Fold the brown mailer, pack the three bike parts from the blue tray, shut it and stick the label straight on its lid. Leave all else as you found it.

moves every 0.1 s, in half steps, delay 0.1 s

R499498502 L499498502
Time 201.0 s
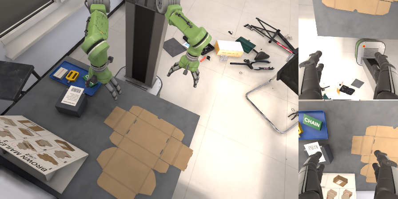C558 R467678369500600500591500459126t518426647i518574647m482574647r482426647e458619445 L566684398500600500409500541126t518574647i518426647m482426647r482574647e538626470

hold
Re501498496 Le501512498
hold
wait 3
B500501500
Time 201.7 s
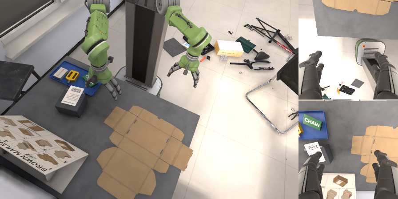C558 R467678368500600500591500459126t518426647i518574647m482574647r482426647e459619445 L566684398500600500409500541126t518574647i518426647m482426647r482574647e538628470

B500506499
B500514498
B499522496
B499530495
B499537494
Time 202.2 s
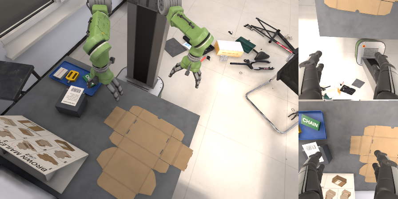C558 R471678367501600500591500458126t518426647i518574647m482574647r482426647e466619442 L570683395501600500409501542126t518574647i518426647m482426647r482574647e546628466

L506502500 B499543494
B498548493
B498553491
B498556491
B499559491
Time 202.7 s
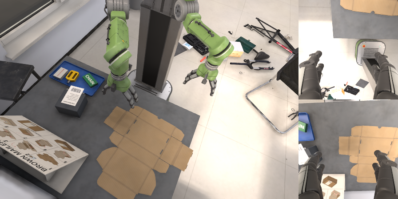C558 R491678358500600500590500456126t518426647i518574647m482574647r482426647e488619434 L591683384500600500410500544126t518574647i518426647m482426647r482574647e569628455

B499561490
B498562490
B498561490
B498559491
B499557491
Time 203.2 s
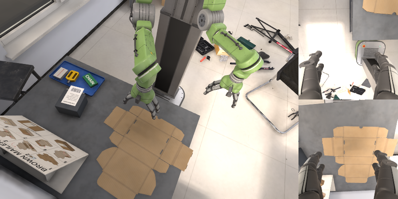C558 R516678346500600500588500453126t518426647i518574647m482574647r482426647e515619422 L617684368500600500412500547126t518574647i518426647m482426647r482574647e597628440

B498553492
B499549492
B499543493
B499537494
B499530495
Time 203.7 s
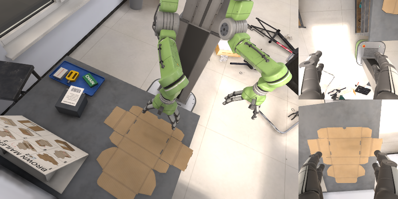C558 R536678335500600500587500450126t518426647i518574647m482574647r482426647e536619412 L637684355500600500413500550126t518574647i518426647m482426647r482574647e618628429

B499522497
B499515498
hold
hold
hold
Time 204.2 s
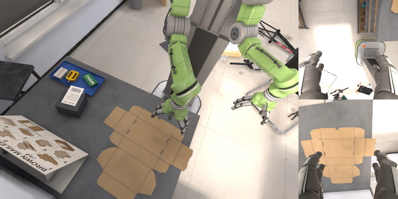C558 R542678332500600500586500449126t518426647i518574647m482574647r482426647e542619409 L644684350500600500414500550126t518574647i518426647m482426647r482574647e624628425

hold
hold
hold
hold
hold
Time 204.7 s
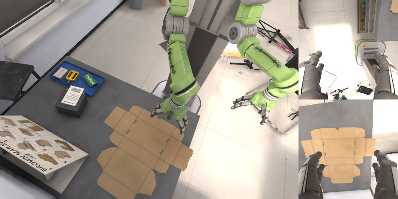C558 R542678332500600500586500449126t518426647i518574647m482574647r482426647e542619409 L643684351500600500414500550126t518574647i518426647m482426647r482574647e624628425

hold
hold
hold
hold
hold
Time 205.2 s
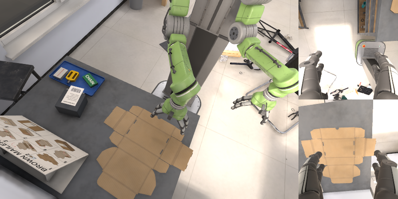C558 R542678332500600500586500449126t518426647i518574647m482574647r482426647e542619409 L643683351500600500414500550126t518574647i518426647m482426647r482574647e624628425

hold
hold
hold
hold
hold
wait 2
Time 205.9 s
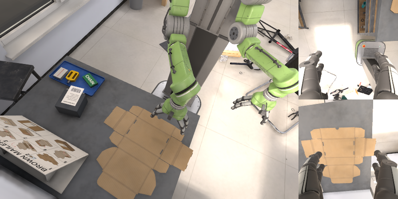C558 R542678332500600500586500449126t518426647i518574647m482574647r482426647e542619409 L643684351500600500414500550126t518574647i518426647m482426647r482574647e624628425

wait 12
Re499494497
Re499494497
Re500476500
Re500472500
Re500462500
Re500450500
Re501438498
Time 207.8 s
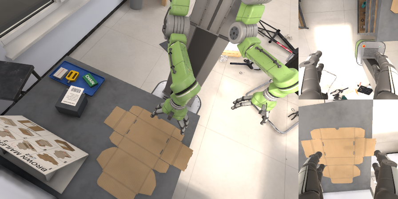C558 R542678332500600500586500449126t518426647i518574647m482574647r482426647e542618409 L643684351500600500414500550126t518574647i518426647m482426647r482574647e624627425

Re501426498
R490502503497496501500t500504500i500496500m500496500r500504500 L497498501500502500500t500495500i500505500m500505500r500495500
R466508501494488504500t500510500i500490500m500490500r500510500e489506507 L495498496500506500500t500490500i500510500m500510500r500490500
R435518503490480509500t500512500i500488500m500488500r500512500 L491496490500512500500t500488500i500512500m500512500r500488500
R401526504488470517500t500510500i500489500m500489500r500511500e474520527 L484494484500518500500t500490500i500511500m500511500r500489500
R380530510486460523500t500507500i500490500m500490500r500510500 L481492481500524500500t500493500i500511500m500511500r500489500
R372526516485456526500t500505500i500496500m500496500r500504500 L480492478499526502500t500495500i500511500m500511500r500489500
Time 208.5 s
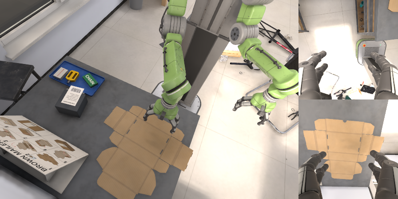C558 R526683332492599493594505466105t518439647i518560647m482560647r482440647e537622415 L641683348500600500419500559105t518560647i518440647m482440647r482560647e625628422

R372522522488456530500t500505500i500496500m500496500r500504500e473526548 L479492480499524502500t500495500i500511500m500511500r500489500
R372516528489456532500t500501501i500491501m500491501r500509501e477526549 L479492480499524502500t500494500i500511500m500511500r500489500
R371510537492456535500t500496500i500500499m500500499r500500499e479526554 L479492480500524500500t500493500i500511495m500511495r500489495
R375504544495456539500t500501499i500500499m500500499r500500499e484528558 L479492480500524500500t500492500i500511491m500511491r500489491
R377496551498456542500t500511500i500487500m500487500r500513500e490526560 L477490480500524500500t500491499i500512485m500512485r500488485
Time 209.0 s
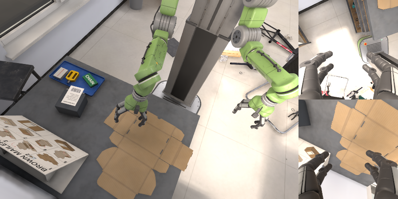C558 R492687338472593477595530504095t518442647i518553647m482553647r482447647e531629429 L635681342500600501435499576078t518551647i518457645m482457645r482543645e626628417

R381488559500458544500t500502500i500501500m500501500r500499500e496524562 L477490482501524503500t500491496i500511488m500511488r500489488
R383480564503460547500t500499500e500520561 L475490481501524503500t500491492i500504493m500504493r500496493
R390472568508462551500t500496499e505518561 L475490481499524502500t500491489i500503497m500503497r500497497
R395462572511464554500e510516558 L474490483500526500500t500488489i500500499m500500499r500500499
R403452575515468556500e513514555 L474488483500524500500t500487496i500510496m500510496r500490496
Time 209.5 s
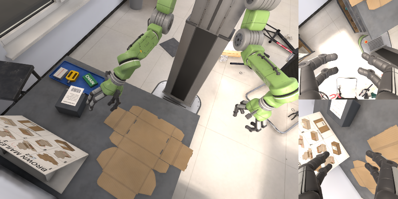C558 R461682353448578465568563538093t518445647i518554647m482554647r482446647e531635445 L629679336499600501453498588051t518536638i518469631m482469631r482531631e627628411

R410442571517472556500e516510548 L476490483499524502500t500501500i500501500m500501500r500499500
R420434561520472560500e517508542 L474490483499524502500t500502497
R433428547520472560500e516506533 L474490485499524502500t500502496
R448422529519472561500e514504526 L472488484500524500500t500496498i500506498m500506498r500494498
R466420507518472559500e511502518 L473488487500524500500t500502501i500499500m500499500r500501500
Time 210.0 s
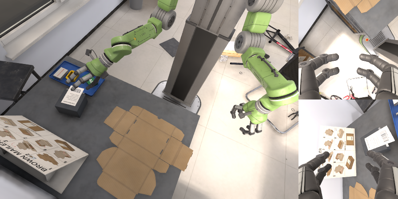C558 R439666368425552458518576562094t518445646i518555647m482555647r482445647e535637455 L622676331499600501474498597044t518531632i518471631m482471631r482529631e626627406

R482422485516470558500e507500511 L471488486499524502500t500499499
R495424471516466558500e504500506 L471488486499526502500t500500498
R509426461515464556500e503500503 L470488488502526501500
R522430455515464556500 L470486488500524500500
R531436451515462554500 L470486490499524502500
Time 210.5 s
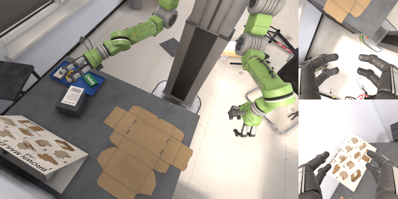C558 R436645362422519441462560570094t518445646i518555647m482555647r482445647e537637457 L614673328499600502497498600044t518530631i518470631m482470631r482530631e625626401

R543444449516462552500 L470486490499524502500
R553452450518460553500 L468486489499524502500
R563468452521458549500e491346490 L467486491500524500500
R569486452524450546500e489340490 L469486492500524500500
R572500457530440542500e485338489 L469486492499524502500
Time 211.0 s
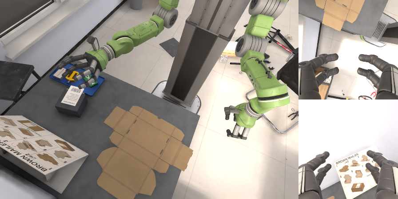C558 R450633347436498423424520562094t518445646i518555647m482555647r482445647e537636457 L605670325499600502519498598044t518530630i518470631m482470631r482530631e623625396

R577522467539432534500e481334487 L467484493499524502500
R575534477545424530500 L466484495500524500500
R570548488550414526500 L465484497500526500500e486500478
R559556495556406523500 L467484497499526502500
R546562501556400517500e501484498 L465484497499524502500
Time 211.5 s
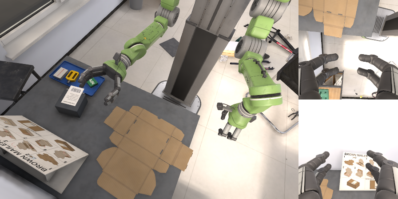C558 R472642338449512415416472547094t518445646i518555647m482555647r482445647e540636459 L596666323500600502541498591044t518530630i518470631m482470631r482530631e620624391

R533564507551394511500 L465484497500524500500
R520566515545392505500 L465484497500524500500
R512566521534394499500 L465484499500524500500
R506558525520404498500 L463480498499524502500
R504552527511416499500e493482489 L464480500500524500500e489450496
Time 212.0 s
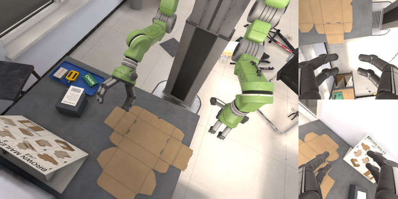C558 R484659339475565428418446480094t518445646i518555647m482555647r482445647e534644448 L587662321500600502560499580044t518530630i518470631m482470631r482530631e615625387

R501544528511424504500e516420520 L465482503500524500500e490444499
R505528529523416508500e521304526 L467480504499526502500e487462495
R509510529537400508500 L465482503499526502500e484484490
R522506529551380513500 L463484502499524502500e482486490
R530490529564360517500 L463480504497524501500e484484490
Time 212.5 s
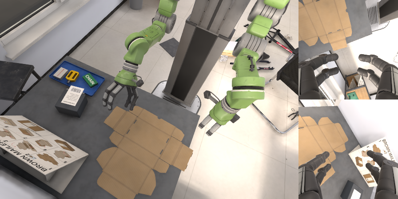C558 R490669342476569431429440464094t518445646i518555647m482555647r482445647e537641453 L577658322500600502577499564044t518530630i518470631m482470631r482530631e612615385

R540474531575338521500 L465482505498524499500e484482492
R532460536590326520500 L464480507499524502500e482482492
R522442535604312523500 L465482509499524502500e484484492
R514432539619296528500 L463478509497524501500
R507422541632280534500 L463484509500524500500
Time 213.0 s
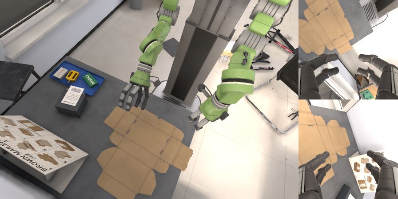C558 R503669343476562425446428457094t518445646i518555647m482555647r482445647e542636465 L567653323500600501589499545044t518530630i518470631m482470631r482530631e608611384

R496410543648266542500 L463480509500526500500e483478494
R485396544662250553500 L465482511500526500500e484476497
R474386546678236567500 L464478513497524501500e484480499
R450376540699230580500e481340536 L463478515497524501500
R430368531717222595500 L466478514499524502500
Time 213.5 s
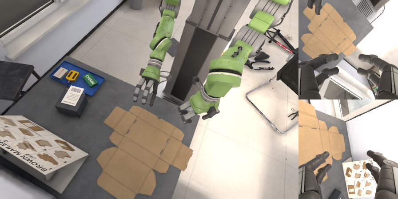C558 R515664348478547415469414460094t518445646i518555647m482555647r482445647e545634479 L557649325501600501597499524044t518530630i518470631m482470631r482530631e603607383

R414362524735218610500 L468480512499522502500e484480497
R403360513750220621500 L473486510500518500500e487482500
R394364508763226627500 L482490509500512500500
R391374505773236629500 L492494504500506500500
hold
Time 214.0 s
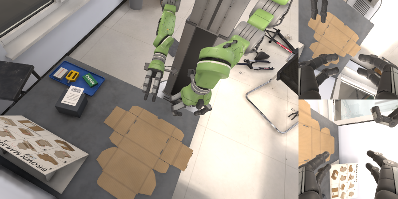C558 R518658351478531408487405471094t518445646i518555647m482555647r482445647e545633485 L550645327500600500600500508044t518530630i518470631m482470631r482530631e600603383

hold
hold
R501498503500500500500
hold
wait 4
R498498499499502502500
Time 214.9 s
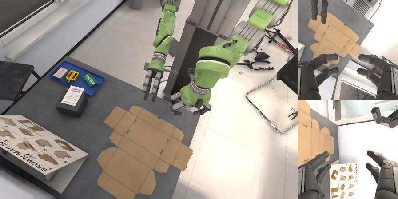C558 R518658351478531408487405471094t518445646i518555647m482555647r482445647e546633485 L550645327500600500600500508044t518530630i518470631m482470631r482530631e600603382

R492494499497504503500
R484490497492506504500
R478488497490508503500
R473482493487508506500
R471476492485510507500
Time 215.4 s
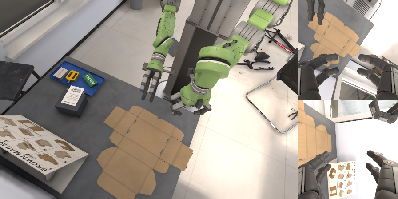C558 R514656350473526407489403477094t518445646i518555647m482555647r482445647e546633483 L550645327500600500600500508044t518530630i518470631m482470631r482530631e600603382

R472472488482508509500
R477468486482504511500
R484464484482500511500
R493466483482496511500
R503470480484492509500
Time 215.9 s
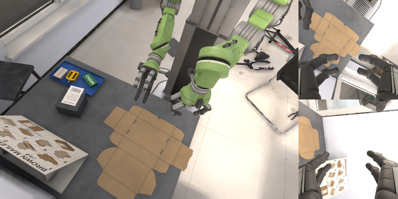C558 R508647346468508406496400493094t518445646i518555647m482555647r482445647e546635479 L550645327500600500600500508044t518530630i518470631m482470631r482530631e600603382

R512478477489486507500e498494476
R519488475494482506500e496488473
R524500474502478505500e496482473
R525514477512476502500e496474473
R521530482524476498500e496464473
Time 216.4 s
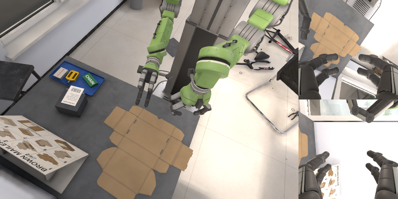C558 R512644339481499402504400500094t518445646i518555647m482555647r482445647e545635474 L550645327500600500600500508044t518530630i518470631m482470631r482530631e600603382

R515546486533480496500e495454471
R503560492540488495500e493442470
R493556502537494496500e493432472
R485552507535498495500e492420474
R478548514535504497500e492408474
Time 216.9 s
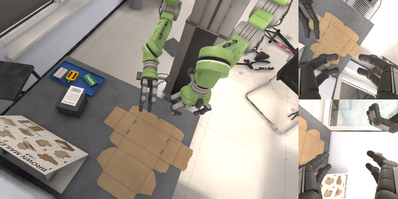C558 R514657337494526404502404473094t518445646i518555647m482555647r482445647e544636469 L550645327500600500600500508044t518530630i518470631m482470631r482530631e600603383

R475540519532508498500e491398476
R471534522528510497500e493390478 L501498503
R472526520524512498500e493382478
R475520517519510500500e493386483
R482512515513508500500e494390485
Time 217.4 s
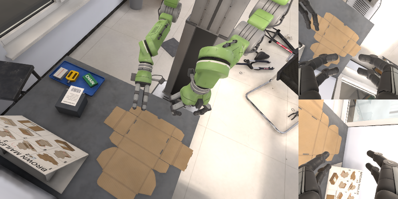C558 R507667341488550414497414450094t518445646i518555647m482555647r482445647e543636467 L550645327500600500600500508044t518530630i518470631m482470631r482530631e600603383

R490506511508506501500e496390488
R496502505e495390490
Re495392490
Re497390490
Re497390490
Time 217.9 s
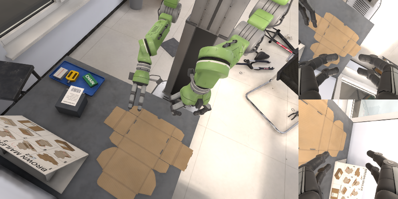C558 R505669343485554417495416446094t518445646i518555647m482555647r482445647e543636466 L550645327500600500600500508044t518530630i518470631m482470631r482530631e600603383

Re497390490
Re497390490
Re497390490
Re497390490
Re497390490
R501496503e496392492
R503492503e498392495
Re498392495
Re496392492
Re496392492
Re496392492
Re496392492
Re496392492
Re496392492
R501494503 L501494503
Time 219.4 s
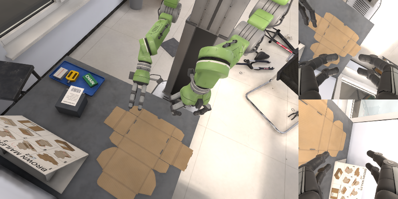C558 R505668343485554417495416446094t518445646i518555647m482555647r482445647e543636467 L550645327500600500600500508044t518530630i518470631m482470631r482530631e600603383

hold
R506498500504496499500
R522506493518484496500
R534510486529476495500
R538508488534470495500
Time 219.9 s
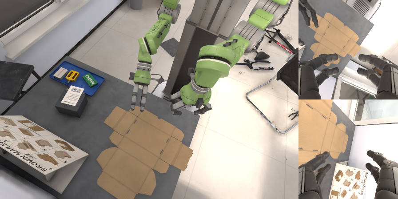C558 R509669342493563423499423437094t518445646i518555647m482555647r482445647e541636462 L550644328500600500600500508044t518530630i518470631m482470631r482530631e600603383

R539502492533468496500
R536494500532466498500 L502498501
R533488507532466500500
R528484512532464500500
R523480514531464502500
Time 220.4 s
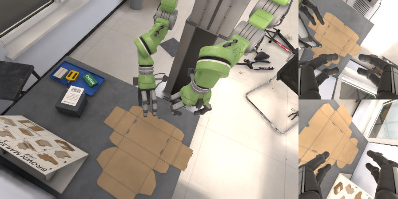C558 R518668342514582445520443420094t518445646i518555647m482555647r482445647e536635448 L550644327500600500600500508044t518530630i518470631m482470631r482530631e600603382

R515474518530462506500
R508468520529460508500
R501464522528460512500
R492460523527460513500
R483456524526460515500
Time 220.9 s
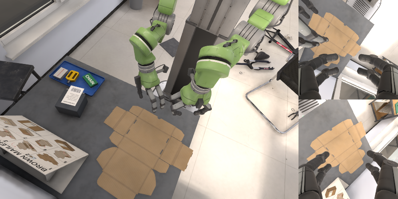C558 R520661348520594473552466421094t518445646i518555647m482555647r482445647e531630433 L550644327500600500600500508044t518530630i518470631m482470631r482530631e600603383

R478456520522464516500
R478466514514472513500
R482474509511480510500e493470477
R483478507509484510500e496460486
R484476509509484510500e499448491
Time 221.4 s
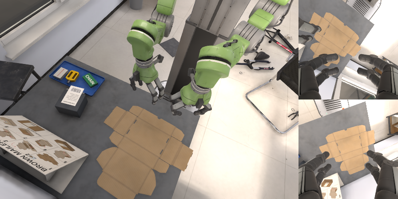C558 R514653351513598487572481433094t518445646i518555647m482555647r482445647e529626425 L550644327500600500600500508044t518530630i518470631m482470631r482530631e600603383

R483468513513482511500e501430492
R469450517521474518500e499396485
R456430519528466522500e497368478
R471436522532476513500e496362482
Re497364484
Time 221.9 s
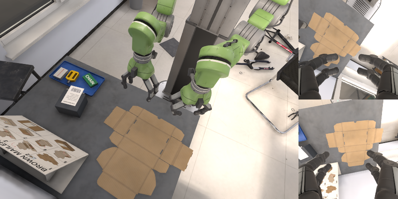C558 R507649350499599484584492446094t518445646i518555647m482555647r482445647e529625424 L550644327500600500600500508044t518530630i518470631m482470631r482530631e600603383

R494452525536490500500e498364487
Re496364486
Re496364486
Re496364486
Re496364486
R501498503500500500500
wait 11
R500500500
R499504497502500501500
R499506496
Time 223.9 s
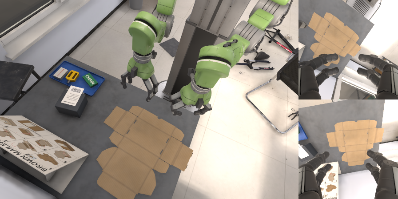C558 R506649350499599485584492446094t518445646i518555647m482555647r482445647e528625423 L550644327500600500600500508044t518530630i518470631m482470631r482530631e600603383

R498506493503498499500
R498506495504498499500
R498506495
R498506495504500499500
R497504497504500499500
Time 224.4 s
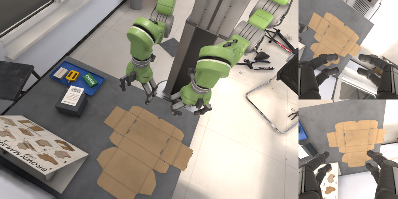C558 R506652348500599488584494446094t518445646i518555647m482555647r482445647e528624421 L550644327500600500600500508044t518530630i518470631m482470631r482530631e600603383

R499500497504498499500
R498496499504498499500e498480493
R499494502504498499500e499470496
R501490504504498499500e501462503
R501486509506498502500e504450508
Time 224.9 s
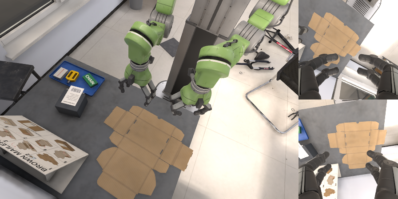C558 R505652347501600493585496447094t518445646i518555647m482555647r482445647e527622418 L550644327500600500600500508044t518530630i518470631m482470631r482530631e600603383

R502482513506498500500e504438512
R502476518508498501500e505422516
R502468524510498501500e508408520
R503460528513498500500e509394524
R505454535e509400522
R505446540515496501500e509402522
R506440544516496501500e509404522
R507436549e511398525
R508434551e510394527
R508432551e509392529
Re509392529
Re511392529
Re511392529
Re511392529
Re511392529
Re511392529
Re511392529
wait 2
R508468551e512414534 L501534503
R508508551e516414546 L502572501
R508550551e519408557 L504594501
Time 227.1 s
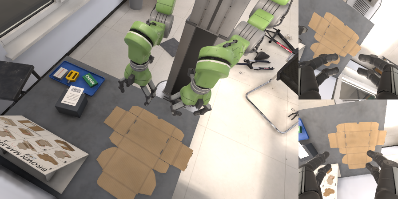C558 R505651348500600492585496448094t518445646i518555647m482555647r482445647e528623420 L550649327500600501600499508044t518530630i518470631m482470631r482530631e600607383

R506578532e515414543 L503594503
R503588510e511420531 L504594501
R501598504e511436535 L504596501
R501596503e509442529 L504592501
R501588504e507446522 L504586501
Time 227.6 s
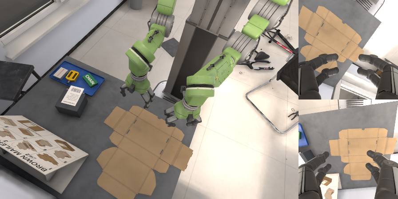C558 R506674353501600502586500449094t518445646i518555647m482555647r482445647e529626425 L551674327501600501600499508044t518530630i518470631m482470631r482530631e602617384

R502562507e505446516 L504560501
R502534505e504446512 L501532503
R501512503e502444507 L501512503
Re502442505 L501502503497500501500
Re501442504
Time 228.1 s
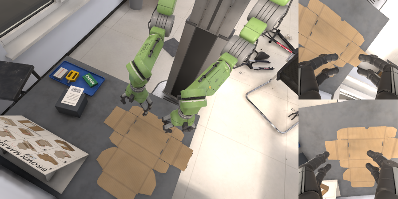C558 R506686353501600501586500449094t518445646i518555647m482555647r482445647e530627426 L551686327500600500600500508044t518530630i518470631m482470631r482530631e602620385

Re501442504
Re501442504
Re501442504
Re501442504
Re501442504
Re501442504
Re501442503 L501500503
Re501442503 L503502503
Re501442503
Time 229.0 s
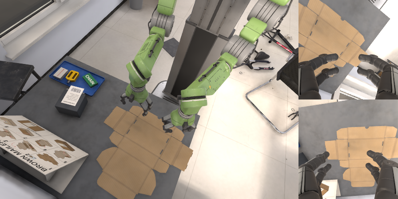C558 R506685353500600501586500449094t518445646i518555647m482555647r482445647e530627426 L551686327500600500600500508044t518530630i518470631m482470631r482530631e602620385

Re501442503 L501500503
Re501442503
Re501442503
Re501442503
Re501442503
Re501442503
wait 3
R502500501
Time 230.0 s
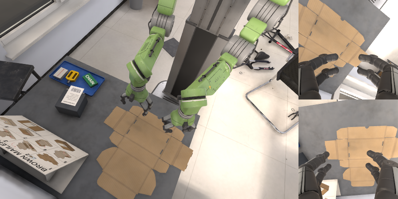C558 R506686354500600500586500449094t518445646i518555647m482555647r482445647e530627427 L551686327500600500600500508044t518530630i518470631m482470631r482530631e602620385

R502502501
R500502500
hold
hold
hold
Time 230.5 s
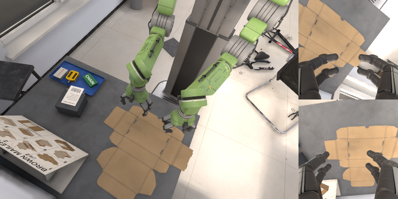C558 R505686353500600500586500449094t518445646i518555647m482555647r482445647e530627427 L551686327500600500600500508044t518530630i518470631m482470631r482530631e602620385

R502496505
R502494505
hold
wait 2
R500494500
hold
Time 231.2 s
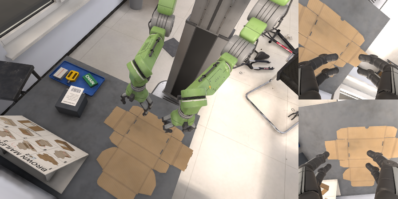C558 R506686354500600500586500449094t518445646i518555647m482555647r482445647e530627427 L551686327500600500600500508044t518530630i518470631m482470631r482530631e602620385

R501498503
R501502503
hold
hold
hold
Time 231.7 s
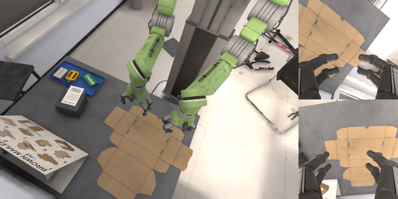C558 R506685354500600500586500449094t518445646i518555647m482555647r482445647e530627427 L551686327500600500600500508044t518530630i518470631m482470631r482530631e602620385

R499486496
R488442462489500502500
R470360403470500509500
R459284366455500514500
R463270380454500516500
R478340429469500511500
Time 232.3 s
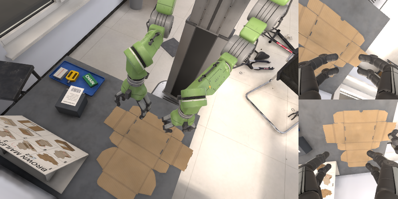C558 R499652332493597477586494450094t518445646i518555647m482555647r482445647e525619413 L551686327500600500600500508044t518530630i518470631m482470631r482530631e602620385

R492430474486500504500
R499484497
hold
hold
hold
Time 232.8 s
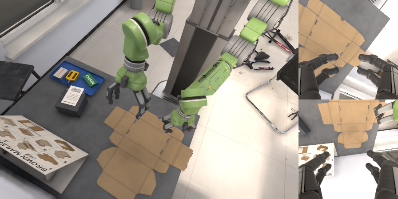C558 R497638326490594467586492450094t518445646i518555647m482555647r482445647e524617410 L551686327500600500600500508044t518530630i518470631m482470631r482530631e603620385

hold
R501496503
hold
hold
hold
R501494503
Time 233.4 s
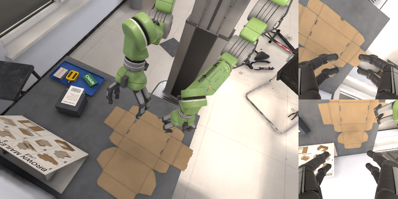C558 R497638326490594467586492450094t518445646i518555647m482555647r482445647e524616410 L551686327500600500600500508044t518530630i518470631m482470631r482530631e603620385

R501464498492500504500
R500406494478500507500
R501344498465500511500
R503310510455500514500
R507318523457500515500
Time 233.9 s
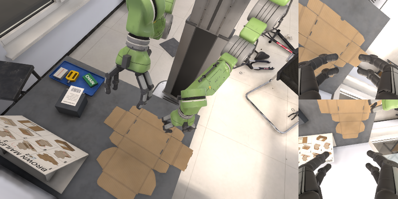C558 R496609325483583447587487453094t518445646i518555647m482555647r482445647e524614408 L551686327500600500600500508044t518530630i518470631m482470631r482530631e603620385

R507366528466500512500
R504430518483500507500
hold
R500496500
hold
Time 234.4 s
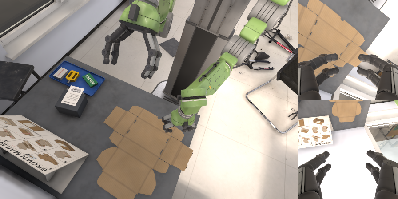C558 R497591328478573435588486455094t518445646i518555647m482555647r482445647e523612406 L551686327500600500600500508044t518530630i518470631m482470631r482530631e602620385

hold
hold
R502496505
R502492505
R501492504
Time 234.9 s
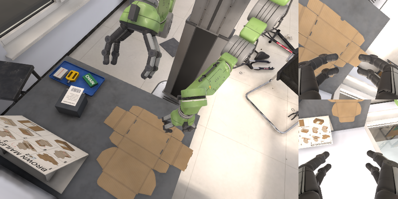C558 R497591328478573435588486455094t518445646i518555647m482555647r482445647e523612405 L551686327500600500600500508044t518530630i518470631m482470631r482530631e603620385

R501494503
hold
hold
hold
R501504503
R501514503505500498500
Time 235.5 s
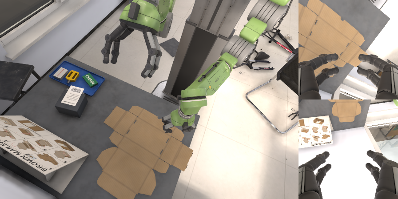C558 R497590328479573435588486455094t518445646i518555647m482555647r482445647e523611405 L551686327500600500600500508044t518530630i518470631m482470631r482530631e602620385

R501530503510500495500
R500544500515500494500e502500511
R501558503519500494500e505498516
R503566510523500493500e506498519
R506576515526500492500e506498519
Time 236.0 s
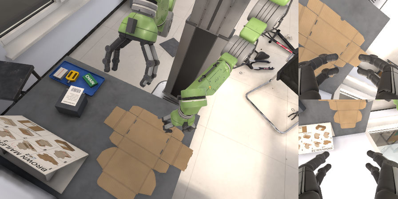C558 R497602328482582445587487453094t518445646i518555647m482555647r482445647e524611408 L551686327500600500600500508044t518530630i518470631m482470631r482530631e602620385

R507582522529500491500e507496523
R509586529531500489500e508492526
R512586538533500490500e507488528
R514582545533500490500e509484529
R517574550531500489500e509482530
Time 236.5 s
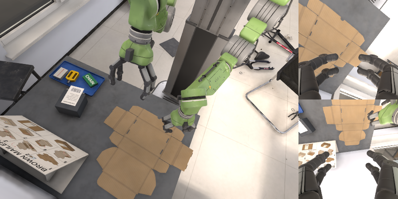C558 R500625335490595470586493450094t518445646i518555647m482555647r482445647e526609415 L551686327500600500600500508044t518530630i518470631m482470631r482530631e602620385

R517566554529500491500e509480530
R519556555526500492500e507480528
R518546553524500491500e507480523
R516536546522500493500e504480518
R512526538516500495500e504484514
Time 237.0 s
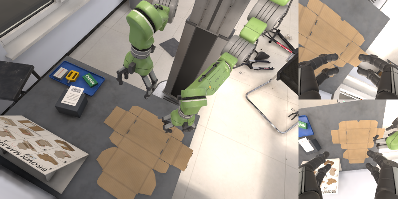C558 R504640350498600493586498449094t518445646i518555647m482555647r482445647e529604423 L551686327500600500600500508044t518530630i518470631m482470631r482530631e602620385

R508516526510500497500e503488510
R504508514
R502502505503500499500
hold
hold
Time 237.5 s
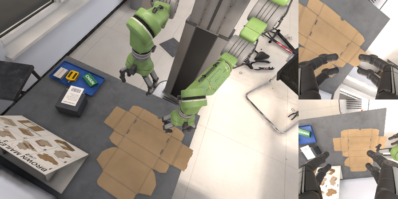C558 R506644354500600500586500449094t518445646i518555647m482555647r482445647e529603425 L551686327500600500600500508044t518530630i518470631m482470631r482530631e602620385

hold
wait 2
R500494500
hold
R500496500
hold
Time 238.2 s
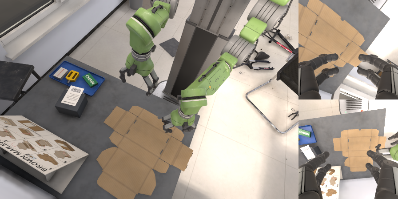C558 R506643354500600500586500449094t518445646i518555647m482555647r482445647e529602424 L551686327500600500600500508044t518530630i518470631m482470631r482530631e602620385

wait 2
R501500503 L501500503
R501504503e499508497 L501502503e499504497
R501510503e499514497 Le499510497
R501516503e499518497 Le499514497
R501520503e501520498 Le497516497
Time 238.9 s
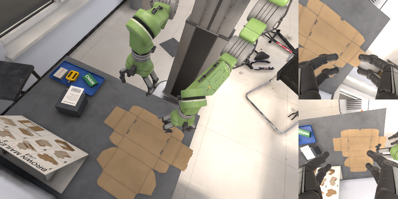C558 R506645354500600500586500449094t518445646i518555647m482555647r482445647e529605424 L551687327500600500600500508044t518530630i518470631m482470631r482530631e603622385

R501524503e499526497 Le497518497
R501530503e499530497 Le498522495
R501532503e499534497 Le496522494
R501536503e499534497 L500496500e496520494
R499534502e499532497 Le496518494
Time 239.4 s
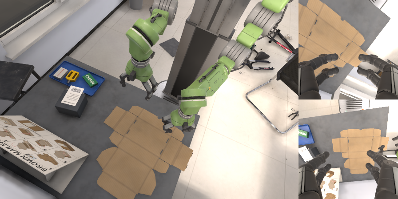C558 R506653354500600500586500449094t518445646i518555647m482555647r482445647e529613424 L551686327500600500600500508044t518530630i518470631m482470631r482530631e602628385

R501530503e499530497 L501498503e496518494
R502524501e499526497 Le498516495
R502520501e499522497 Le496512494
R501516503e499518497 Le496510494
R501514503e499514497 Le496510494
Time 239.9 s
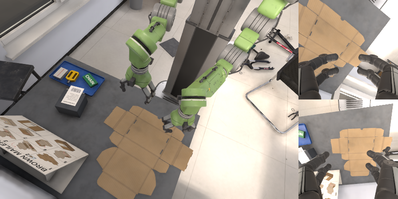C558 R506660354500600500586500449094t518445646i518555647m482555647r482445647e529619424 L551686327500600500600500508044t518530630i518470631m482470631r482530631e602632385

R501512503e499514497 Le496508494
R501510503e499512497 Le498506495
R501508503e499510497 Le498504495
R501506503e499506497 Le498504495
R501504503e499504497 Le498504495
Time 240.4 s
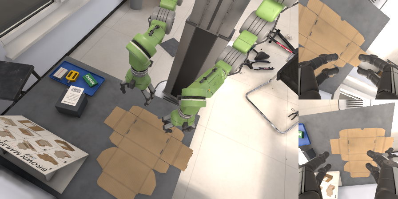C558 R506663354500600500586500449094t518445646i518555647m482555647r482445647e529622424 L551686327500600500600500508044t518530630i518470631m482470631r482530631e602634385

R501504503e499508497
R501506503e499512497 Le498512495
R502514501e499518497
R500516500e499518497
R499514502e499516497
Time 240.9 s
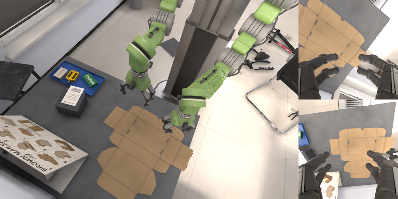C558 R506666354500600500586500449094t518445646i518555647m482555647r482445647e529625424 L551686327500600500600500508044t518530630i518470631m482470631r482530631e602636385

R501510503
hold
R501500503
hold
hold
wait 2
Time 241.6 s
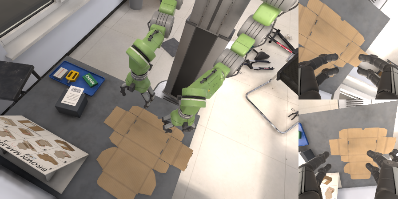C558 R506668354500600500586500449094t518445646i518555647m482555647r482445647e529627424 L551686327500600500600500508044t518530630i518470631m482470631r482530631e602637385

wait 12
R501500503 L501500503
R501508503e499510497 L501508503e499510497
R501522503e499524497 L501522503e499524497
R502538501e499538497 L502538501e499538497
R500550500e499548497 L500550500e499544497
R499556502e498552499 L500556500e498548499
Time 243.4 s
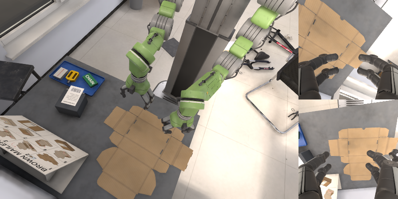C558 R506674354500600500586500449094t518445646i518555647m482555647r482445647e529634424 L551692327500600500600500508044t518530630i518470631m482470631r482530631e602644385

R501550503e500550500 L499550502e498548499
R501546503e499548497 L501544503e498548499
R501542503e499546497 L501542503e498546499
R501544503e499544497 L501544503e499546497
R501540503e499542497 L502540501e499544497
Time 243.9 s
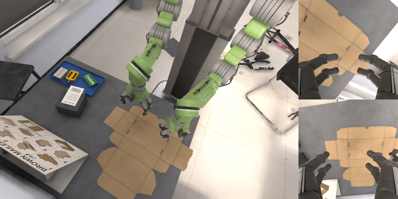C558 R506687354500600500586500449094t518445646i518555647m482555647r482445647e529647424 L551706327500600500600500508044t518530630i518470631m482470631r482530631e602657385

R502530501e499536496 L502530501e497538497
R502514501e499522496 Le499524497
L499502502
hold
L501500503
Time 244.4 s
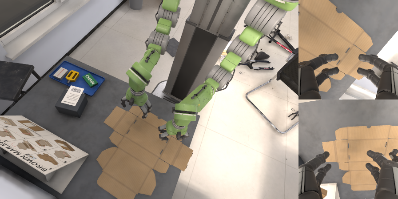C558 R506693354500600500586500449094t518445646i518555647m482555647r482445647e529652424 L551711327500600500600500508044t518530630i518470631m482470631r482530631e602662384

R499500502
hold
hold
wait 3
R499516491t500501500i500499500m500499500r500501500 L501506515499484502500t500499500i500501500m500501500r500499500
R499532478 L501512528499470504500
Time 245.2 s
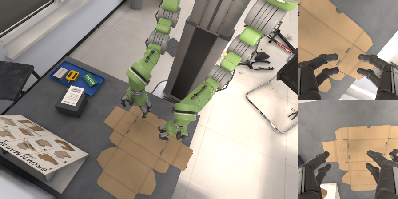C558 R506693354500600500586500449094t518445646i518555647m482555647r482445647e529652423 L551711328500600500600500509044t518530630i518470631m482470631r482530631e602662385

R499542472 L503516535497464503500
R497542472 L501516534497462503500
R496542473 L501516534499462502500
R498540474t500499500 L503516535499462502500
R498540474 L503516535499464504500
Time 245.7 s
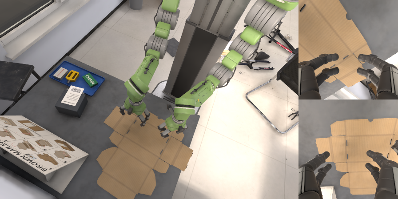C558 R504704346501600501586500449092t518446646i518554647m482554647r482446647e527655417 L551716336498600498591503541042t518529630i518471631m482471631r482529631e607665393

R499540472i500501500m500501500r500499500 L503516535499464504500t500501500i500499500m500499500r500501500
R497540472 L501516534499462504500
R496542473 L501514534497462503500
R496542473 L501514534497464503500
R498542474 L501516534499464504500
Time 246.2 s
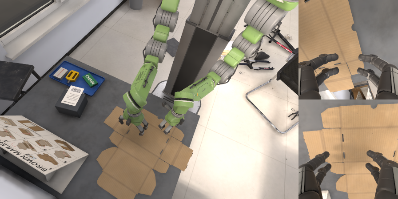C558 R503715339501600501586500449094t518445646i518555647m482555647r482445647e526655411 L552720345496600494571507570044t518530630i518470631m482470631r482530631e612667400

R497540472 L503516535499462504500
R498540474 L502516532499466504500
R499540485 L502516520499478502500
R501540496497498501500 L500518506
R501536503497496501500 L500520500
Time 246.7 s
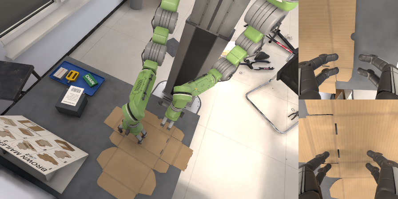C558 R503726333500600501586500449094t518445646i518555647m482555647r482445647e525653405 L552724351496600492550509586044t518530630i518470631m482470631r482530631e615668404

R504532506499494504500 L500520500
R505534510501492504500 L502520501
R506544515505490504500r500501500 L499520497
R507546515 L499514497
Ri500499501
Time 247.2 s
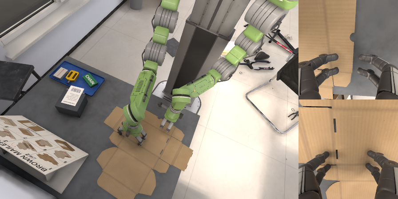C558 R503728332499600498589500454095t519445646i518556645m482554646r482443646e524653405 L552729351496600492550509586044t518530630i518470631m482470631r482530631e615669403

Ri500499502r500503501
Rt500501501i500499502r500504501
hold
Rr500505501
Rt499501501m500502501 L498500495
Ri500499503r500506502 L496498492
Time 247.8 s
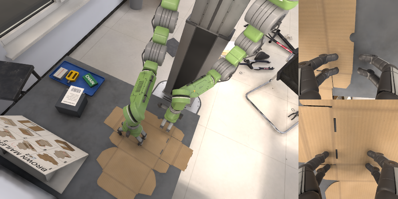C558 R503728332499600498589500454095t519445646i518555646m482554646r482443646e524653405 L552729352495600492550509586044t518530630i518470631m482470631r482530631e615669403

Rt499502501
hold
Rm500503501r500507501
hold
Ri500498502r500507501 L497504497
Rr500507501 L496518492
Ri500498502m500503500 L493532489
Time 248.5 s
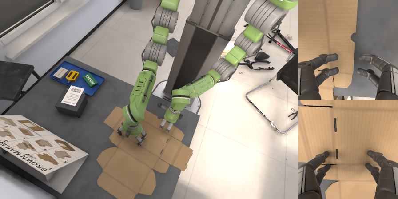C558 R503728332500600498589500454094t519445647i518555647m482554647r482444647e524653405 L551729351495600492550509586044t518530630i518470631m482470631r482530631e614669403

Rt499501500r500508501 L492528487
Rm500504500 L491512484
L491510482
R509546518i500497502 L491508482
R509546518507496504500r500508501 L494506485487500506500t500498502r500498502
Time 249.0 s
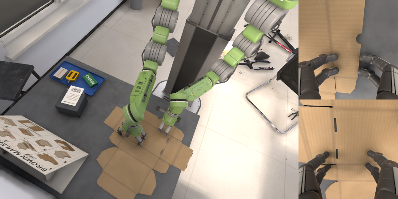C558 R503728332500600498589499454094t518445647i518556647m482554647r482444647e524653405 L550733348496600493551508586046t518533630i518470631m482470631r482532630e611669400

Rt500501500r500508501 L496502488477500513500t500496501i500505499m500505499r500494500
Rr500509501 L499498491478500514500t500493500i500506498m500506498r500491499
L497496490484498509500
L495494490487498508500
Rt500501500i500496502m500502499 L495488490487500508500
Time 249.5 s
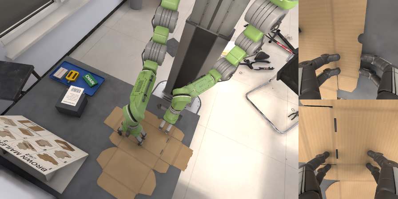C558 R503728332500600498589500454094t518446647i518556646m482556647r482445647e524653405 L549731348488597480549523584043t518534631i518475629m482475629r482533631e618671406

Rm500501499 L493486489485500507500
L493482489482500509500
Rm500498500r500509501 L492480487481500513500
Ri500495502 L492480487478500514500
L490478486477500513500
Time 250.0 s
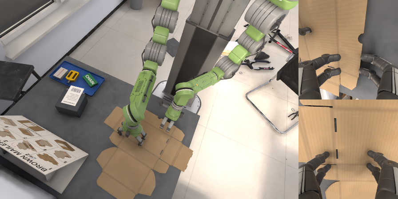C558 R503728332499600498589500454095t518445647i518556646m482556646r482444646e524653405 L550727347481593467547538580043t518535632i518476629m482476629r482534631e625672412

Ri500495503r500510501 L488478485476500515500t500493498
Rt500501500m500499500 L485476482478498516500
L481472476481498513500
Ri500495503 L474470466494498504500
L467476455508498496500t500492498r500491498
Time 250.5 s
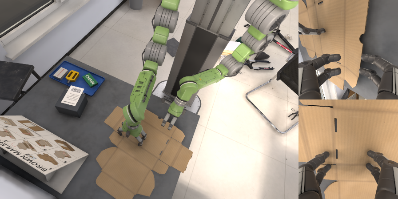C558 R503728331500600498589499454094t518445646i518555646m482555646r482445646e524653405 L548721345472583452543555572039t518531630i518476629m482476629r482530630e629673414

L471486454519498487500t500500501i500494502m500494502r500502501
Ri500494502 L472488452523500487500
Ri500493502 L472494450518500489500t500502501
L474502451510500495500
Rr500508502 L474510453
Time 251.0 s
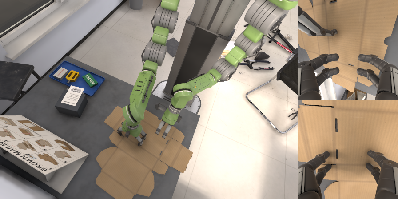C558 R503728331500600498589500454094t518446646i518556646m482555646r482446646e524653405 L541718333480592465546540579043t518530631i518471630m482471630r482529630e612669401

Rt500499500i500492503 L476516458
L484512473500500500500
hold
Ri500492503
Rr500508502
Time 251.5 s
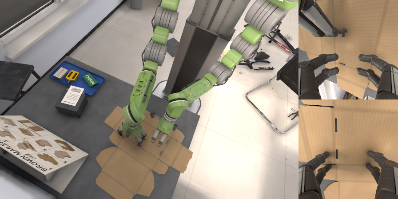C558 R503728331499600498589500454095t518445646i518556646m482555646r482446646e524653405 L537720326480592466547539579044t518530630i518470631m482470631r482530630e608668396

Ri500492503
Ri500491503
L498504499
hold
hold
hold
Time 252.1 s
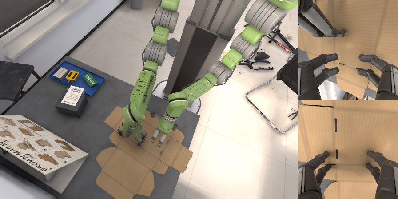C558 R503728331499600498589500454094t518445646i518555646m482555646r482445647e525653405 L537721326480592466547539579044t518530630i518470631m482470631r482530630e608669397

R506550519 L517504536508502494500
R506554519 L536506574518504489500e528508529
L544510589522504486500e531508532
Ri500491504 L539518583522504486500
L527538570523502487500
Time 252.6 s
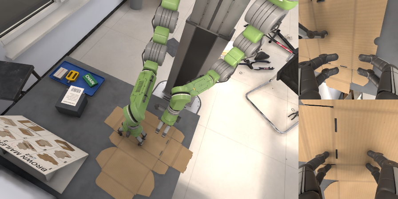C558 R503728331499600498589500454094t518445646i518555646m482555646r482445647e524653404 L545722344487597478551525582044t518530630i518470631m482470631r482530630e614670403

Ri500490504 L517552556523500487500
L504552531517500489500
L497542503508500494500
L491524489
Ri500490503 L491510484
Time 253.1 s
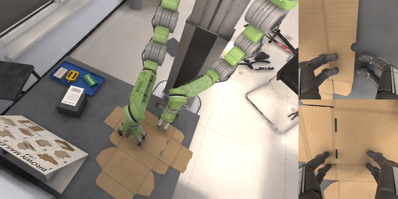C558 R503728331500600498589499454094t518445646i518555647m482555646r482445647e524653404 L547732351494599489553513584044t518530630i518470631m482470631r482530630e613670402

L491506484
L491504484
L493502489492500506500
L494498492481500513500t500499501r500499501
L496494494473500516500
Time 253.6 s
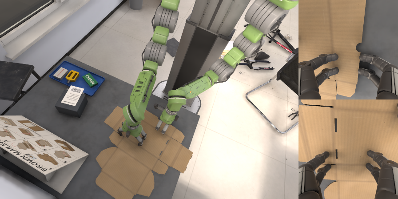C558 R503728331500600498589499454094t518445646i518555647m482555646r482445647e524653404 L546731349490598484552519583046t518532631i518470631m482470631r482532630e614671403

Ri500490502 L496494494473500516500r500497500
L496494494473500516500t500496500r500496500
L496492492473500516500
R506554521 L494490492473500516500r500495499
L493488489473500516500t500495499
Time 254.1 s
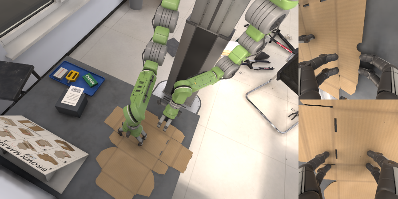C558 R503728331499600498589500454094t518445646i518555646m482555646r482445647e524653404 L546728349477590463548544576046t518532631i518470631m482470631r482532631e625673412

Rr500510501 L491486489476500515500r500494499
L490484486477500513500t500494499
Ri500490503 L487480483478500514500r500493499
L484478478481500513500t500493499
L481474470486500510500t500492499r500492499
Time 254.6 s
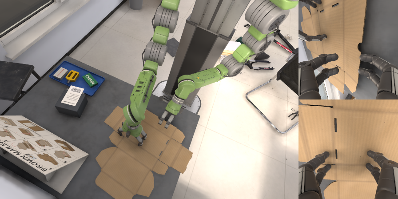C558 R503728331499600498589499453094t518445646i518555646m482555646r482445646e524653404 L546724348468579448542561567046t518532631i518470631m482470631r482532631e633674416

L477472463494498504500
Ri500490504 L477476450510498497500t500492499r500492499
Rr500511502 L479486438523498489500t500492500
Rt500500501 L481496437529498482500t500496501
L483492444530500481500r500498501
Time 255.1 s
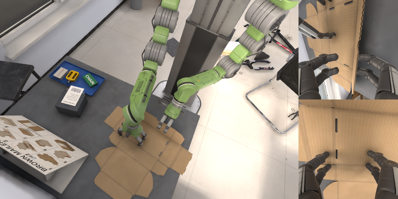C558 R503728331500600498589499454094t518446646i518556647m482555646r482445646e524653404 L543719338473586457545550573040t518526630i518470631m482470631r482525629e621672409

L481496445522500486500t500499500r500500501
Ri500489503 L476500445511500491500t500499500r500501501
L473510449r500501501
Rt500499500 L474516453t500499499r500502500
L481512468t500499499r500502500
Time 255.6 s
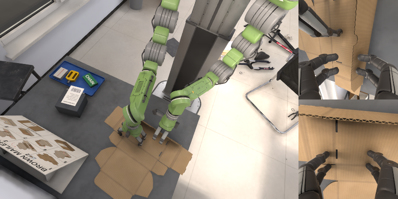C558 R503728331500600498589499454094t518446647i518555647m482555646r482445647e524653404 L538720327480592467549539578042t518528631i518470631m482470631r482527631e608669397

Lr500502500
L496504494t501500500
Ri500489502 Lr500501500
Rr500511501 L498500495t500501500
Rt500499499 L504474493502500501500
L515446493503504499500
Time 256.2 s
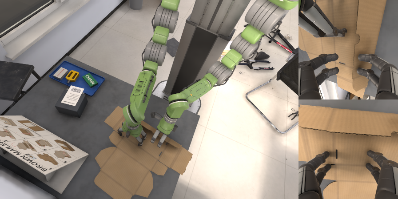C558 R503728331499600498589500454094t519445647i518555646m482555646r482445647e524653404 L537720325480592467549539578044t519530631i518470631m482470631r482530631e607668396

L533440490504522495500
Ri500488503 L550458496508542490500
Rt500501500 L559478499508554488500
L563494502508556488500
Ri500488504r500512502 L563510507511556487500e520506498
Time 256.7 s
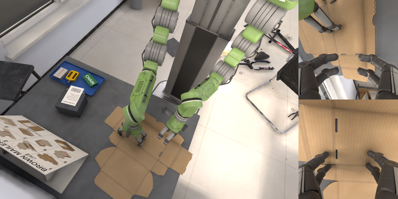C558 R503728331499600498589500454095t519445646i518555646m482555646r482445646e524653404 L548708325477595477573532561043t519529630i518470631m482470631r482530631e612666395

L563524509511556487500
Rt500500501 L564532511509556486500
L560532510509550486500
Ri500487503 L538522507507532492500
L513510500
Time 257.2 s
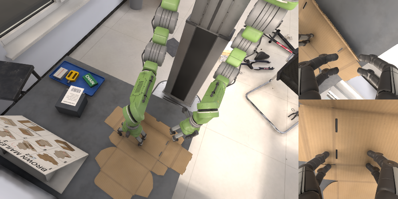C558 R503728331500600498589499454094t519445647i518555646m482555646r482445646e524653404 L565714328481598495595520522043t519529630i518470631m482470631r482530631e616668395

L501502498501502498500
Rt500501500 L497502497
Rr500513502 L497502497
hold
R507552522e511530512 L497500497e497512497
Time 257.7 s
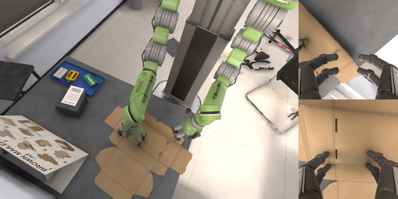C558 R503728331500600498589499454094t519445647i518555646m482555646r482445646e524653404 L566714329481598496596519520043t519529630i518470631m482470631r482530631e616668395

Re511542512 Le498520495
Re510548514 Le496524494
Re511546512 Le496522494
Re511546512 Le496520494
R507554522r500514502e509542510 L499502497e496518492
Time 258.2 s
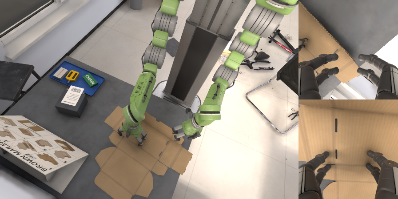C558 R503728331500600498589499454094t519445647i518555646m482555646r482445647e525661406 L566714329481598496596519520043t519529630i518470631m482470631r482530631e616673394

Re509534510 L498504499e498512495
hold
Re508518507 Le499500497
hold
hold
L489536483
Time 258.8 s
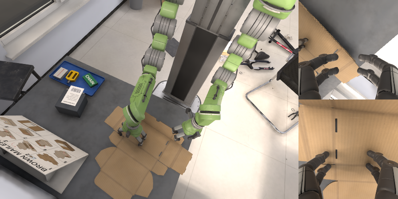C558 R503728331500600498589499454094t519445647i518555646m482555646r482445647e525663406 L566714329481598496596519520043t519529630i518470631m482470631r482530631e615675394

Rt499502500 L481568470501500498500
Rr500515501 L477580467
L475568468
Rt500501500 L469536462
L460504457
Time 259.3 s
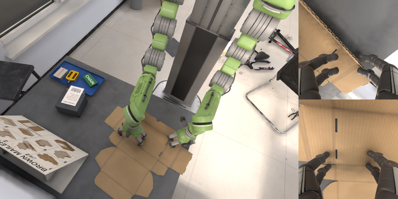C558 R503728331500600498589499454093t518446647i518555646m482555646r482445647e525663406 L561729322482598497596518520043t519529630i518470631m482470631r482530631e611677387

L448486461499504502500
L441484474500508500500
R507554522 L441486493500520500500
Rt501500500 L444490509499532502500
L449496521499538502500
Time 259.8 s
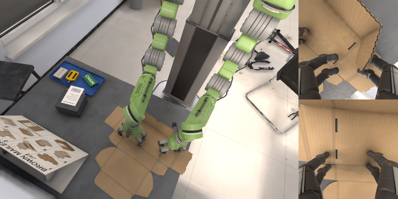C558 R503728331500600498589499454093t518446646i518555646m482555646r482445646e525663406 L547726316482598499598518510044t519530631i518470631m482470631r482530631e602672379

L452500530500540500500t500499500
Ri500487503 L457504538500540500500
Rt500499500r500515501 L464508545500540500500
Ri500486503 L472512550500540500500
L481508550502536501500
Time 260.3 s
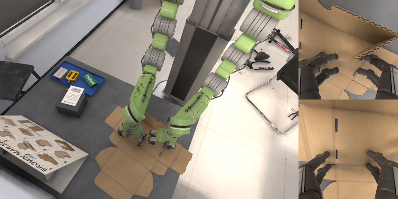C558 R503728331500600498589499454094t519446646i518555646m482555646r482445646e525663406 L536726326482598505595518474044t519530631i518470631m482470631r482530631e598672381

L488474528502522501500
Rr500515502 L493442496
R507554522 L503436454499496497500
L512456426497488497500
L518476405495484496500
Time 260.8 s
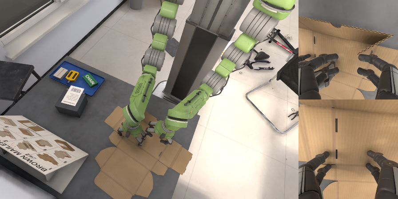C558 R503728331500600498589499454094t519446646i518555646m482555646r482445646e525663406 L535716326483598506591518463043t519529631i518470631m482470631r482530631e596667377

L521492395494482494500
L521508395494480494500
Rt499499501i500485503 L520524399493480496500
L520534403491482495500e490480448
Re509514510 L516540408491482495500e490480450
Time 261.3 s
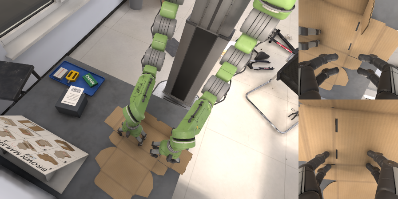C558 R503728331500600498589499454094t519445647i518555646m482555646r482445647e525664406 L541717300487599499597512478043t519529631i518470631m482470631r482530631e592658361

L506558422491480497500e486474455
L495574441491482497500
L493570470492488497500
L491546489
Rt500499499 L487526502
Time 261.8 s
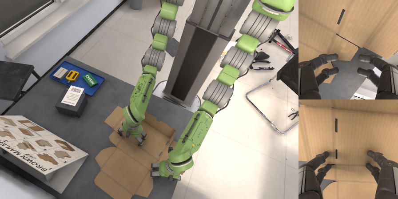C558 R503728331499600498589500454094t518445647i518555646m482555646r482446647e525663406 L542732285491599493599508491043t519529631i518470631m482470631r482530631e587650351

L483512507t500501501
L483512511
Rt500501500 L483512511
Rr500514501 L488512511500500506500
L490510509502500511500t500497501
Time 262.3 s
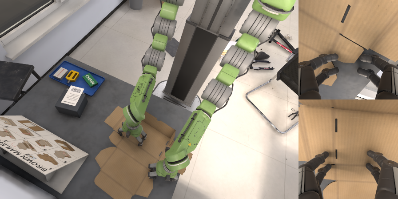C558 R503728331499600498589500454094t518445646i518555646m482555646r482445647e525663406 L539732285491599491599508490048t518534631i518470631m482470631r482530631e587651352

L495506509502498513500t500495501
L496502507502498513500t500494501
L496498507503498516500t500492500
L494492506503498516500t500492499
Rr500514502 L491486508502498518500t500491498
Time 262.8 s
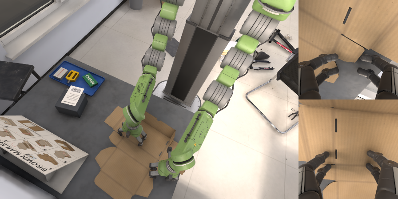C558 R503728331500600498589499454094t518445646i518555646m482555646r482445646e525663406 L539730286479598493597520490048t518534633i518470631m482470631r482530631e592657355

L486480510503498516500t501490497
L481474513502498511500t501489496
L473470516t501488495
L464472524
L459476526t500490496
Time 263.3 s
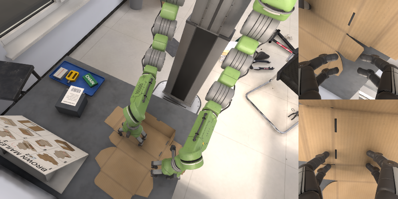C558 R503728331500600498589499454093t518445646i518554646m482555646r482444647e525663406 L537722287471596493595528490044t519530630i518470631m482470631r482530631e594658357

L454492531
Ri500487503r500515501 L452502528t500497500
L452506528t500500501
L452510528t500502502
Ri500485503r500513502 L454516529t500504502
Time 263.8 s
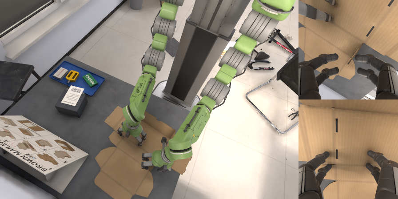C558 R503728331500600498589499454094t518446647i518556646m482555646r482446646e525663406 L526720295471595494595529491036t519523628i518470631m482470631r482530631e588658361

L457522526t500505501
L463532523t500504501
Ri500485503r500513502 L470532519t500506501i500498500m500498500r500502500
L489492513t500507502i500496502m500496502r500504502
Ri500485503r500512502 L508448509499504497500t500505501i500498500m500498500r500502500
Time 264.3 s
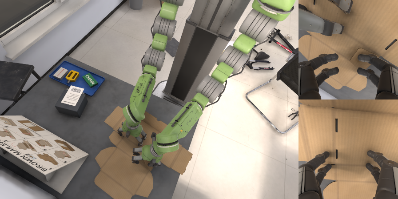C558 R503728331500600498589499454094t518445647i518555646m482555646r482446647e525663406 L517726301471595494595528491044t519530630i518469631m482469631r482531631e585658363

L529440514499516491500t500508506i500495505m500495505r500505505
Re508516507 L543456523499528483500t500504504i500497503m500497503r500503503e511508510
Ri500485503 L551470530501532479500t500506508i500494508m500494508r500506508
L550472532501534477500t500499502i500499502m500499502r500501502
L550478540501534477500t500503506i500495508m500495508r500505508
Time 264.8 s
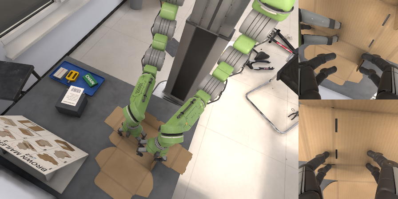C558 R503728331499600498589499454094t518445647i518555646m482555646r482446647e525663406 L526713307481598497595518473060t519539638i518462637m482462637r482538637e588660367

Rr500512502 L548482546501534477500t500500502i500500501m500500501r500500501
L548488550501534477500t500504506i500495507m500495507r500505507
L545490549501532477500t500503504r500503504
L528496531501522485500
Ri500485503 L509498510
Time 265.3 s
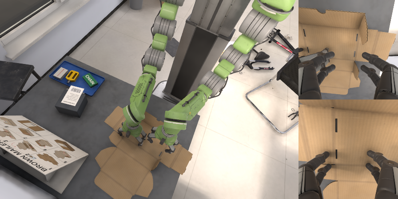C558 R503728331499600498589499454094t518445647i518555646m482555646r482446647e525663406 L539709320498600499584501446069t519542645i518457645m482457645r482543645e591663375

L501502498501502496500
hold
hold
R506516525t500503500i500489502m500496500r500509501 L498518499t500503501i500497501m500497501r500503501
R505480529507498504500t500506501m500490501r500511501 L498534499
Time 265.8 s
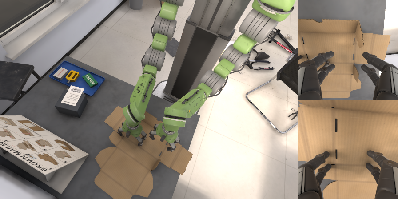C558 R503728331500600498589500454093t518445647i518555647m482555646r482446647e525664407 L540709320500600499583500445070t519543645i518457645m482457645r482543645e591663375

R501458528501510503500t500520500i500470498m500470499r500528498 L500540500t500506501i500495501m500495501r500505501
R500442525496520501500t500525498i500468495m500465496r500530495 L502536505t500501501i500499501m500499501r500501501
R500446530496528499500t500532493i500460487m500458488r500539488 L504536508t500505500i500495500m500495500r500505500
R498450531495530496500t500489500i500512498m500511498r500488498 L502538505t500502500i500498500m500498500r500502500
R498456531496530494500t500485500 L501538503t500504500i500495500m500495500r500504500
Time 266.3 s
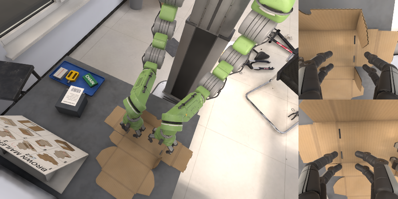C558 R503717338500600497581499441021t518477643i518513641m482514641r482486641e526664414 L539719320500600500583500445081t519549646i518452647m482452647r482548647e592667376

R497462533496532494500t500486501i500524504m500523504r500477504 L502540501i500497500m500497500r500503500
R500472536496532494500t500500498i500509500m500509500r500491500 L502538501
R500482542496532494500t500501497i500502496m500502496r500498496 L501538503
R503494547496532494500t500502493i500499493m500500493r500500493 L501536503
R504504550496530494500t500502493i500499493m500499493r500501493 L503538503
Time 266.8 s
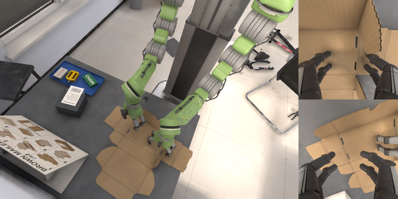C558 R503709348503600491561491421061t518461643i518538642m482538642r482462642e527666425 L539728320500600500583500445087t519551647i518449646m482448646r482552646e592669376

R504512550496530494500t500503494i500497493m500497493r500503493 L503540503
R503516547496532494500t500503496i500496493m500496493r500504493e514528553 Lt500501500e499508502
R501518547496532494500i500496494m500495494r500505494 Li500499502m500499501r500499501
R501518547496530494500t500502497i500496496m500496496r500504496 L505540504
R503516547496530494500t500502496 Lm500498501r500499502
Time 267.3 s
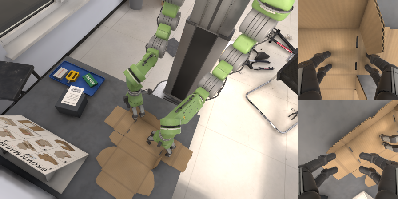C558 R504712362504599484536484408051t518465635i518532632m482532631r482468632e532672440 L539728320499600499583500444087t519552646i518449646m482449646r482553646e592669376

R502520543496528494500t500503496 Lt499500501i500498502
R495546515499518497500t500504497m500499500r500501500
R484572484t500503501i500494498m500494498r500506498 Lr500498502
R478580465t500500501i500499500m500499500r500501500
R478570459t500502500i500495499m500496499r500504499 Li500497502m500497501
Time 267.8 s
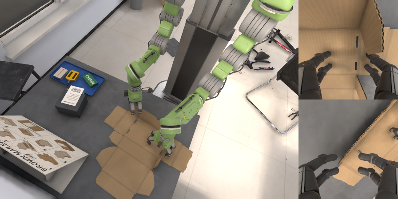C558 R503723367504598481520481404043t518469632i518528630m482528630r482472630e533677445 L539728320499600499583500444087t519552647i518449646m482449647r482552646e592669376

R476534452500500500500t500501499i500502501m500502501r500498501
R475500443t500501499m500502501
R486480436500496500500i500503501 Lm500497500
R499478434500492500500 Lt499501499
R516484440500480500500t500501499r500499500
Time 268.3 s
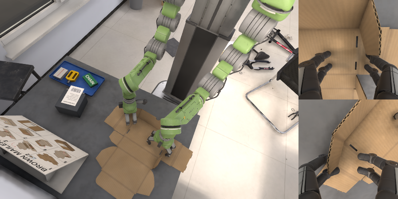C558 R499726354505598482521481404044t518469631i518529631m482529631r482471630e528674432 L539728320499600499583501444087t518552647i518449647m482449647r482552647e592669376

R530490449500468500500 Li500497501
R539496459498462499500 Lt501500500m500497500
R547500467498460499500t500502499 Li500496501
R551504475500458500500
R554510483500458500500
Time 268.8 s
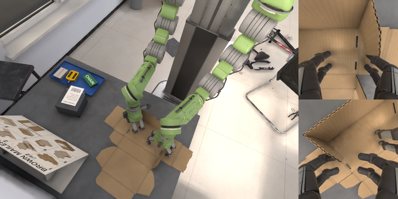C558 R509724343510598483549481415044t518469631i518530631m482530631r482470630e528671424 L539728320499600499583500444088t518553646i518448646m482448647r482552647e592669376

R556516491500460500500
R552512501501464498500 Lm500497499
R528478499501478498500
R495442490
R456440481501506503500 Lm500501500
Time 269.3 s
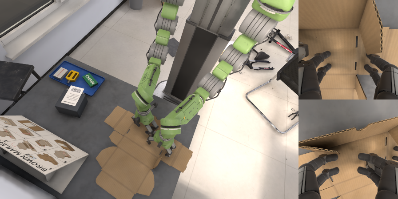C558 R520722342514598486571480433043t518471630i518530631m482529631r482470630e531670423 L539728320499600499583500444088t519552646i518448646m482446646r482552646e592669376

R426458477502512505500
R407478477504516506500t500499500 Lm500503500
R395492475502518507500 Li500496502
R393510474501520509500 Lm500501500
R396526475501520509500 Lr500499501
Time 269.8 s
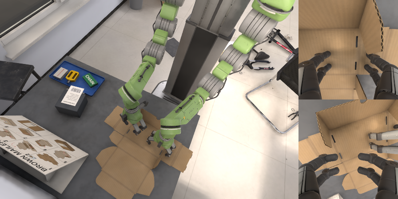C558 R499713337508599486564485424044t518470630i518530631m482530631r482470630e521663415 L539728320499600499583500444088t519552646i518448646m482448646r482552646e592669376

R402534477501518509500
R408540477501518511500
R427560473501520511500
R448576472501518509500 Lr500499502
R473556480500512506500
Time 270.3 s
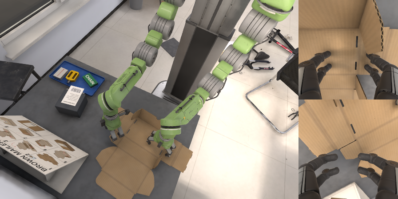C558 R476724332499599488551490414044t518470630i518530631m482530631r482470630e512658406 L539728320499600499583501444088t519553646i518448646m482448646r482552646e592669376

R489524490
hold
Li500495501
hold
R499504496
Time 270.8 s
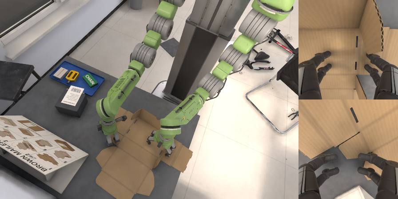C558 R474729330496599488548491413044t518470630i518530631m482530631r482470630e512658405 L539728320499600499583501444088t519553646i518448646m482448646r482552646e592669376

R500504494
R499508491 Li500494502
R497510490
hold
R498504495
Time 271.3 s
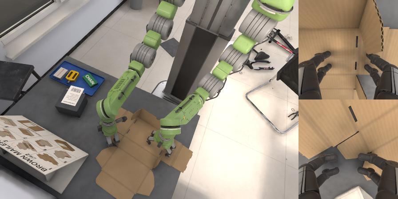C558 R474730329496599488548491413044t518470630i518530631m482530631r482470630e511657404 L539728320499600499583501444088t519553646i518448647m482448646r482552646e592669376

hold
Li500494501
R499508496
R500520494
R503528492
R508522490
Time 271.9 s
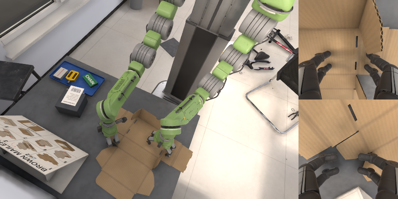C558 R474732329496599488548491413044t518470630i518530631m482530631r482470630e511657403 L539728320499600499583501444088t519553646i518448647m482448646r482552646e592669375

R510510489t500500501
R515510488
R515510488 Li500493501
R513510492495500496500t500503501
R510508495489502494500t500505501
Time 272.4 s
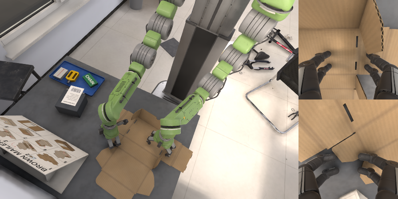C558 R476732327496599487548491413048t518466631i518530631m482530631r482470630e512656402 L539728320499600499583500444088t519553646i518449647m482448646r482553647e592669375

R508504496488502492500t500507500
R508500496488502492500
R508496496488502492500t501509499 Li500492500
R508490494486502491500t501510498
R509484492484502490500t501511497 Li500491500
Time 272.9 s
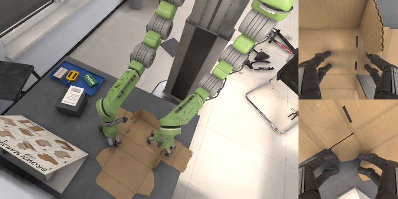C558 R476730327501597477548480415049t518465633i518530631m482530631r482470630e512661408 L539728320499600499583500444088t519553646i518449646m482448646r482552647e592669376

R514478490486502491500t500512496
R520474486t500513496 Li500491501
R525472481t500514495
R534472474
R542478470t500513496 Li500490501r500497501
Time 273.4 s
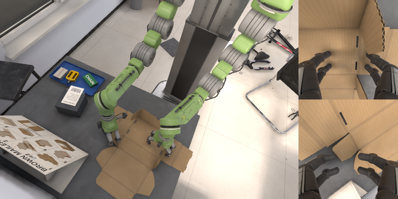C558 R478721326505595471548472417045t518468630i518530631m482530631r482470630e513661410 L539728320499600499583500445087t519553646i518449646m482448646r482553647e592669375

R548494466
R548510464499504497500t500504502 Li500490501
R548518464t500498504
R543514466t501496504 Li500491501r500499502
R542516470t501495503 Li500492501
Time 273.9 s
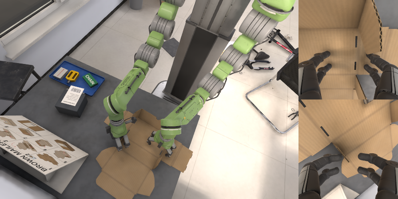C558 R490720318506595470546471416035t518479628i518530631m482530631r482470630e518660406 L540728319499600499583500445090t519553646i518447646m482448646r482551646e592669375

R539524471t501494503
R534536474t500495502 Lr500500502
R528530480t500495501
R513486494500498500500
R499442510502494501500t500497500
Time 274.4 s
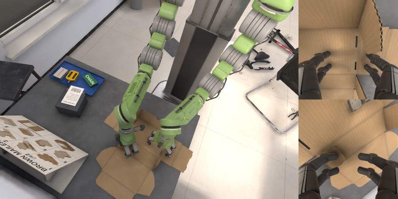C558 R499725313506595470546471416043t519471631i518530631m482530631r482470630e521659404 L539728319499600499583500445089t519553646i518448646m482448646r482551646e592669376

R486430535504480501500e495504521 Le502510505
R479442554508468503500t499500499e488506528
R469464566511462504500e485504525
R460480567512462502500e482502523
R455500571512462502500e485500512 Le502524505
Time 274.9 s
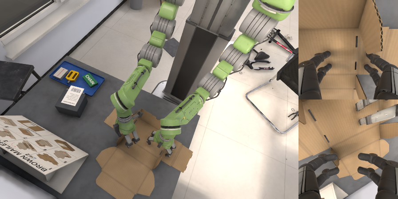C558 R495710325509597476565476428044t518470631i518530631m482530631r482470630e518661410 L539728319499600499583500445089t519553646i518448646m482448646r482552647e592668376

R450510574511460504500e481508525 Lr500500501e502522505
R449516576511460504500e482510528
R450516574512460502500e483508526
R455518571514462503500e486508523 Li500491501
R459524571513462505500e490514524
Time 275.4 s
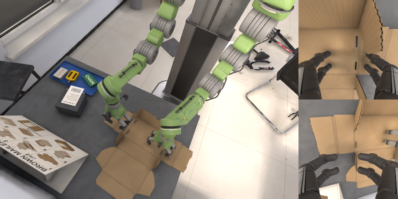C558 R483712345512599488587484453044t518470631i518530631m482530631r482470630e514663417 L539728319499600499583500445088t519553646i518448646m482448646r482552646e592669375

R464536570511462504500e497520528 Lr500500502
R471548573511462504500e500530532 Le502510507
R477556573511462504500
R483556562511464504500
R492548537508476503500
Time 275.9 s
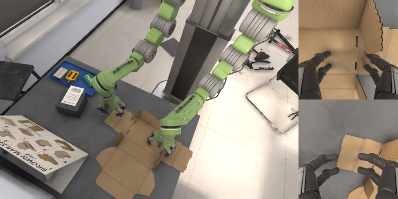C558 R476722365510599501598490484044t518470631i518530631m482530631r482470630e514671426 L539728319499600499583500445088t519553646i518448647m482448646r482552647e592669375

R495534513
R497518501502498501500
Li500490501
hold
Lr500500501
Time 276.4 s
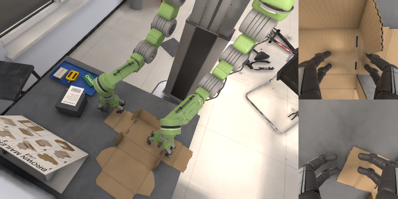C558 R475728369509600504599491491044t518470631i518530631m482530631r482470630e515673427 L539728319499600499583501445088t519553646i518448647m482448646r482552647e592669375

hold
hold
Li500490500
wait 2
R498516493500498500500 Li500490500
R499530491500494500500
R501532492
R503524492
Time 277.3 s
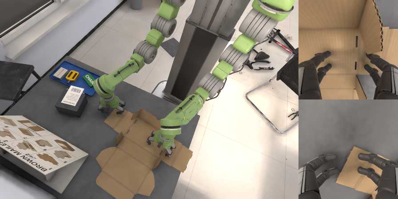C558 R475731368509600504599491494044t518470631i518530631m482530631r482470630e515673426 L539728319499600499583500445088t519553646i518448646m482448646r482552646e592669375

R507516492
R511510491
R514510490 Li500489500
R514508490501500496500r500499502
R509504492501500484500
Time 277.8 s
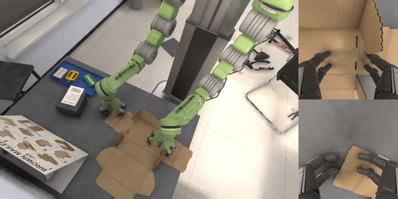C558 R477733367508600504599492493044t518470631i518530631m482529630r482470629e516674426 L539728319499600499583500445088t519553646i518448646m482448646r482552646e592669375

R504500495501498473500
R499498496500498475500r500502502
R499496496500498481500r500503502
R499494496501500484500r500504502
R502492494500500481500
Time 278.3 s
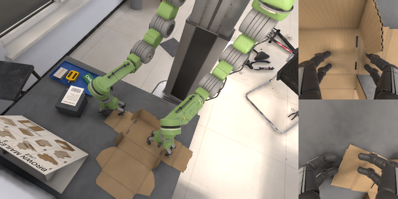C558 R478731367525597503597475494044t518470630i518530631m482530631r482467632e510669423 L539728319499600499583500445088t519553646i518448646m482448646r482552646e592669375

R502488494500498477500r500506500
R502484494499498472500r500507498
R503480492500500470500r500509497
R505476491498500470500r500511496
R510468489496500480500r500513496
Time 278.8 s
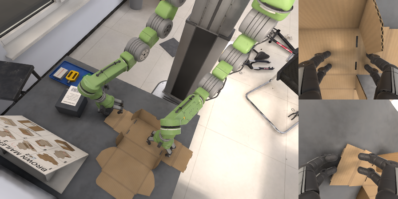C558 R478726366545589502589455493044t518470630i518530631m482530631r482463633e501661420 L539728319499600499583500445088t519553646i518448646m482448646r482552646e592669375

R515462486493500489500r500514496
R520460486491504495500r500511497
R525458483486506497500r500510497 Li500488500
R532456479484508499500r500508498
R537456477484508499500 Li500488501
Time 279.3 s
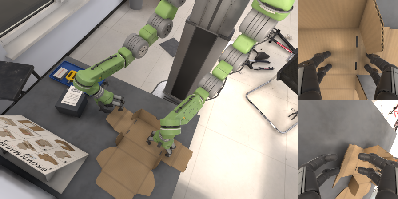C558 R482714363550586492586449494044t518470630i518530631m482530631r482474628e505659424 L539728319499600499583500445088t519553646i518448646m482448646r482552646e592669375

R541460474485508501500r500503501 Li500488501
R546468469488506504500r500501501
R552478465491504514500r500499502
R558488461494504523500r500498501e552530509 Le502510507
R560494459497504528500r500497501 Li500488500r500500502
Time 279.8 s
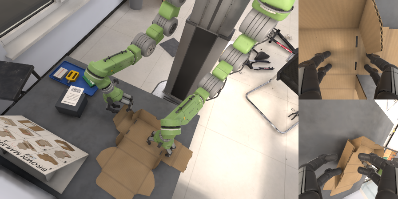C558 R494705356542588479590456495044t518470630i518530631m482530631r482476630e516664428 L539728319499600499583501445088t519553646i518448647m482448646r482552646e592669375

R557494462497504528500t500502500i500499500r500501501
R528474480492510525500i500498500m500498500r500499501
R496454492487518521500t500503500i500497500m500497500 Li500488500
R475458479485524518500i500497499m500496499r500503499
R467476453486524516500t500506498i500492497m500492497r500509496 Lr500501501
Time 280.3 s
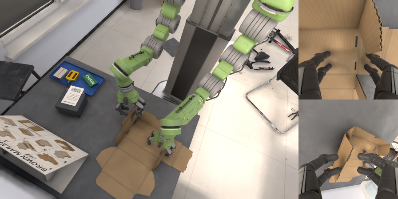C558 R501698351517593468597478487040t518472631i518528631m482528631r482473631e525668432 L539728319499600499583500445089t519553646i518448647m482448646r482551647e592669375

R464492431485524518500t500509497i500487495m500487495r500514494
R463500422485524518500t500509497i500487495m500488495r500513495 Lr500501501
R464512425485526520500t500498502i500503503m500503503r500495503
R465524429485526520500t500496503i500507504m500506504r500492505
R469544437483526520500m500507504r500491504
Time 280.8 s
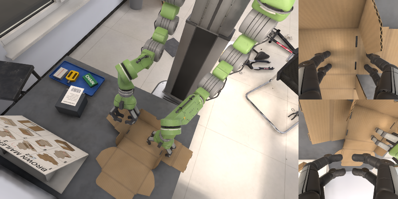C558 R491696333494589456594490467024t518479629i518518628m482519628r482483628e525670425 L539728319499600499583500445089t519553646i518448647m482448646r482552647e592669375

R472558440483524520500t500500501i500502501 Lr500502501
R476570445482524521500t500501500
R479568451485524520500
R486548468489516513500
hold
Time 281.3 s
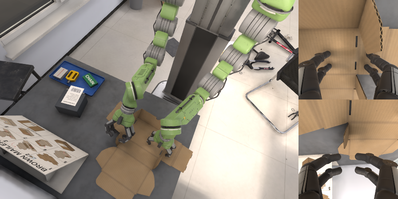C558 R485710319469580448586500449030t518477631i518523630m482523630r482477630e528675423 L539728319499600499583501445089t519553646i518448647m482448646r482552647e592669375

Li500488499
hold
hold
hold
R497506497 Li500489500
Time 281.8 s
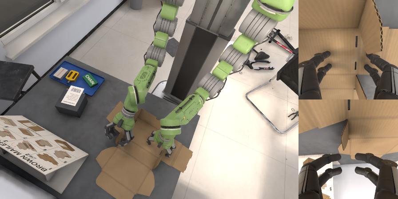C558 R484711319468578447585500448030t518477631i518523630m482523630r482477630e528675423 L539728319499600499583500445089t519553646i518448646m482448646r482552646e592669376

R495508496 Lr500503501
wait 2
R499504497
hold
R495514496t500501500
R490532492t500505498i500493498m500493498r500507498
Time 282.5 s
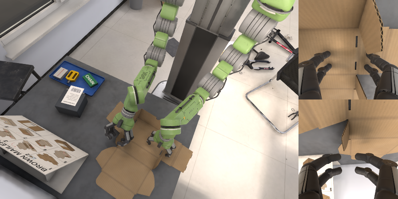C558 R484712319468579447585500448030t518477631i518523630m482523630r482477630e528675423 L539728319499600499583500445089t519553646i518448646m482448646r482552646e592669376

R488546492t500502500i500498500m500498500r500502500
R488550492t500504500i500495500m500495500r500504500
R491540490i500496501m500496501r500504501 Li500489501
R494524492
R500512494t500503500i500495500m500495500r500504500
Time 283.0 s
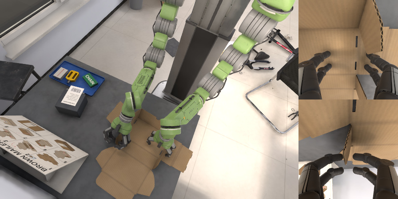C558 R482721318468579447585500448018t518482631i518516631m482517630r482483630e527676422 L539728319499600499583500445089t519553646i518448646m482448646r482552646e592669376

Rt500503500i500496500m500495500r500505500
R501504496t500504500i500495500m500495500r500505500
R502502494t500504500i500495500m500495500r500505500
R502502494t500504500i500495500m500495500r500505500
R502504494t500504500i500495500m500495500r500505500
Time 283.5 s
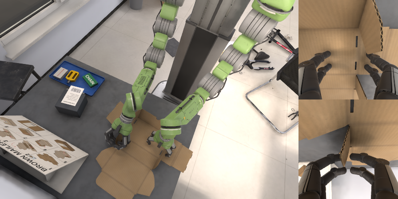C558 R482721317468579447585500448007t518487631i518510631m482510630r482489630e528676422 L539728319499600499583501445088t519553646i518448647m482448646r482552646e592669375

Rt500504500i500495500m500495500r500505500
Rt500504500i500496500m500495500r500505500
Rt500501499i500498499m500498499r500502499
Rt500506495i500490493m500490493r500510493
Rt500511491i500482486m500482486r500518486
Rt500514489i500478482m500479483r500521483 Lr500503502
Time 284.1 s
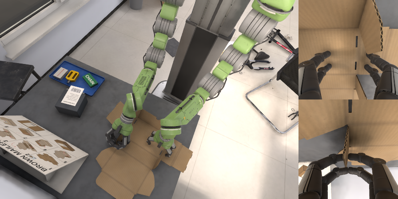C558 R483722317468579447585500448000t518491630i518506630m482505630r482494630e528676422 L539728319499600499583501445088t519553646i518448647m482448646r482552646e592669375

Rt500513490
R499498502t500514491i500477483m500479485r500521485
R503490510 Lr500504501
R509482518 Li500489500
R514480526i500476481m500479484
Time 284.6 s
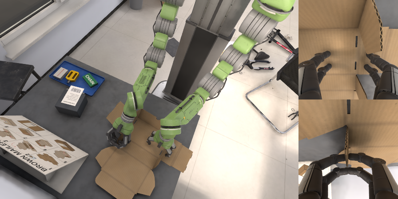C558 R484719318468578447585499448000t518493630i518506631m482505629r482495629e529677424 L539728319499600499583500444089t519553646i518448647m482448646r482552647e592669376

R520482534
R526488543
R528496548
R529508550 Lr500505501
R530518548
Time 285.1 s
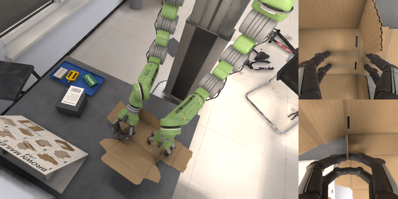C558 R491715329467578446585499448000t518492630i518506631m482505629r482495629e533680434 L539728319499600499583500444089t519553646i518448647m482448646r482552647e592669375

R526530541
R519532530 Li500489499
R509526516
hold
hold
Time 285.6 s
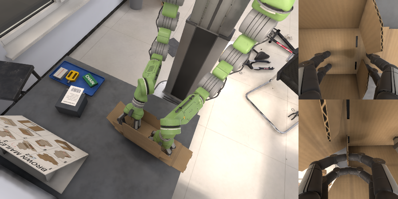C558 R495717335468578446585499448000t518492630i518506631m482505629r482495629e536682441 L539728319499600498583500444088t519553646i518448646m482448646r482552647e592669376

R500516500 L506520506t500498500i500495500m500503500r500502500
R501518503t501510493i499480484m500482487r500518488 L508502507t500495500i500504501m500506500r500496500
Rt501509495i499482487m500485490r500515490 L509496505t500495500i500506500
R502518507t501508496i499484489m500487491r500513492 L508496503t500496500i500509500m500506500
Rt500507497i499486492m500488493r500512493 L506496500500498500500m500505499r500495500
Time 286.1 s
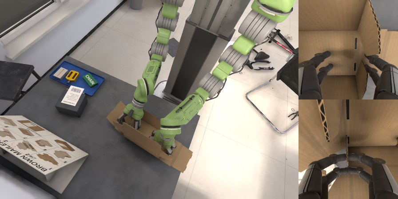C558 R495718335468578447585500448000t518491630i518506630m482505629r482495629e536682442 L541728320500600500583500445081t519548646i518451646m482453646r482549647e593669377

Rt500506497i499487492m500489493r500511494 L504496499t500496500i500506500m500506497r500495500
Ri499488493m500490494r500510494 L504498499t500493495i500506498m500505496r500495499
Ri499489493r500510494 L506500502503498499500t500492492i500506496m500505493r500495496
Rt500505498i499489494r500509495 L506500502t500495493i500506493m500504494r500495494
Rm500491494 L506500500t500495493i500505493m500504493r500495493
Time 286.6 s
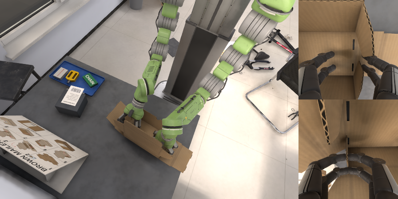C558 R495718336468579447585500448000t518491629i518506629m482505630r482495630e536682442 L542727320501600501584500446063t519539640i518460642m482462639r482541643e594669376

Ri499490494 L506500500i500504493m500503495r500496493
Ri499490494 L506500500i500504493m500504493r500496493
L504500499t500499498i500504493m500503495r500496493
Rm500491495 L504500499t500498497i500505495m500505497r500495494
Ri499490495 L506500500i500505497r500495496
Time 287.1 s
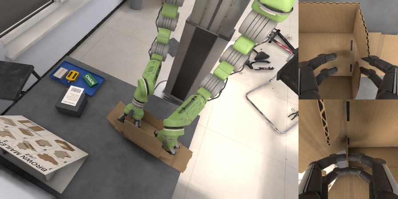C558 R495718336468579447585500448000t518491629i518506629m482505630r482495630e536682442 L543727320501600501584500446051t518535634i518467632m482468631r482533633e594669376

Ri499490495 L506500500501500498500t500495496i500505499m500505499r500495498
L506500500t500497497m500504499r500496499
L504498499t500494499i500505500m500505500r500495500
L506500500502498501500t500497500i500505500m500504500r500495500
L506498500t500495500i500505500m500505500r500495500
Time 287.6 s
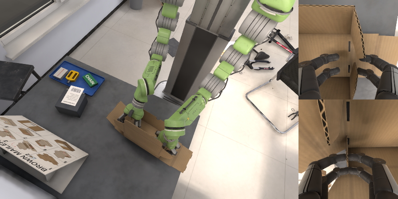C558 R495718336468579447585500448000t518491629i518506629m482505630r482495630e536682442 L545727319501600501584500446038t518528631i518474631m482474631r482527631e595669376

L506500500t500495500i500505500m500505500r500495500
L504500499t500493500i500505500m500505500r500495500
L506500500501500498500t500497500i500505500m500505500r500495500
Lt500497500i500505500m500505500r500495500
L504498501t500497500m500503500r500496500
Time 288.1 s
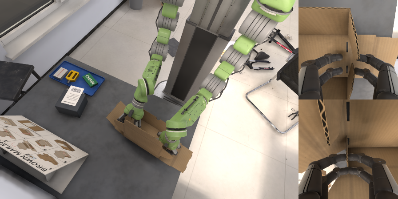C558 R495718336468579447585500448000t518491629i518506629m482505630r482495630e536682442 L547727319502600502585500447025t518522631i518481631m482481631r482520631e595669376

L504500499t500496500i500502500
L504500499t500496500i500505500m500505500r500495500
Lt500496500i500505500r500495500
Lt500496500i500505500m500505500r500495500
L499500502t500496500i500505500m500505500r500495500
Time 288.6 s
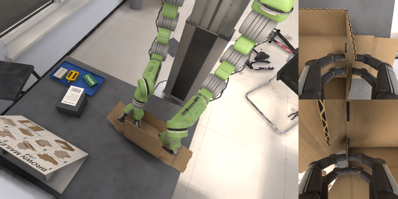C558 R495718336468579447585500448000t518491629i518506629m482505630r482495630e536682442 L547727319502600502585500447013t518516631i518487631m482487631r482514631e596669376

Lt500496500i500505500m500505500r500495500
Lt500496500i500505500m500505500r500495500
Lt500496500i500505500m500505500r500495500
Lt500495500i500505500m500505500r500495500
Lt500495500m500500499r500500499
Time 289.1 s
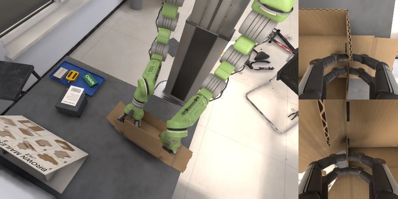C558 R495718336468579447585500448000t518491629i518506629m482505630r482495630e536682442 L547727319502600502585500447001t518511631i518494631m482492631r482508632e596669376

Lt500499499i500502499m500503498r500497498
Lt500498497i500505496m500506496r500493496
Lt500496495i500509493m500510494r500489494
Lt500495496i500509494m500510494
L499498502
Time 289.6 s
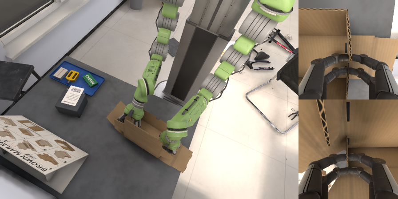C558 R495719336468579447585500448000t518491629i518506629m482505630r482495630e536682442 L547727319502600502585500447000t519509630i518495630m482493630r482507631e596669376

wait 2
L499500502i500507496
hold
L496506499
L494518494
L492528493
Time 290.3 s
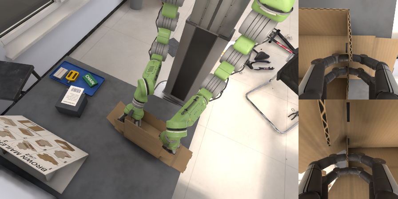C558 R495719336468579447585500448000t518491629i518506630m482505630r482495630e536682442 L546728318502600502585500447000t518509629i518495629m482493630r482507630e595669376

L497538497
L500546500
L503552503
L504546506
hold
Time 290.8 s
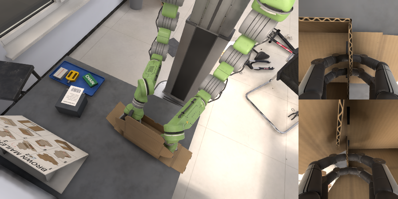C558 R495719336468579447585500448000t518491630i518505630m482505630r482495630e536682442 L545733317501600500585500447000t519509628i518496628m482493628r482508628e594670375

L504538506
hold
hold
R498502495
R495500490
hold
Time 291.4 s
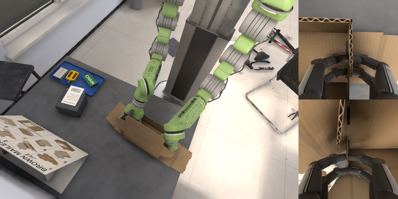C558 R495719336468579447585500448000t518491630i518505630m482505630r482495630e536682441 L545733317501600500585499447000t519510628i518496628m482493628r482508628e594670375

hold
R498500495
hold
Rt500504498i500492495m500493496r500506496
Rt500501500i500497499m500498499r500502499
Rt500499500i500501500m500501500r500499500
Rt500499500r500499500
Rt500498500i500502500m500502500r500499500
Rt500498500i500503500m500502500r500498500
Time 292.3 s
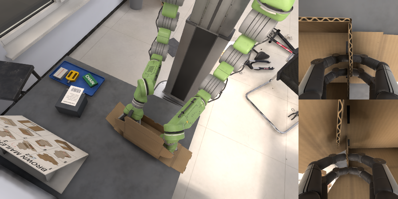C558 R495719335468578447585500448003t518489631i518507631m482507631r482492630e535682441 L545733317501600500585499447000t519509628i518496627m482494627r482507627e594670375

Rt500494500i500508500m500507500r500494500
Rt500493500i500509500m500510500r500491500
Rm500508500
Rt500499500
Ri500502500
Rt500501500
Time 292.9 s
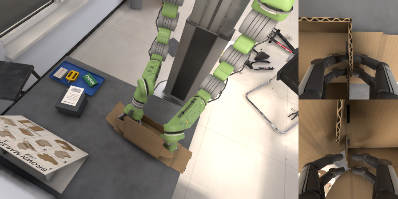C558 R495719335468579447585500448018t518483631i518517631m482517630r482483630e535682441 L545733317501600500585499447000t519509628i518496627m482494627r482507627e594670375

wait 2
R499500497m500501500r500499500
R500492500
R499484502t500497500i500503500m500503500r500497500
R501480503
R501480504
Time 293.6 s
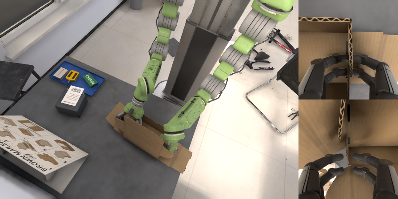C558 R495715336468579447585500448022t518481631i518519631m482519630r482481630e536682441 L545733317501600500585499447000t519509628i518496627m482494627r482507627e594670375

R500476506501500498500t500498500i500502500m500502500r500498500
R495472515500500494500
R484454541497496478500
R470436568494492462500
R451434576493488453500
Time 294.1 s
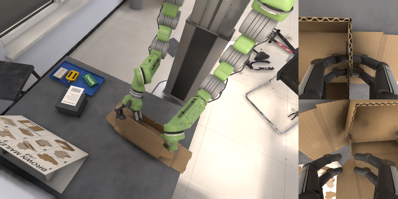C558 R493704346481581444586486450026t518479631i518521631m482521631r482479630e534680446 L545733317501600500585500447000t519509628i518496627m482494627r482507627e594670375

R431440572491488451500
R415446564491488451500
R414452560493488453500
R443468538495492471500
R475488512
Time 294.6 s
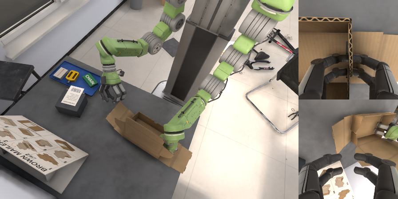C558 R476691362517576438578451461026t518479631i518521631m482521631r482479630e521672445 L545733317501600500585499447000t519509628i518496627m482494627r482507627e594670375

hold
R499502496503500499500
hold
hold
hold
hold
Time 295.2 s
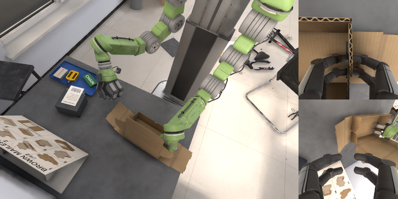C558 R475690362518576438577450461026t518479631i518521631m482521631r482479630e520671445 L545733317501600500585499447000t519509628i518496627m482494627r482507627e594670375

R501502496
R501500496
R501500496
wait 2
Ri500501500m500501500r500499500
Rt500490506i500511507m500511507r500490507
Rt500463511i500537513m500537513r500463513
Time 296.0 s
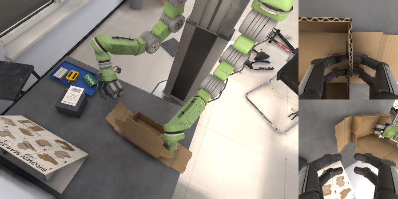C558 R476690362518576438577450461027t518479631i518521631m482521631r482479631e520671445 L545733317501600500585499447000t519509628i518496627m482494627r482507627e594670375

Rt500441506i500565506m500565506r500435506
Rt500433490i500568492m500568492r500431492
Rt500454485r500453486
Rt500477488i500524487m500524487r500476487
hold
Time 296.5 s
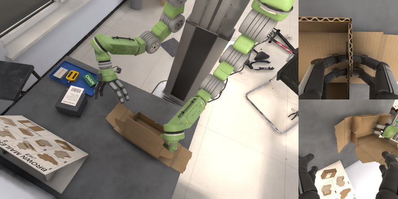C558 R476690362518576438577450461126t518403629i518596633m482596633r482403633e520671445 L545733317501600500585499447000t519509628i518496627m482494627r482507627e594670375

Rt500498499
R499504496t500504504i500497502m500496502r500503502
R495508496499500497500t500505505i500494504m500494504r500506504
R490514499497502497500t500505504r500505503
R489518501498502495500t500506505i500495503m500494503r500505503
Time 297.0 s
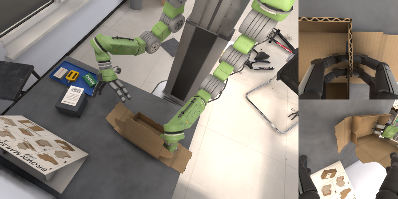C558 R475691363519576437577449461126t518403631i518598632m482597632r482402632e519672445 L545733317501600500585499447000t519509628i518496627m482494627r482507627e594670375

R489518501498502495500t500506505i500493504r500505502
R487516500498502495500i500495502m500495503r500505503
R487516502498502495500t500505504i500494504m500495504r500507504
R489516501498502495500t500505504i500496503m500495504r500505504
R489516501498502495500t500505504i500493506m500493506r500507505
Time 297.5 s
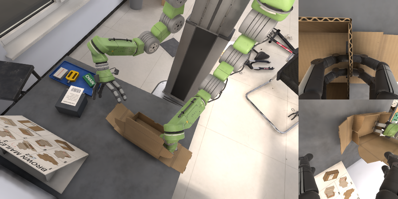C558 R472695364521573435573444461126t518411637i518590636m482590636r482410636e518673446 L545733317501600500585499447000t519509628i518496627m482494627r482507627e594670375

R489518501498502495500t500505504i500494504m500494504r500510507
R489518501497502497500t500505503i500492505m500492505r500507505
R489516501497500497500t500506503i500493504m500492504r500505503
R489516502498500495500t500508504i500492505m500491505r500505503
R487516502498502495500t500510504i500490505m500495503r500506503
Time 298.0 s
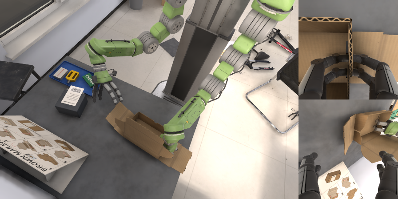C558 R470698365524570433571440463126t518419643i518581643m482580643r482419643e517674447 L545733317501600500585499447000t519509628i518496627m482494627r482507627e594670375

R487518500498502495500t500509503i500494503m500494503r500507504
R490518499498502495500t500507502i500495502r500510503
R489516501498502495500t500504501i500494501m500493502r500511502
R489516501498502495500t500503500m500493500r500506500
R492516499498502495500t500505500i500493500m500492500r500504500
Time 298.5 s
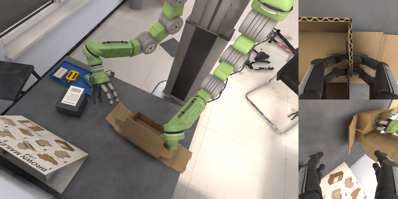C558 R466702366526567430567436463124t518431647i518571647m482572647r482432647e515674447 L545733317501600500585499447000t519509628i518496627m482494627r482507627e594670375

R494516500498502495500t500508500i500495500m500491500r500504500
R494516500497502497500t500509500i500494500r500507500
R494518498497502497500t500508500m500495500r500505500
R494518498498502495500t500506500i500494500m500495500r500506500
R494518498498502495500t500505500i500490500m500495500r500504500
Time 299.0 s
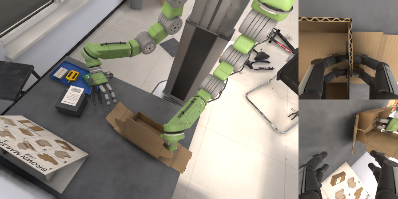C558 R465706367527564428564432464104t518442647i518562647m482561647r482439647e515675448 L545733317501600500585499447000t519509628i518496627m482494627r482507627e594670375

R494520498498502495500t500505500i500489500m500493500r500507500
R497520497499502496500t500505500i500490500m500495500r500510500
R497520497498502495500t500506500i500495500m500493500r500506500
R499520496498502495500t500506500i500496500r500504500
R501522496498502495500t500506500i500496500m500493500r500506500
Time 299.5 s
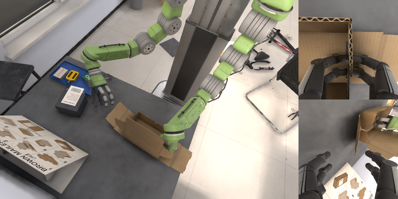C558 R464711367529560426560428465084t518451647i518550647m482552647r482449647e514677448 L545733317501600500585499447000t519509628i518496627m482494627r482507627e594670375

R502520494497502497500t500506500r500510500
R502522494498502495500t500506500i500494500m500493500r500507500
R502520494498502495500t500506500i500490500m500490500r500505500
R504520495498502495500t500506500i500489500m500493500r500506500
R504520495t500504500i500490500m500490500r500505500
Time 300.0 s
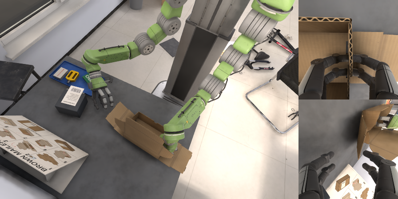C558 R464715366531557423556424466066t518460647i518542647m482542647r482457647e514678448 L545733317501600500585499447000t519509628i518496627m482494627r482507627e594670375

R504520495498502495500t500505500i500495500r500507500
R504520495498502495500t500505500i500495500m500495500
R502522494498502495500t500505500i500495500m500495500r500507500
R502518494498502495500t500506500i500494500m500495500
R507516492498502495500m500495500r500505500
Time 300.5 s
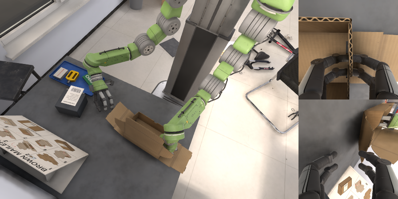C558 R465720366532553422552421468049t518467647i518532647m482534647r482466647e514679449 L545733317501600500585499447000t519509628i518496627m482494627r482507627e594670375

R525510483t500504499i500495499m500496499r500504499
R544504471499500497500t500507498i500490497m500491498r500510498
R557496462494500492500t500504499i500494499m500494499r500506499
R561492457491500484500t500499500i500502500m500501500r500501500
R560490459487500481500t500490501i500512501m500510501r500490501
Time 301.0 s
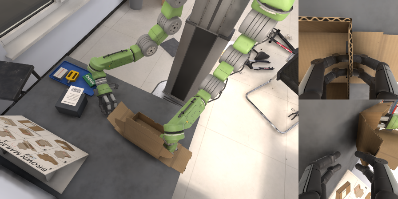C558 R475720360534549419548417470032t518475646i518523645m482525645r482475645e520681449 L545733317501600500585499447000t519509628i518496627m482494627r482507627e594670375

R558488461488500479500t500496501i500507501m500505501r500495501
R554480466491500484500t500493501i500511501m500507501r500492501
R547474467493500489500t500495500i500511500m500506500r500494500
R539476471i500512500
R536484474500498500500t500499500i500508500m500502500r500499500
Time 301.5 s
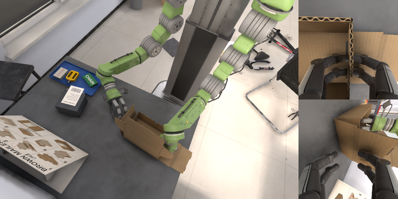C558 R489715351540537416536409477054t518465647i518535646m482535647r482465647e525682450 L545733317501600500585499447000t519509628i518496627m482494627r482507627e594670375

R534492476502498505500t500501500m500499500
R531502477506500508500t500502500i500500501m500498500r500502500
R531508477508500513500t500503499i500497500m500496499r500504499
R529512478509500516500t500509498i500487499m500488498r500512498
R518510485507500511500t500515497i500479496m500480496r500521495
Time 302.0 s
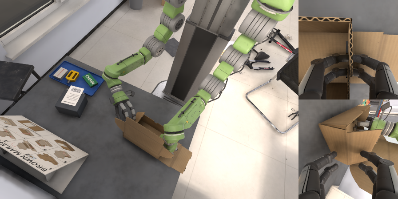C558 R498713346537543418542413474055t518466646i518537646m482534646r482466646e529682450 L545733317501600500585499447000t519509628i518496627m482494627r482507627e594670375

R507508492t500498501i500498501m500502501r500498501
Rr500491502
Rt501495501i500506502
Rt501496501i500505502
Ri500502500m500499500r500501500
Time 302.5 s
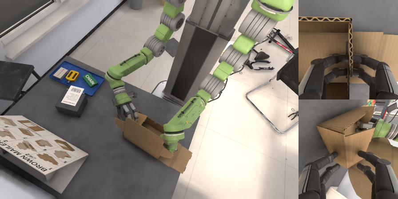C558 R499714345536546419545415472051t518466647i518533647m482533647r482467647e530682450 L545733317501600500585499447000t519509628i518496627m482494627r482507627e594670375

R504508493506500508500t500506499i500491498m500491498r500510498
R509510492514500520500t500508498i500489497m500490498
R510512491519500530500t500507499i500489498
R510512491521500532500
R510512491521502532500m500499500
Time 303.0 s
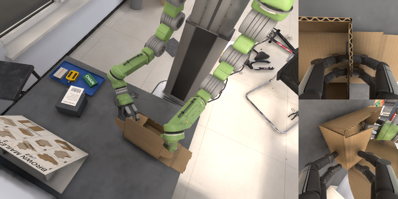C558 R500715344528558424558426465045t518469646i518530646m482524645r482476645e532681450 L545733317501600500585499447000t519509628i518496627m482494627r482507627e594670375

R510514491521502532500
R509516492521500532500
R509518492523500531500t500506499i500494500m500496500r500504500
R507520492523500531500
R504520493521500530500i500493500m500496500r500504500
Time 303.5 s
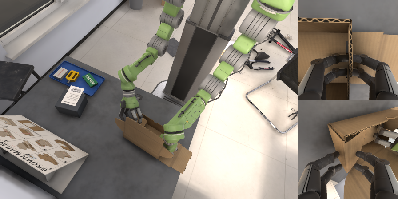C558 R501718343508576436575453453037t518473646i518526645m482522645r482478645e534680449 L545733317501600500585499447000t519509628i518496627m482494627r482507627e594670375

R506524494526498524500t500504500i500494499m500497500r500503500
R504526493533496515500t500504500i500493499m500497500r500503500
R504526495537496508500t500505500m500496499r500504499
R504526495539496505500t500506499i500493499m500496499r500506498
R503528497541494503500t500506499i500494499m500495499r500507498
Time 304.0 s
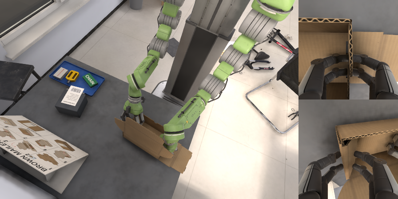C558 R502722343496590457582479447028t518476646i518520645m482517644r482480645e532676438 L545733317501600500585499447000t519509628i518496627m482494627r482507627e594670375

R504528495541494503500t500506498i500494498m500495498r500508498
R503526497535496501500t501506498i500494498m500494498r500510497
R503520497527496501500i500495498m500494498r500512496
R502516501517498499500t500506499i500495499r500513496
R499516502509498499500t500506498i500494498m500494498r500514495
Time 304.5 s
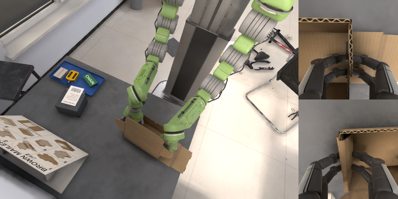C558 R502725343494599484585496447020t519480645i518516643m482514643r482481644e529670425 L545733317501600500585499447000t519509628i518496627m482494627r482507627e594670375

R499514504t500507498i500492498m500492498r500515495
R496514505t500507497i500490497m500491497r500516495
R496514505t500508497i500489496m500489496r500517494
R496512505506500500500t500508497i500487495m500488496r500518494
R496510505506500502500t500508497i500487495m500487496r500518493
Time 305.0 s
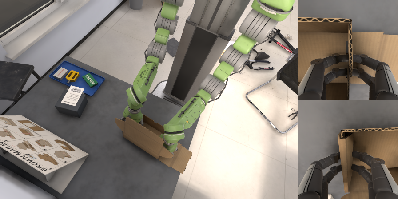C558 R501725344494599485585497447017t518483644i518515644m482514642r482484643e529670425 L545733317501600500585499447000t519509628i518496627m482494627r482507627e594670375

R496510505506500502500t500508497i500485494m500486495r500519493
R496508505t500508496i500484493m500484494r500519492
Rt500509496i500483493m500483493r500520491
R497508503504498501500t500509496i500484493m500483493r500520491
Rr500520491
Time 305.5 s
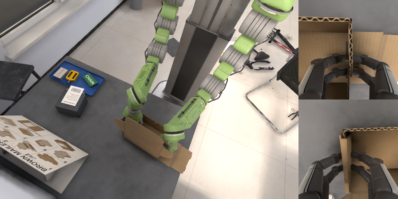C558 R501726345493599487585499447005t518487642i518508641m482508641r482488642e529670425 L545733317501600500584499446000t519509628i518496627m482493627r482507627e594670375

Rt500513496i500484493m500481492r500525489
Rt500513495i500482492m500480491r500526487
Rt500513495i500481492m500479490r500527487
R500512500503500499500t500514493i500479489m500478488r500526486
R500518500506500502500t500510496i500484493m500483492r500521490
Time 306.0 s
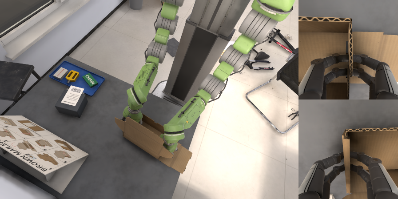C558 R500725345492599487585500447004t518489643i518509642m482508642r482489643e529669425 L545733317501600500584499446000t519509628i518496627m482494627r482507627e594670375

R500524500508500503500t500507497i500488495m500487494r500517492
R500530500509500503500t500505498i500491497m500489496r500514494
R500536500510500501500t500504499i500493498m500492497r500512495
R500540500510500501500i500493497m500493498r500511497
R499540502t500503499i500494498r500510498
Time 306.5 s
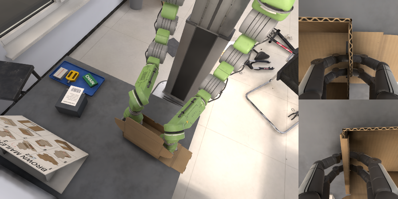C558 R501727344489599492584505447005t518488644i518509643m482508642r482488643e529669422 L545733317501600500584499446000t519509628i518496627m482493627r482507627e594670374

R499530502i500495498m500495499r500509498
Ri500496499
Rt500503499i500497500m500496500
Rm500496499r500509497
R499516502t500501499i500499500m500498499r500504498 Lt500491496i500514493m500515493r500484493
R499506502t500499500i500499500m500500499r500500501 Lt500485492i500521485m500523486r500477486
R499502502i500501500m500501500r500499500 Lt500484491i500523484m500524484r500476484
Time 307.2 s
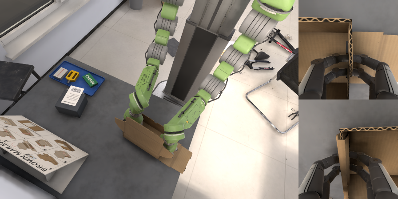C558 R501728345489599494584506447007t518486644i518509642m482509643r482487644e529669422 L545733317501600500584499446000t519509627i518496627m482494627r482507627e594670375

Rt500499500i500501500m500501500r500499500 Li500522484
R499478502t500498500i500502500m500502500r500498500
R501440504t500497500i500503500m500503500r500497500
R502410505i500503500m500503500
R504404508
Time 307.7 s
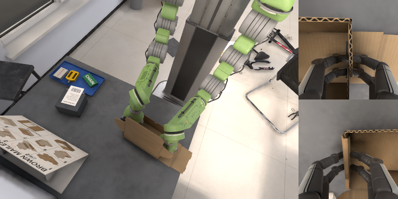C558 R501717346489599494585506447013t518483644i518512642m482512643r482484644e530666423 L545733317501600500584500447000t519509627i518496627m482494627r482507627e594670375

R517422493504500495500t500498501i500503501m500504501r500498501
R539452471504500489500t500497501i500506502m500506502r500496501
R557486456503500484500t500496502i500507503m500507503r500495502
R561512451502500482500t500496502i500507503m500506503 Lt500486492i500521486m500523486r500477486
R546552463503502486500i500505502m500505502r500497501 Lt500493496i500511494m500512494r500488494
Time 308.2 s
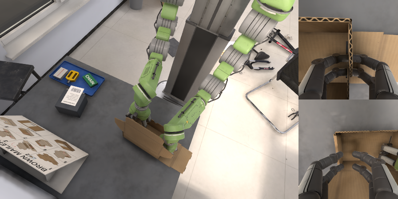C558 R512707340498600495585499447025t518479646i518520645m482520646r482479646e531657416 L545733317501600500584500446000t519509627i518496627m482494627r482507627e594670375

R521596482501502492500t500498501 Lt500501500i500501500m500501500r500499500
R504608495 Li500499500m500500501r500500501
R498586499r500499500 Li500500501m500500501r500500501
R498560499 L508510509t500501502i500499502m500499502r500501502
R498546499 L509476510t500502502m500498502
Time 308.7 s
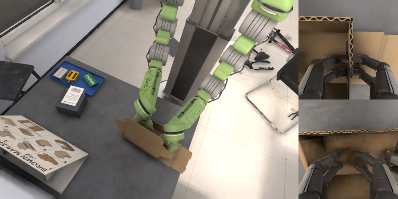C558 R515728337502600496584496446028t518479646i518522646m482522646r482477646e531664414 L545733317501600501585500447000t519510627i518495627m482493626r482508626e595670375

R501536503 L511442510t500508502i500489502m500491503r500509503
Rt499497502 L508414507t500510503i500486502m500489503r500510503
R502534505t499497502i500501501r500498501 L517420499503504499500t500507502i500488502m500491502
Rt499496502 L534434486504512499500t500505502i500492502m500494502r500506502
Rt499496503i500502501r500498502 L560452474506522500500t500503501i500496501m500496501r500504501
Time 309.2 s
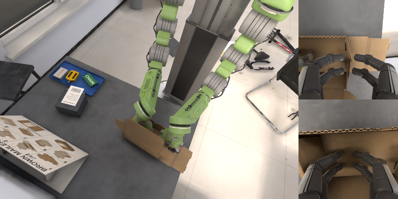C558 R515728337501600496584497446027t519479645i518522646m482522646r482478646e531663413 L550716318501600502583500444022t519520630i518482630m482482630r482518630e597665376

Rt499495503 L584472463508532503500t500504501i500495501m500495501r500505501
Rt499496502i500500501m500498500r500500501 L591500455508536503500t500504500r500504500
Rt499501500i500494499m500493498r500506499 L584530452508538503500t500505500i500495500m500495500r500505500
Rt499505499i500490497m500489496r500511497 L574556451508538501500i500496500m500496500r500504500
Rm500492497r500510497 L567572453506540500500t500506501i500493500m500493500r500507500
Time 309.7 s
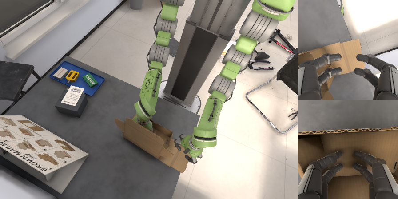C558 R515728336501600496584498446025t519479645i518520645m482517645r482481645e531664413 L571718308500600509561507421035t519527631i518476631m482476631r482524631e605667370

Ri500492498m500495499r500507498 L546566463504530501500t500503500
Rt499497503i500508503m500509503r500491503 L523544482
Rr500490503 L504522495
Rt499496504 L498510499498500499500
Rt499496504i500509503m500506502r500493502
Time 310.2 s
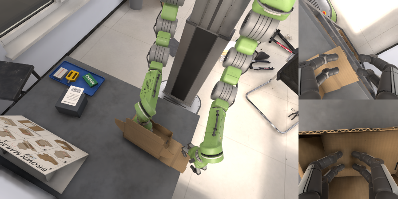C558 R515728337500600497584498446022t519479645i518517645m482520646r482481645e531663413 L578728303501599511549509413043t519530631i518470631m482470631r482530631e607670367

Rt499495504i500509502m500505501r500494502
Ri500509502m500504501r500494502
Rt499494504i500509502 L498504499509500505500
Rm500501500r500494502 L499508502523500514500
R502536507t498494504m500499500 L499512504532498517500
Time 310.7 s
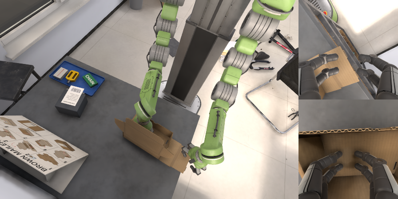C558 R515728336501600497584498446030t519479646i518524647m482525647r482477647e531663413 L578729304496598518549517414043t519530631i518470631m482470631r482530631e608668364

L499520502536498519500
Rt498493503 L495526502532500519500
Ri500502501 L490530505526500517500
L482522511516498510500
Rt498493503i500501501 L472510514
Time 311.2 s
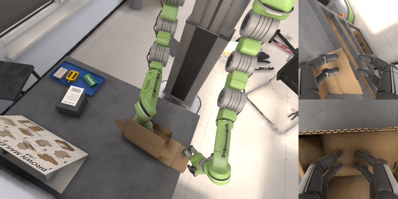C558 R515728336500600497584498446032t519478647i518525647m482523647r482476647e531663413 L576734306482589542545545423043t519530631i518470631m482470631r482530631e608660351

L475492512
L485474507496500499500
Ri500501500r500498500 L490458505491500497500
Rt497493503 L487446508487500495500
Ri500500499 L479440512484498497500
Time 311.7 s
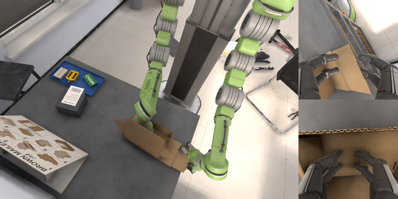C558 R515728336501600497584498446032t519478647i518525647m482523647r482476647e531663413 L572726309484592536546539420043t519530631i518470631m482470631r482530631e607662358

Ri500499500r500499500 L471436516480496502500
Rt498492503 L463438521480494508500
Ri500498500 L456442525483492513500
L450450528487494514500r500498499
Rr500500501 L445460530491496514500
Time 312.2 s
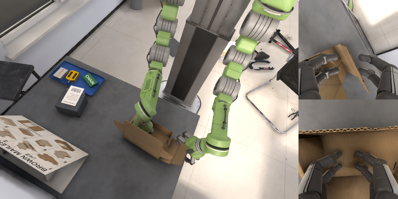C558 R515728336501600497584498446031t518477646i518524647m482523647r482475647e531663413 L562710314475595518548529417043t519530631i518470631m482470631r482531631e608664372

Rr500501501 L440470533494496513500
Rt498492503i500498500 L435478535497496509500r500497499
Rr500501500 L456474525499492510500
R500536506497498497500r500502500 L487462506501482515500e516504516
L515456488502476520500r500498499e527506513
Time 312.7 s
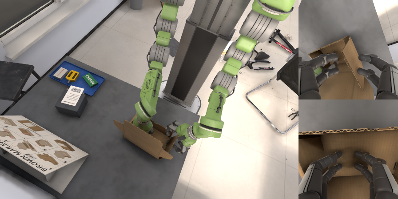C558 R515728336500600497584498446029t518478646i518523647m482523647r482476647e531663413 L551702321463592512552531420043t519530631i518470631m482470631r482530630e608665378

R500536506 L529462478502474520500e530506512
L538472469501472517500e530506510
Rr500503500 L545480460501472517500r500501501e531508508
L551486456500472519500e530510506
L552488454500472519500e530512504
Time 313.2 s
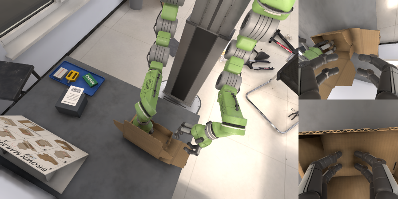C558 R515728336500600497584498446029t518478646i518523647m482523647r482475647e531663413 L561693312446584500564541435044t519530631i518470631m482470631r482529630e617667381

Rr500504500e499518515 L551486456500474519500e528512503
L551486456501474517500
Rt498492503 L536490468500478513500
Ri500500499 L516498484
Rt498492503
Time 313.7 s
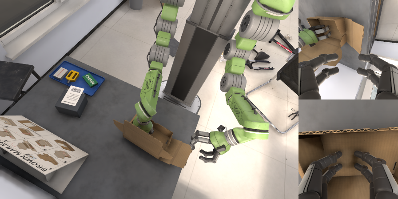C558 R515728336500600497584498446029t518478646i518523647m482523647r482476647e531663413 L572690304437577489569550448044t519530631i518470631m482470631r482530631e622669381

Rt498492503
Rt498492502i500501500r500504499
Ri500501501
hold
Rr500503500 L494502498
hold
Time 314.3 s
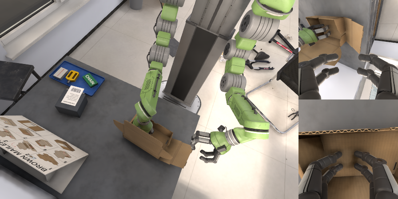C558 R515728336500600497584498446029t518478645i518522646m482523647r482479646e531664413 L572690304437577489570549448044t519530631i518470631m482470631r482530631e622669381

hold
Rr500501501
Rt499493504r500500501 Lt500504502i500496503m500496503r500504503
Ri500502501 Lt500522508i500478510m500478510r500523510
Lt500548507i500451509m500450509r500550509
Rr500499501 Lt500560497i500441499m500441499r500559499
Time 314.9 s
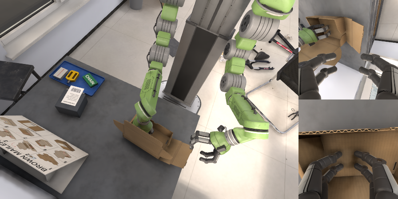C558 R515728336500600497584498446029t518478646i518522646m482523647r482479646e531663413 L572690304437577489570549448085t519551639i518450641m482450641r482551641e622669381

Rr500498501 Lt500548489i500451489m500451489r500549489
Ri500502502 Li500470487m500470487r500530487
Rr500497501 Lt500511493
Ri500503502 Li500494496m500494496
Rr500497501 Lt500499502i500500499m500500499r500500499
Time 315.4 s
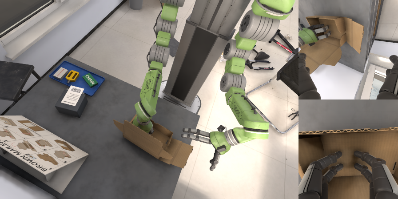C558 R515728336501600497584498446028t518478646i518522647m482523647r482479647e531663413 L572690304437577489570549448126t519600627i518398629m482397629r482603629e622669381

Ri500504501r500497501 L499506496502500501500t500495504i500506503m500506503r500494503
Rr500496501 L503512492503500503500i500506504r500494503
Ri500505501 L505516491502498505500t500496503i500506503m500506503r500495503
L506516489502498505500t500495504i500505503m500506503r500494503
Rr500495501 L506516489503498503500i500505503m500505503r500494503
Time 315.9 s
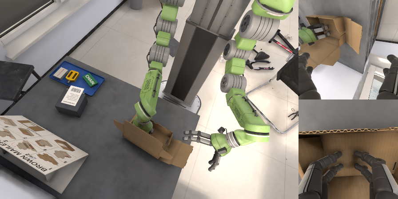C558 R515728336501600497584498446028t518478646i518522647m482523647r482479647e531663413 L573692302435575490568553449126t519594633i518407634m482407634r482595633e623670381

Ri500505501 L505516491503498503500t500495504i500505504m500506504r500494504
L505516491502498505500t500491507i500505503m500505504r500495504
Ri500505501r500495501 L505516491502498505500t500496504i500506505m500505504r500495504
Ri500505501 L505516491502498505500t500492505i500506504m500509506r500491506
Rr500495501 L507516492503498503500t500495503m500505504r500494504
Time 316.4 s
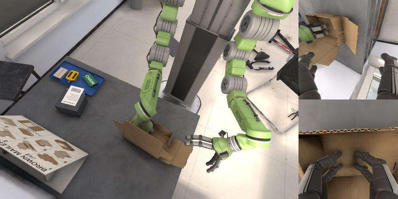C558 R515728336501600497584498446030t518478646i518523647m482523647r482477647e531663413 L575696300431572491567557452126t519586640i518414639m482414639r482586639e624671380

L507516492503498503500t500490506i500506504m500509506r500491506
L505518491503498503500t500492505i500506504m500505503r500496503
L506516489502498505500t500491504i500510506m500506503r500491505
L506516489502498505500t500494502i500506503m500507503r500494503
L505516491502498505500t500493501i500509503m500510503r500490503
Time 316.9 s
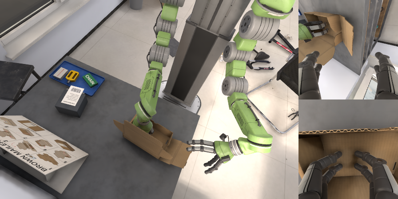C558 R515728336500600497584498446030t518478646i518523647m482523647r482477647e531663413 L577700298429569492565561454126t519573646i518424645m482423645r482576645e625672378

L505516491503500503500m500509502r500495501
L505516491503500503500t500496500i500507501r500494501
L505516491503498503500t500496500i500506500m500505500r500495500
Rt499494504 L504516493502498505500t500493500i500510500m500504500r500490500
L503516492502498505500t500493500i500504500m500504500r500496500
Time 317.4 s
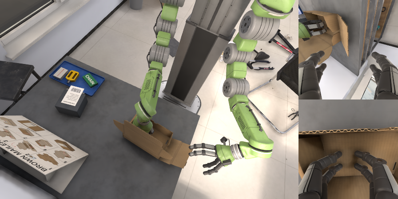C558 R515728336500600497584498446030t519478646i518524647m482523647r482477647e531663413 L579704296426567493563565457114t519565647i518435647m482435647r482565647e626672377

Ri500503501 L502516494502498505500t500492500i500507500m500508500r500493500
L502514494503498503500t500494500m500504500
Rt498493503r500498501 L502516494503498503500t500494500i500510500m500508500r500490500
Rr500499501 L502516494503498503500t500495500i500505500m500504500r500496500
Ri500501500 L501516496502498505500t500494500i500508500m500509500r500492500
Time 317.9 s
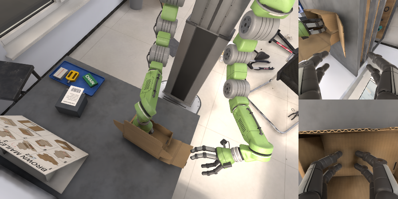C558 R515728336500600497584498447031t519478647i518525647m482523647r482475647e531663413 L581707295423564493560568459093t519554647i518445647m482443647r482555647e627673376

Rt498492502i500500501r500500501 L499518496502498505500t500494500m500509500r500496500
Ri500499500r500501500 L499520497503498503500t500494500i500510500m500511500r500491500
L499520497503498503500t500494500i500505500m500504500r500496500
Rr500502500 L497520497502498505500t500494500i500508500m500504500r500492500
Rr500503500 L496522499502498505500t500494500m500505500r500495500
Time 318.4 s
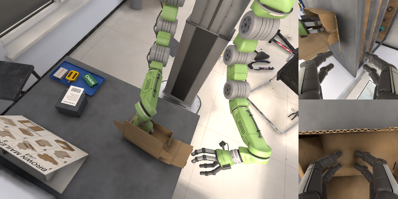C558 R515728336500600497584498446031t519477646i518524647m482523647r482474647e531664413 L581712295420560494558572462075t519545647i518454647m482453647r482547647e628674375

L496520499503498503500t500494500i500510500m500510500r500491500
Rr500504500 L496520501503498503500t500494500i500505500m500505500r500495500
Ri500499501 L494518500502498505500t500495500i500505500m500507500r500491500
Ri500499501r500505500 L494520500t500495500i500505500m500506500r500495500
Rt498494503i500498501r500506500 L494520500503498503500t500495500i500510500m500511500r500490500
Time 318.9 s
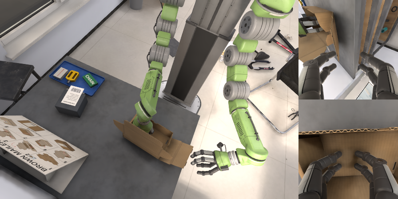C558 R515728336500600497584498446031t518477646i518524647m482523647r482474647e531664413 L580717295418557494555575464058t519536647i518463647m482463647r482537647e628675375

Ri500499500 L494520500503498503500t500494500i500506500m500506500r500494500
Ri500498500 L495520502502498505500t500494500i500505500m500506500r500490500
Rr500505500 L496518501502498505500t500494500i500506500m500506500r500494500
L494518500502498505500t500494500m500506500r500494500
Rr500502500 L491516501503498503500t500494500i500506500m500505500r500496500
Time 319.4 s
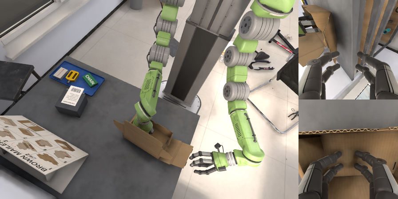C558 R515728336501600497584498446031t518477646i518524647m482523647r482479647e531663413 L579721295416553494552579467039t519528647i518472647m482473647r482527647e629677375

Rt498494502r500501499 L479510512t500495498i500506498m500507498r500493498
Rr500500499 L461500523502500501500t500489496i500516495m500517494r500483494
Ri500497499 L450494529503500503500t500492497i500512496m500513496r500487496
Rr500497501 L450492528506500508500t500498500i500503499m500503499r500497499
Rt498495503r500497501 L458494524506500513500t500511502i500487503m500486503r500514503
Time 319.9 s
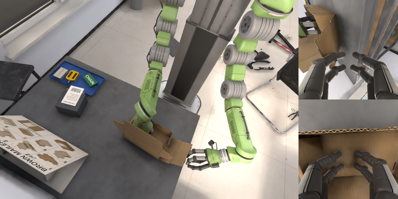C558 R515728336501600497584498446030t518477646i518523646m482523647r482480646e531663413 L571721301414551495550581470015t519517644i518486643m482487643r482512643e626679380

Rt499495503i500498500 L461494521507500515500t500512503i500486504m500485504r500515504
Rr500497501 L461496523510500514500t500508502i500487503
Rr500496501 L459492522510500514500t500504501i500490502m500494501r500506501
Ri500500501 L458486524508500513500t500504500i500489500m500494500r500506500
Rr500495501 L456478525507500511500t500509500i500484500m500490500r500510500
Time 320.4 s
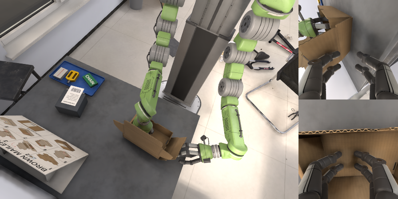C558 R515728336501600497584498446028t518477646i518522646m482523647r482479646e531663413 L560718307408540498539589477044t519529647i518470647m482472647r482528647e624680384

Rt499495504i500501501r500495501 L456474525i500485499
Rr500495501 L458476524t500502500i500492500m500498500r500502500
L461486521499500497500t499500500i500495500m500499500r500501500
Ri500501500r500497501 L464498519496500494500t500499500i500494500m500501500r500499500
Ri500501500 L464506517493502489500t500499500i500503500
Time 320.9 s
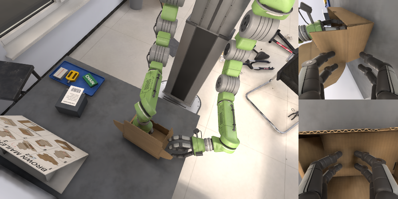C558 R515728336500600497584498447028t518478646i518522647m482523647r482476647e531663413 L551713314408539498539589477060t518535647i518459646m482465647r482535647e622681390

L464510517491502484500i500505500
L474512514490500486500i500505500
Rr500499501 Li500505501
Ri500502501 L496506501499500497500i500504501
Ri500502501 Li500505501
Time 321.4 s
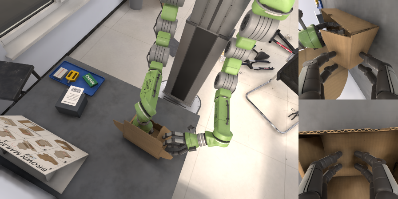C558 R515728336500600497584498447028t518479647i518523647m482523647r482476647e531663413 L546714316411546496545584471056t518534647i518463647m482465647r482535647e621681393

Ri500502500r500499500 Li500505500
Rt498493502
L494506500496500492500i500506499m500503500r500497500
L490510503490500480500t500493499i500510498m500510498r500490498
Rr500500501 L488512504484500471500
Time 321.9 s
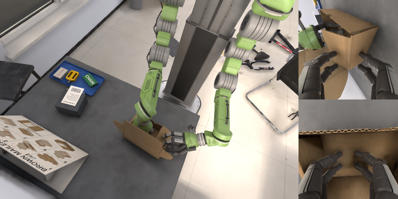C558 R515728336500600497584498446029t518478646i518523646m482523647r482476646e531663413 L546715317414551495550581469053t518533647i518464647m482468647r482532647e621681393

Rt499493503 L488512504481500468500t500493498i500510498m500508498r500492498
Rr500501501 L488512504480500466500t500494499i500509498m500505499r500495499
L488514504480500466500i500508499r500497500
L490514505480500466500
R500536506r500501501 L490516505482500466500
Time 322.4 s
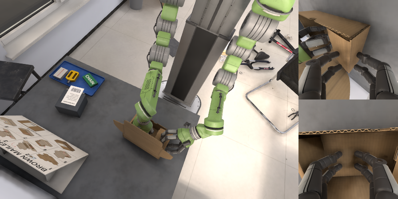C558 R515728336500600497584498446029t518478646i518523646m482523647r482476647e531664413 L544717317432572483570556456039t518527645i518472645m482477645r482523645e619680397

Ri500502501 L490520503482500466500i500503500
Rr500502501 L490522503482500466500t500495500i500506500m500504500r500496500
L493524502488500466500
L493522502499504466500t500495500m500504500
Rt499492504 L496526501508506463500t501495499i500506499m500503499r500497499
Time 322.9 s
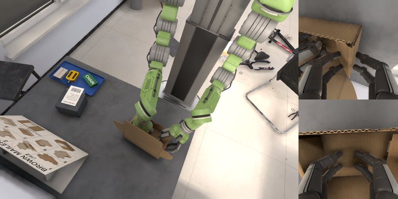C558 R515728336500600497584498446029t518478646i518523646m482523647r482476647e531664413 L543721318455586475582528450033t518524646i518475646m482480645r482520645e615678396

L496526501513504462500t501493499i500507499m500505499r500495499
Ri500501501r500502500 L496528501515504463500t501493499i500508499m500506499r500492498
Rr500502500 L495528502515506463500t500493499i500508499m500507499r500491498
Rt499491503 L495526502513506467500t500493498m500507498r500490497
L496522501511504474500t500493498i500505499m500507498r500488497
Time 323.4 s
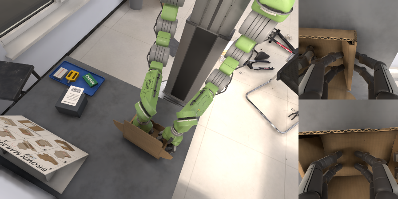C558 R515728336500600497584498446029t519478647i518523647m482523647r482477647e531663413 L543725318483597485585507448022t518520645i518482645m482485644r482518644e603671385

Rr500502500 L499522502508502482500t500492497i500506498m500508498r500487496
L504520501t500491497i500508498m500508498r500485495
L506520500506500496500i500509497m500510497r500484494
L507520498t500490496i500510497m500511497r500483494
L510518497t500490496i500512496m500513496r500482494
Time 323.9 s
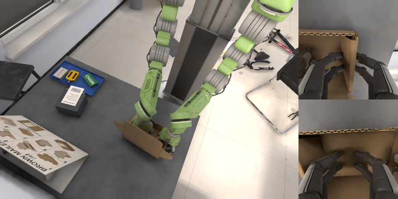C558 R515728336500600497584498446029t519478646i518523647m482523647r482477647e531663413 L544725318489599488585503447021t518518645i518481645m482484643r482518644e601669383

L510516497502500494500t500489495i500513495m500515495r500481493
Rr500502499 L510516497503500492500i500515495m500516495r500481493
L510514497501502492500t500489496i500516494m500518494r500480492
Lt500489495i500518493m500519493r500479491
Rt498491503r500499500 L510514497502500494500t500488495i500519492m500521492r500478490
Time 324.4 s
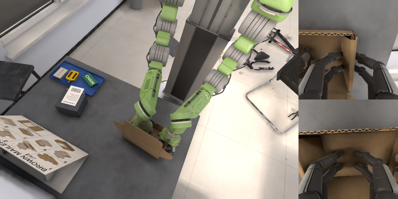C558 R515728336501600497584498446029t519479646i518524647m482523647r482478646e531663413 L544725318490599487585501447019t518516645i518481645m482484643r482516644e601669383

Li500521492m500522491r500477490
Rt498490503 L510514497502500494500t500487494i500522491m500523490r500476489
Lt500486494i500523490m500525489r500475488
Lt500486493i500524489m500526488r500474487
Ri500501500 Lt500485493i500525489m500527488
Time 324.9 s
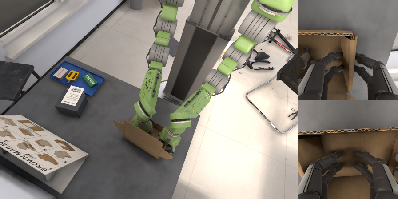C558 R515728336501600497584497446029t518478646i518523647m482523647r482477646e531663413 L544725318491599487585501447018t518515645i518481645m482484643r482515644e601669383

Ri500501500 L507516498t500484492i500526488m500528486r500472485
Ri500501500r500499501 L504516501i500526488m500528487r500472485
Ri500500501 L496516505t500485492i500521490r500472484
Ri500500501 L496514505i500515493
L499514504t500486492r500473484
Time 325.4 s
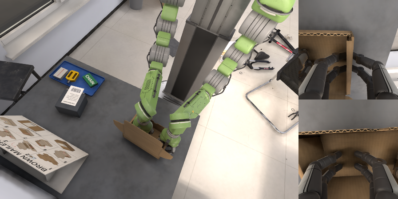C558 R515728336500600497584498446030t518477646i518522646m482523647r482476647e531663413 L545725318492599487585500448004t518511643i518491641m482492640r482511642e600669383

L501514503t500485492i500516492m500522488r500472483
Rt499493503i500502501 L502514501t500484492i500518492m500524487r500471483
L502512501t500484491i500519491m500525486r500470482
Ri500502500 L504512501
hold
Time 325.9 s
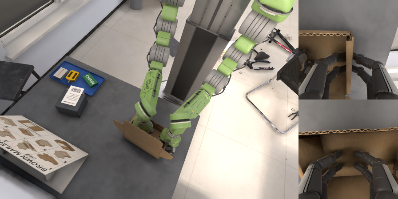C558 R515728336501600497584498446030t518478646i518523646m482523647r482477646e531663413 L545725318492599487585500447003t518511642i518491642m482492640r482511642e600669383

Rt499493503
Rr500500501 Li500520490r500470481
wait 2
Ri500501501r500499501 L502518501502500494500t500489495i500512495m500518491r500477488
L502524501503500492500t500493497i500506498m500513495r500482491
L502528501503500491500t500496498i500502500m500509497r500486494
L502534501503500491500t500498499i500499501m500507498r500489495
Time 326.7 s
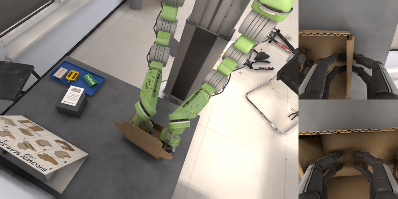C558 R515728336500600497584498446030t518478646i518523647m482523647r482477647e531663413 L545726317495599487585497447005t518511642i518490642m482491641r482511641e599669382

L501540503503500491500i500505498m500505499r500493498
Ri500501501 L501540503503500491500t501500500i500504498m500504500r500495500
Li500503498m500503500r500496500
Rr500498501 Lt500500501i500500501m500502500
Lt500499500i500497502m500501500
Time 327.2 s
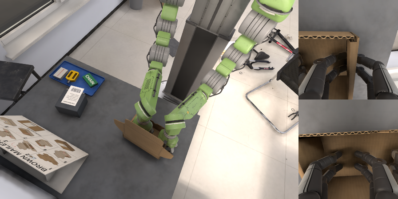C558 R515728336501600497584498446030t518478646i518523647m482523647r482477647e531664413 L545729318500599487585493448006t519513643i518490640m482491642r482512643e597669381

Li500496503
Rt499493504 Lt500499499i500497502m500501500r500496498
L502510501t500500499i500499501m500501500r500499500
L502502501t500501500i500500501m500500499r500501500
Rr500498500 L502502501t500502500i500499500m500499499r500501500
L502494501t500501501m500499500
L504450501t500502501i500499500m500499500r500501500
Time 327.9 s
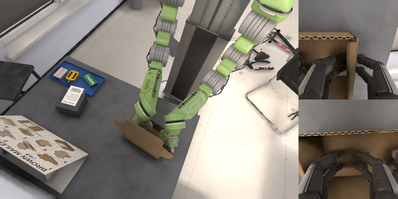C558 R515728336501600497584498447029t519478647i518523647m482523647r482477647e531663413 L545729318501599488585493447009t519514643i518489641m482489642r482514643e597668381

Rt498492503 L504406501499502502500t500502500i500498500m500498500r500502500
Ri500500499 L511404499494512511500t500502500i500498500m500498500
L518430498488524521500r500502500
L525454494483532530500t500502500i500499499
L527466488481538538500t500505502i500495503m500493503r500505502
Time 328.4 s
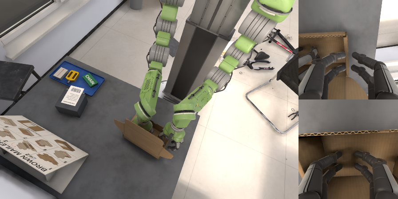C558 R515728336501600497584498446029t518478646i518523646m482523647r482477646e531663413 L548709318488598482579498438014t519516644i518486641m482487642r482516643e606668387

L527478482480540540500t500506502i500492504m500491503r500507502
Rt499491503i500500501 L523486476478542541500t500506503i500491505m500490504r500508503
L517496470478542541500t500505501i500493503m500493502
L512504466478540541500t500503501
L508510463480540542500i500497501r500502501
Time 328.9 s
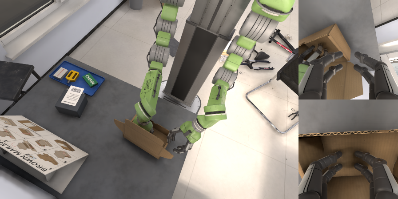C558 R515728336500600497584498446030t518478646i518523647m482523647r482476647e531663413 L553704313447581477549508413031t519524646i518477646m482477646r482524646e618676394

Rr500500501 L506512458478542541500t500501501m500498501r500502501
L504512457478542541500t500501500i500498500
Rr500501501 L499512460479538537500r500501500
Rt499492503 L480508459485524526500i500499500
L462504464494510513500
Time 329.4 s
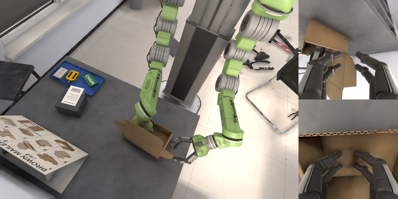C558 R515728336500600497584498446030t518478646i518523647m482523647r482476647e531663413 L553706303416553489514501401035t519526647i518474646m482474647r482526647e621679383

L456504492
Rt499493503r500502500 L466504520
L489504539
L509504543
L514506547500500500500
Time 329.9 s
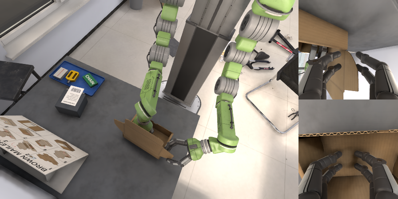C558 R515728336500600497584498446030t518478646i518523647m482523647r482476647e531663413 L547706305414550490512500401036t519526646i518474646m482474647r482527647e620680387

Rr500502500 L509506549
L494504549500502500500
L478502545r500493499
Rr500503500 L465500541r500492499
L455500533r500491499
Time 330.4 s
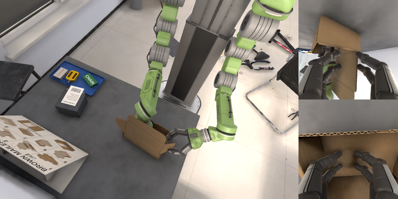C558 R515728336500600497584498446030t518478646i518523647m482523647r482476647e531663413 L547706318414550490512500401036t519526646i518474646m482474647r482531647e622683398

L448500522r500491499
L448500516503498497500r500490498
L468498519512486483500
L492496525521472469500
Rr500503500 L504492527526464460500r500499500
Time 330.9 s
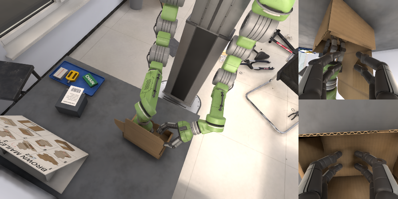C558 R515728336500600497584498446030t518478646i518523647m482523647r482477647e531663413 L538705324419557487519504402036t519526646i518474646m482474647r482521645e621681401

L507490523529462459500r500501500
L506490521529462459500r500503501
L504492518529462457500r500504501
L501484515529462457500r500504501
L499476510528464461500
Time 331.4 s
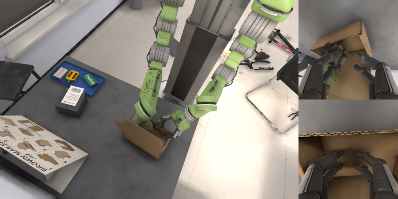C558 R515728336500600497584498446030t518478646i518523647m482523647r482478647e531663413 L541703331451585483554514417036t519526646i518474646m482474647r482523646e615673398

Ri500499500 L499482504517478474500r500502500
Rr500501500
L499502497503498497500
hold
hold
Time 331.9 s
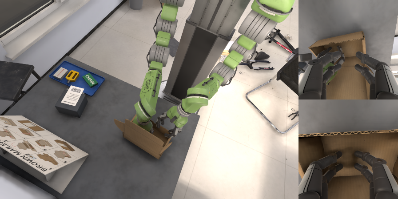C558 R515728336500600497584498446030t518478646i518523647m482523647r482478647e531663413 L541700332466593486567514427036t519526646i518474646m482474647r482526646e610668394

R500480506i500500499r500499500
R497424508495496496500
R487390508485490499500t500498500i500501500
R480398523480484502500t501503498i500502501m500501500r500498500
R468434538467474504500t501504498
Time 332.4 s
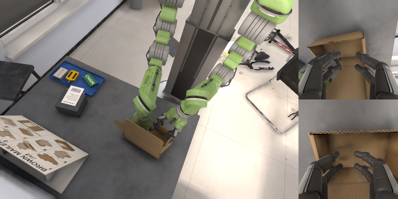C558 R513713337501600492587495451036t518472649i518523646m482523647r482477647e531661419 L541701331466593487567514427036t519526646i518474646m482474647r482526646e610668394

R453464545454464505500m500502500r500498500 L497502503501498498500t500498500i500502500m500502500r500498500
R445482551447460505500 L475516492510486482500t500495499i500507499m500508498r500493499
R443484548447458507500 L453530482522472467500t500498500i500502500m500503500r500499500
R444490540447458507500 L444540477524466462500t500496499i500506499m500507498r500495499
R443494531445458507500t500499500i500501500m500501500r500499500 L452552479520468465500t500501501i500499501m500498501r500501501
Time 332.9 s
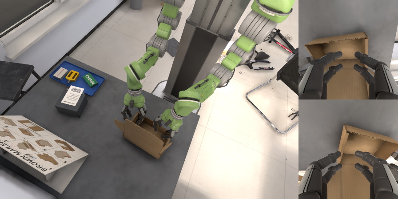C558 R502704348506588453598486486034t518475647i518525647m482525647r482475647e531674444 L535705329482598493578510438029t519523646i518478646m482479646r482522646e597660384

R440500515445458507500 L472578490512480479500
R436508502445460507500 L492602499
R434514488445460507500 L502594505500500500500i500499500
R438516477449464508500 L503568503
R458508462466478505500 L502548501
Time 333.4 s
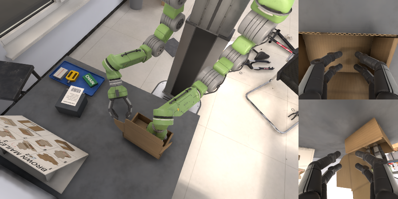C558 R486705347526557423596495529036t518474647i518526647m482526647r482474647e524680447 L530726328497600500585503448030t519523647i518477647m482477647r482523647e590662379

R486502453487492502500 L502540501
R519500462 L505540504
R539504479 Lt499501501
R539504505
R533504526 Lt499502502r500502501
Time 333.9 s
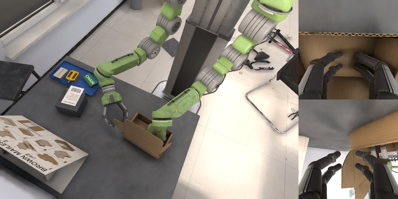C558 R487705340531550419593499535036t518474647i518526647m482526647r482474647e523680444 L530728327497600499585502448029t519522645i518477646m482477647r482522646e589662378

R533506534500500500500 Lt499502501m500501499r500500501
R538506530 Lt499498500i500506499m500507498r500494499
R545504515r500504499 Lt499494499i500511497m500512496r500489497
R552502503r500507499 Lt499490498i500517495m500517495r500483495
R551500488r500508499 Lt499489497i500518494m500514494r500483494
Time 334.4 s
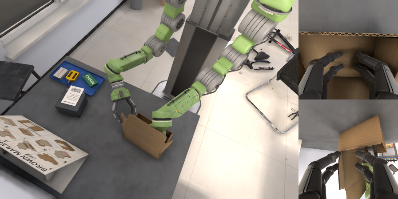C558 R497706347530550419594500535036t518474647i518526647m482526647r482469647e532683453 L530728327498600499585501448024t519521644i518481645m482485644r482517645e589662378

R548500476r500509499 Lt500492499i500509497m500507497r500492497
R541498465r500508499 Lt500506505i500486505m500485505r500515505
R536498464503500499500r500509498 Lt499508506
R520500477503502499500 Lt499509507
Lt499508505i500490503m500492502r500509502
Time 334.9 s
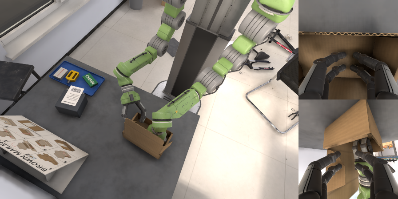C558 R508705341530551419594499534036t518474647i518526647m482526647r482477646e534683453 L530728327498600499585501448021t519520644i518484645m482482645r482517645e588662378

R499502496 Lt499508505i500492503m500494502r500508502
Rr500499500 Li500493502m500495501
R499504496 L499504496500500500500t498508504i500492502r500505501
R499504497r500498501 Lr500504501
Rr500497501 Li500497500m500501500r500501500
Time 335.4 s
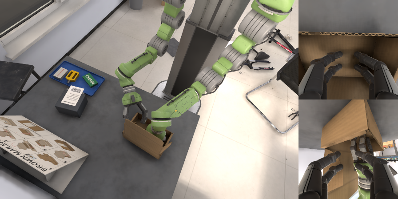C558 R508706341530551419594499534036t518474647i518526647m482526647r482478645e535683453 L530727327500600499585500448035t518525649i518475647m482475647r482525647e587661378

Rr500497501 L505508504t499502501i500502500r500498500
Rr500496501 Lt499501500i500504499
R506498502502502501500 L507512504t500501500r500497500
R511494506511508498500r500497501 L511528510502500507500t501500499
R515492511520514496500 L516542516503500510500
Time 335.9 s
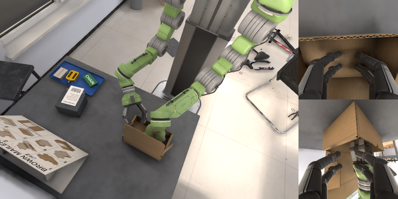C558 R509706341529552419594498533036t518474647i518526647m482526647r482475647e535683453 L529727326499600498585500448034t517526648i518476647m482476647r482524647e589662379

R516490514523516495500 L515544518504500508500t501499500
R518492517525518494500r500499500
R518492521537526491500r500500499
R515488524546534490500
R500484525550538490500r500501500 Lt502500502r500501500
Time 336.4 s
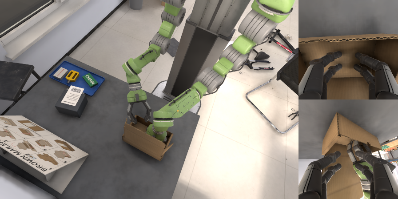C558 R513703346518570431598486512036t518474647i518526647m482526647r482473647e537678454 L530728326496600498585502447031t517524646i518476646m482476647r482523647e590663379

R483484526553538488500 Li500501500
R466480524553538486500 Lt503500502
R459480522548534489500
R470486513530520493500 Lt503500503
R488494504 Lt504499503
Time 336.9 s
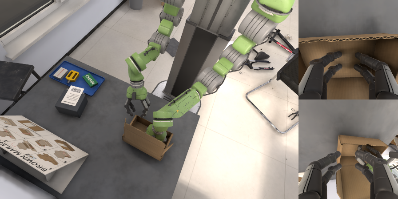C558 R506700353509592462594479472036t518474647i518526647m482526647r482474647e532667442 L530728326496600498585502447031t517524646i518476646m482476647r482523647e590663379

L511542518
R500500500502500501500
hold
Lt502503503
Lt502504503
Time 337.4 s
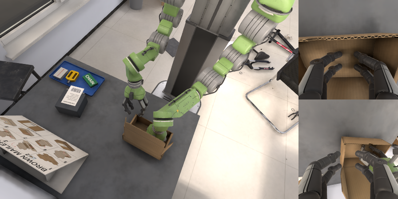C558 R506699354509593464593480470036t518474647i518526647m482526647r482474647e531667441 L531728326496600498585502447027t519520646i518477646m482476647r482523647e590663379

hold
R500500500 Lt501505503
R499498502
Lt501506504i500499501
R500500500 Lt501507504
hold
Lt500508503
R472504514502500501500t500499500i500501500m500501500r500499500 L507510511504496506500
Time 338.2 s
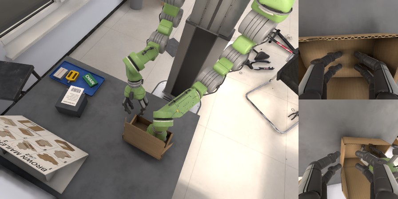C558 R506699354509593464593480470036t518474647i518526647m482526647r482474647e531667441 L530728327496600498585502447027t519521646i518477647m482476647r482523647e590663379

R428506539506502500500t500501500i500500499m500499500r500501500 L506458506504494506500i500499500m500501500r500499500
R396506558510504501500t500498500i500502500m500502500r500498500 L508406496501490504500t501508503i500499500m500500499r500501500
R390504564509504503500t500501500i500500499m500499500r500500499 L508374494498490506500t500498499i500501500m500502500r500499500
R391506564509504505500t500497500i500503501m500503500r500497500 L540392512497494508500t499497498i500499500m500499500r500501500
R391508564509504505500t500500499i500500501m500500499r500501500 L583422528498498512500t499493497i500502500m500501500r500499500
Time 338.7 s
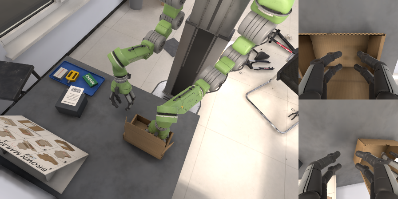C558 R484701365508595470593482467037t518473647i518526646m482527647r482473646e524665442 L532709327493600499588505452034t519527649i518477647m482477647r482523647e594656381

R390506564511504504500t500496499i500504500m500504499r500496500 L611452516497498514500t499499499i500498500m500498500r500502500
R390506562511502504500t500500499i500500499m500500499r500499500 L611470483497500516500t500498499i500500499m500499500r500500499
R389508559511502506500t500496500i500504499m500504500r500496500 L608480450497500516500t500502500i500497500m500497500r500503500
R389510559511504506500t500499500i500501500m500501500r500499500 L609484429497500514500r500502500
R388508561511504506500t500497500i500504500m500504500r500496500 L609484421495500513500t500502500i500498500
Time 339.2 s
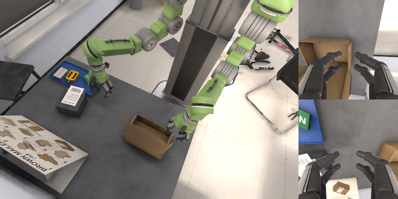C558 R455703382505598478592487464043t518470646i518529646m482529646r482471647e510661440 L558699323479598495587516453032t518524647i518476647m482475647r482524646e612659388

R388508563511504506500t500499500i500501500m500502500r500499500e463490496 L611484424495500515500e537508472
R390506564511504506500t500497500i500503500m500504500r500497500 L582486445496498511500
R390506562511504504500t500499500i500501500m500501500r500499500 L540492476
R386504561509504505500t500497500i500503500m500503500r500496500 L510498495498500499500
R386508563509504505500t500499500i500501500m500501500r500498500
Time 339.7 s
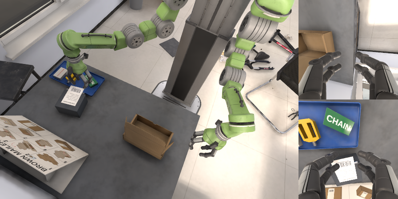C558 R426705398502599488591493460049t518467646i518532646m482533646r482468647e491655439 L577696309470595492585523453035t518526647i518474647m482474647r482525647e618660384

R388506561511504506500t500497500i500503500m500503500r500497500
R391506560510504508500
R414502549508502507500
R447500531
R479498512
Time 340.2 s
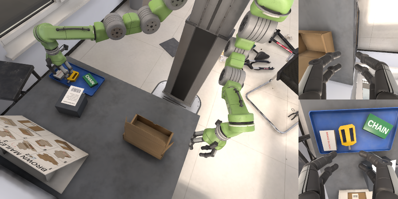C558 R399707413500600495590498457055t518464646i518535646m482535646r482465647e472644440 L577696309471595492585522452035t518526647i518474647m482474647r482525647e618660384

R495498502
hold
hold
hold
hold
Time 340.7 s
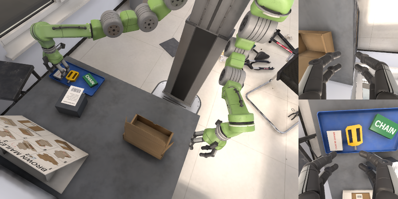C558 R397708414499600495590499457055t518464646i518535646m482535646r482465647e472644440 L577696309471595492585522452035t518526647i518474647m482474647r482525647e618660384

hold
R504496501 L506496502
R506494502 L508496503
hold
hold
R502498501
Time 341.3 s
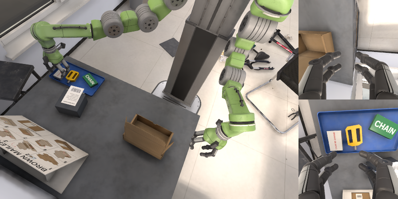C558 R397707414498600495590499457055t518464646i518535646m482535646r482465646e472644441 L578696309471595492585522452035t518526647i518474647m482474647r482525647e618660384

hold
B497495501
B491484502
B484472505
B480467506
L494492511 B482470505
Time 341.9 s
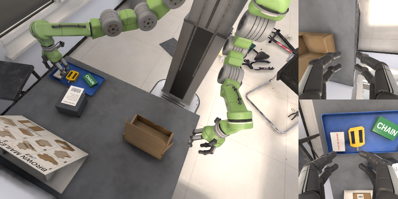C558 R394707419498600496591500458055t518464646i518535646m482535646r482465647e467644449 L575696316471595492586523453035t518526647i518474647m482474647r482525647e614660394

B490482502
hold
hold
hold
hold
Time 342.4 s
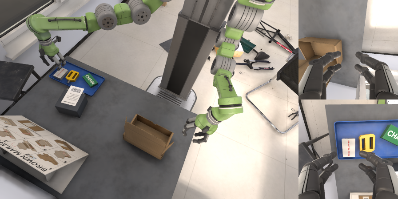C558 R390707424498600496591500459055t518464646i518535646m482535646r482465647e465644452 L572696322471595492586522454035t518526647i518474647m482474647r482525647e611660398

hold
hold
hold
hold
hold
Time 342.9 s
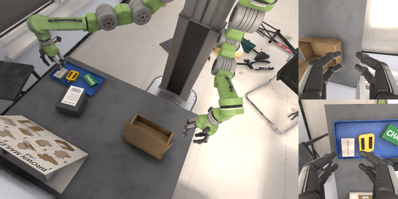C558 R390707426499600495591499459055t518464646i518535646m482535646r482465646e464644453 L571695323471595491586522454035t518526647i518474647m482474647r482525647e611660398

hold
hold
hold
hold
hold
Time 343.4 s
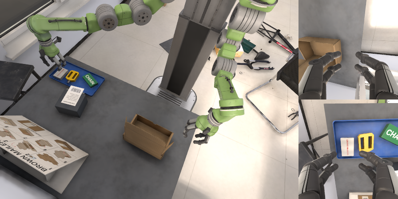C558 R390707425498600495591499459055t518464646i518535646m482535646r482465647e464644453 L572695323471595491586522454035t518526647i518474647m482474647r482525647e611660398

hold
R501534498e497496497 Le500490500
R498570495499500502500
R497580497
R499568497
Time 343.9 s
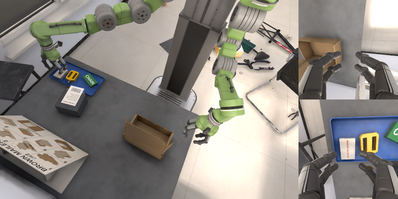C558 R389719424499600495591499459055t518464646i518535646m482535646r482465647e463644452 L572696323471595491586522454035t518526647i518474647m482474647r482525647e611659399

R502550501
R504534501
R502516501
hold
R504498501
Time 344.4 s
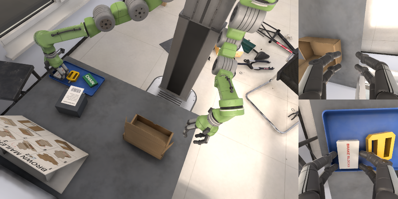C558 R389727424498600495591500459055t518464646i518535646m482535646r482465647e461644451 L572696323471595491586522454035t518526647i518474647m482474647r482525647e611659399

Rt500502500i500498500m500498500r500503500
Rt500508500i500495500m500492500r500505500
Rt500509500m500491500
Rt500504500i500495500m500496500r500505500
Rt500501500i500498500m500499500r500502500
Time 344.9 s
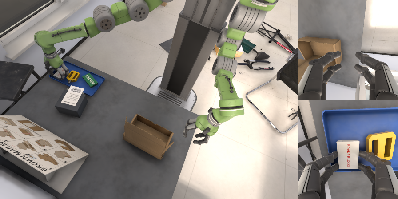C558 R389727424498600495591500459047t518469647i518532647m482532647r482468647e461645451 L572696323471595491586522454035t518526647i518474647m482474647r482525647e611659399

Rt500507499i500489498m500489498r500511498
Rt500514496i500479494m500479494r500520494
Rt500518495i500474492m500473492r500526492
hold
Rt500517495
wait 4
R504494501
hold
hold
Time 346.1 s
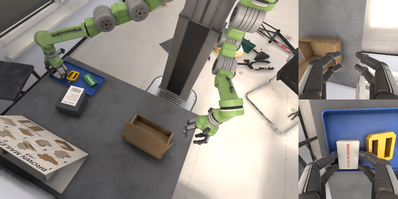C558 R389727424498600495591500459044t519470646i518531646m482530646r482470646e462645451 L572696323471595491586522454035t518526647i518474647m482474647r482525647e611659399

hold
R508468501
R518442496
R551444481
R583464467
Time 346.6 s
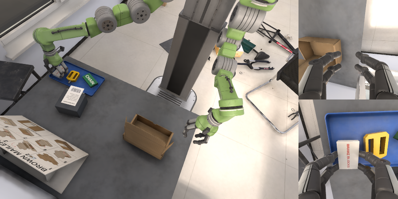C558 R391719423497600495591500459044t519470646i518531646m482530646r482470646e468649452 L572696323471595491586522454035t518526647i518474647m482474647r482525647e611659399

R605478458
R614480452501502498500
R618480451
R616480451
R616482451
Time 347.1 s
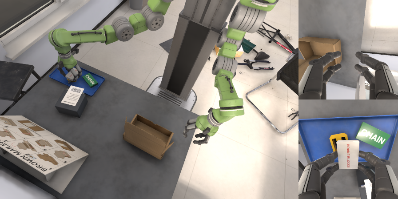C558 R418713412496600495591501458044t519470646i518530646m482530646r482470646e490659451 L572696323471595492586522454035t518526647i518474647m482474647r482525647e611659399

R616482451
R615480453501502498500
R616480451
R615482453e555502500
R615482453e549502500
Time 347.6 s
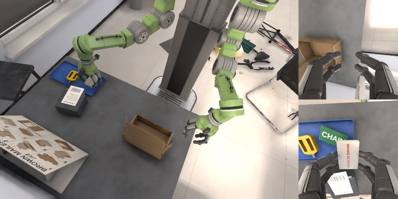C558 R448709399496600495590502457044t519470646i518530646m482530646r482470646e509661452 L572696323471595492586522454035t518526647i518474647m482474647r482525647e611659399

R614482452499502496500
R614482452
R612484451
R610488451
R614492446
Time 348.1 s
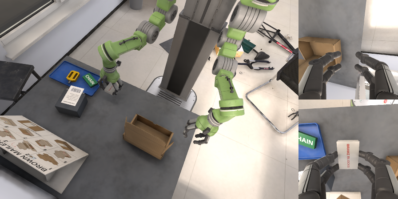C558 R477704386497600495590501456044t519470646i518530646m482530646r482470646e520659452 L572696323471595492586522454035t518526647i518474647m482474647r482525647e611659399

R617496443501502498500
R617498441
R614498439
R603500434
R591502425
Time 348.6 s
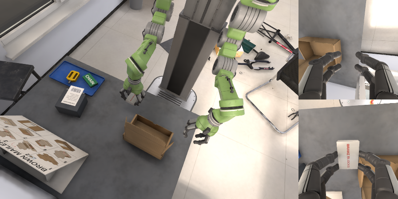C558 R506704370497600496589501455044t519470646i518530646m482530646r482470646e527656445 L572696323471595491586522454035t518526647i518474647m482474647r482525647e611659399

R573504411499502497500
R559506395
R551506388
R547504387
R546504391496502501500e516466398 Le499498497
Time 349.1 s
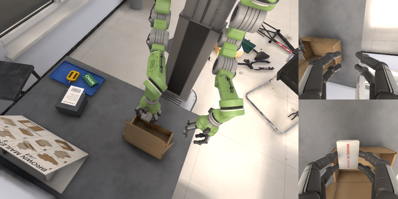C558 R523706344497600497589501454044t519470646i518530646m482530646r482470646e530648420 L572696323471595491586522454035t518526647i518474647m482474647r482525647e611659399

R542504396
R531502426
R516496459
R506498487
R501496498
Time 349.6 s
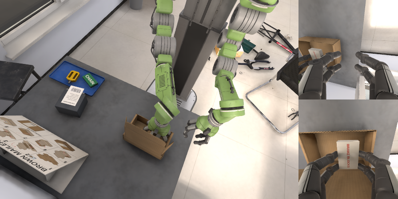C558 R531707325497600497588501453044t519470646i518530646m482530646r482470646e533640404 L572696322471595491586522454035t518526647i518474647m482474647r482525647e611659399

hold
hold
hold
hold
R497500503
R494500504
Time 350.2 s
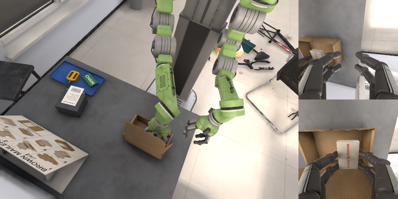C558 R531707324497600496588501453044t519470646i518530646m482530646r482470646e533641405 L572696322471595492586522454035t518526647i518474647m482474647r482525647e611659399

hold
hold
hold
R501536503e499500496 Le500490500
R501572503
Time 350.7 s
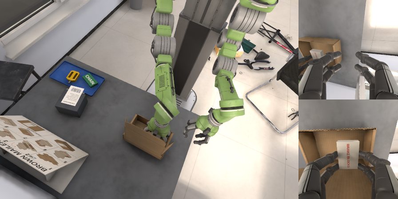C558 R530708324497600495588500453044t519470646i518530646m482530646r482470646e533641404 L572696323471595492586522454035t518526647i518474647m482474647r482525647e611658399

R499580504
R499568504
R499550502
R499536504t500513496i500481495m500481495r500518495
R499516502t500505499i500493499m500493499r500506499
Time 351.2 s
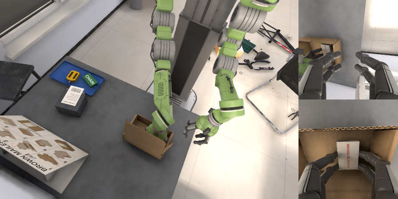C558 R530726324497600496588501453044t519470646i518531646m482530646r482470646e533645402 L572696323471595492586522454035t518526647i518474647m482474647r482525647e611657399

Rt500499500i500501500m500501500r500499500
Rt500499500r500499500
Rt500499500i500502500m500502500r500499500
Rt500498500i500502500m500502500r500498500
Rt500496500i500505500m500504500r500496500
Rt500495500i500504500m500504500r500496500
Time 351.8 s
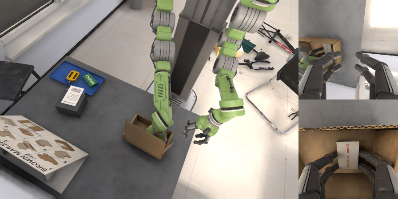C558 R530727324497600496588501453052t519466647i518534646m482533646r482466646e533645402 L572696323471595492586522454035t518526647i518474647m482474647r482525647e611657399

Rt500497500
Ri500501500
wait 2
R499458504
R499418504500498500500
R498392506500492500500
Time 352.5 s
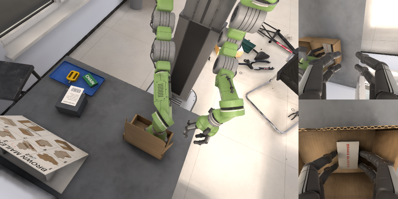C558 R530722324497600495588500453057t519463647i518536646m482536646r482464646e533644404 L572696322471595492586522454035t518526647i518474647m482474647r482525647e611657399

R494392513500484500500e495474513
R473416537503474499500e485500533
R447448569503468499500 Le499504497
R424478593502468501500
R413494606502466501500
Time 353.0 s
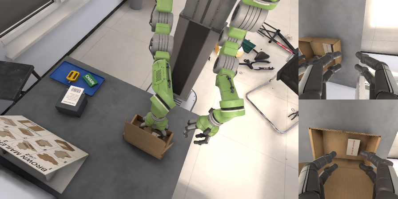C558 R523701333498600494596500472057t519463647i518536646m482536646r482464646e528646417 L572696322471595492586522454035t518526647i518474647m482474647r482525647e611658399

R406500608503466499500
R405500605504466499500
R402500602504466501500
R398500601504466501500
R396504600502466501500
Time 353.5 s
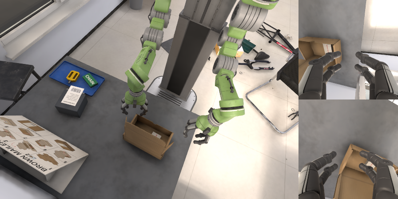C558 R499701360500600494600500502057t519463647i518536646m482536646r482464646e520655438 L572696323471595492586522454035t518526647i518474647m482474647r482525647e611658399

R394506601502466501500t500499500i500501500m500501500r500499500
R395510597504466501500
R397512592504466501500
R397516592502466501500
R396516594502466501500
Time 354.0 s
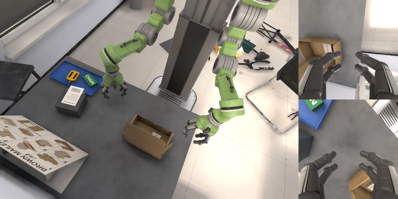C558 R472703384502600495595500532059t519463646i518537646m482537646r482463646e513660450 L572696323471595492586522454035t518526647i518474647m482474647r482525647e611658399

R396514594502468501500
R394512593501468503500m500501500r500499500
R397514592501466503500
R403514587501468503500
R429508567501478503500
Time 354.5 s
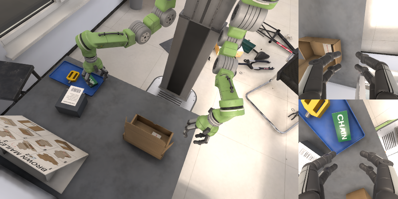C558 R445707408504600496581500559059t519463646i518537646m482537646r482462646e502663455 L572696323471595491586522454035t518526647i518474647m482474647r482525647e611658399

R459502539e479508506
R483498518e489506501
Re498504499
hold
R504500501500500500500
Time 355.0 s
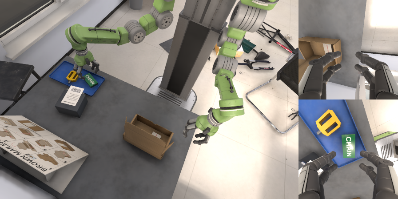C558 R437708415503600496577500564059t519463646i518537646m482538646r482462646e499664456 L572695323471595491586522454035t518526647i518474647m482474647r482525647e611658399

hold
R501506503
R501536503500498500500
R502568505
R504580506
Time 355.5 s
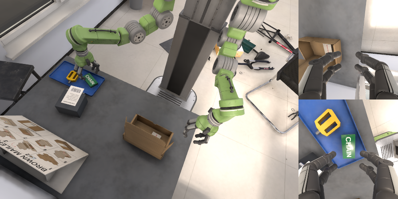C558 R437713416504600496576500565059t519463646i518537646m482538646r482462646e500667456 L572696323471595491586522454035t518526647i518474647m482474647r482525647e611658399

R503568503
R502550501
R502534501
R502518501
hold
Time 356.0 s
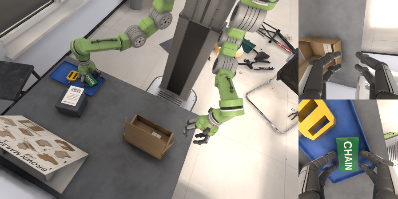C558 R437728416504600496576500565059t519463646i518537646m482538646r482462646e501672457 L572696323471595491586522454035t518526647i518474647m482474647r482525647e611658399

Rt500499500
Rt500503500i500498500m500497500r500503500
Rt500508500i500492500m500492500r500508500
Rt500505500i500496500m500496500r500505500
Rt500507499i500488499m500490499r500510499
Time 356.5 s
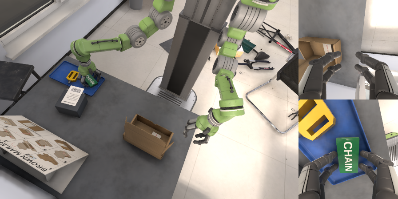C558 R437728416503600496576500565051t519467647i518534646m482533646r482467646e501672457 L572696323471595491586522454035t518526647i518474647m482474647r482525647e611658399

Rt500513497i500479496m500480496r500519496
Rt500518495i500474493m500474492r500525492
Rm500476493
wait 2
R506470500r500523493
R517442493498502499500
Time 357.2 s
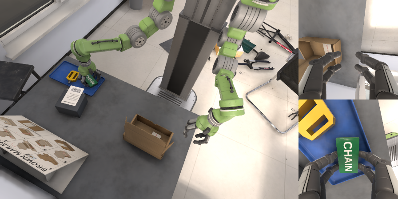C558 R437728416503600497576500565045t519470646i518530646m482530646r482470646e502672457 L572696323471595491586522454035t518526647i518474647m482474647r482525647e611658399

R544436475497514501500
R577448459500528500500
R599456445500534500500
R607458441501536498500
R609460440501536498500
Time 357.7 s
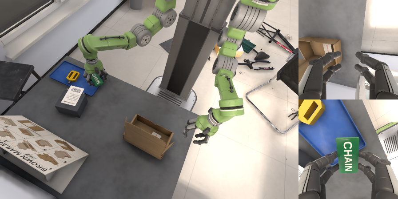C558 R454715406501600495587501549044t519470646i518530646m482530646r482470646e512668457 L572696323471595491586522454035t518526647i518474647m482474647r482525647e611658399

R608460437501538498500
R605464439499538497500
R603470438499536497500
R604478430499536497500e522484478
R605484422501536498500
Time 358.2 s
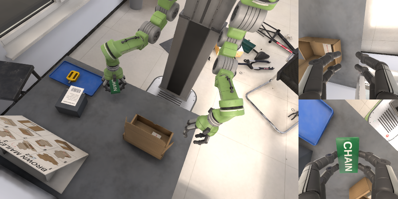C558 R481706390500600495598501518044t519470646i518530646m482530646r482470646e522662456 L572696323471595491586522454035t518526647i518474647m482474647r482525647e611658399

R602490417500536500500
R599494415498536499500
R586498409498536499500
R572498400498536499500
R553502389498536499500
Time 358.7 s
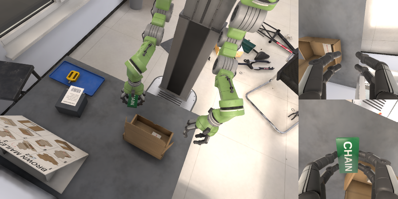C558 R505706367498600496599501485044t519470646i518530646m482530646r482470646e525657441 L572696323471595491586522454035t518526647i518474647m482474647r482525647e611658399

R536504381496536499500
R527504376496536499500
R523502383496534499500
R516498417496524501500
R508496456
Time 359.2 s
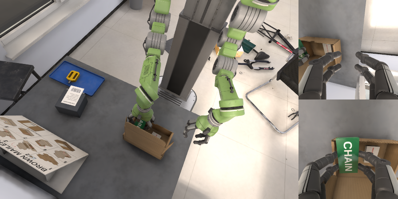C558 R514708337498600497589501455044t519470646i518530646m482530646r482470646e525646414 L572696322471595491586522454035t518526647i518474647m482474647r482525647e611658399

R503494486
hold
hold
hold
hold
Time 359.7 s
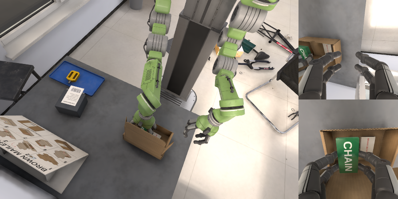C558 R514708333497600495589500454044t519470646i518530646m482530646r482470646e526646413 L572696323471595491586522454035t518526647i518474647m482474647r482525647e611658399

hold
R501534503
R504570501
R503582503
R500566500
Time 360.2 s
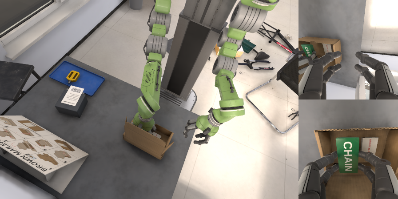C558 R515718333497600496589501453044t519470646i518530646m482530646r482470646e526650412 L572696323471595491586522454035t518526647i518474647m482474647r482525647e611658399

R499550502
R499534504t500512497i500483496m500482495r500518495
R501516504t500504499i500494499m500494499r500506499
R501504504t500499500i500501500m500501500r500499500
Rt500499500m500501500r500499500
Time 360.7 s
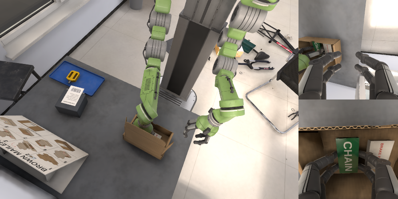C558 R515728333497600495589500454046t519469646i518530646m482531646r482469646e526652411 L572696323471595491586522454035t518526647i518474647m482474647r482525647e611658399

Rt500498500i500502500m500502500r500499500
Rt500498500i500503500m500502500r500498500
Rt500497500i500504500m500503500r500497500
Rt500497500i500505500m500503500
Rt500497499
Rt500496499i500505500
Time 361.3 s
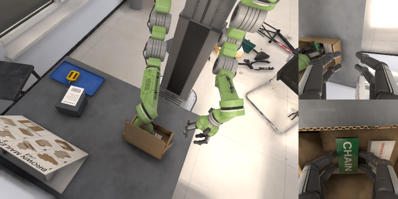C558 R515728333497600495589500454051t519467646i518533645m482534646r482465646e526652411 L572696323471595492586522454035t518526647i518474647m482474647r482525647e611658399

hold
Ri500504501
hold
Rt500498500
hold
R499494504
R499468504
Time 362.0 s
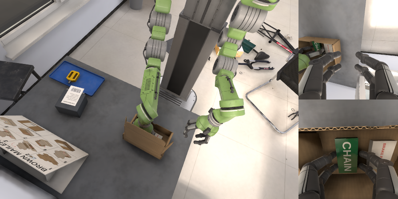C558 R515728333497600496589500454056t519464646i518536646m482535646r482465646e526652411 L572696323471595492586522454035t518526647i518474647m482474647r482525647e611658399

R499434502
R500410500t500500501i500499500
R500406506m500501500r500499500e499472502
R497412522
R493428546503498499500i500500501m500502500r500498500
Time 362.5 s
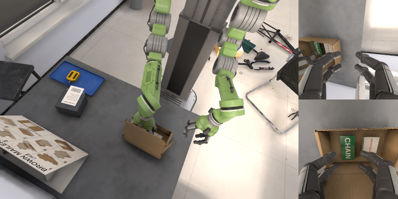C558 R514708334497600495589500454058t519463646i518537646m482536646r482464646e526647415 L572696323471595492586522454035t518526647i518474647m482474647r482525647e611658399

R488456578503496499500t500499500i500501500
R484482602m500502500r500498500
R483496617502496501500i500501500
R483498619503496499500t500499500i500501500m500502500r500498500
R482500614503496499500
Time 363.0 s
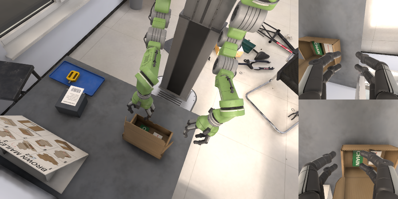C558 R511702360497600494590500457060t519462646i518538646m482538646r482462646e526653438 L572696323471595492586522454035t518526647i518474647m482474647r482525647e611658399

R478502609503496499500t500499500i500501500
R462502605t500499500
R439500604503496499500t500498500i500502500m500501500r500499500
R417502588t500499500
R400504571504496501500t500499500m500502500r500498500
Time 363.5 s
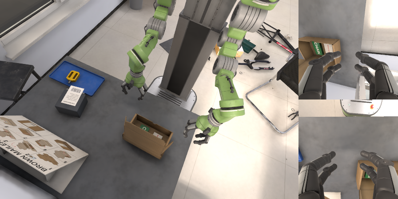C558 R498702386498600494592499460063t519461646i518539646m482539646r482461646e527657460 L572696323471595492586522454035t518526647i518474647m482474647r482525647e611658399

R395506555t500499500
R393506546502496501500i500501500
R392506544
R390506545499496502500t500499500i500502500m500501500r500499500
R389506547i500501500
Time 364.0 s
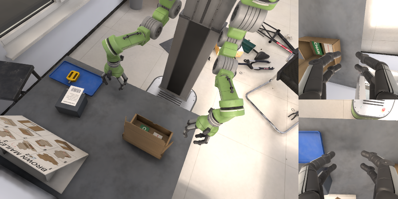C558 R470704398499600495593499463065t519460646i518540646m482540646r482460646e520658459 L572696323471595492586522454035t518526647i518474647m482474647r482525647e611658399

R389506547501496503500t500498500i500502500m500502500r500498500
R390506545i500501500
R388506544499498502500
R388504544499496502500i500501500
R389504547t500499500r500499500
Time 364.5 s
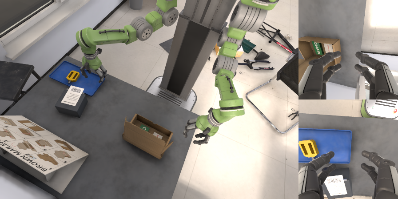C558 R441706410499600495594499466068t519458646i518542646m482542646r482458646e504658456 L572696323471595491586522454035t518526647i518474647m482474647r482525647e611658399

R389504547499496504500i500501500
R390506545
R392504544501498504500
R399502542501498503500
R430500531
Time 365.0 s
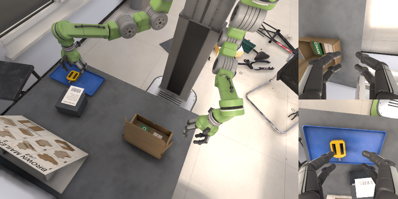C558 R413708421500600495595499468069t519457646i518542646m482542646r482458646e484653455 L572696323471595491586522454035t518526647i518474647m482474647r482525647e611658399

R464498519
R489498509499500504500
R499496504
hold
hold
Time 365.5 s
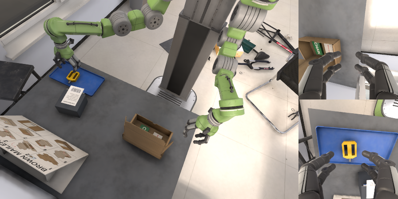C558 R408708424499600495595500469069t519457646i518542646m482542646r482458646e481653455 L572696323471595491586522454035t518526647i518474647m482474647r482525647e611658399

hold
hold
hold
R504496499
hold
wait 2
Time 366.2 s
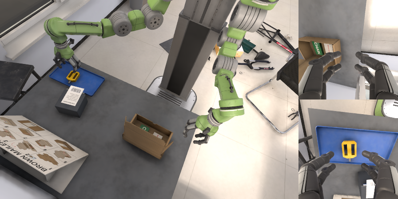C558 R408708424498600495595500469069t519457646i518542646m482542646r482458646e481653455 L572696323471595491586522454035t518526647i518474647m482474647r482525647e611658399

R506536496500496500500
R509572492500494500500
R508582494
R505568498
R504550501
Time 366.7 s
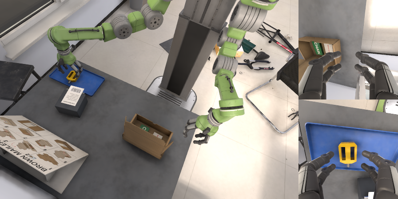C558 R409721422499600495596500471069t519457646i518542646m482542646r482458646e482658455 L572696323471595491586522454035t518526647i518474647m482474647r482525647e611658399

R504534501
R502516501
hold
hold
Rt500503500i500497500m500497500r500503500
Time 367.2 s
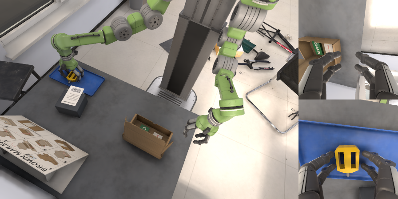C558 R410728422499600495596500471069t519457646i518543646m482542646r482458646e482660455 L572696323471595491586522454035t518526647i518474647m482474647r482525647e611658399

Rt500509500i500491500m500491500r500509500
Rt500512500i500488500m500488500r500512500
Rt500511500i500488500m500490500r500511500
Rt500504500i500494500r500506500
Rt500508498i500486498m500485497r500514497
Rt500515496i500476495m500475494r500523494
Rt500516496i500475494m500474493r500525493
hold
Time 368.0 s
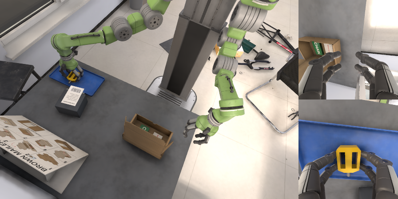C558 R410728422499600495596500471051t519468646i518534646m482533646r482467646e482660455 L572696323471595491586522454035t518526647i518474647m482474647r482525647e611658399

hold
R510468497
R523440489
R553440467499502502500
R588458447500504500500
R611468434500504500500
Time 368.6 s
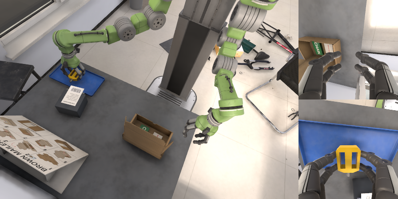C558 R420718416498600495595501470051t519468646i518534646m482533646r482467646e490660454 L572696323471595491586522454035t518526647i518474647m482474647r482525647e611658399

R617470428500504500500
R617474428501506498500
R617472428
R617472428499504497500
R619472429499506497500
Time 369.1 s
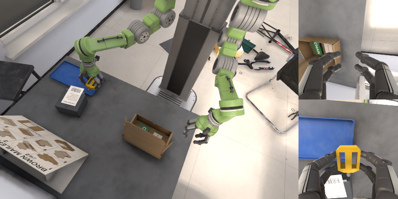C558 R450711397497600495594501465051t519468646i518534646m482533646r482467646e508660452 L572696323471595492586522454035t518526647i518474647m482474647r482525647e611658399

R617472428499506497500
R615472429501506498500
R616478427
R619484424499504497500
R619488422499506497500
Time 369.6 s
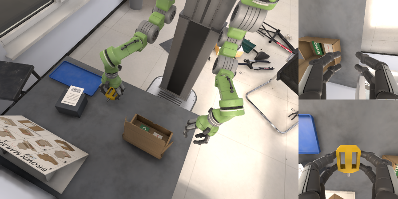C558 R480706378497600496592501461051t519468646i518534646m482533646r482467646e518656448 L572696323471595491586522454035t518526647i518474647m482474647r482525647e611658399

R620492420499506497500e526490456
R614498418499504497500e524490447
R607500414499504497500e525486439
R596502404498506499500
R589506393498506499500
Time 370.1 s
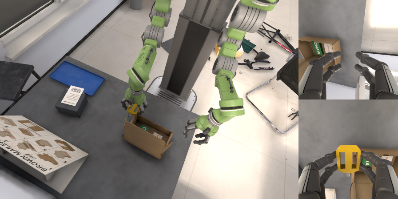C558 R508706355497600496590501456050t519468646i518534646m482533646r482467646e525653433 L572696323471595491586522454035t518526647i518474647m482474647r482525647e611658399

R583508387498506499500
R573506390496504499500
R552502421496502499500
R531498453
R512498483
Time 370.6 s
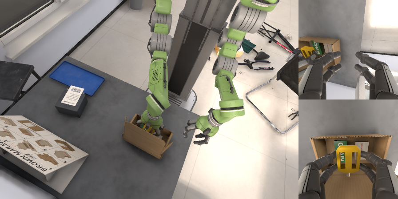C558 R524708332497600497588501453050t519468646i518534646m482533646r482467646e530644412 L572696322471595492586522454035t518526647i518474647m482474647r482525647e611658399

R503496497
hold
hold
hold
hold
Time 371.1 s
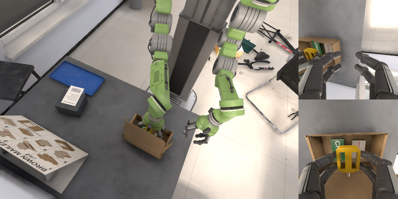C558 R525708331497600496589500454050t519468646i518534646m482533646r482467646e530644411 L572696323471595492586522454035t518526647i518474647m482474647r482525647e611658399

hold
R499498504
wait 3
R496540505
R494578506
R495578509
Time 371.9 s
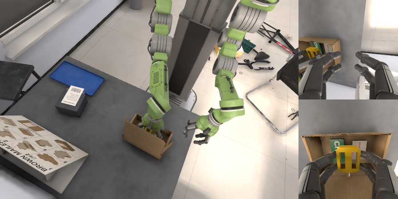C558 R524717332497600496588501453050t519468646i518534646m482533646r482467646e530647411 L572696323471595491586522454035t518526647i518474647m482474647r482525647e611658399

R497548503t500512497i500483496m500481495r500518496
R499524504t500504499i500494499m500493499r500506499
Rt500499500i500501500m500501500r500499500
Rt500499500i500501500m500501500r500499500
Rt500498500i500502500m500502500r500499500
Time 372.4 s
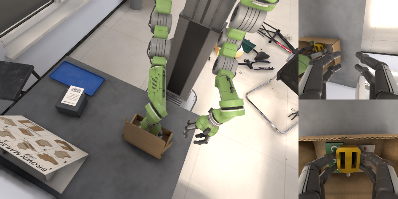C558 R524723332497600496589500454054t519466646i518536646m482535646r482465646e530650411 L572696323471595491586522454035t518526647i518474647m482474647r482525647e611658399

Rt500498500i500502500m500502500r500498500
Rt500495500i500505500m500505500r500496500
Ri500506500m500504500r500495500
Rr500497500
Ri500504501
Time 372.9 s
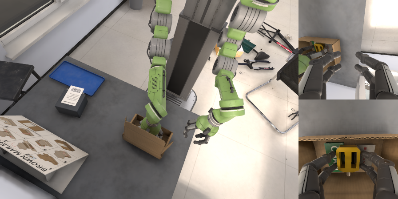C558 R524723332497600496589500454064t519461646i518541646m482539646r482461646e530650411 L572696323471595492586522454035t518526647i518474647m482474647r482525647e611658399

Ri500503501
hold
R499500502
Ri500501500
hold
R499494502t500502500i500498500m500498500r500502500
R501464503t500503500i500496500m500496500r500504500
R502430505498506499500t500509499i500486499m500486499r500514499
R506416515492522497500t500520496i500472494m500472494r500528494
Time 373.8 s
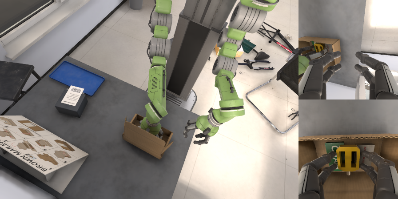C558 R524719332498600495588500453062t519463646i518540647m482537646r482463646e530648413 L572696322471595492586522454035t518526647i518474647m482474647r482525647e611658399

R507422523489540496500t500503500i500498500m500498500r500502500
R503424522487550494500t500500501i500501501m500503501r500497501
R497424516485554493500t500498502i500504503m500507503r500493503
R485428506485554493500t500503500i500494500m500495500r500505500e494490523 Le499498497
R480432497485554493500t500512497i500481495m500481495r500519495
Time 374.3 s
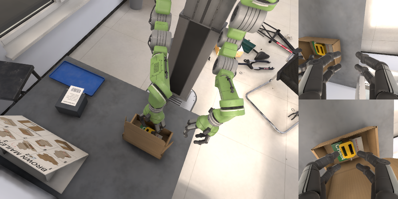C558 R524699336498599484564489424042t519471646i518529647m482528646r482472646e530645423 L572696323471595492586522454035t518526647i518474647m482474647r482525647e611658399

R475432494485552493500t500503500i500497500m500497500r500503500
R473432493485552493500t500502500i500497500m500498500r500502500
R473432493485552493500t500510498i500487497m500488497r500512497
R473436493485552493500t500502501i500498501m500498501r500502501
R473440493485552495500t500502502i500498502m500499502r500501502
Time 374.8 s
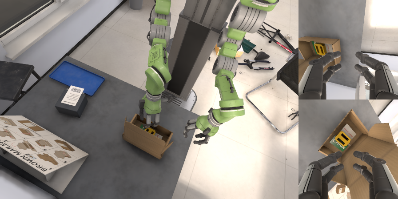C558 R517681333494596473521475405017t519482644i518515644m482514644r482486644e528640425 L572696323471595492586522454035t518526647i518474647m482474647r482525647e611658399

R471444492485552495500t500500502i500501503m500501503r500499503
R462440487483552494500t500503501i500498501
R451436483484552492500t500505500i500495500m500495500r500504500
R445442481485552493500t500505500i500495500m500495500r500505500
R443456481487548495500t500505500
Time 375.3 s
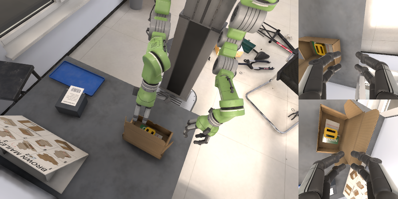C558 R507665329485592465474462411012t519485647i518513647m482513647r482487646e526632423 L572696323471595492586522454035t518526647i518474647m482474647r482525647e611658399

R456470485491532497500t500505498i500493497m500493497r500507497
R473482493t500513494i500481491m500482491r500518491
R487490500497502501500t500502499i500496499m500497499r500503499
R497496503t500506498i500492497m500491497r500509497
Rt500500501i500501501m500499501r500501501
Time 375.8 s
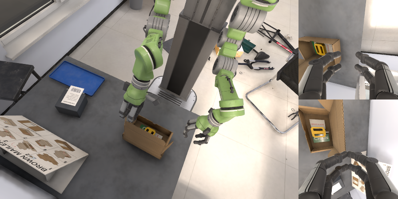C558 R499660326480591463457458420000t519492645i518505644m482506645r482493645e524630420 L572696323471595492586522454035t518526647i518474647m482474647r482525647e611658399

Rm500499500
Rt500498501i500505502m500504501r500496501 B500501500
Rr500497501 B501509501
Rt500499501i500504501m500503501 B502522503
B502532504
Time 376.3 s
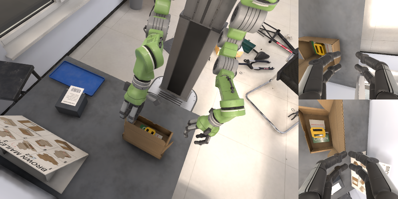C558 R501660324480591463457458420003t519490646i518509646m482509646r482491646e527630418 L575695321472595491586521454035t518526647i518474647m482474647r482525647e615658397

B502533505
B502524504
hold
hold
hold
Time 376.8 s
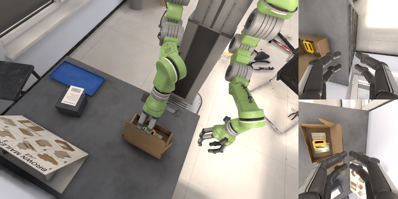C558 R513660316479591463458458420004t519490647i518510646m482510647r482490646e536630412 L586696314471595491586523455035t518526647i518474647m482474647r482525647e624658392

hold
hold
hold
hold
hold
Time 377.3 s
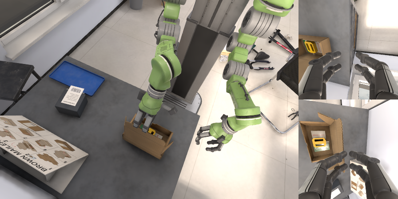C558 R513660317480591463458458420004t519490647i518510646m482510647r482490646e536630412 L586696315471595491586522455035t518526647i518474647m482474647r482525647e623658392

hold
hold
hold
hold
hold
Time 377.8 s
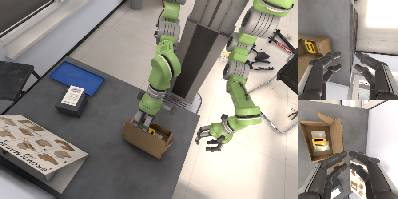C558 R512660317480591463458458420004t519490647i518510646m482510647r482490646e536630412 L585696315471595491587522455035t518526647i518474647m482474647r482525647e623658392

hold
R497516508t500501500i500499500m500499500r500501500 L477484492494486504500t500501500i500499500m500499500r500501500
R495534513t500505500i500496500m500495500r500505500 L456472481491472508500t500503500i500498500m500498500r500503500
R497538516t500505500 L445464475490464511500t500507500i500493500m500493500r500508500
R502526518t500505500i500495500m500495500r500505500 L445464475488464511500t500502500i500498500m500498500r500502500
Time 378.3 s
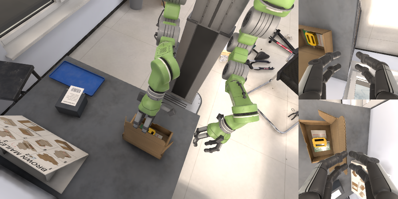C558 R512665319480591463458458420000t519494647i518508647m482507647r482493647e536633414 L578691311469593482592525469040t518529647i518472647m482472647r482528647e621658391

R511516525t500504498i500495498m500494498r500505498 L445464475488464511500t500506500i500494500m500494500r500506500
R515512530t500507497i500490496m500490496r500509496 L447466476488464511500t500502500i500498500m500498500r500502500
R516514533501500498500t500504498i500494497m500493497r500506497 L447466476488464511500t500508500i500492500m500492500r500508500
R516518533t500505497i500492496m500491496r500508496 L445466475488466511500t500502500i500498500m500498500r500502500
R514528528t500505498i500492497 L443466474488464511500t500506500i500493500m500493500r500507500
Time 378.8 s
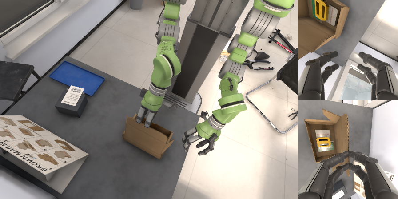C558 R515667326480590461458456420000t519496646i518506646m482506646r482495646e538637421 L564682303469588463595531496055t518536647i518465647m482465647r482535647e616657390

R511536523 L443468474488464511500t500502500i500498500m500498500r500502500
R510548520t500505498r500507497 L446468473488464511500t500507500i500492500m500492500r500508500
R507560515 L448468474488468511500t500506500
R502574505 L466482482492480506500i500494500m500494500
R496568492
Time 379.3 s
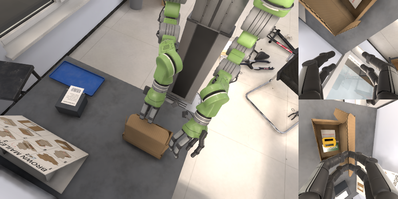C558 R517675330480590462458457420000t519496646i518505646m482505645r482497646e539643427 L551674297475581447590540519069t518543647i518458647m482458647r482543647e608654387

R496558492
R498552495 L503498503499500502500
R496550494t500506497i500492496m500491496r500509496 L502496505
R494548492t500507496i500490495m500489495r500510495
R496532494t500509496i500489495m500488495r500512494
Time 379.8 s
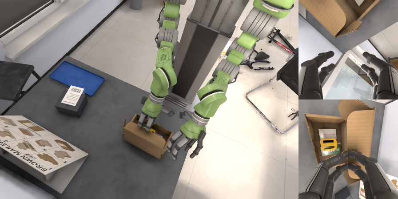C558 R516689328480591463458458420000t519495647i518506646m482506646r482494646e539648426 L551674297475581447589541520071t518544647i518456647m482456647r482543647e608655388

R499514497t500510495i500487494m500486494r500514493
R500504500t500511495i500486493m500485493r500515492
Ri500485493m500484493r500516492
Rt500512494i500484492m500483491r500518491
R499502502t500506497i500492497m500492496r500509496
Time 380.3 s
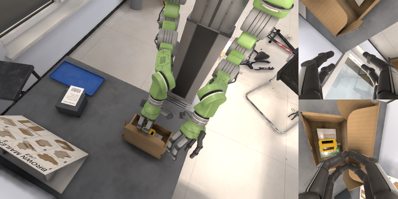C558 R516690327480591462458458420000t519495646i518506646m482505646r482495646e539648426 L551674297475581447589541520071t518544647i518456647m482456647r482543647e608655388

R504502514t500504498i500495498m500494497r500506497
R512500534t500498499i500501499m500501499r500500498
R517496550499498502500t500494500i500505500m500505500r500495500
R512490557501496503500t500487500i500513501m500513501r500487501
R501478559502490507500t500494500i500507501m500507501r500493501
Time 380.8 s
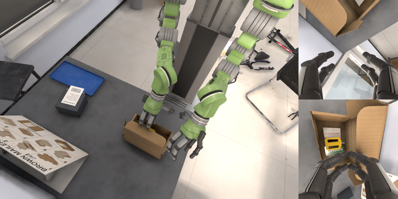C558 R518690336480590462459457419006t519488646i518510646m482510646r482490646e541650435 L551674297475581447589541520071t518544647i518456647m482456647r482543647e608655388

R484466560501484511500t500492500i500511501m500511501r500491500
R472456558501478515500t500497500i500504500m500505500r500496500
R465452558502476518500t500492500i500509500m500509500r500491500
R460454548502476518500t500496500i500504500m500504500r500495500
R453460533501476517500t500492500i500508500m500508500r500491500
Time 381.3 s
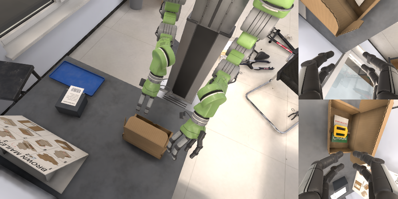C558 R511679350476587458481453414028t519478646i518522647m482522647r482478647e540654446 L551674297475581447589541520071t518544647i518456647m482456647r482543647e608655387

R446468511501476517500t500497500i500503500m500503500r500496500
R436476491502476518500t500492500i500508500m500508500r500492500
R430482476502476518500t500497500i500504500m500504500r500497500
R426486469501476517500t500492500i500509500m500508500r500492500
R431486468498476518500t500497500i500504500m500503500r500497500 L494500506
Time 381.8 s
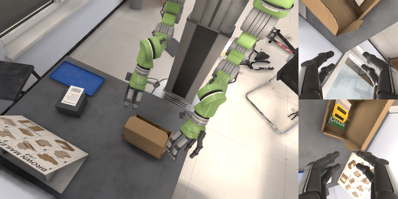C558 R494673347473584453508454412043t519470647i518530647m482530647r482471647e535654442 L551674296475581447589541520071t518544647i518456647m482456647r482543647e608655387

R436486470498476518500t500492500i500508500m500508500r500492500 L482500515499500502500
R456496462500476519500t500497500i500503500m500504500r500496500 L475500523497502503500
R486508447500476519500t500492500i500508500m500509500r500492500 L472500526497502503500
R509514444499480515500t500492500i500509500m500509500r500491500 L478502520
R516512459i500508500 L489502509
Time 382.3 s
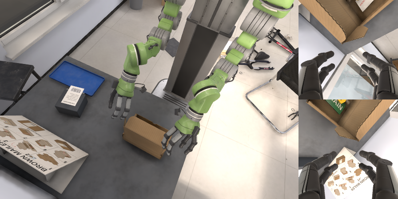C558 R485674335471580448533457416063t519461647i518539647m482539647r482461647e531654433 L545675301473580446589542518071t518544647i518456647m482456647r482543647e607656390

R514508477499496504500t500496500
hold
hold
L503498503499500502500
hold
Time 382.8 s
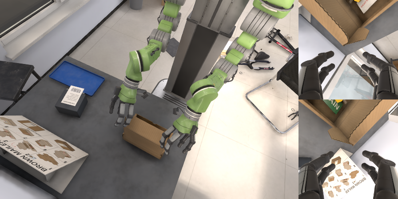C558 R487675332471580447535457417071t519457647i518543647m482543647r482457647e531655432 L545675301473579446589543518071t518544647i518456647m482456647r482543647e607656390

hold
hold
R502498501
R503498499
hold
hold
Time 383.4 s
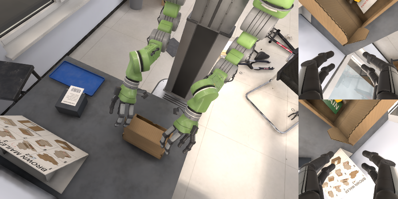C558 R487675331471580447535457417071t519457647i518543647m482543647r482457647e531655431 L545675301473579446588543518071t518544647i518456647m482456647r482543647e607656390

hold
R505522498502500501500 L496522501501500498500
R509546492504502501500 L489546501501498496500
R512558489504502501500 L487556502502498494500
R515548488 L484550505
R525530489 L476530515500500500500
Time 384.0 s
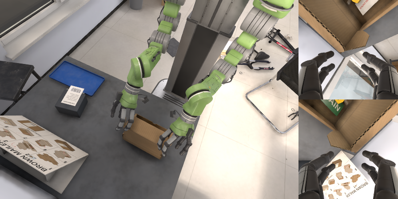C558 R489684329470581449534459415071t519457647i518544647m482543647r482457647e532658431 L542684301476581446589540520071t518544647i518456647m482456647r482543647e605658390

R535510491498498499500 L473510524499500504500
R541500493494498500500 L473500529497502508500
R539502498490496499500 L477502530495506509500
R533508515480488497500 L496508537490512516500
R526514536472482495500 L515514543487518525500
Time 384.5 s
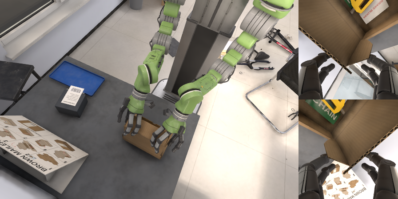C558 R498687327472578444536455419072t518456647i518544647m482543647r482457647e536661436 L536687307470578445588545516072t518544647i518456647m482456647r482543647e608662396

R522518548468478495500 L527518545485522531500
R520518547465476497500 L528520543483524530500
R519526542469474498500 L524526540485526526500i500501500
R516532539471470499500e520526572 L521530537483528524500t500499500e557524557
R514536534474468502500 L519534532485532520500
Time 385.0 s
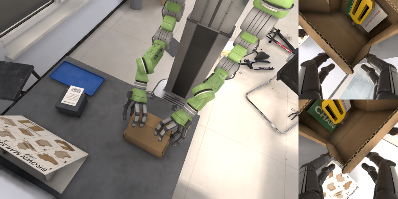C558 R504692338488560421549434443073t518456647i518545647m482544647r482456647e540672458 L541692318441560446575566492073t518544647i518455647m482456647r482543647e625673412

R512538532478468503500 L518536527485534518500
R511536525484466505500i500498500 L516536522485534512500t501498500
R508532520489466509500t500501500 L513532517486534504500t501498499i500502500
R504522514501470517500 L509522511487530487500
R502514511513474523500i500497500 L506514506489526475500
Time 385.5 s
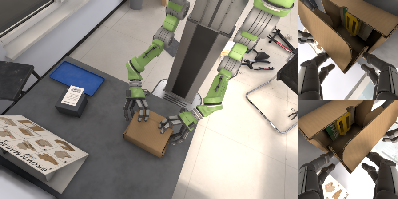C558 R507701344511548413566431470073t518456647i518545647m482544647r482456647e542676463 L544701324422548459562569463072t519543646i518455647m482456647r482543647e629677417

R501510509521478526500 L507510504489522469500i500503499
R500508506521480526500 L507508504491520470500t499500500
R501504504513486517500 L505504504494512481500t499501501
Ri500496499 Li500503500
hold
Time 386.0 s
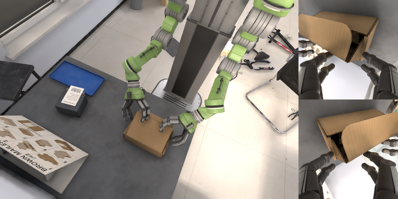C558 R507703345514562422582449474072t518457647i518544647m482544647r482456647e539675459 L545703325428562467568551448071t518543646i518456646m482456647r482543647e627676413

hold
Ri500498500
R497490503t500503500i500496500m500497500r500503500 L504492499
R478452514500502500500t500504500i500494500m500495500r500505500 L526462486501500498500
R464412526501508496500t500512499i500483498m500483498r500517498 L545432473505496498500
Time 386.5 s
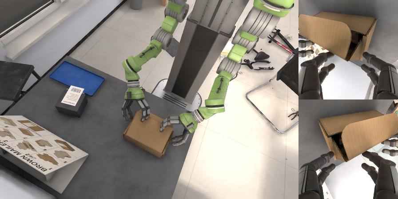C558 R505699346514562422582449474065t518459647i518540646m482542647r482458647e539674459 L547700324429562467568551448070t518543647i518457646m482456647r482543647e627675412

R478410528506526487500t500522496i500469493m500469493r500531493 L539444477520480496500i500501501
R502426524512544477500t500526494i500466490m500465490r500535490 L522474486534464493500
R519438519514556471500t500495501i500509502m500507501r500493501 L510494491543456491500i500500501
R524442517514558471500t500490503i500516506m500515505r500485505 L506496489543456491500i500499500
R530452510513558473500t500485504i500522507m500521506r500479506e508484496 L505498491544456490500
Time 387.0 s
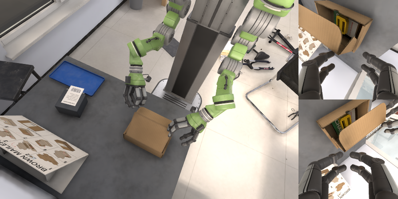C558 R505681352497568427554439442038t518471646i518524645m482525645r482475645e541666461 L553693320442575468581557486070t518543647i518458647m482456647r482543647e624667405

R537462502514558471500t500499501i500506502m500506502r500494502e502488482 L508498490544454490500e485478476
R546476490514558471500t500500501i500502500m500502500r500498500 L508500488544454490500
R552490484514558471500t500503500i500498500m500498500r500502500e499488453 L506502487546456490500
R560496480514558471500t500503499i500494499m500495499r500505499e502494439 L506498487545454492500e482474466
R561498476514558471500t500508498i500487497m500487497r500513497 L508500488543454491500
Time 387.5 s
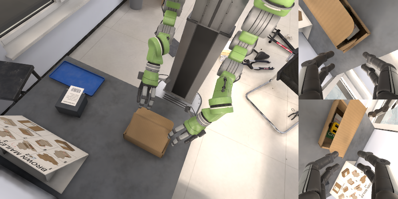C558 R516676350481579442501441419044t518470647i518530647m482530647r482470646e542663452 L556694317460590481579544542071t518543647i518457647m482456647r482543647e617659394

R562498474515558469500t500502500i500498500m500498500r500502500e510476427 L508500490546456490500
R559498476514554471500t500508499i500490498m500491498r500509498 L506498489546456490500
R547502480508536482500t500498501i500505502m500505502r500495502 L505502491543454491500
R531504489503516491500m500504501r500496501e508494475 L502508494541456491500
R516502497i500507501 L496524499534464493500
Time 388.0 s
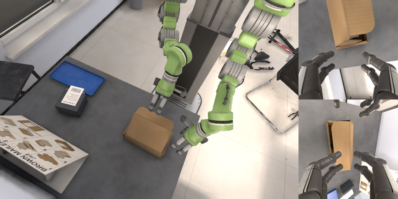C558 R529677345478588458460453421035t518474646i518525647m482525646r482475646e544658439 L557696314471595505556513582071t518543647i518457647m482456647r482543647e611646380

L491542501525474496500
R499500502500500500500 L493544502511486498500
R499498502 L495530502
L497516503
hold
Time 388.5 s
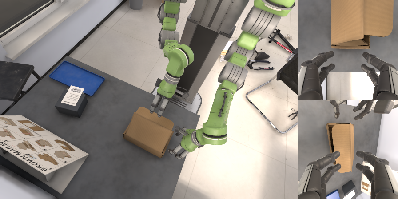C558 R530677344478588458459453422040t518472647i518528646m482528646r482472646e544658438 L556705315472595513546502589071t518543647i518457647m482456647r482543647e608647376

hold
hold
hold
R497508497 L493518515500498500500
R493518489 L487538527
R492522487500498500500 L487546525500498500500
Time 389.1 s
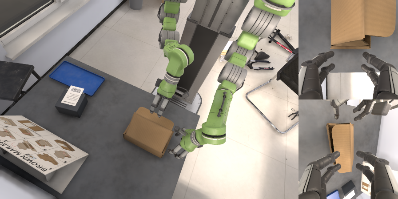C558 R530678344478588458459453422040t518472647i518528646m482528646r482472646e544659438 L555707316472595512545502589071t518543647i518457647m482456647r482543647e608649377

R492520487 L493538515
R492520487 L498534506
R493524489498498499500 L499530504
R500536500 L501530504t500499500i500499500
R504552512
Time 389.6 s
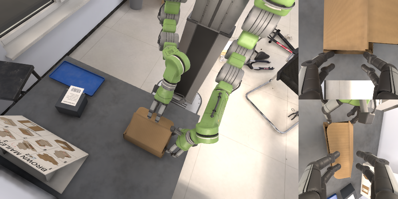C558 R528684340479588458461453421040t518472647i518528646m482528646r482472646e544661437 L553713318471595512545502589072t519545646i518457646m482456647r482543647e608651377

R507556517
R506556515 Lt499498501i500498501
R502552501 L502528507t499497501
R495550490 Li500497501
R493544485r500499501 Lt499497502
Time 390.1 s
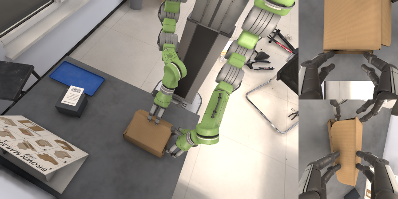C558 R529698343479588458461453421040t518472647i518528646m482528646r482472646e544667442 L553714318470595513545502589072t519545646i518457646m482456647r482543647e608651377

R492540487 Lt499496502
R496536492 Li500497501
R500534500t500497500i500503500m500503500r500497500
R504524508t500494500i500505500m500506500r500494500 Li500497501
R504518512t500496500i500504500m500504500r500496500
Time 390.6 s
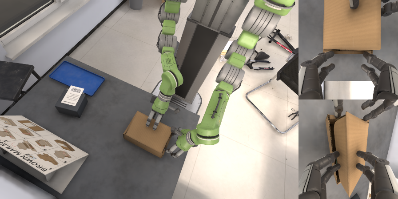C558 R529707341479588458461453421044t518470647i518530646m482530646r482470647e544669443 L553713318470594514545501589072t519544647i518457646m482456647r482543647e608651377

R506518515t500494499i500507500m500507500r500494499 Lt499496501
R507526515t500497500m500505500r500497500
R504532512t500499500r500499500
R502534505
R499534502i500498500m500499500 Li500497501
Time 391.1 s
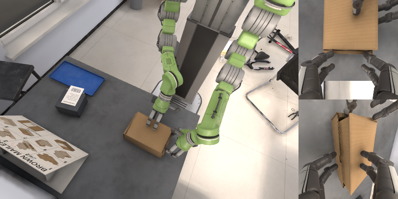C558 R530712345479588457461452421059t518464647i518539646m482539646r482464647e544672447 L553713318470594514545502589071t519544647i518457646m482456647r482543647e608651377

R500534500m500498500 Lt498496501
R498522499i500497500
Rm500497501 Li500496501
Ri500496501m500496501
Ri500495501 Lt499495500
R498498499t500501500i500497500r500501500 L501524504i500501501m500503500r500497500
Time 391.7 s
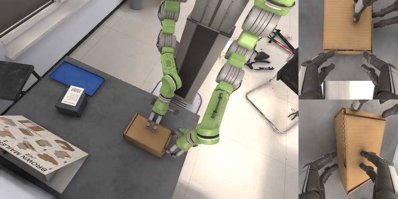C558 R530717345479588457461452421057t518465647i518538647m482538647r482465647e544673448 L553713318470594513545501589071t518544647i518457647m482456647r482543647e608651377

R496468505t500503500i500496499m500496499r500504499 L504498506t500495500i500504500m500505500r500495500
R486432510t500509499i500488498m500488498r500513498e500494500 L510468508t500495500i500505500e507498515
R454424512495498502500t500517496i500478494m500478494r500524494e491490508 L515446505494510500500t500495500i500508500m500505500r500495500e505500510
R417438514488496504500t500518495i500476493m500476493r500524493e494494506 L518442504488522504500t500495500i500506500m500505500r500495500e511490510
R388456513485496506500t500495501i500505501m500504501r500493501e480502514 L516458501482536509500t500495500i500505500m500505500r500495500
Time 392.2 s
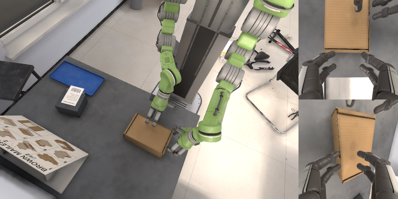C558 R524706346479587455462450422029t518477644i518522644m482522644r482481644e543671450 L555707319471595512549504587060t518538647i518461647m482462647r482538647e610651380

R372466511481494506500t500490503i500512504m500511504r500486504e478504516 L515476501480546510500t500493500i500507500m500507500r500493500
R364474509480494508500m500514505e475506511 L513486498480550510500i500505500r500495500
R363474511480494508500t500498501i500504502m500504502r500495502 L514484496479550512500t500493500i500507500m500507500r500493500
R369478519480494508500 L516486497479550512500t500494500i500506500
R376480530480494510500t500502500i500498500m500498500r500502500 L516482497477550511500t500493500i500508500m500508500r500493500
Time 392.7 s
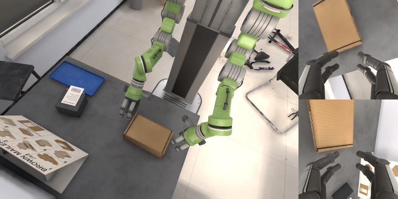C558 R490697349478577440469436429042t518471646i518529647m482528647r482472646e536673452 L559701318465594507578524558043t518529647i518470647m482470647r482530647e614654383

R384488543480494510500t500503500i500495499m500494499r500505499 L518486498477550511500t500494500i500511500m500511500r500489500
R389492553480494508500t500509498i500487497m500486496r500513497 L516484497477550511500t500493500i500507500m500507500r500493500
R395500566480494508500t500501500i500498500m500497500r500502500 L516486497479550512500t500494500i500506500m500506500r500494500
R400506576480494508500t500508498i500490497m500489497r500510497 L516486497479550512500t500493500i500506500m500506500r500493500
R410512590480494508500t500499501i500503502m500505502r500496502 L516484497479550512500t500494500i500506500m500506500r500495500
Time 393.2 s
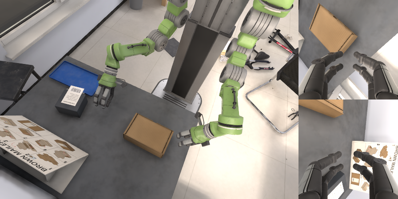C558 R460695362477564426478423440028t518477646i518521645m482520645r482479645e531676457 L563697317458591506591541511022t518519647i518480647m482480647r482520647e617657383

R415518602480494508500t500501501i500501501m500503501r500498501 L516484497477550511500t500494500i500506500m500506500r500495500
R420524610480494508500t500500501i500500501m500501501r500500501 L516484495477550511500t500494500i500506500m500506500r500494500
R423524615480494508500i500500501m500501501r500500501 L516486495480548510500t500494500i500506500m500506500
R425524616480494508500t500503499i500495499m500495499r500505499 L516484495487532506500t500494500i500506500m500506500r500494500
R428524611483494507500t500500501i500501500m500501500r500499500 L518486498494516504500t500494500i500506500m500506500r500494500
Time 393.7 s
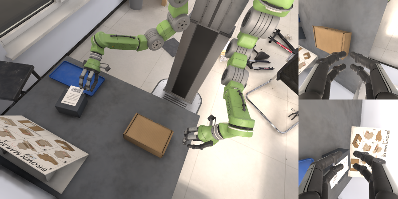C558 R438700389478548415487412454025t518479646i518520646m482520646r482480646e524679463 L567693315453588508581547464004t518509647i518489647m482489647r482512647e619657381

R447518581488496504500t500499500i500501500m500501500r500499500 L511488499i500506500m500506500r500494500
R469508547 Lt500499499i500502499m500502499r500498499
R489502520 Lt500490496i500514494m500513494r500487494
Lt500494498i500508497m500507497r500494497
hold
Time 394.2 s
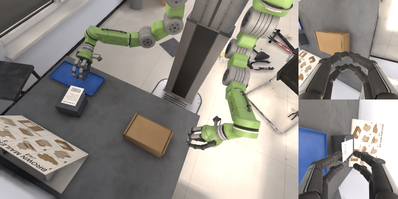C558 R428703404479541411490409460026t518478646i518520646m482521646r482479646e518679465 L568691315452587509579547460000t518505647i518493647m482494646r482506646e620656381

Li500507497
Lt500496498i500506497m500505498r500496498
Lt500497498
hold
R502500501e500486500 Lr500495498
R499514489i500499500m500499500r500501500
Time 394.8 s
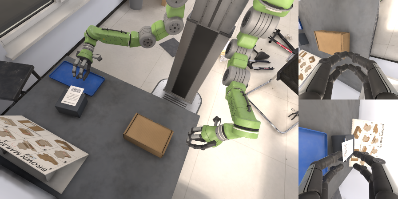C558 R428703404479541411490409460026t518478646i518520646m482521646r482479646e518678465 L568691315452587509579547460000t518505647i518493647m482494647r482507646e620656381

R494538473t500504499i500493498m500493498r500506498
R493546464t500502500i500498500m500498500r500502500
R491532463t500504501i500496501m500496501r500503501
R492520468t500503501i500498501m500498501r500502501 Lt500497498
R496512469t500504501i500497501m500497501r500503501
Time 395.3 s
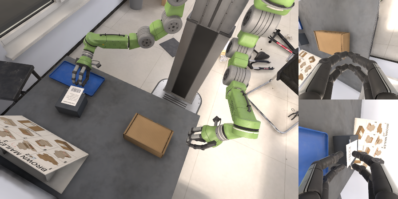C558 R426712396480541411490409460020t518482647i518517646m482517646r482482646e514678463 L568691315452587509579547460000t518505647i518493647m482494647r482507646e620656381

R499504478t500502499i500497499m500497499r500503499 Li500505498
Rt500507497i500490496m500490496r500510496
R500498500t500503499i500496499m500496499r500503499 Lr500496498
Rt500507498i500492497m500492497r500508497
Rt500501501i500500502m500500502r500500502
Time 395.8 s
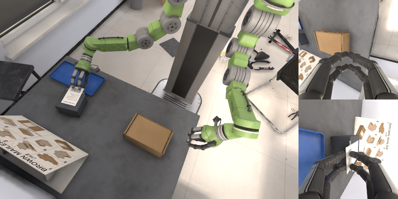C558 R425713393479541411490409460005t518488645i518509645m482510645r482490644e513678462 L568691315452587509579547460000t518506646i518493647m482494647r482507646e620656381

Rt500502501i500499502m500499502 Lt500497498
Rt500501502m500505503r500500503
Rt500503501i500497501m500504501r500503501 Lm500504497
Rt500504500i500495500r500504500 Li500504498m500504498
Rt500505500r500505500 Lt500497499
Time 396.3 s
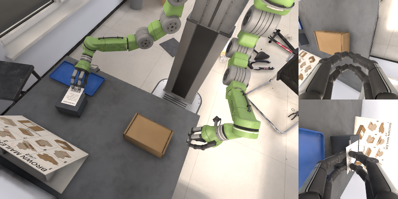C558 R425713393479541411490409460000t518492647i518508647m482512647r482491647e514678462 L568691315452587509579547460000t518506646i518493647m482494646r482507646e620656381

Rt500505498i500493497m500491497r500507497
Rt500509495i500486492m500483493r500513493
Rt500512492i500480488m500479490r500518489 Lm500504498
Ri500479488m500483492
Rt500510494i500480489m500485493
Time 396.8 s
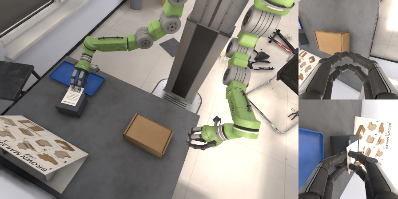C558 R425713392479541411490409460000t518494645i518507646m482507645r482495646e513678462 L568691315452587509579547460000t518506646i518493647m482494646r482507646e620656381

Ri500481490r500516491 Lt500498498
hold
hold
R503498503 Li500503498
R503486503 Lt500497499
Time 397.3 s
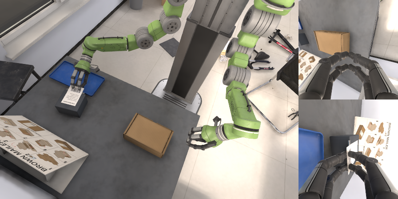C558 R425712392479541411490409460000t518494645i518506646m482507645r482495645e513678462 L568691315452587509579547460000t518507645i518494646m482494646r482507646e620656381

R503472503 Lr500497498
R504456506
R504442508
R504434506
R506432502
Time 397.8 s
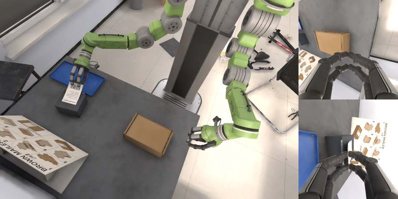C558 R425703393479541411490409460000t518495645i518506646m482507645r482496645e515676462 L568691315452587509579547460000t518506645i518493646m482494646r482507646e620656381

R516442484
R531456460498502499500
R552476427498506499500
R570492401499508502500 L499500502501496498500
R580500390499506502500 L480502502513478494500
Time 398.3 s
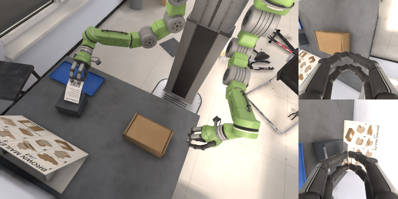C558 R433692382476541412489409460000t518495645i518506646m482507645r482496645e523676460 L568691315452587509579547461000t518506645i518493646m482494646r482507646e620656381

R582500390497506501500 L457502502525460488500m500503499
R582502395498508499500t500510496i500481490r500514493 L444502502531450483500
R585504404500508500500 L444504504531446483500
R593504418500506500500 L446504505531446483500t500498499
R602502429498506499500 L446502503533446484500m500503498
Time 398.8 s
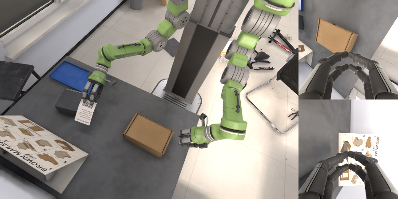C558 R455693355470541414487409461000t518495645i518506646m482507645r482496645e533677457 L557693315459591513591540505000t518506645i518493646m482494646r482507646e612649376

R610500442497506501500 L446502503532446486500
R617502453499506502500 L446504503530446485500
R625502469500508500500 L446504503531448483500e460476469
R630502483500508500500 L446502503531448483500e458486467
R635502493498506499500e516498522 L446502503530446485500e460490467
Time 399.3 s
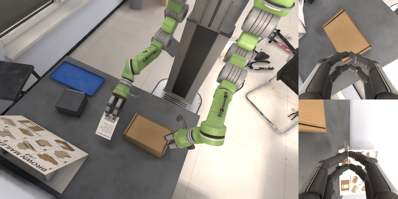C558 R485694342464541416484409462000t518495645i518506646m482507645r482496645e543677464 L542694316465591523581517557000t518506645i518493646m482494645r482507645e601641368

R636504498498506499500 L446504503530446485500
R637502500498506499500 L446504503530446485500
R633502501500506500500 L448504503529450484500
R595500501500504500500 L470500502518468491500
R552502501t500510495i500480489 L491498501
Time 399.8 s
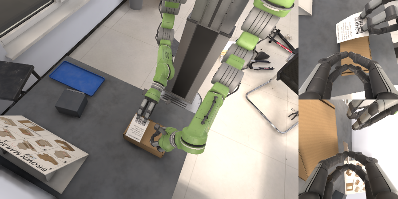C558 R520694341460541418482409464000t518495645i518506646m482507645r482496645e545678469 L528695317466589532547486587000t518506645i518493646m482494645r482507645e592633361

R523502501
R508500501500500500500
hold
L499498502500500500500
R499498502
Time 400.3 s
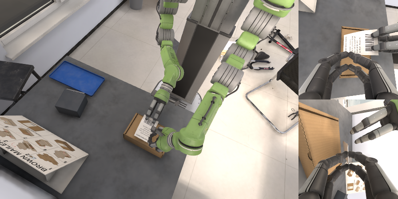C558 R524695341459541418482409464000t518495645i518506646m482507645r482496645e544678469 L528695317465588532545486588000t518506645i518493646m482494645r482507645e592633361

hold
hold
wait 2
Rr500513494 L503498503
hold
hold
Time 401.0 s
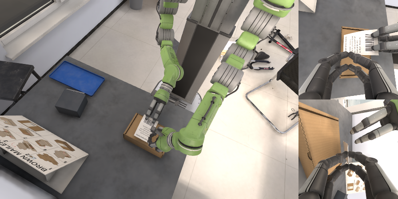C558 R524695341459541418482409464000t518495645i518506646m482507645r482496645e544678469 L528695317465588532545486588000t518506645i518493646m482494645r482507645e592633361

hold
R501516503
R501532504 L494498504m500504499
R502540507e499504502 L461502521e479516506
R504536508e499498502 L430506539500498500500r500496499e462530512
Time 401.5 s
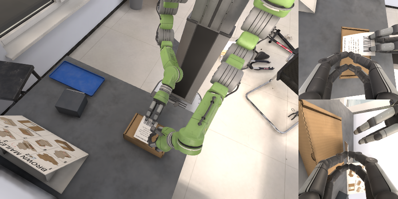C558 R524700341459541418482409464000t518495645i518506646m482507645r482496645e544679470 L525695318465588532545486588000t518506645i518493646m482494646r482507645e590634362

R505532510e499496502 L426516543e461526514
R504526512 L442526533
R506526513500498500500 L471544518
R507524511 L492556506
L502556501
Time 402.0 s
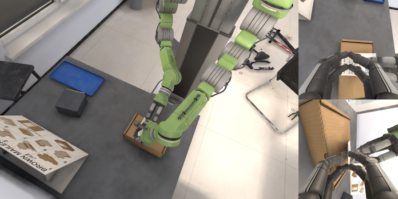C558 R525708344460541418482409463000t518495645i518506646m482507645r482496645e544679472 L512705325466588532544485588000t518506645i518493646m482494646r482507646e583640363

Rt500508496i500484492m500490496r500510496 L502546501
R500496500505500498500t500503499i500494498m500496499r500503499 L503538503
R498494499510500495500t500499500i500501500m500501500r500500499 L503534503m500502499
R499490497518500489500t500499500i500501500r500499500 L505534504r500495499
R498492495528500486500t500498499i500502499m500502499r500499499
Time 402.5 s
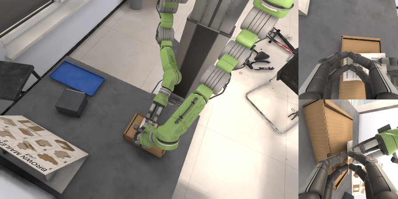C558 R525707344461548421479412457000t518493646i518507646m482507645r482493646e544677470 L512710324465588531544486589000t518506645i518493646m482497644r482510645e582641362

R498494493532500486500t500498500i500503500m500503500r500499499
R498494493532500486500t500494500i500507500m500507501r500494500
R496494492530500485500t500486500i500513500m500513501r500486500 L506532506
R496496492530500485500t500480500i500515501m500515501r500480500 Lm500499501
R498496493526500486500t500482500m500511501r500480500 Lr500494499
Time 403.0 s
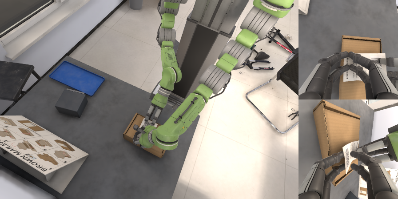C558 R525707343469571437468430436022t518480646i518518646m482519646r482482646e545672458 L512710324465588531544486589000t518506645i518493646m482498644r482510645e582640362

R501496498521500488500t500491500i500503501m500502501r500488500 Lm500499501
R504496506515500493500t500490499i500505500m500504500r500488499 Lt500497499
R507494511510500497500t500490500i500506500m500506500r500488499 Lr500493500
R509496516r500487499
R507494522t500498501i500506500m500506500r500485499
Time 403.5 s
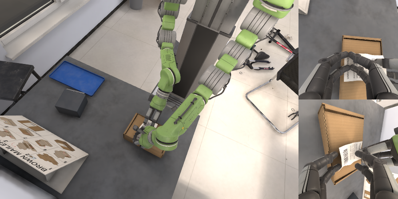C558 R525706342474579445465439429048t518464646i518527647m482528647r482473646e544669453 L512711324465588531544486589000t518506646i518493646m482499643r482512645e582640362

R512492527t500504501r500486499
R511488525t500506501r500500501 Lt500498499
R506496513t500504500r500507501 L506532506
Rr500508501 Lr500495500
hold
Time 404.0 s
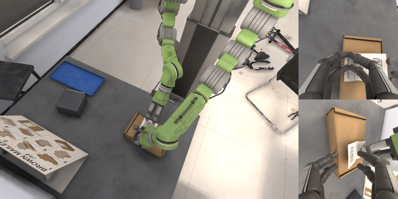C558 R527704348473580446465439429046t518469647i518531647m482531647r482466646e545668457 L512710324465589531544486589000t518506646i518493646m482498643r482510644e582640362

Lm500498501r500495500
R498502499
Rr500501500
R482492509e499518504 L508528509497502503500t500499499i500503499m500497502r500496500e505514504
R453476526 L511520517487504508500t500503500i500498500m500493503r500501502e533564545
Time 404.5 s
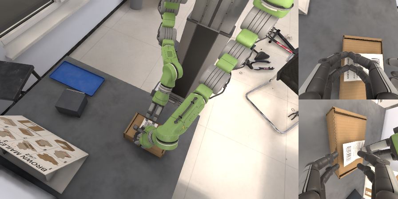C558 R526704348473580446465440428046t518469647i518531647m482531647r482468647e544670457 L512710324465589530544487589000t518506646i518493646m482497643r482510644e583640363

R430464539 L513516523482504511500t500510501i500491501m500485504r500508503
R425460546 L515514524485504507500t500512501i500488501m500483504r500511503
R424458548 L514514522492502506500t500509501i500490501m500484504r500514503
R425458546 L511514518494502504500t500507500i500491500m500482504r500517503
R423458546 L509516516497500503500t500505500m500483504r500516503
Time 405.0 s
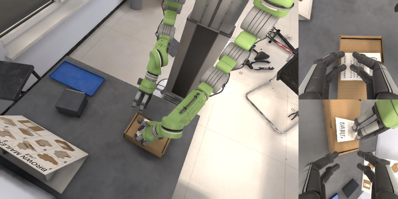C558 R507694360474580445465440429046t518469647i518531647m482531647r482469647e544668464 L514710328459589519546502589021t518519647i518482647m482486644r482515645e590654373

R424458544 L508516513499500502500t500506500i500494500m500481504r500517503
R442468535 L508516513t500505500i500495500m500481503r500517503
R471486518 L508516513t500506500i500494500m500478503r500521503
L508518513i500495500m500480502r500521503
L508518513t500506500i500493500m500479502r500524503
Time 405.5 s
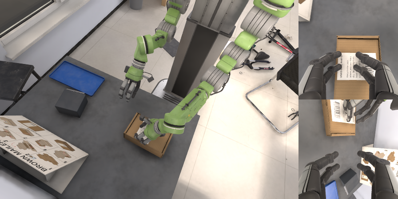C558 R495687367474580446465440429046t518469647i518531647m482531647r482469647e543666465 L515710330458589518546504589038t518527647i518473647m482472646r482526645e592656376

R502500501 L510518514m500482502r500520502
L510518514t500507500i500493500m500481501r500522501
L508518513
L508518513t500507500i500493500m500482500r500519500
L508518513i500494500
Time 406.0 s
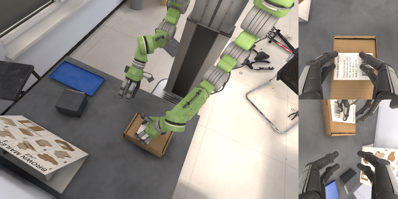C558 R495687367473580446465440428046t518469647i518531647m482531647r482469647e543666465 L516710332458589518546504589054t518536647i518465647m482456647r482542646e593657378

L510518514t500507500i500492500m500486499r500517499
L510518514t500506500i500493500m500488499
L508518513t500507500i500492500m500488499r500515499
L509516511t500506500i500494500m500495500
L510516514t500505500i500495500m500506501
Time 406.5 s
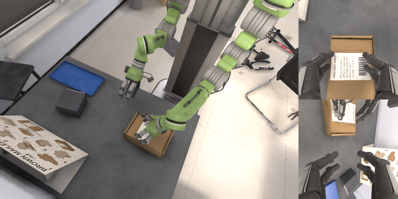C558 R495688367473580446465440428046t518469647i518531647m482531647r482469647e543666465 L517710334459589519546503589074t518545647i518455647m482442646r482552645e595658379

L510514514m500509501r500510500
Lm500508501r500508501
L506498508m500511501r500502501
L504472508m500513501r500497502
L509450503m500513500r500492501
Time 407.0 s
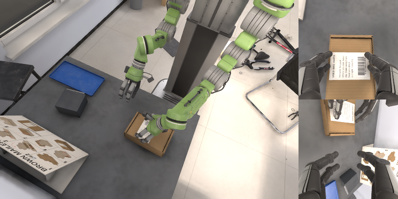C558 R495688367473580446465440428046t518469647i518531647m482531647r482469647e543666465 L518709336459589519546502589080t518548647i518452647m482450647r482560646e596658381

L524438498m500505500r500490501
L548444495m500499500r500491500
L573450489
L591456487m500497500
L598458485
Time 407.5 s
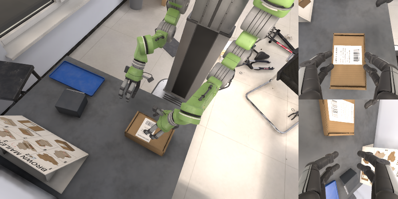C558 R495688367473580446465440428046t518469647i518531647m482531647r482469647e543666465 L532695333458589518546504589080t518548647i518452647m482453647r482549647e603655383

L597458487
L597456487
L577466490501502498500
L540484495
hold
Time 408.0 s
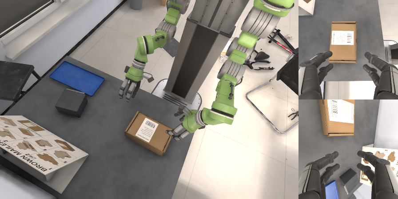C558 R495687367473580446465440428046t518469647i518531647m482531647r482469647e543666465 L552686330458589518546504588080t518548647i518452647m482452647r482549647e613652385

R500500500
hold
hold
L478508507t500498500i500502500m500503500r500497500
L456518512t500495500i500504500m500505500r500495500
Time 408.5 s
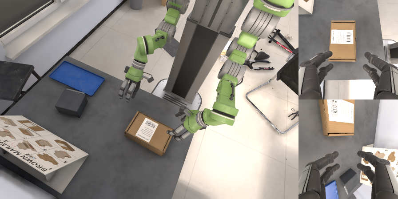C558 R495687367473580446465440428046t518469647i518531647m482531647r482469647e543666465 L550687331459589519547503588080t518548647i518452647m482452647r482548647e612652384

L442522514r500495500
L442522514t500494500i500507500m500507500r500493500
L442522514t500491500i500510500
Re500498500 L444522515t500494500i500507500m500507500r500493500e472518497
L444522515t500495500i500505500
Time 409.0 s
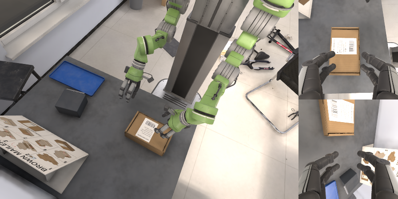C558 R495688367473580446465440428046t518469647i518531647m482531647r482469647e543666465 L535693334459589519547502588059t518538647i518462647m482461647r482540647e605654383

L444522515t500494500i500505500m500507500r500493500
L445520513t500495500i500505500r500490500
L447522514t500493500i500507500m500507500r500493500
L458530511t500495500i500507500m500510500r500490500
L471540509t500495500m500505500r500495500
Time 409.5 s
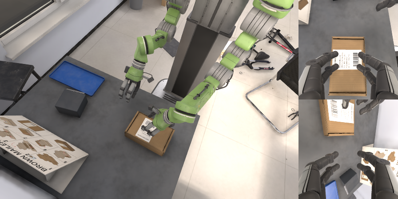C558 R495688367473580446465440428046t518469647i518531647m482531647r482469647e543666465 L521700337459589519547502588044t518530647i518469647m482470647r482529647e597656382

L485548506t500495500i500506500m500505500r500495500
L497550503t500495500i500506500m500504500r500496500
L502544501t500496499i500507498m500507498r500494498
L502534501t500487496i500520494m500520494r500480494
L504522501t500497499i500505498m500504499r500496499
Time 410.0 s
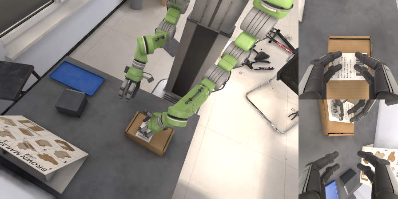C558 R495687367473580446465440428046t518469647i518531647m482531647r482469647e543666465 L518710337458589518547504588025t518521645i518480645m482479645r482520645e597660382

Lt500496499i500506498m500506499r500494499
Lt500503501i500496501m500496502r500504502
Lt500506501i500491502m500490503r500510503
Lt500510502i500487503m500486504r500515504
Lm500484504r500516504
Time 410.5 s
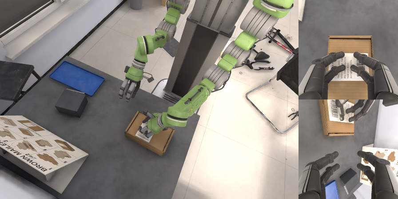C558 R495688367473580446465440428046t518469647i518531647m482531647r482469647e543666465 L518711337458589518547504588029t518524646i518479645m482485643r482514643e597660382

Li500493501m500482505r500519505
Lm500481505r500520505
Lm500481505r500520505
Lt500502500i500498500m500480504r500521504
Lt500504500i500496500m500477503r500523503
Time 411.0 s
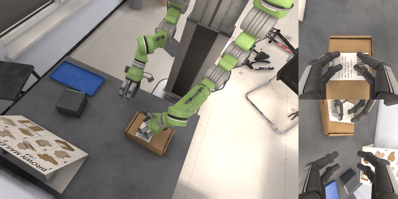C558 R495687367473580446465440429046t518469647i518531647m482531647r482469647e543666465 L519710337458589518547504588041t518529647i518472647m482475645r482524645e597660382

Lm500478503r500523503
Lm500480502r500522502
Lt500502500i500497500m500482501r500520502
Lt500504500i500496500m500482500r500520501
hold
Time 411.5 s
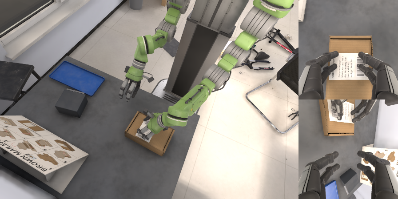C558 R495687367473580446465440429046t518469647i518531647m482531647r482469647e543666465 L518710337458589518547504588050t518533647i518467647m482459647r482537646e597660382

Lm500490500
Lt500504500i500495500m500491500r500520500
Lt500504500m500494500
Lt500504500i500495500r500520500
Lt500505500i500495500m500493500r500518499
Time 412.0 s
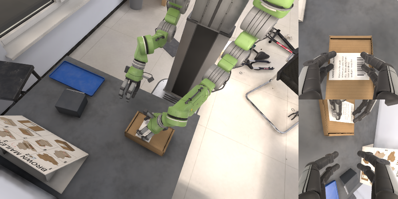C558 R495687367473580446465440429046t518469647i518531647m482531647r482469647e543666465 L518710337458589518547504588062t518539647i518461647m482452646r482547646e596660382

Lt500505500i500495500r500516499
Lt500506500i500494500m500491500r500516499
Li500495500r500509500
Lt500503500m500493501r500495501
Lt500503500i500497500m500492501r500489501
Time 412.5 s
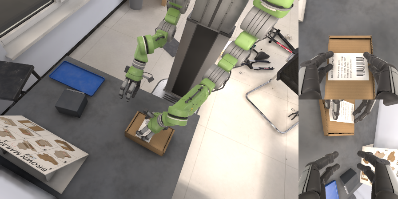C558 R495687367473580446465440429046t518469647i518531647m482531647r482469647e543666465 L519710337458589517547505588075t518546647i518454647m482450646r482562645e597660383

Lr500486501
Li500498500m500493501r500484501
Lm500494501r500483501
Lm500495501r500484501
Lm500496501r500485501
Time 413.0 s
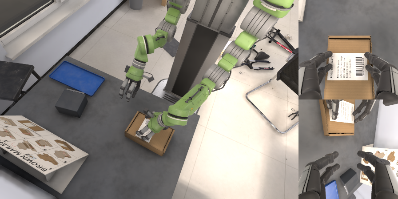C558 R495687367473580446465440429046t518469647i518531647m482531647r482469647e543666465 L519710338458589517546505588080t518548647i518452647m482449646r482554645e597660383

L502516501r500484501
L502494501m500497501r500483501
L503468499r500483501
L512444496m500502501r500487501
L531438496m500505500r500504500
L561444495m500505500r500509500
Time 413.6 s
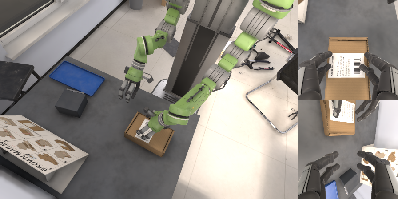C558 R494688366474580446465440428046t518469647i518531647m482531647r482469647e543666465 L520703337459589518547503588080t518548647i518452647m482447647r482537647e598657383

L585450491m500504499r500510500
L599454487e549494506
L600458485r500503500e545492505
Re498506495 L599458483e541486503
L592460485
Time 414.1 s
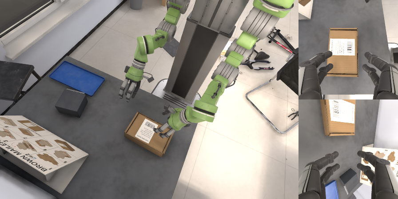C558 R495687367473580446465440428046t518469647i518531647m482531647r482469647e543666465 L543690334458589518546504589080t518548647i518452647m482452647r482547647e610655385

L559476493
L523490500
hold
hold
hold
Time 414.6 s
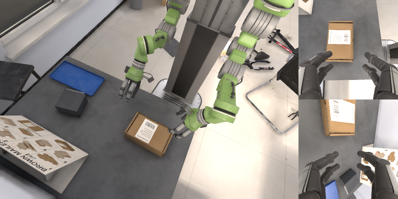C558 R495687367473580446465440428046t518469647i518531647m482531647r482469647e543667465 L553686332458589519547503588080t518548647i518452647m482451647r482548647e613653386

hold
hold
hold
hold
hold
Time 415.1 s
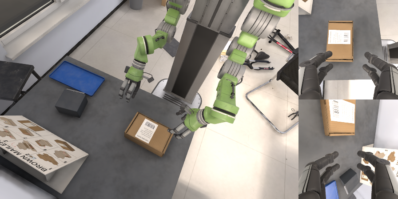C558 R495687367473580446465440428046t518469647i518531647m482531647r482469647e543667465 L553686332459589519547503588080t518548647i518452647m482451647r482548647e613653386

hold
hold
hold
hold
hold
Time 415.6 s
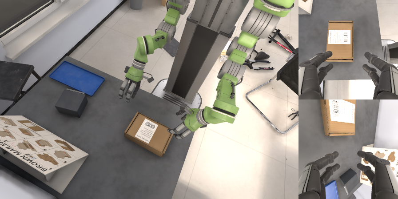C558 R495688367473580446465440428046t518469647i518531647m482531647r482469647e543667465 L553686332459589519547503588080t518548647i518452647m482451647r482548647e613653386

done
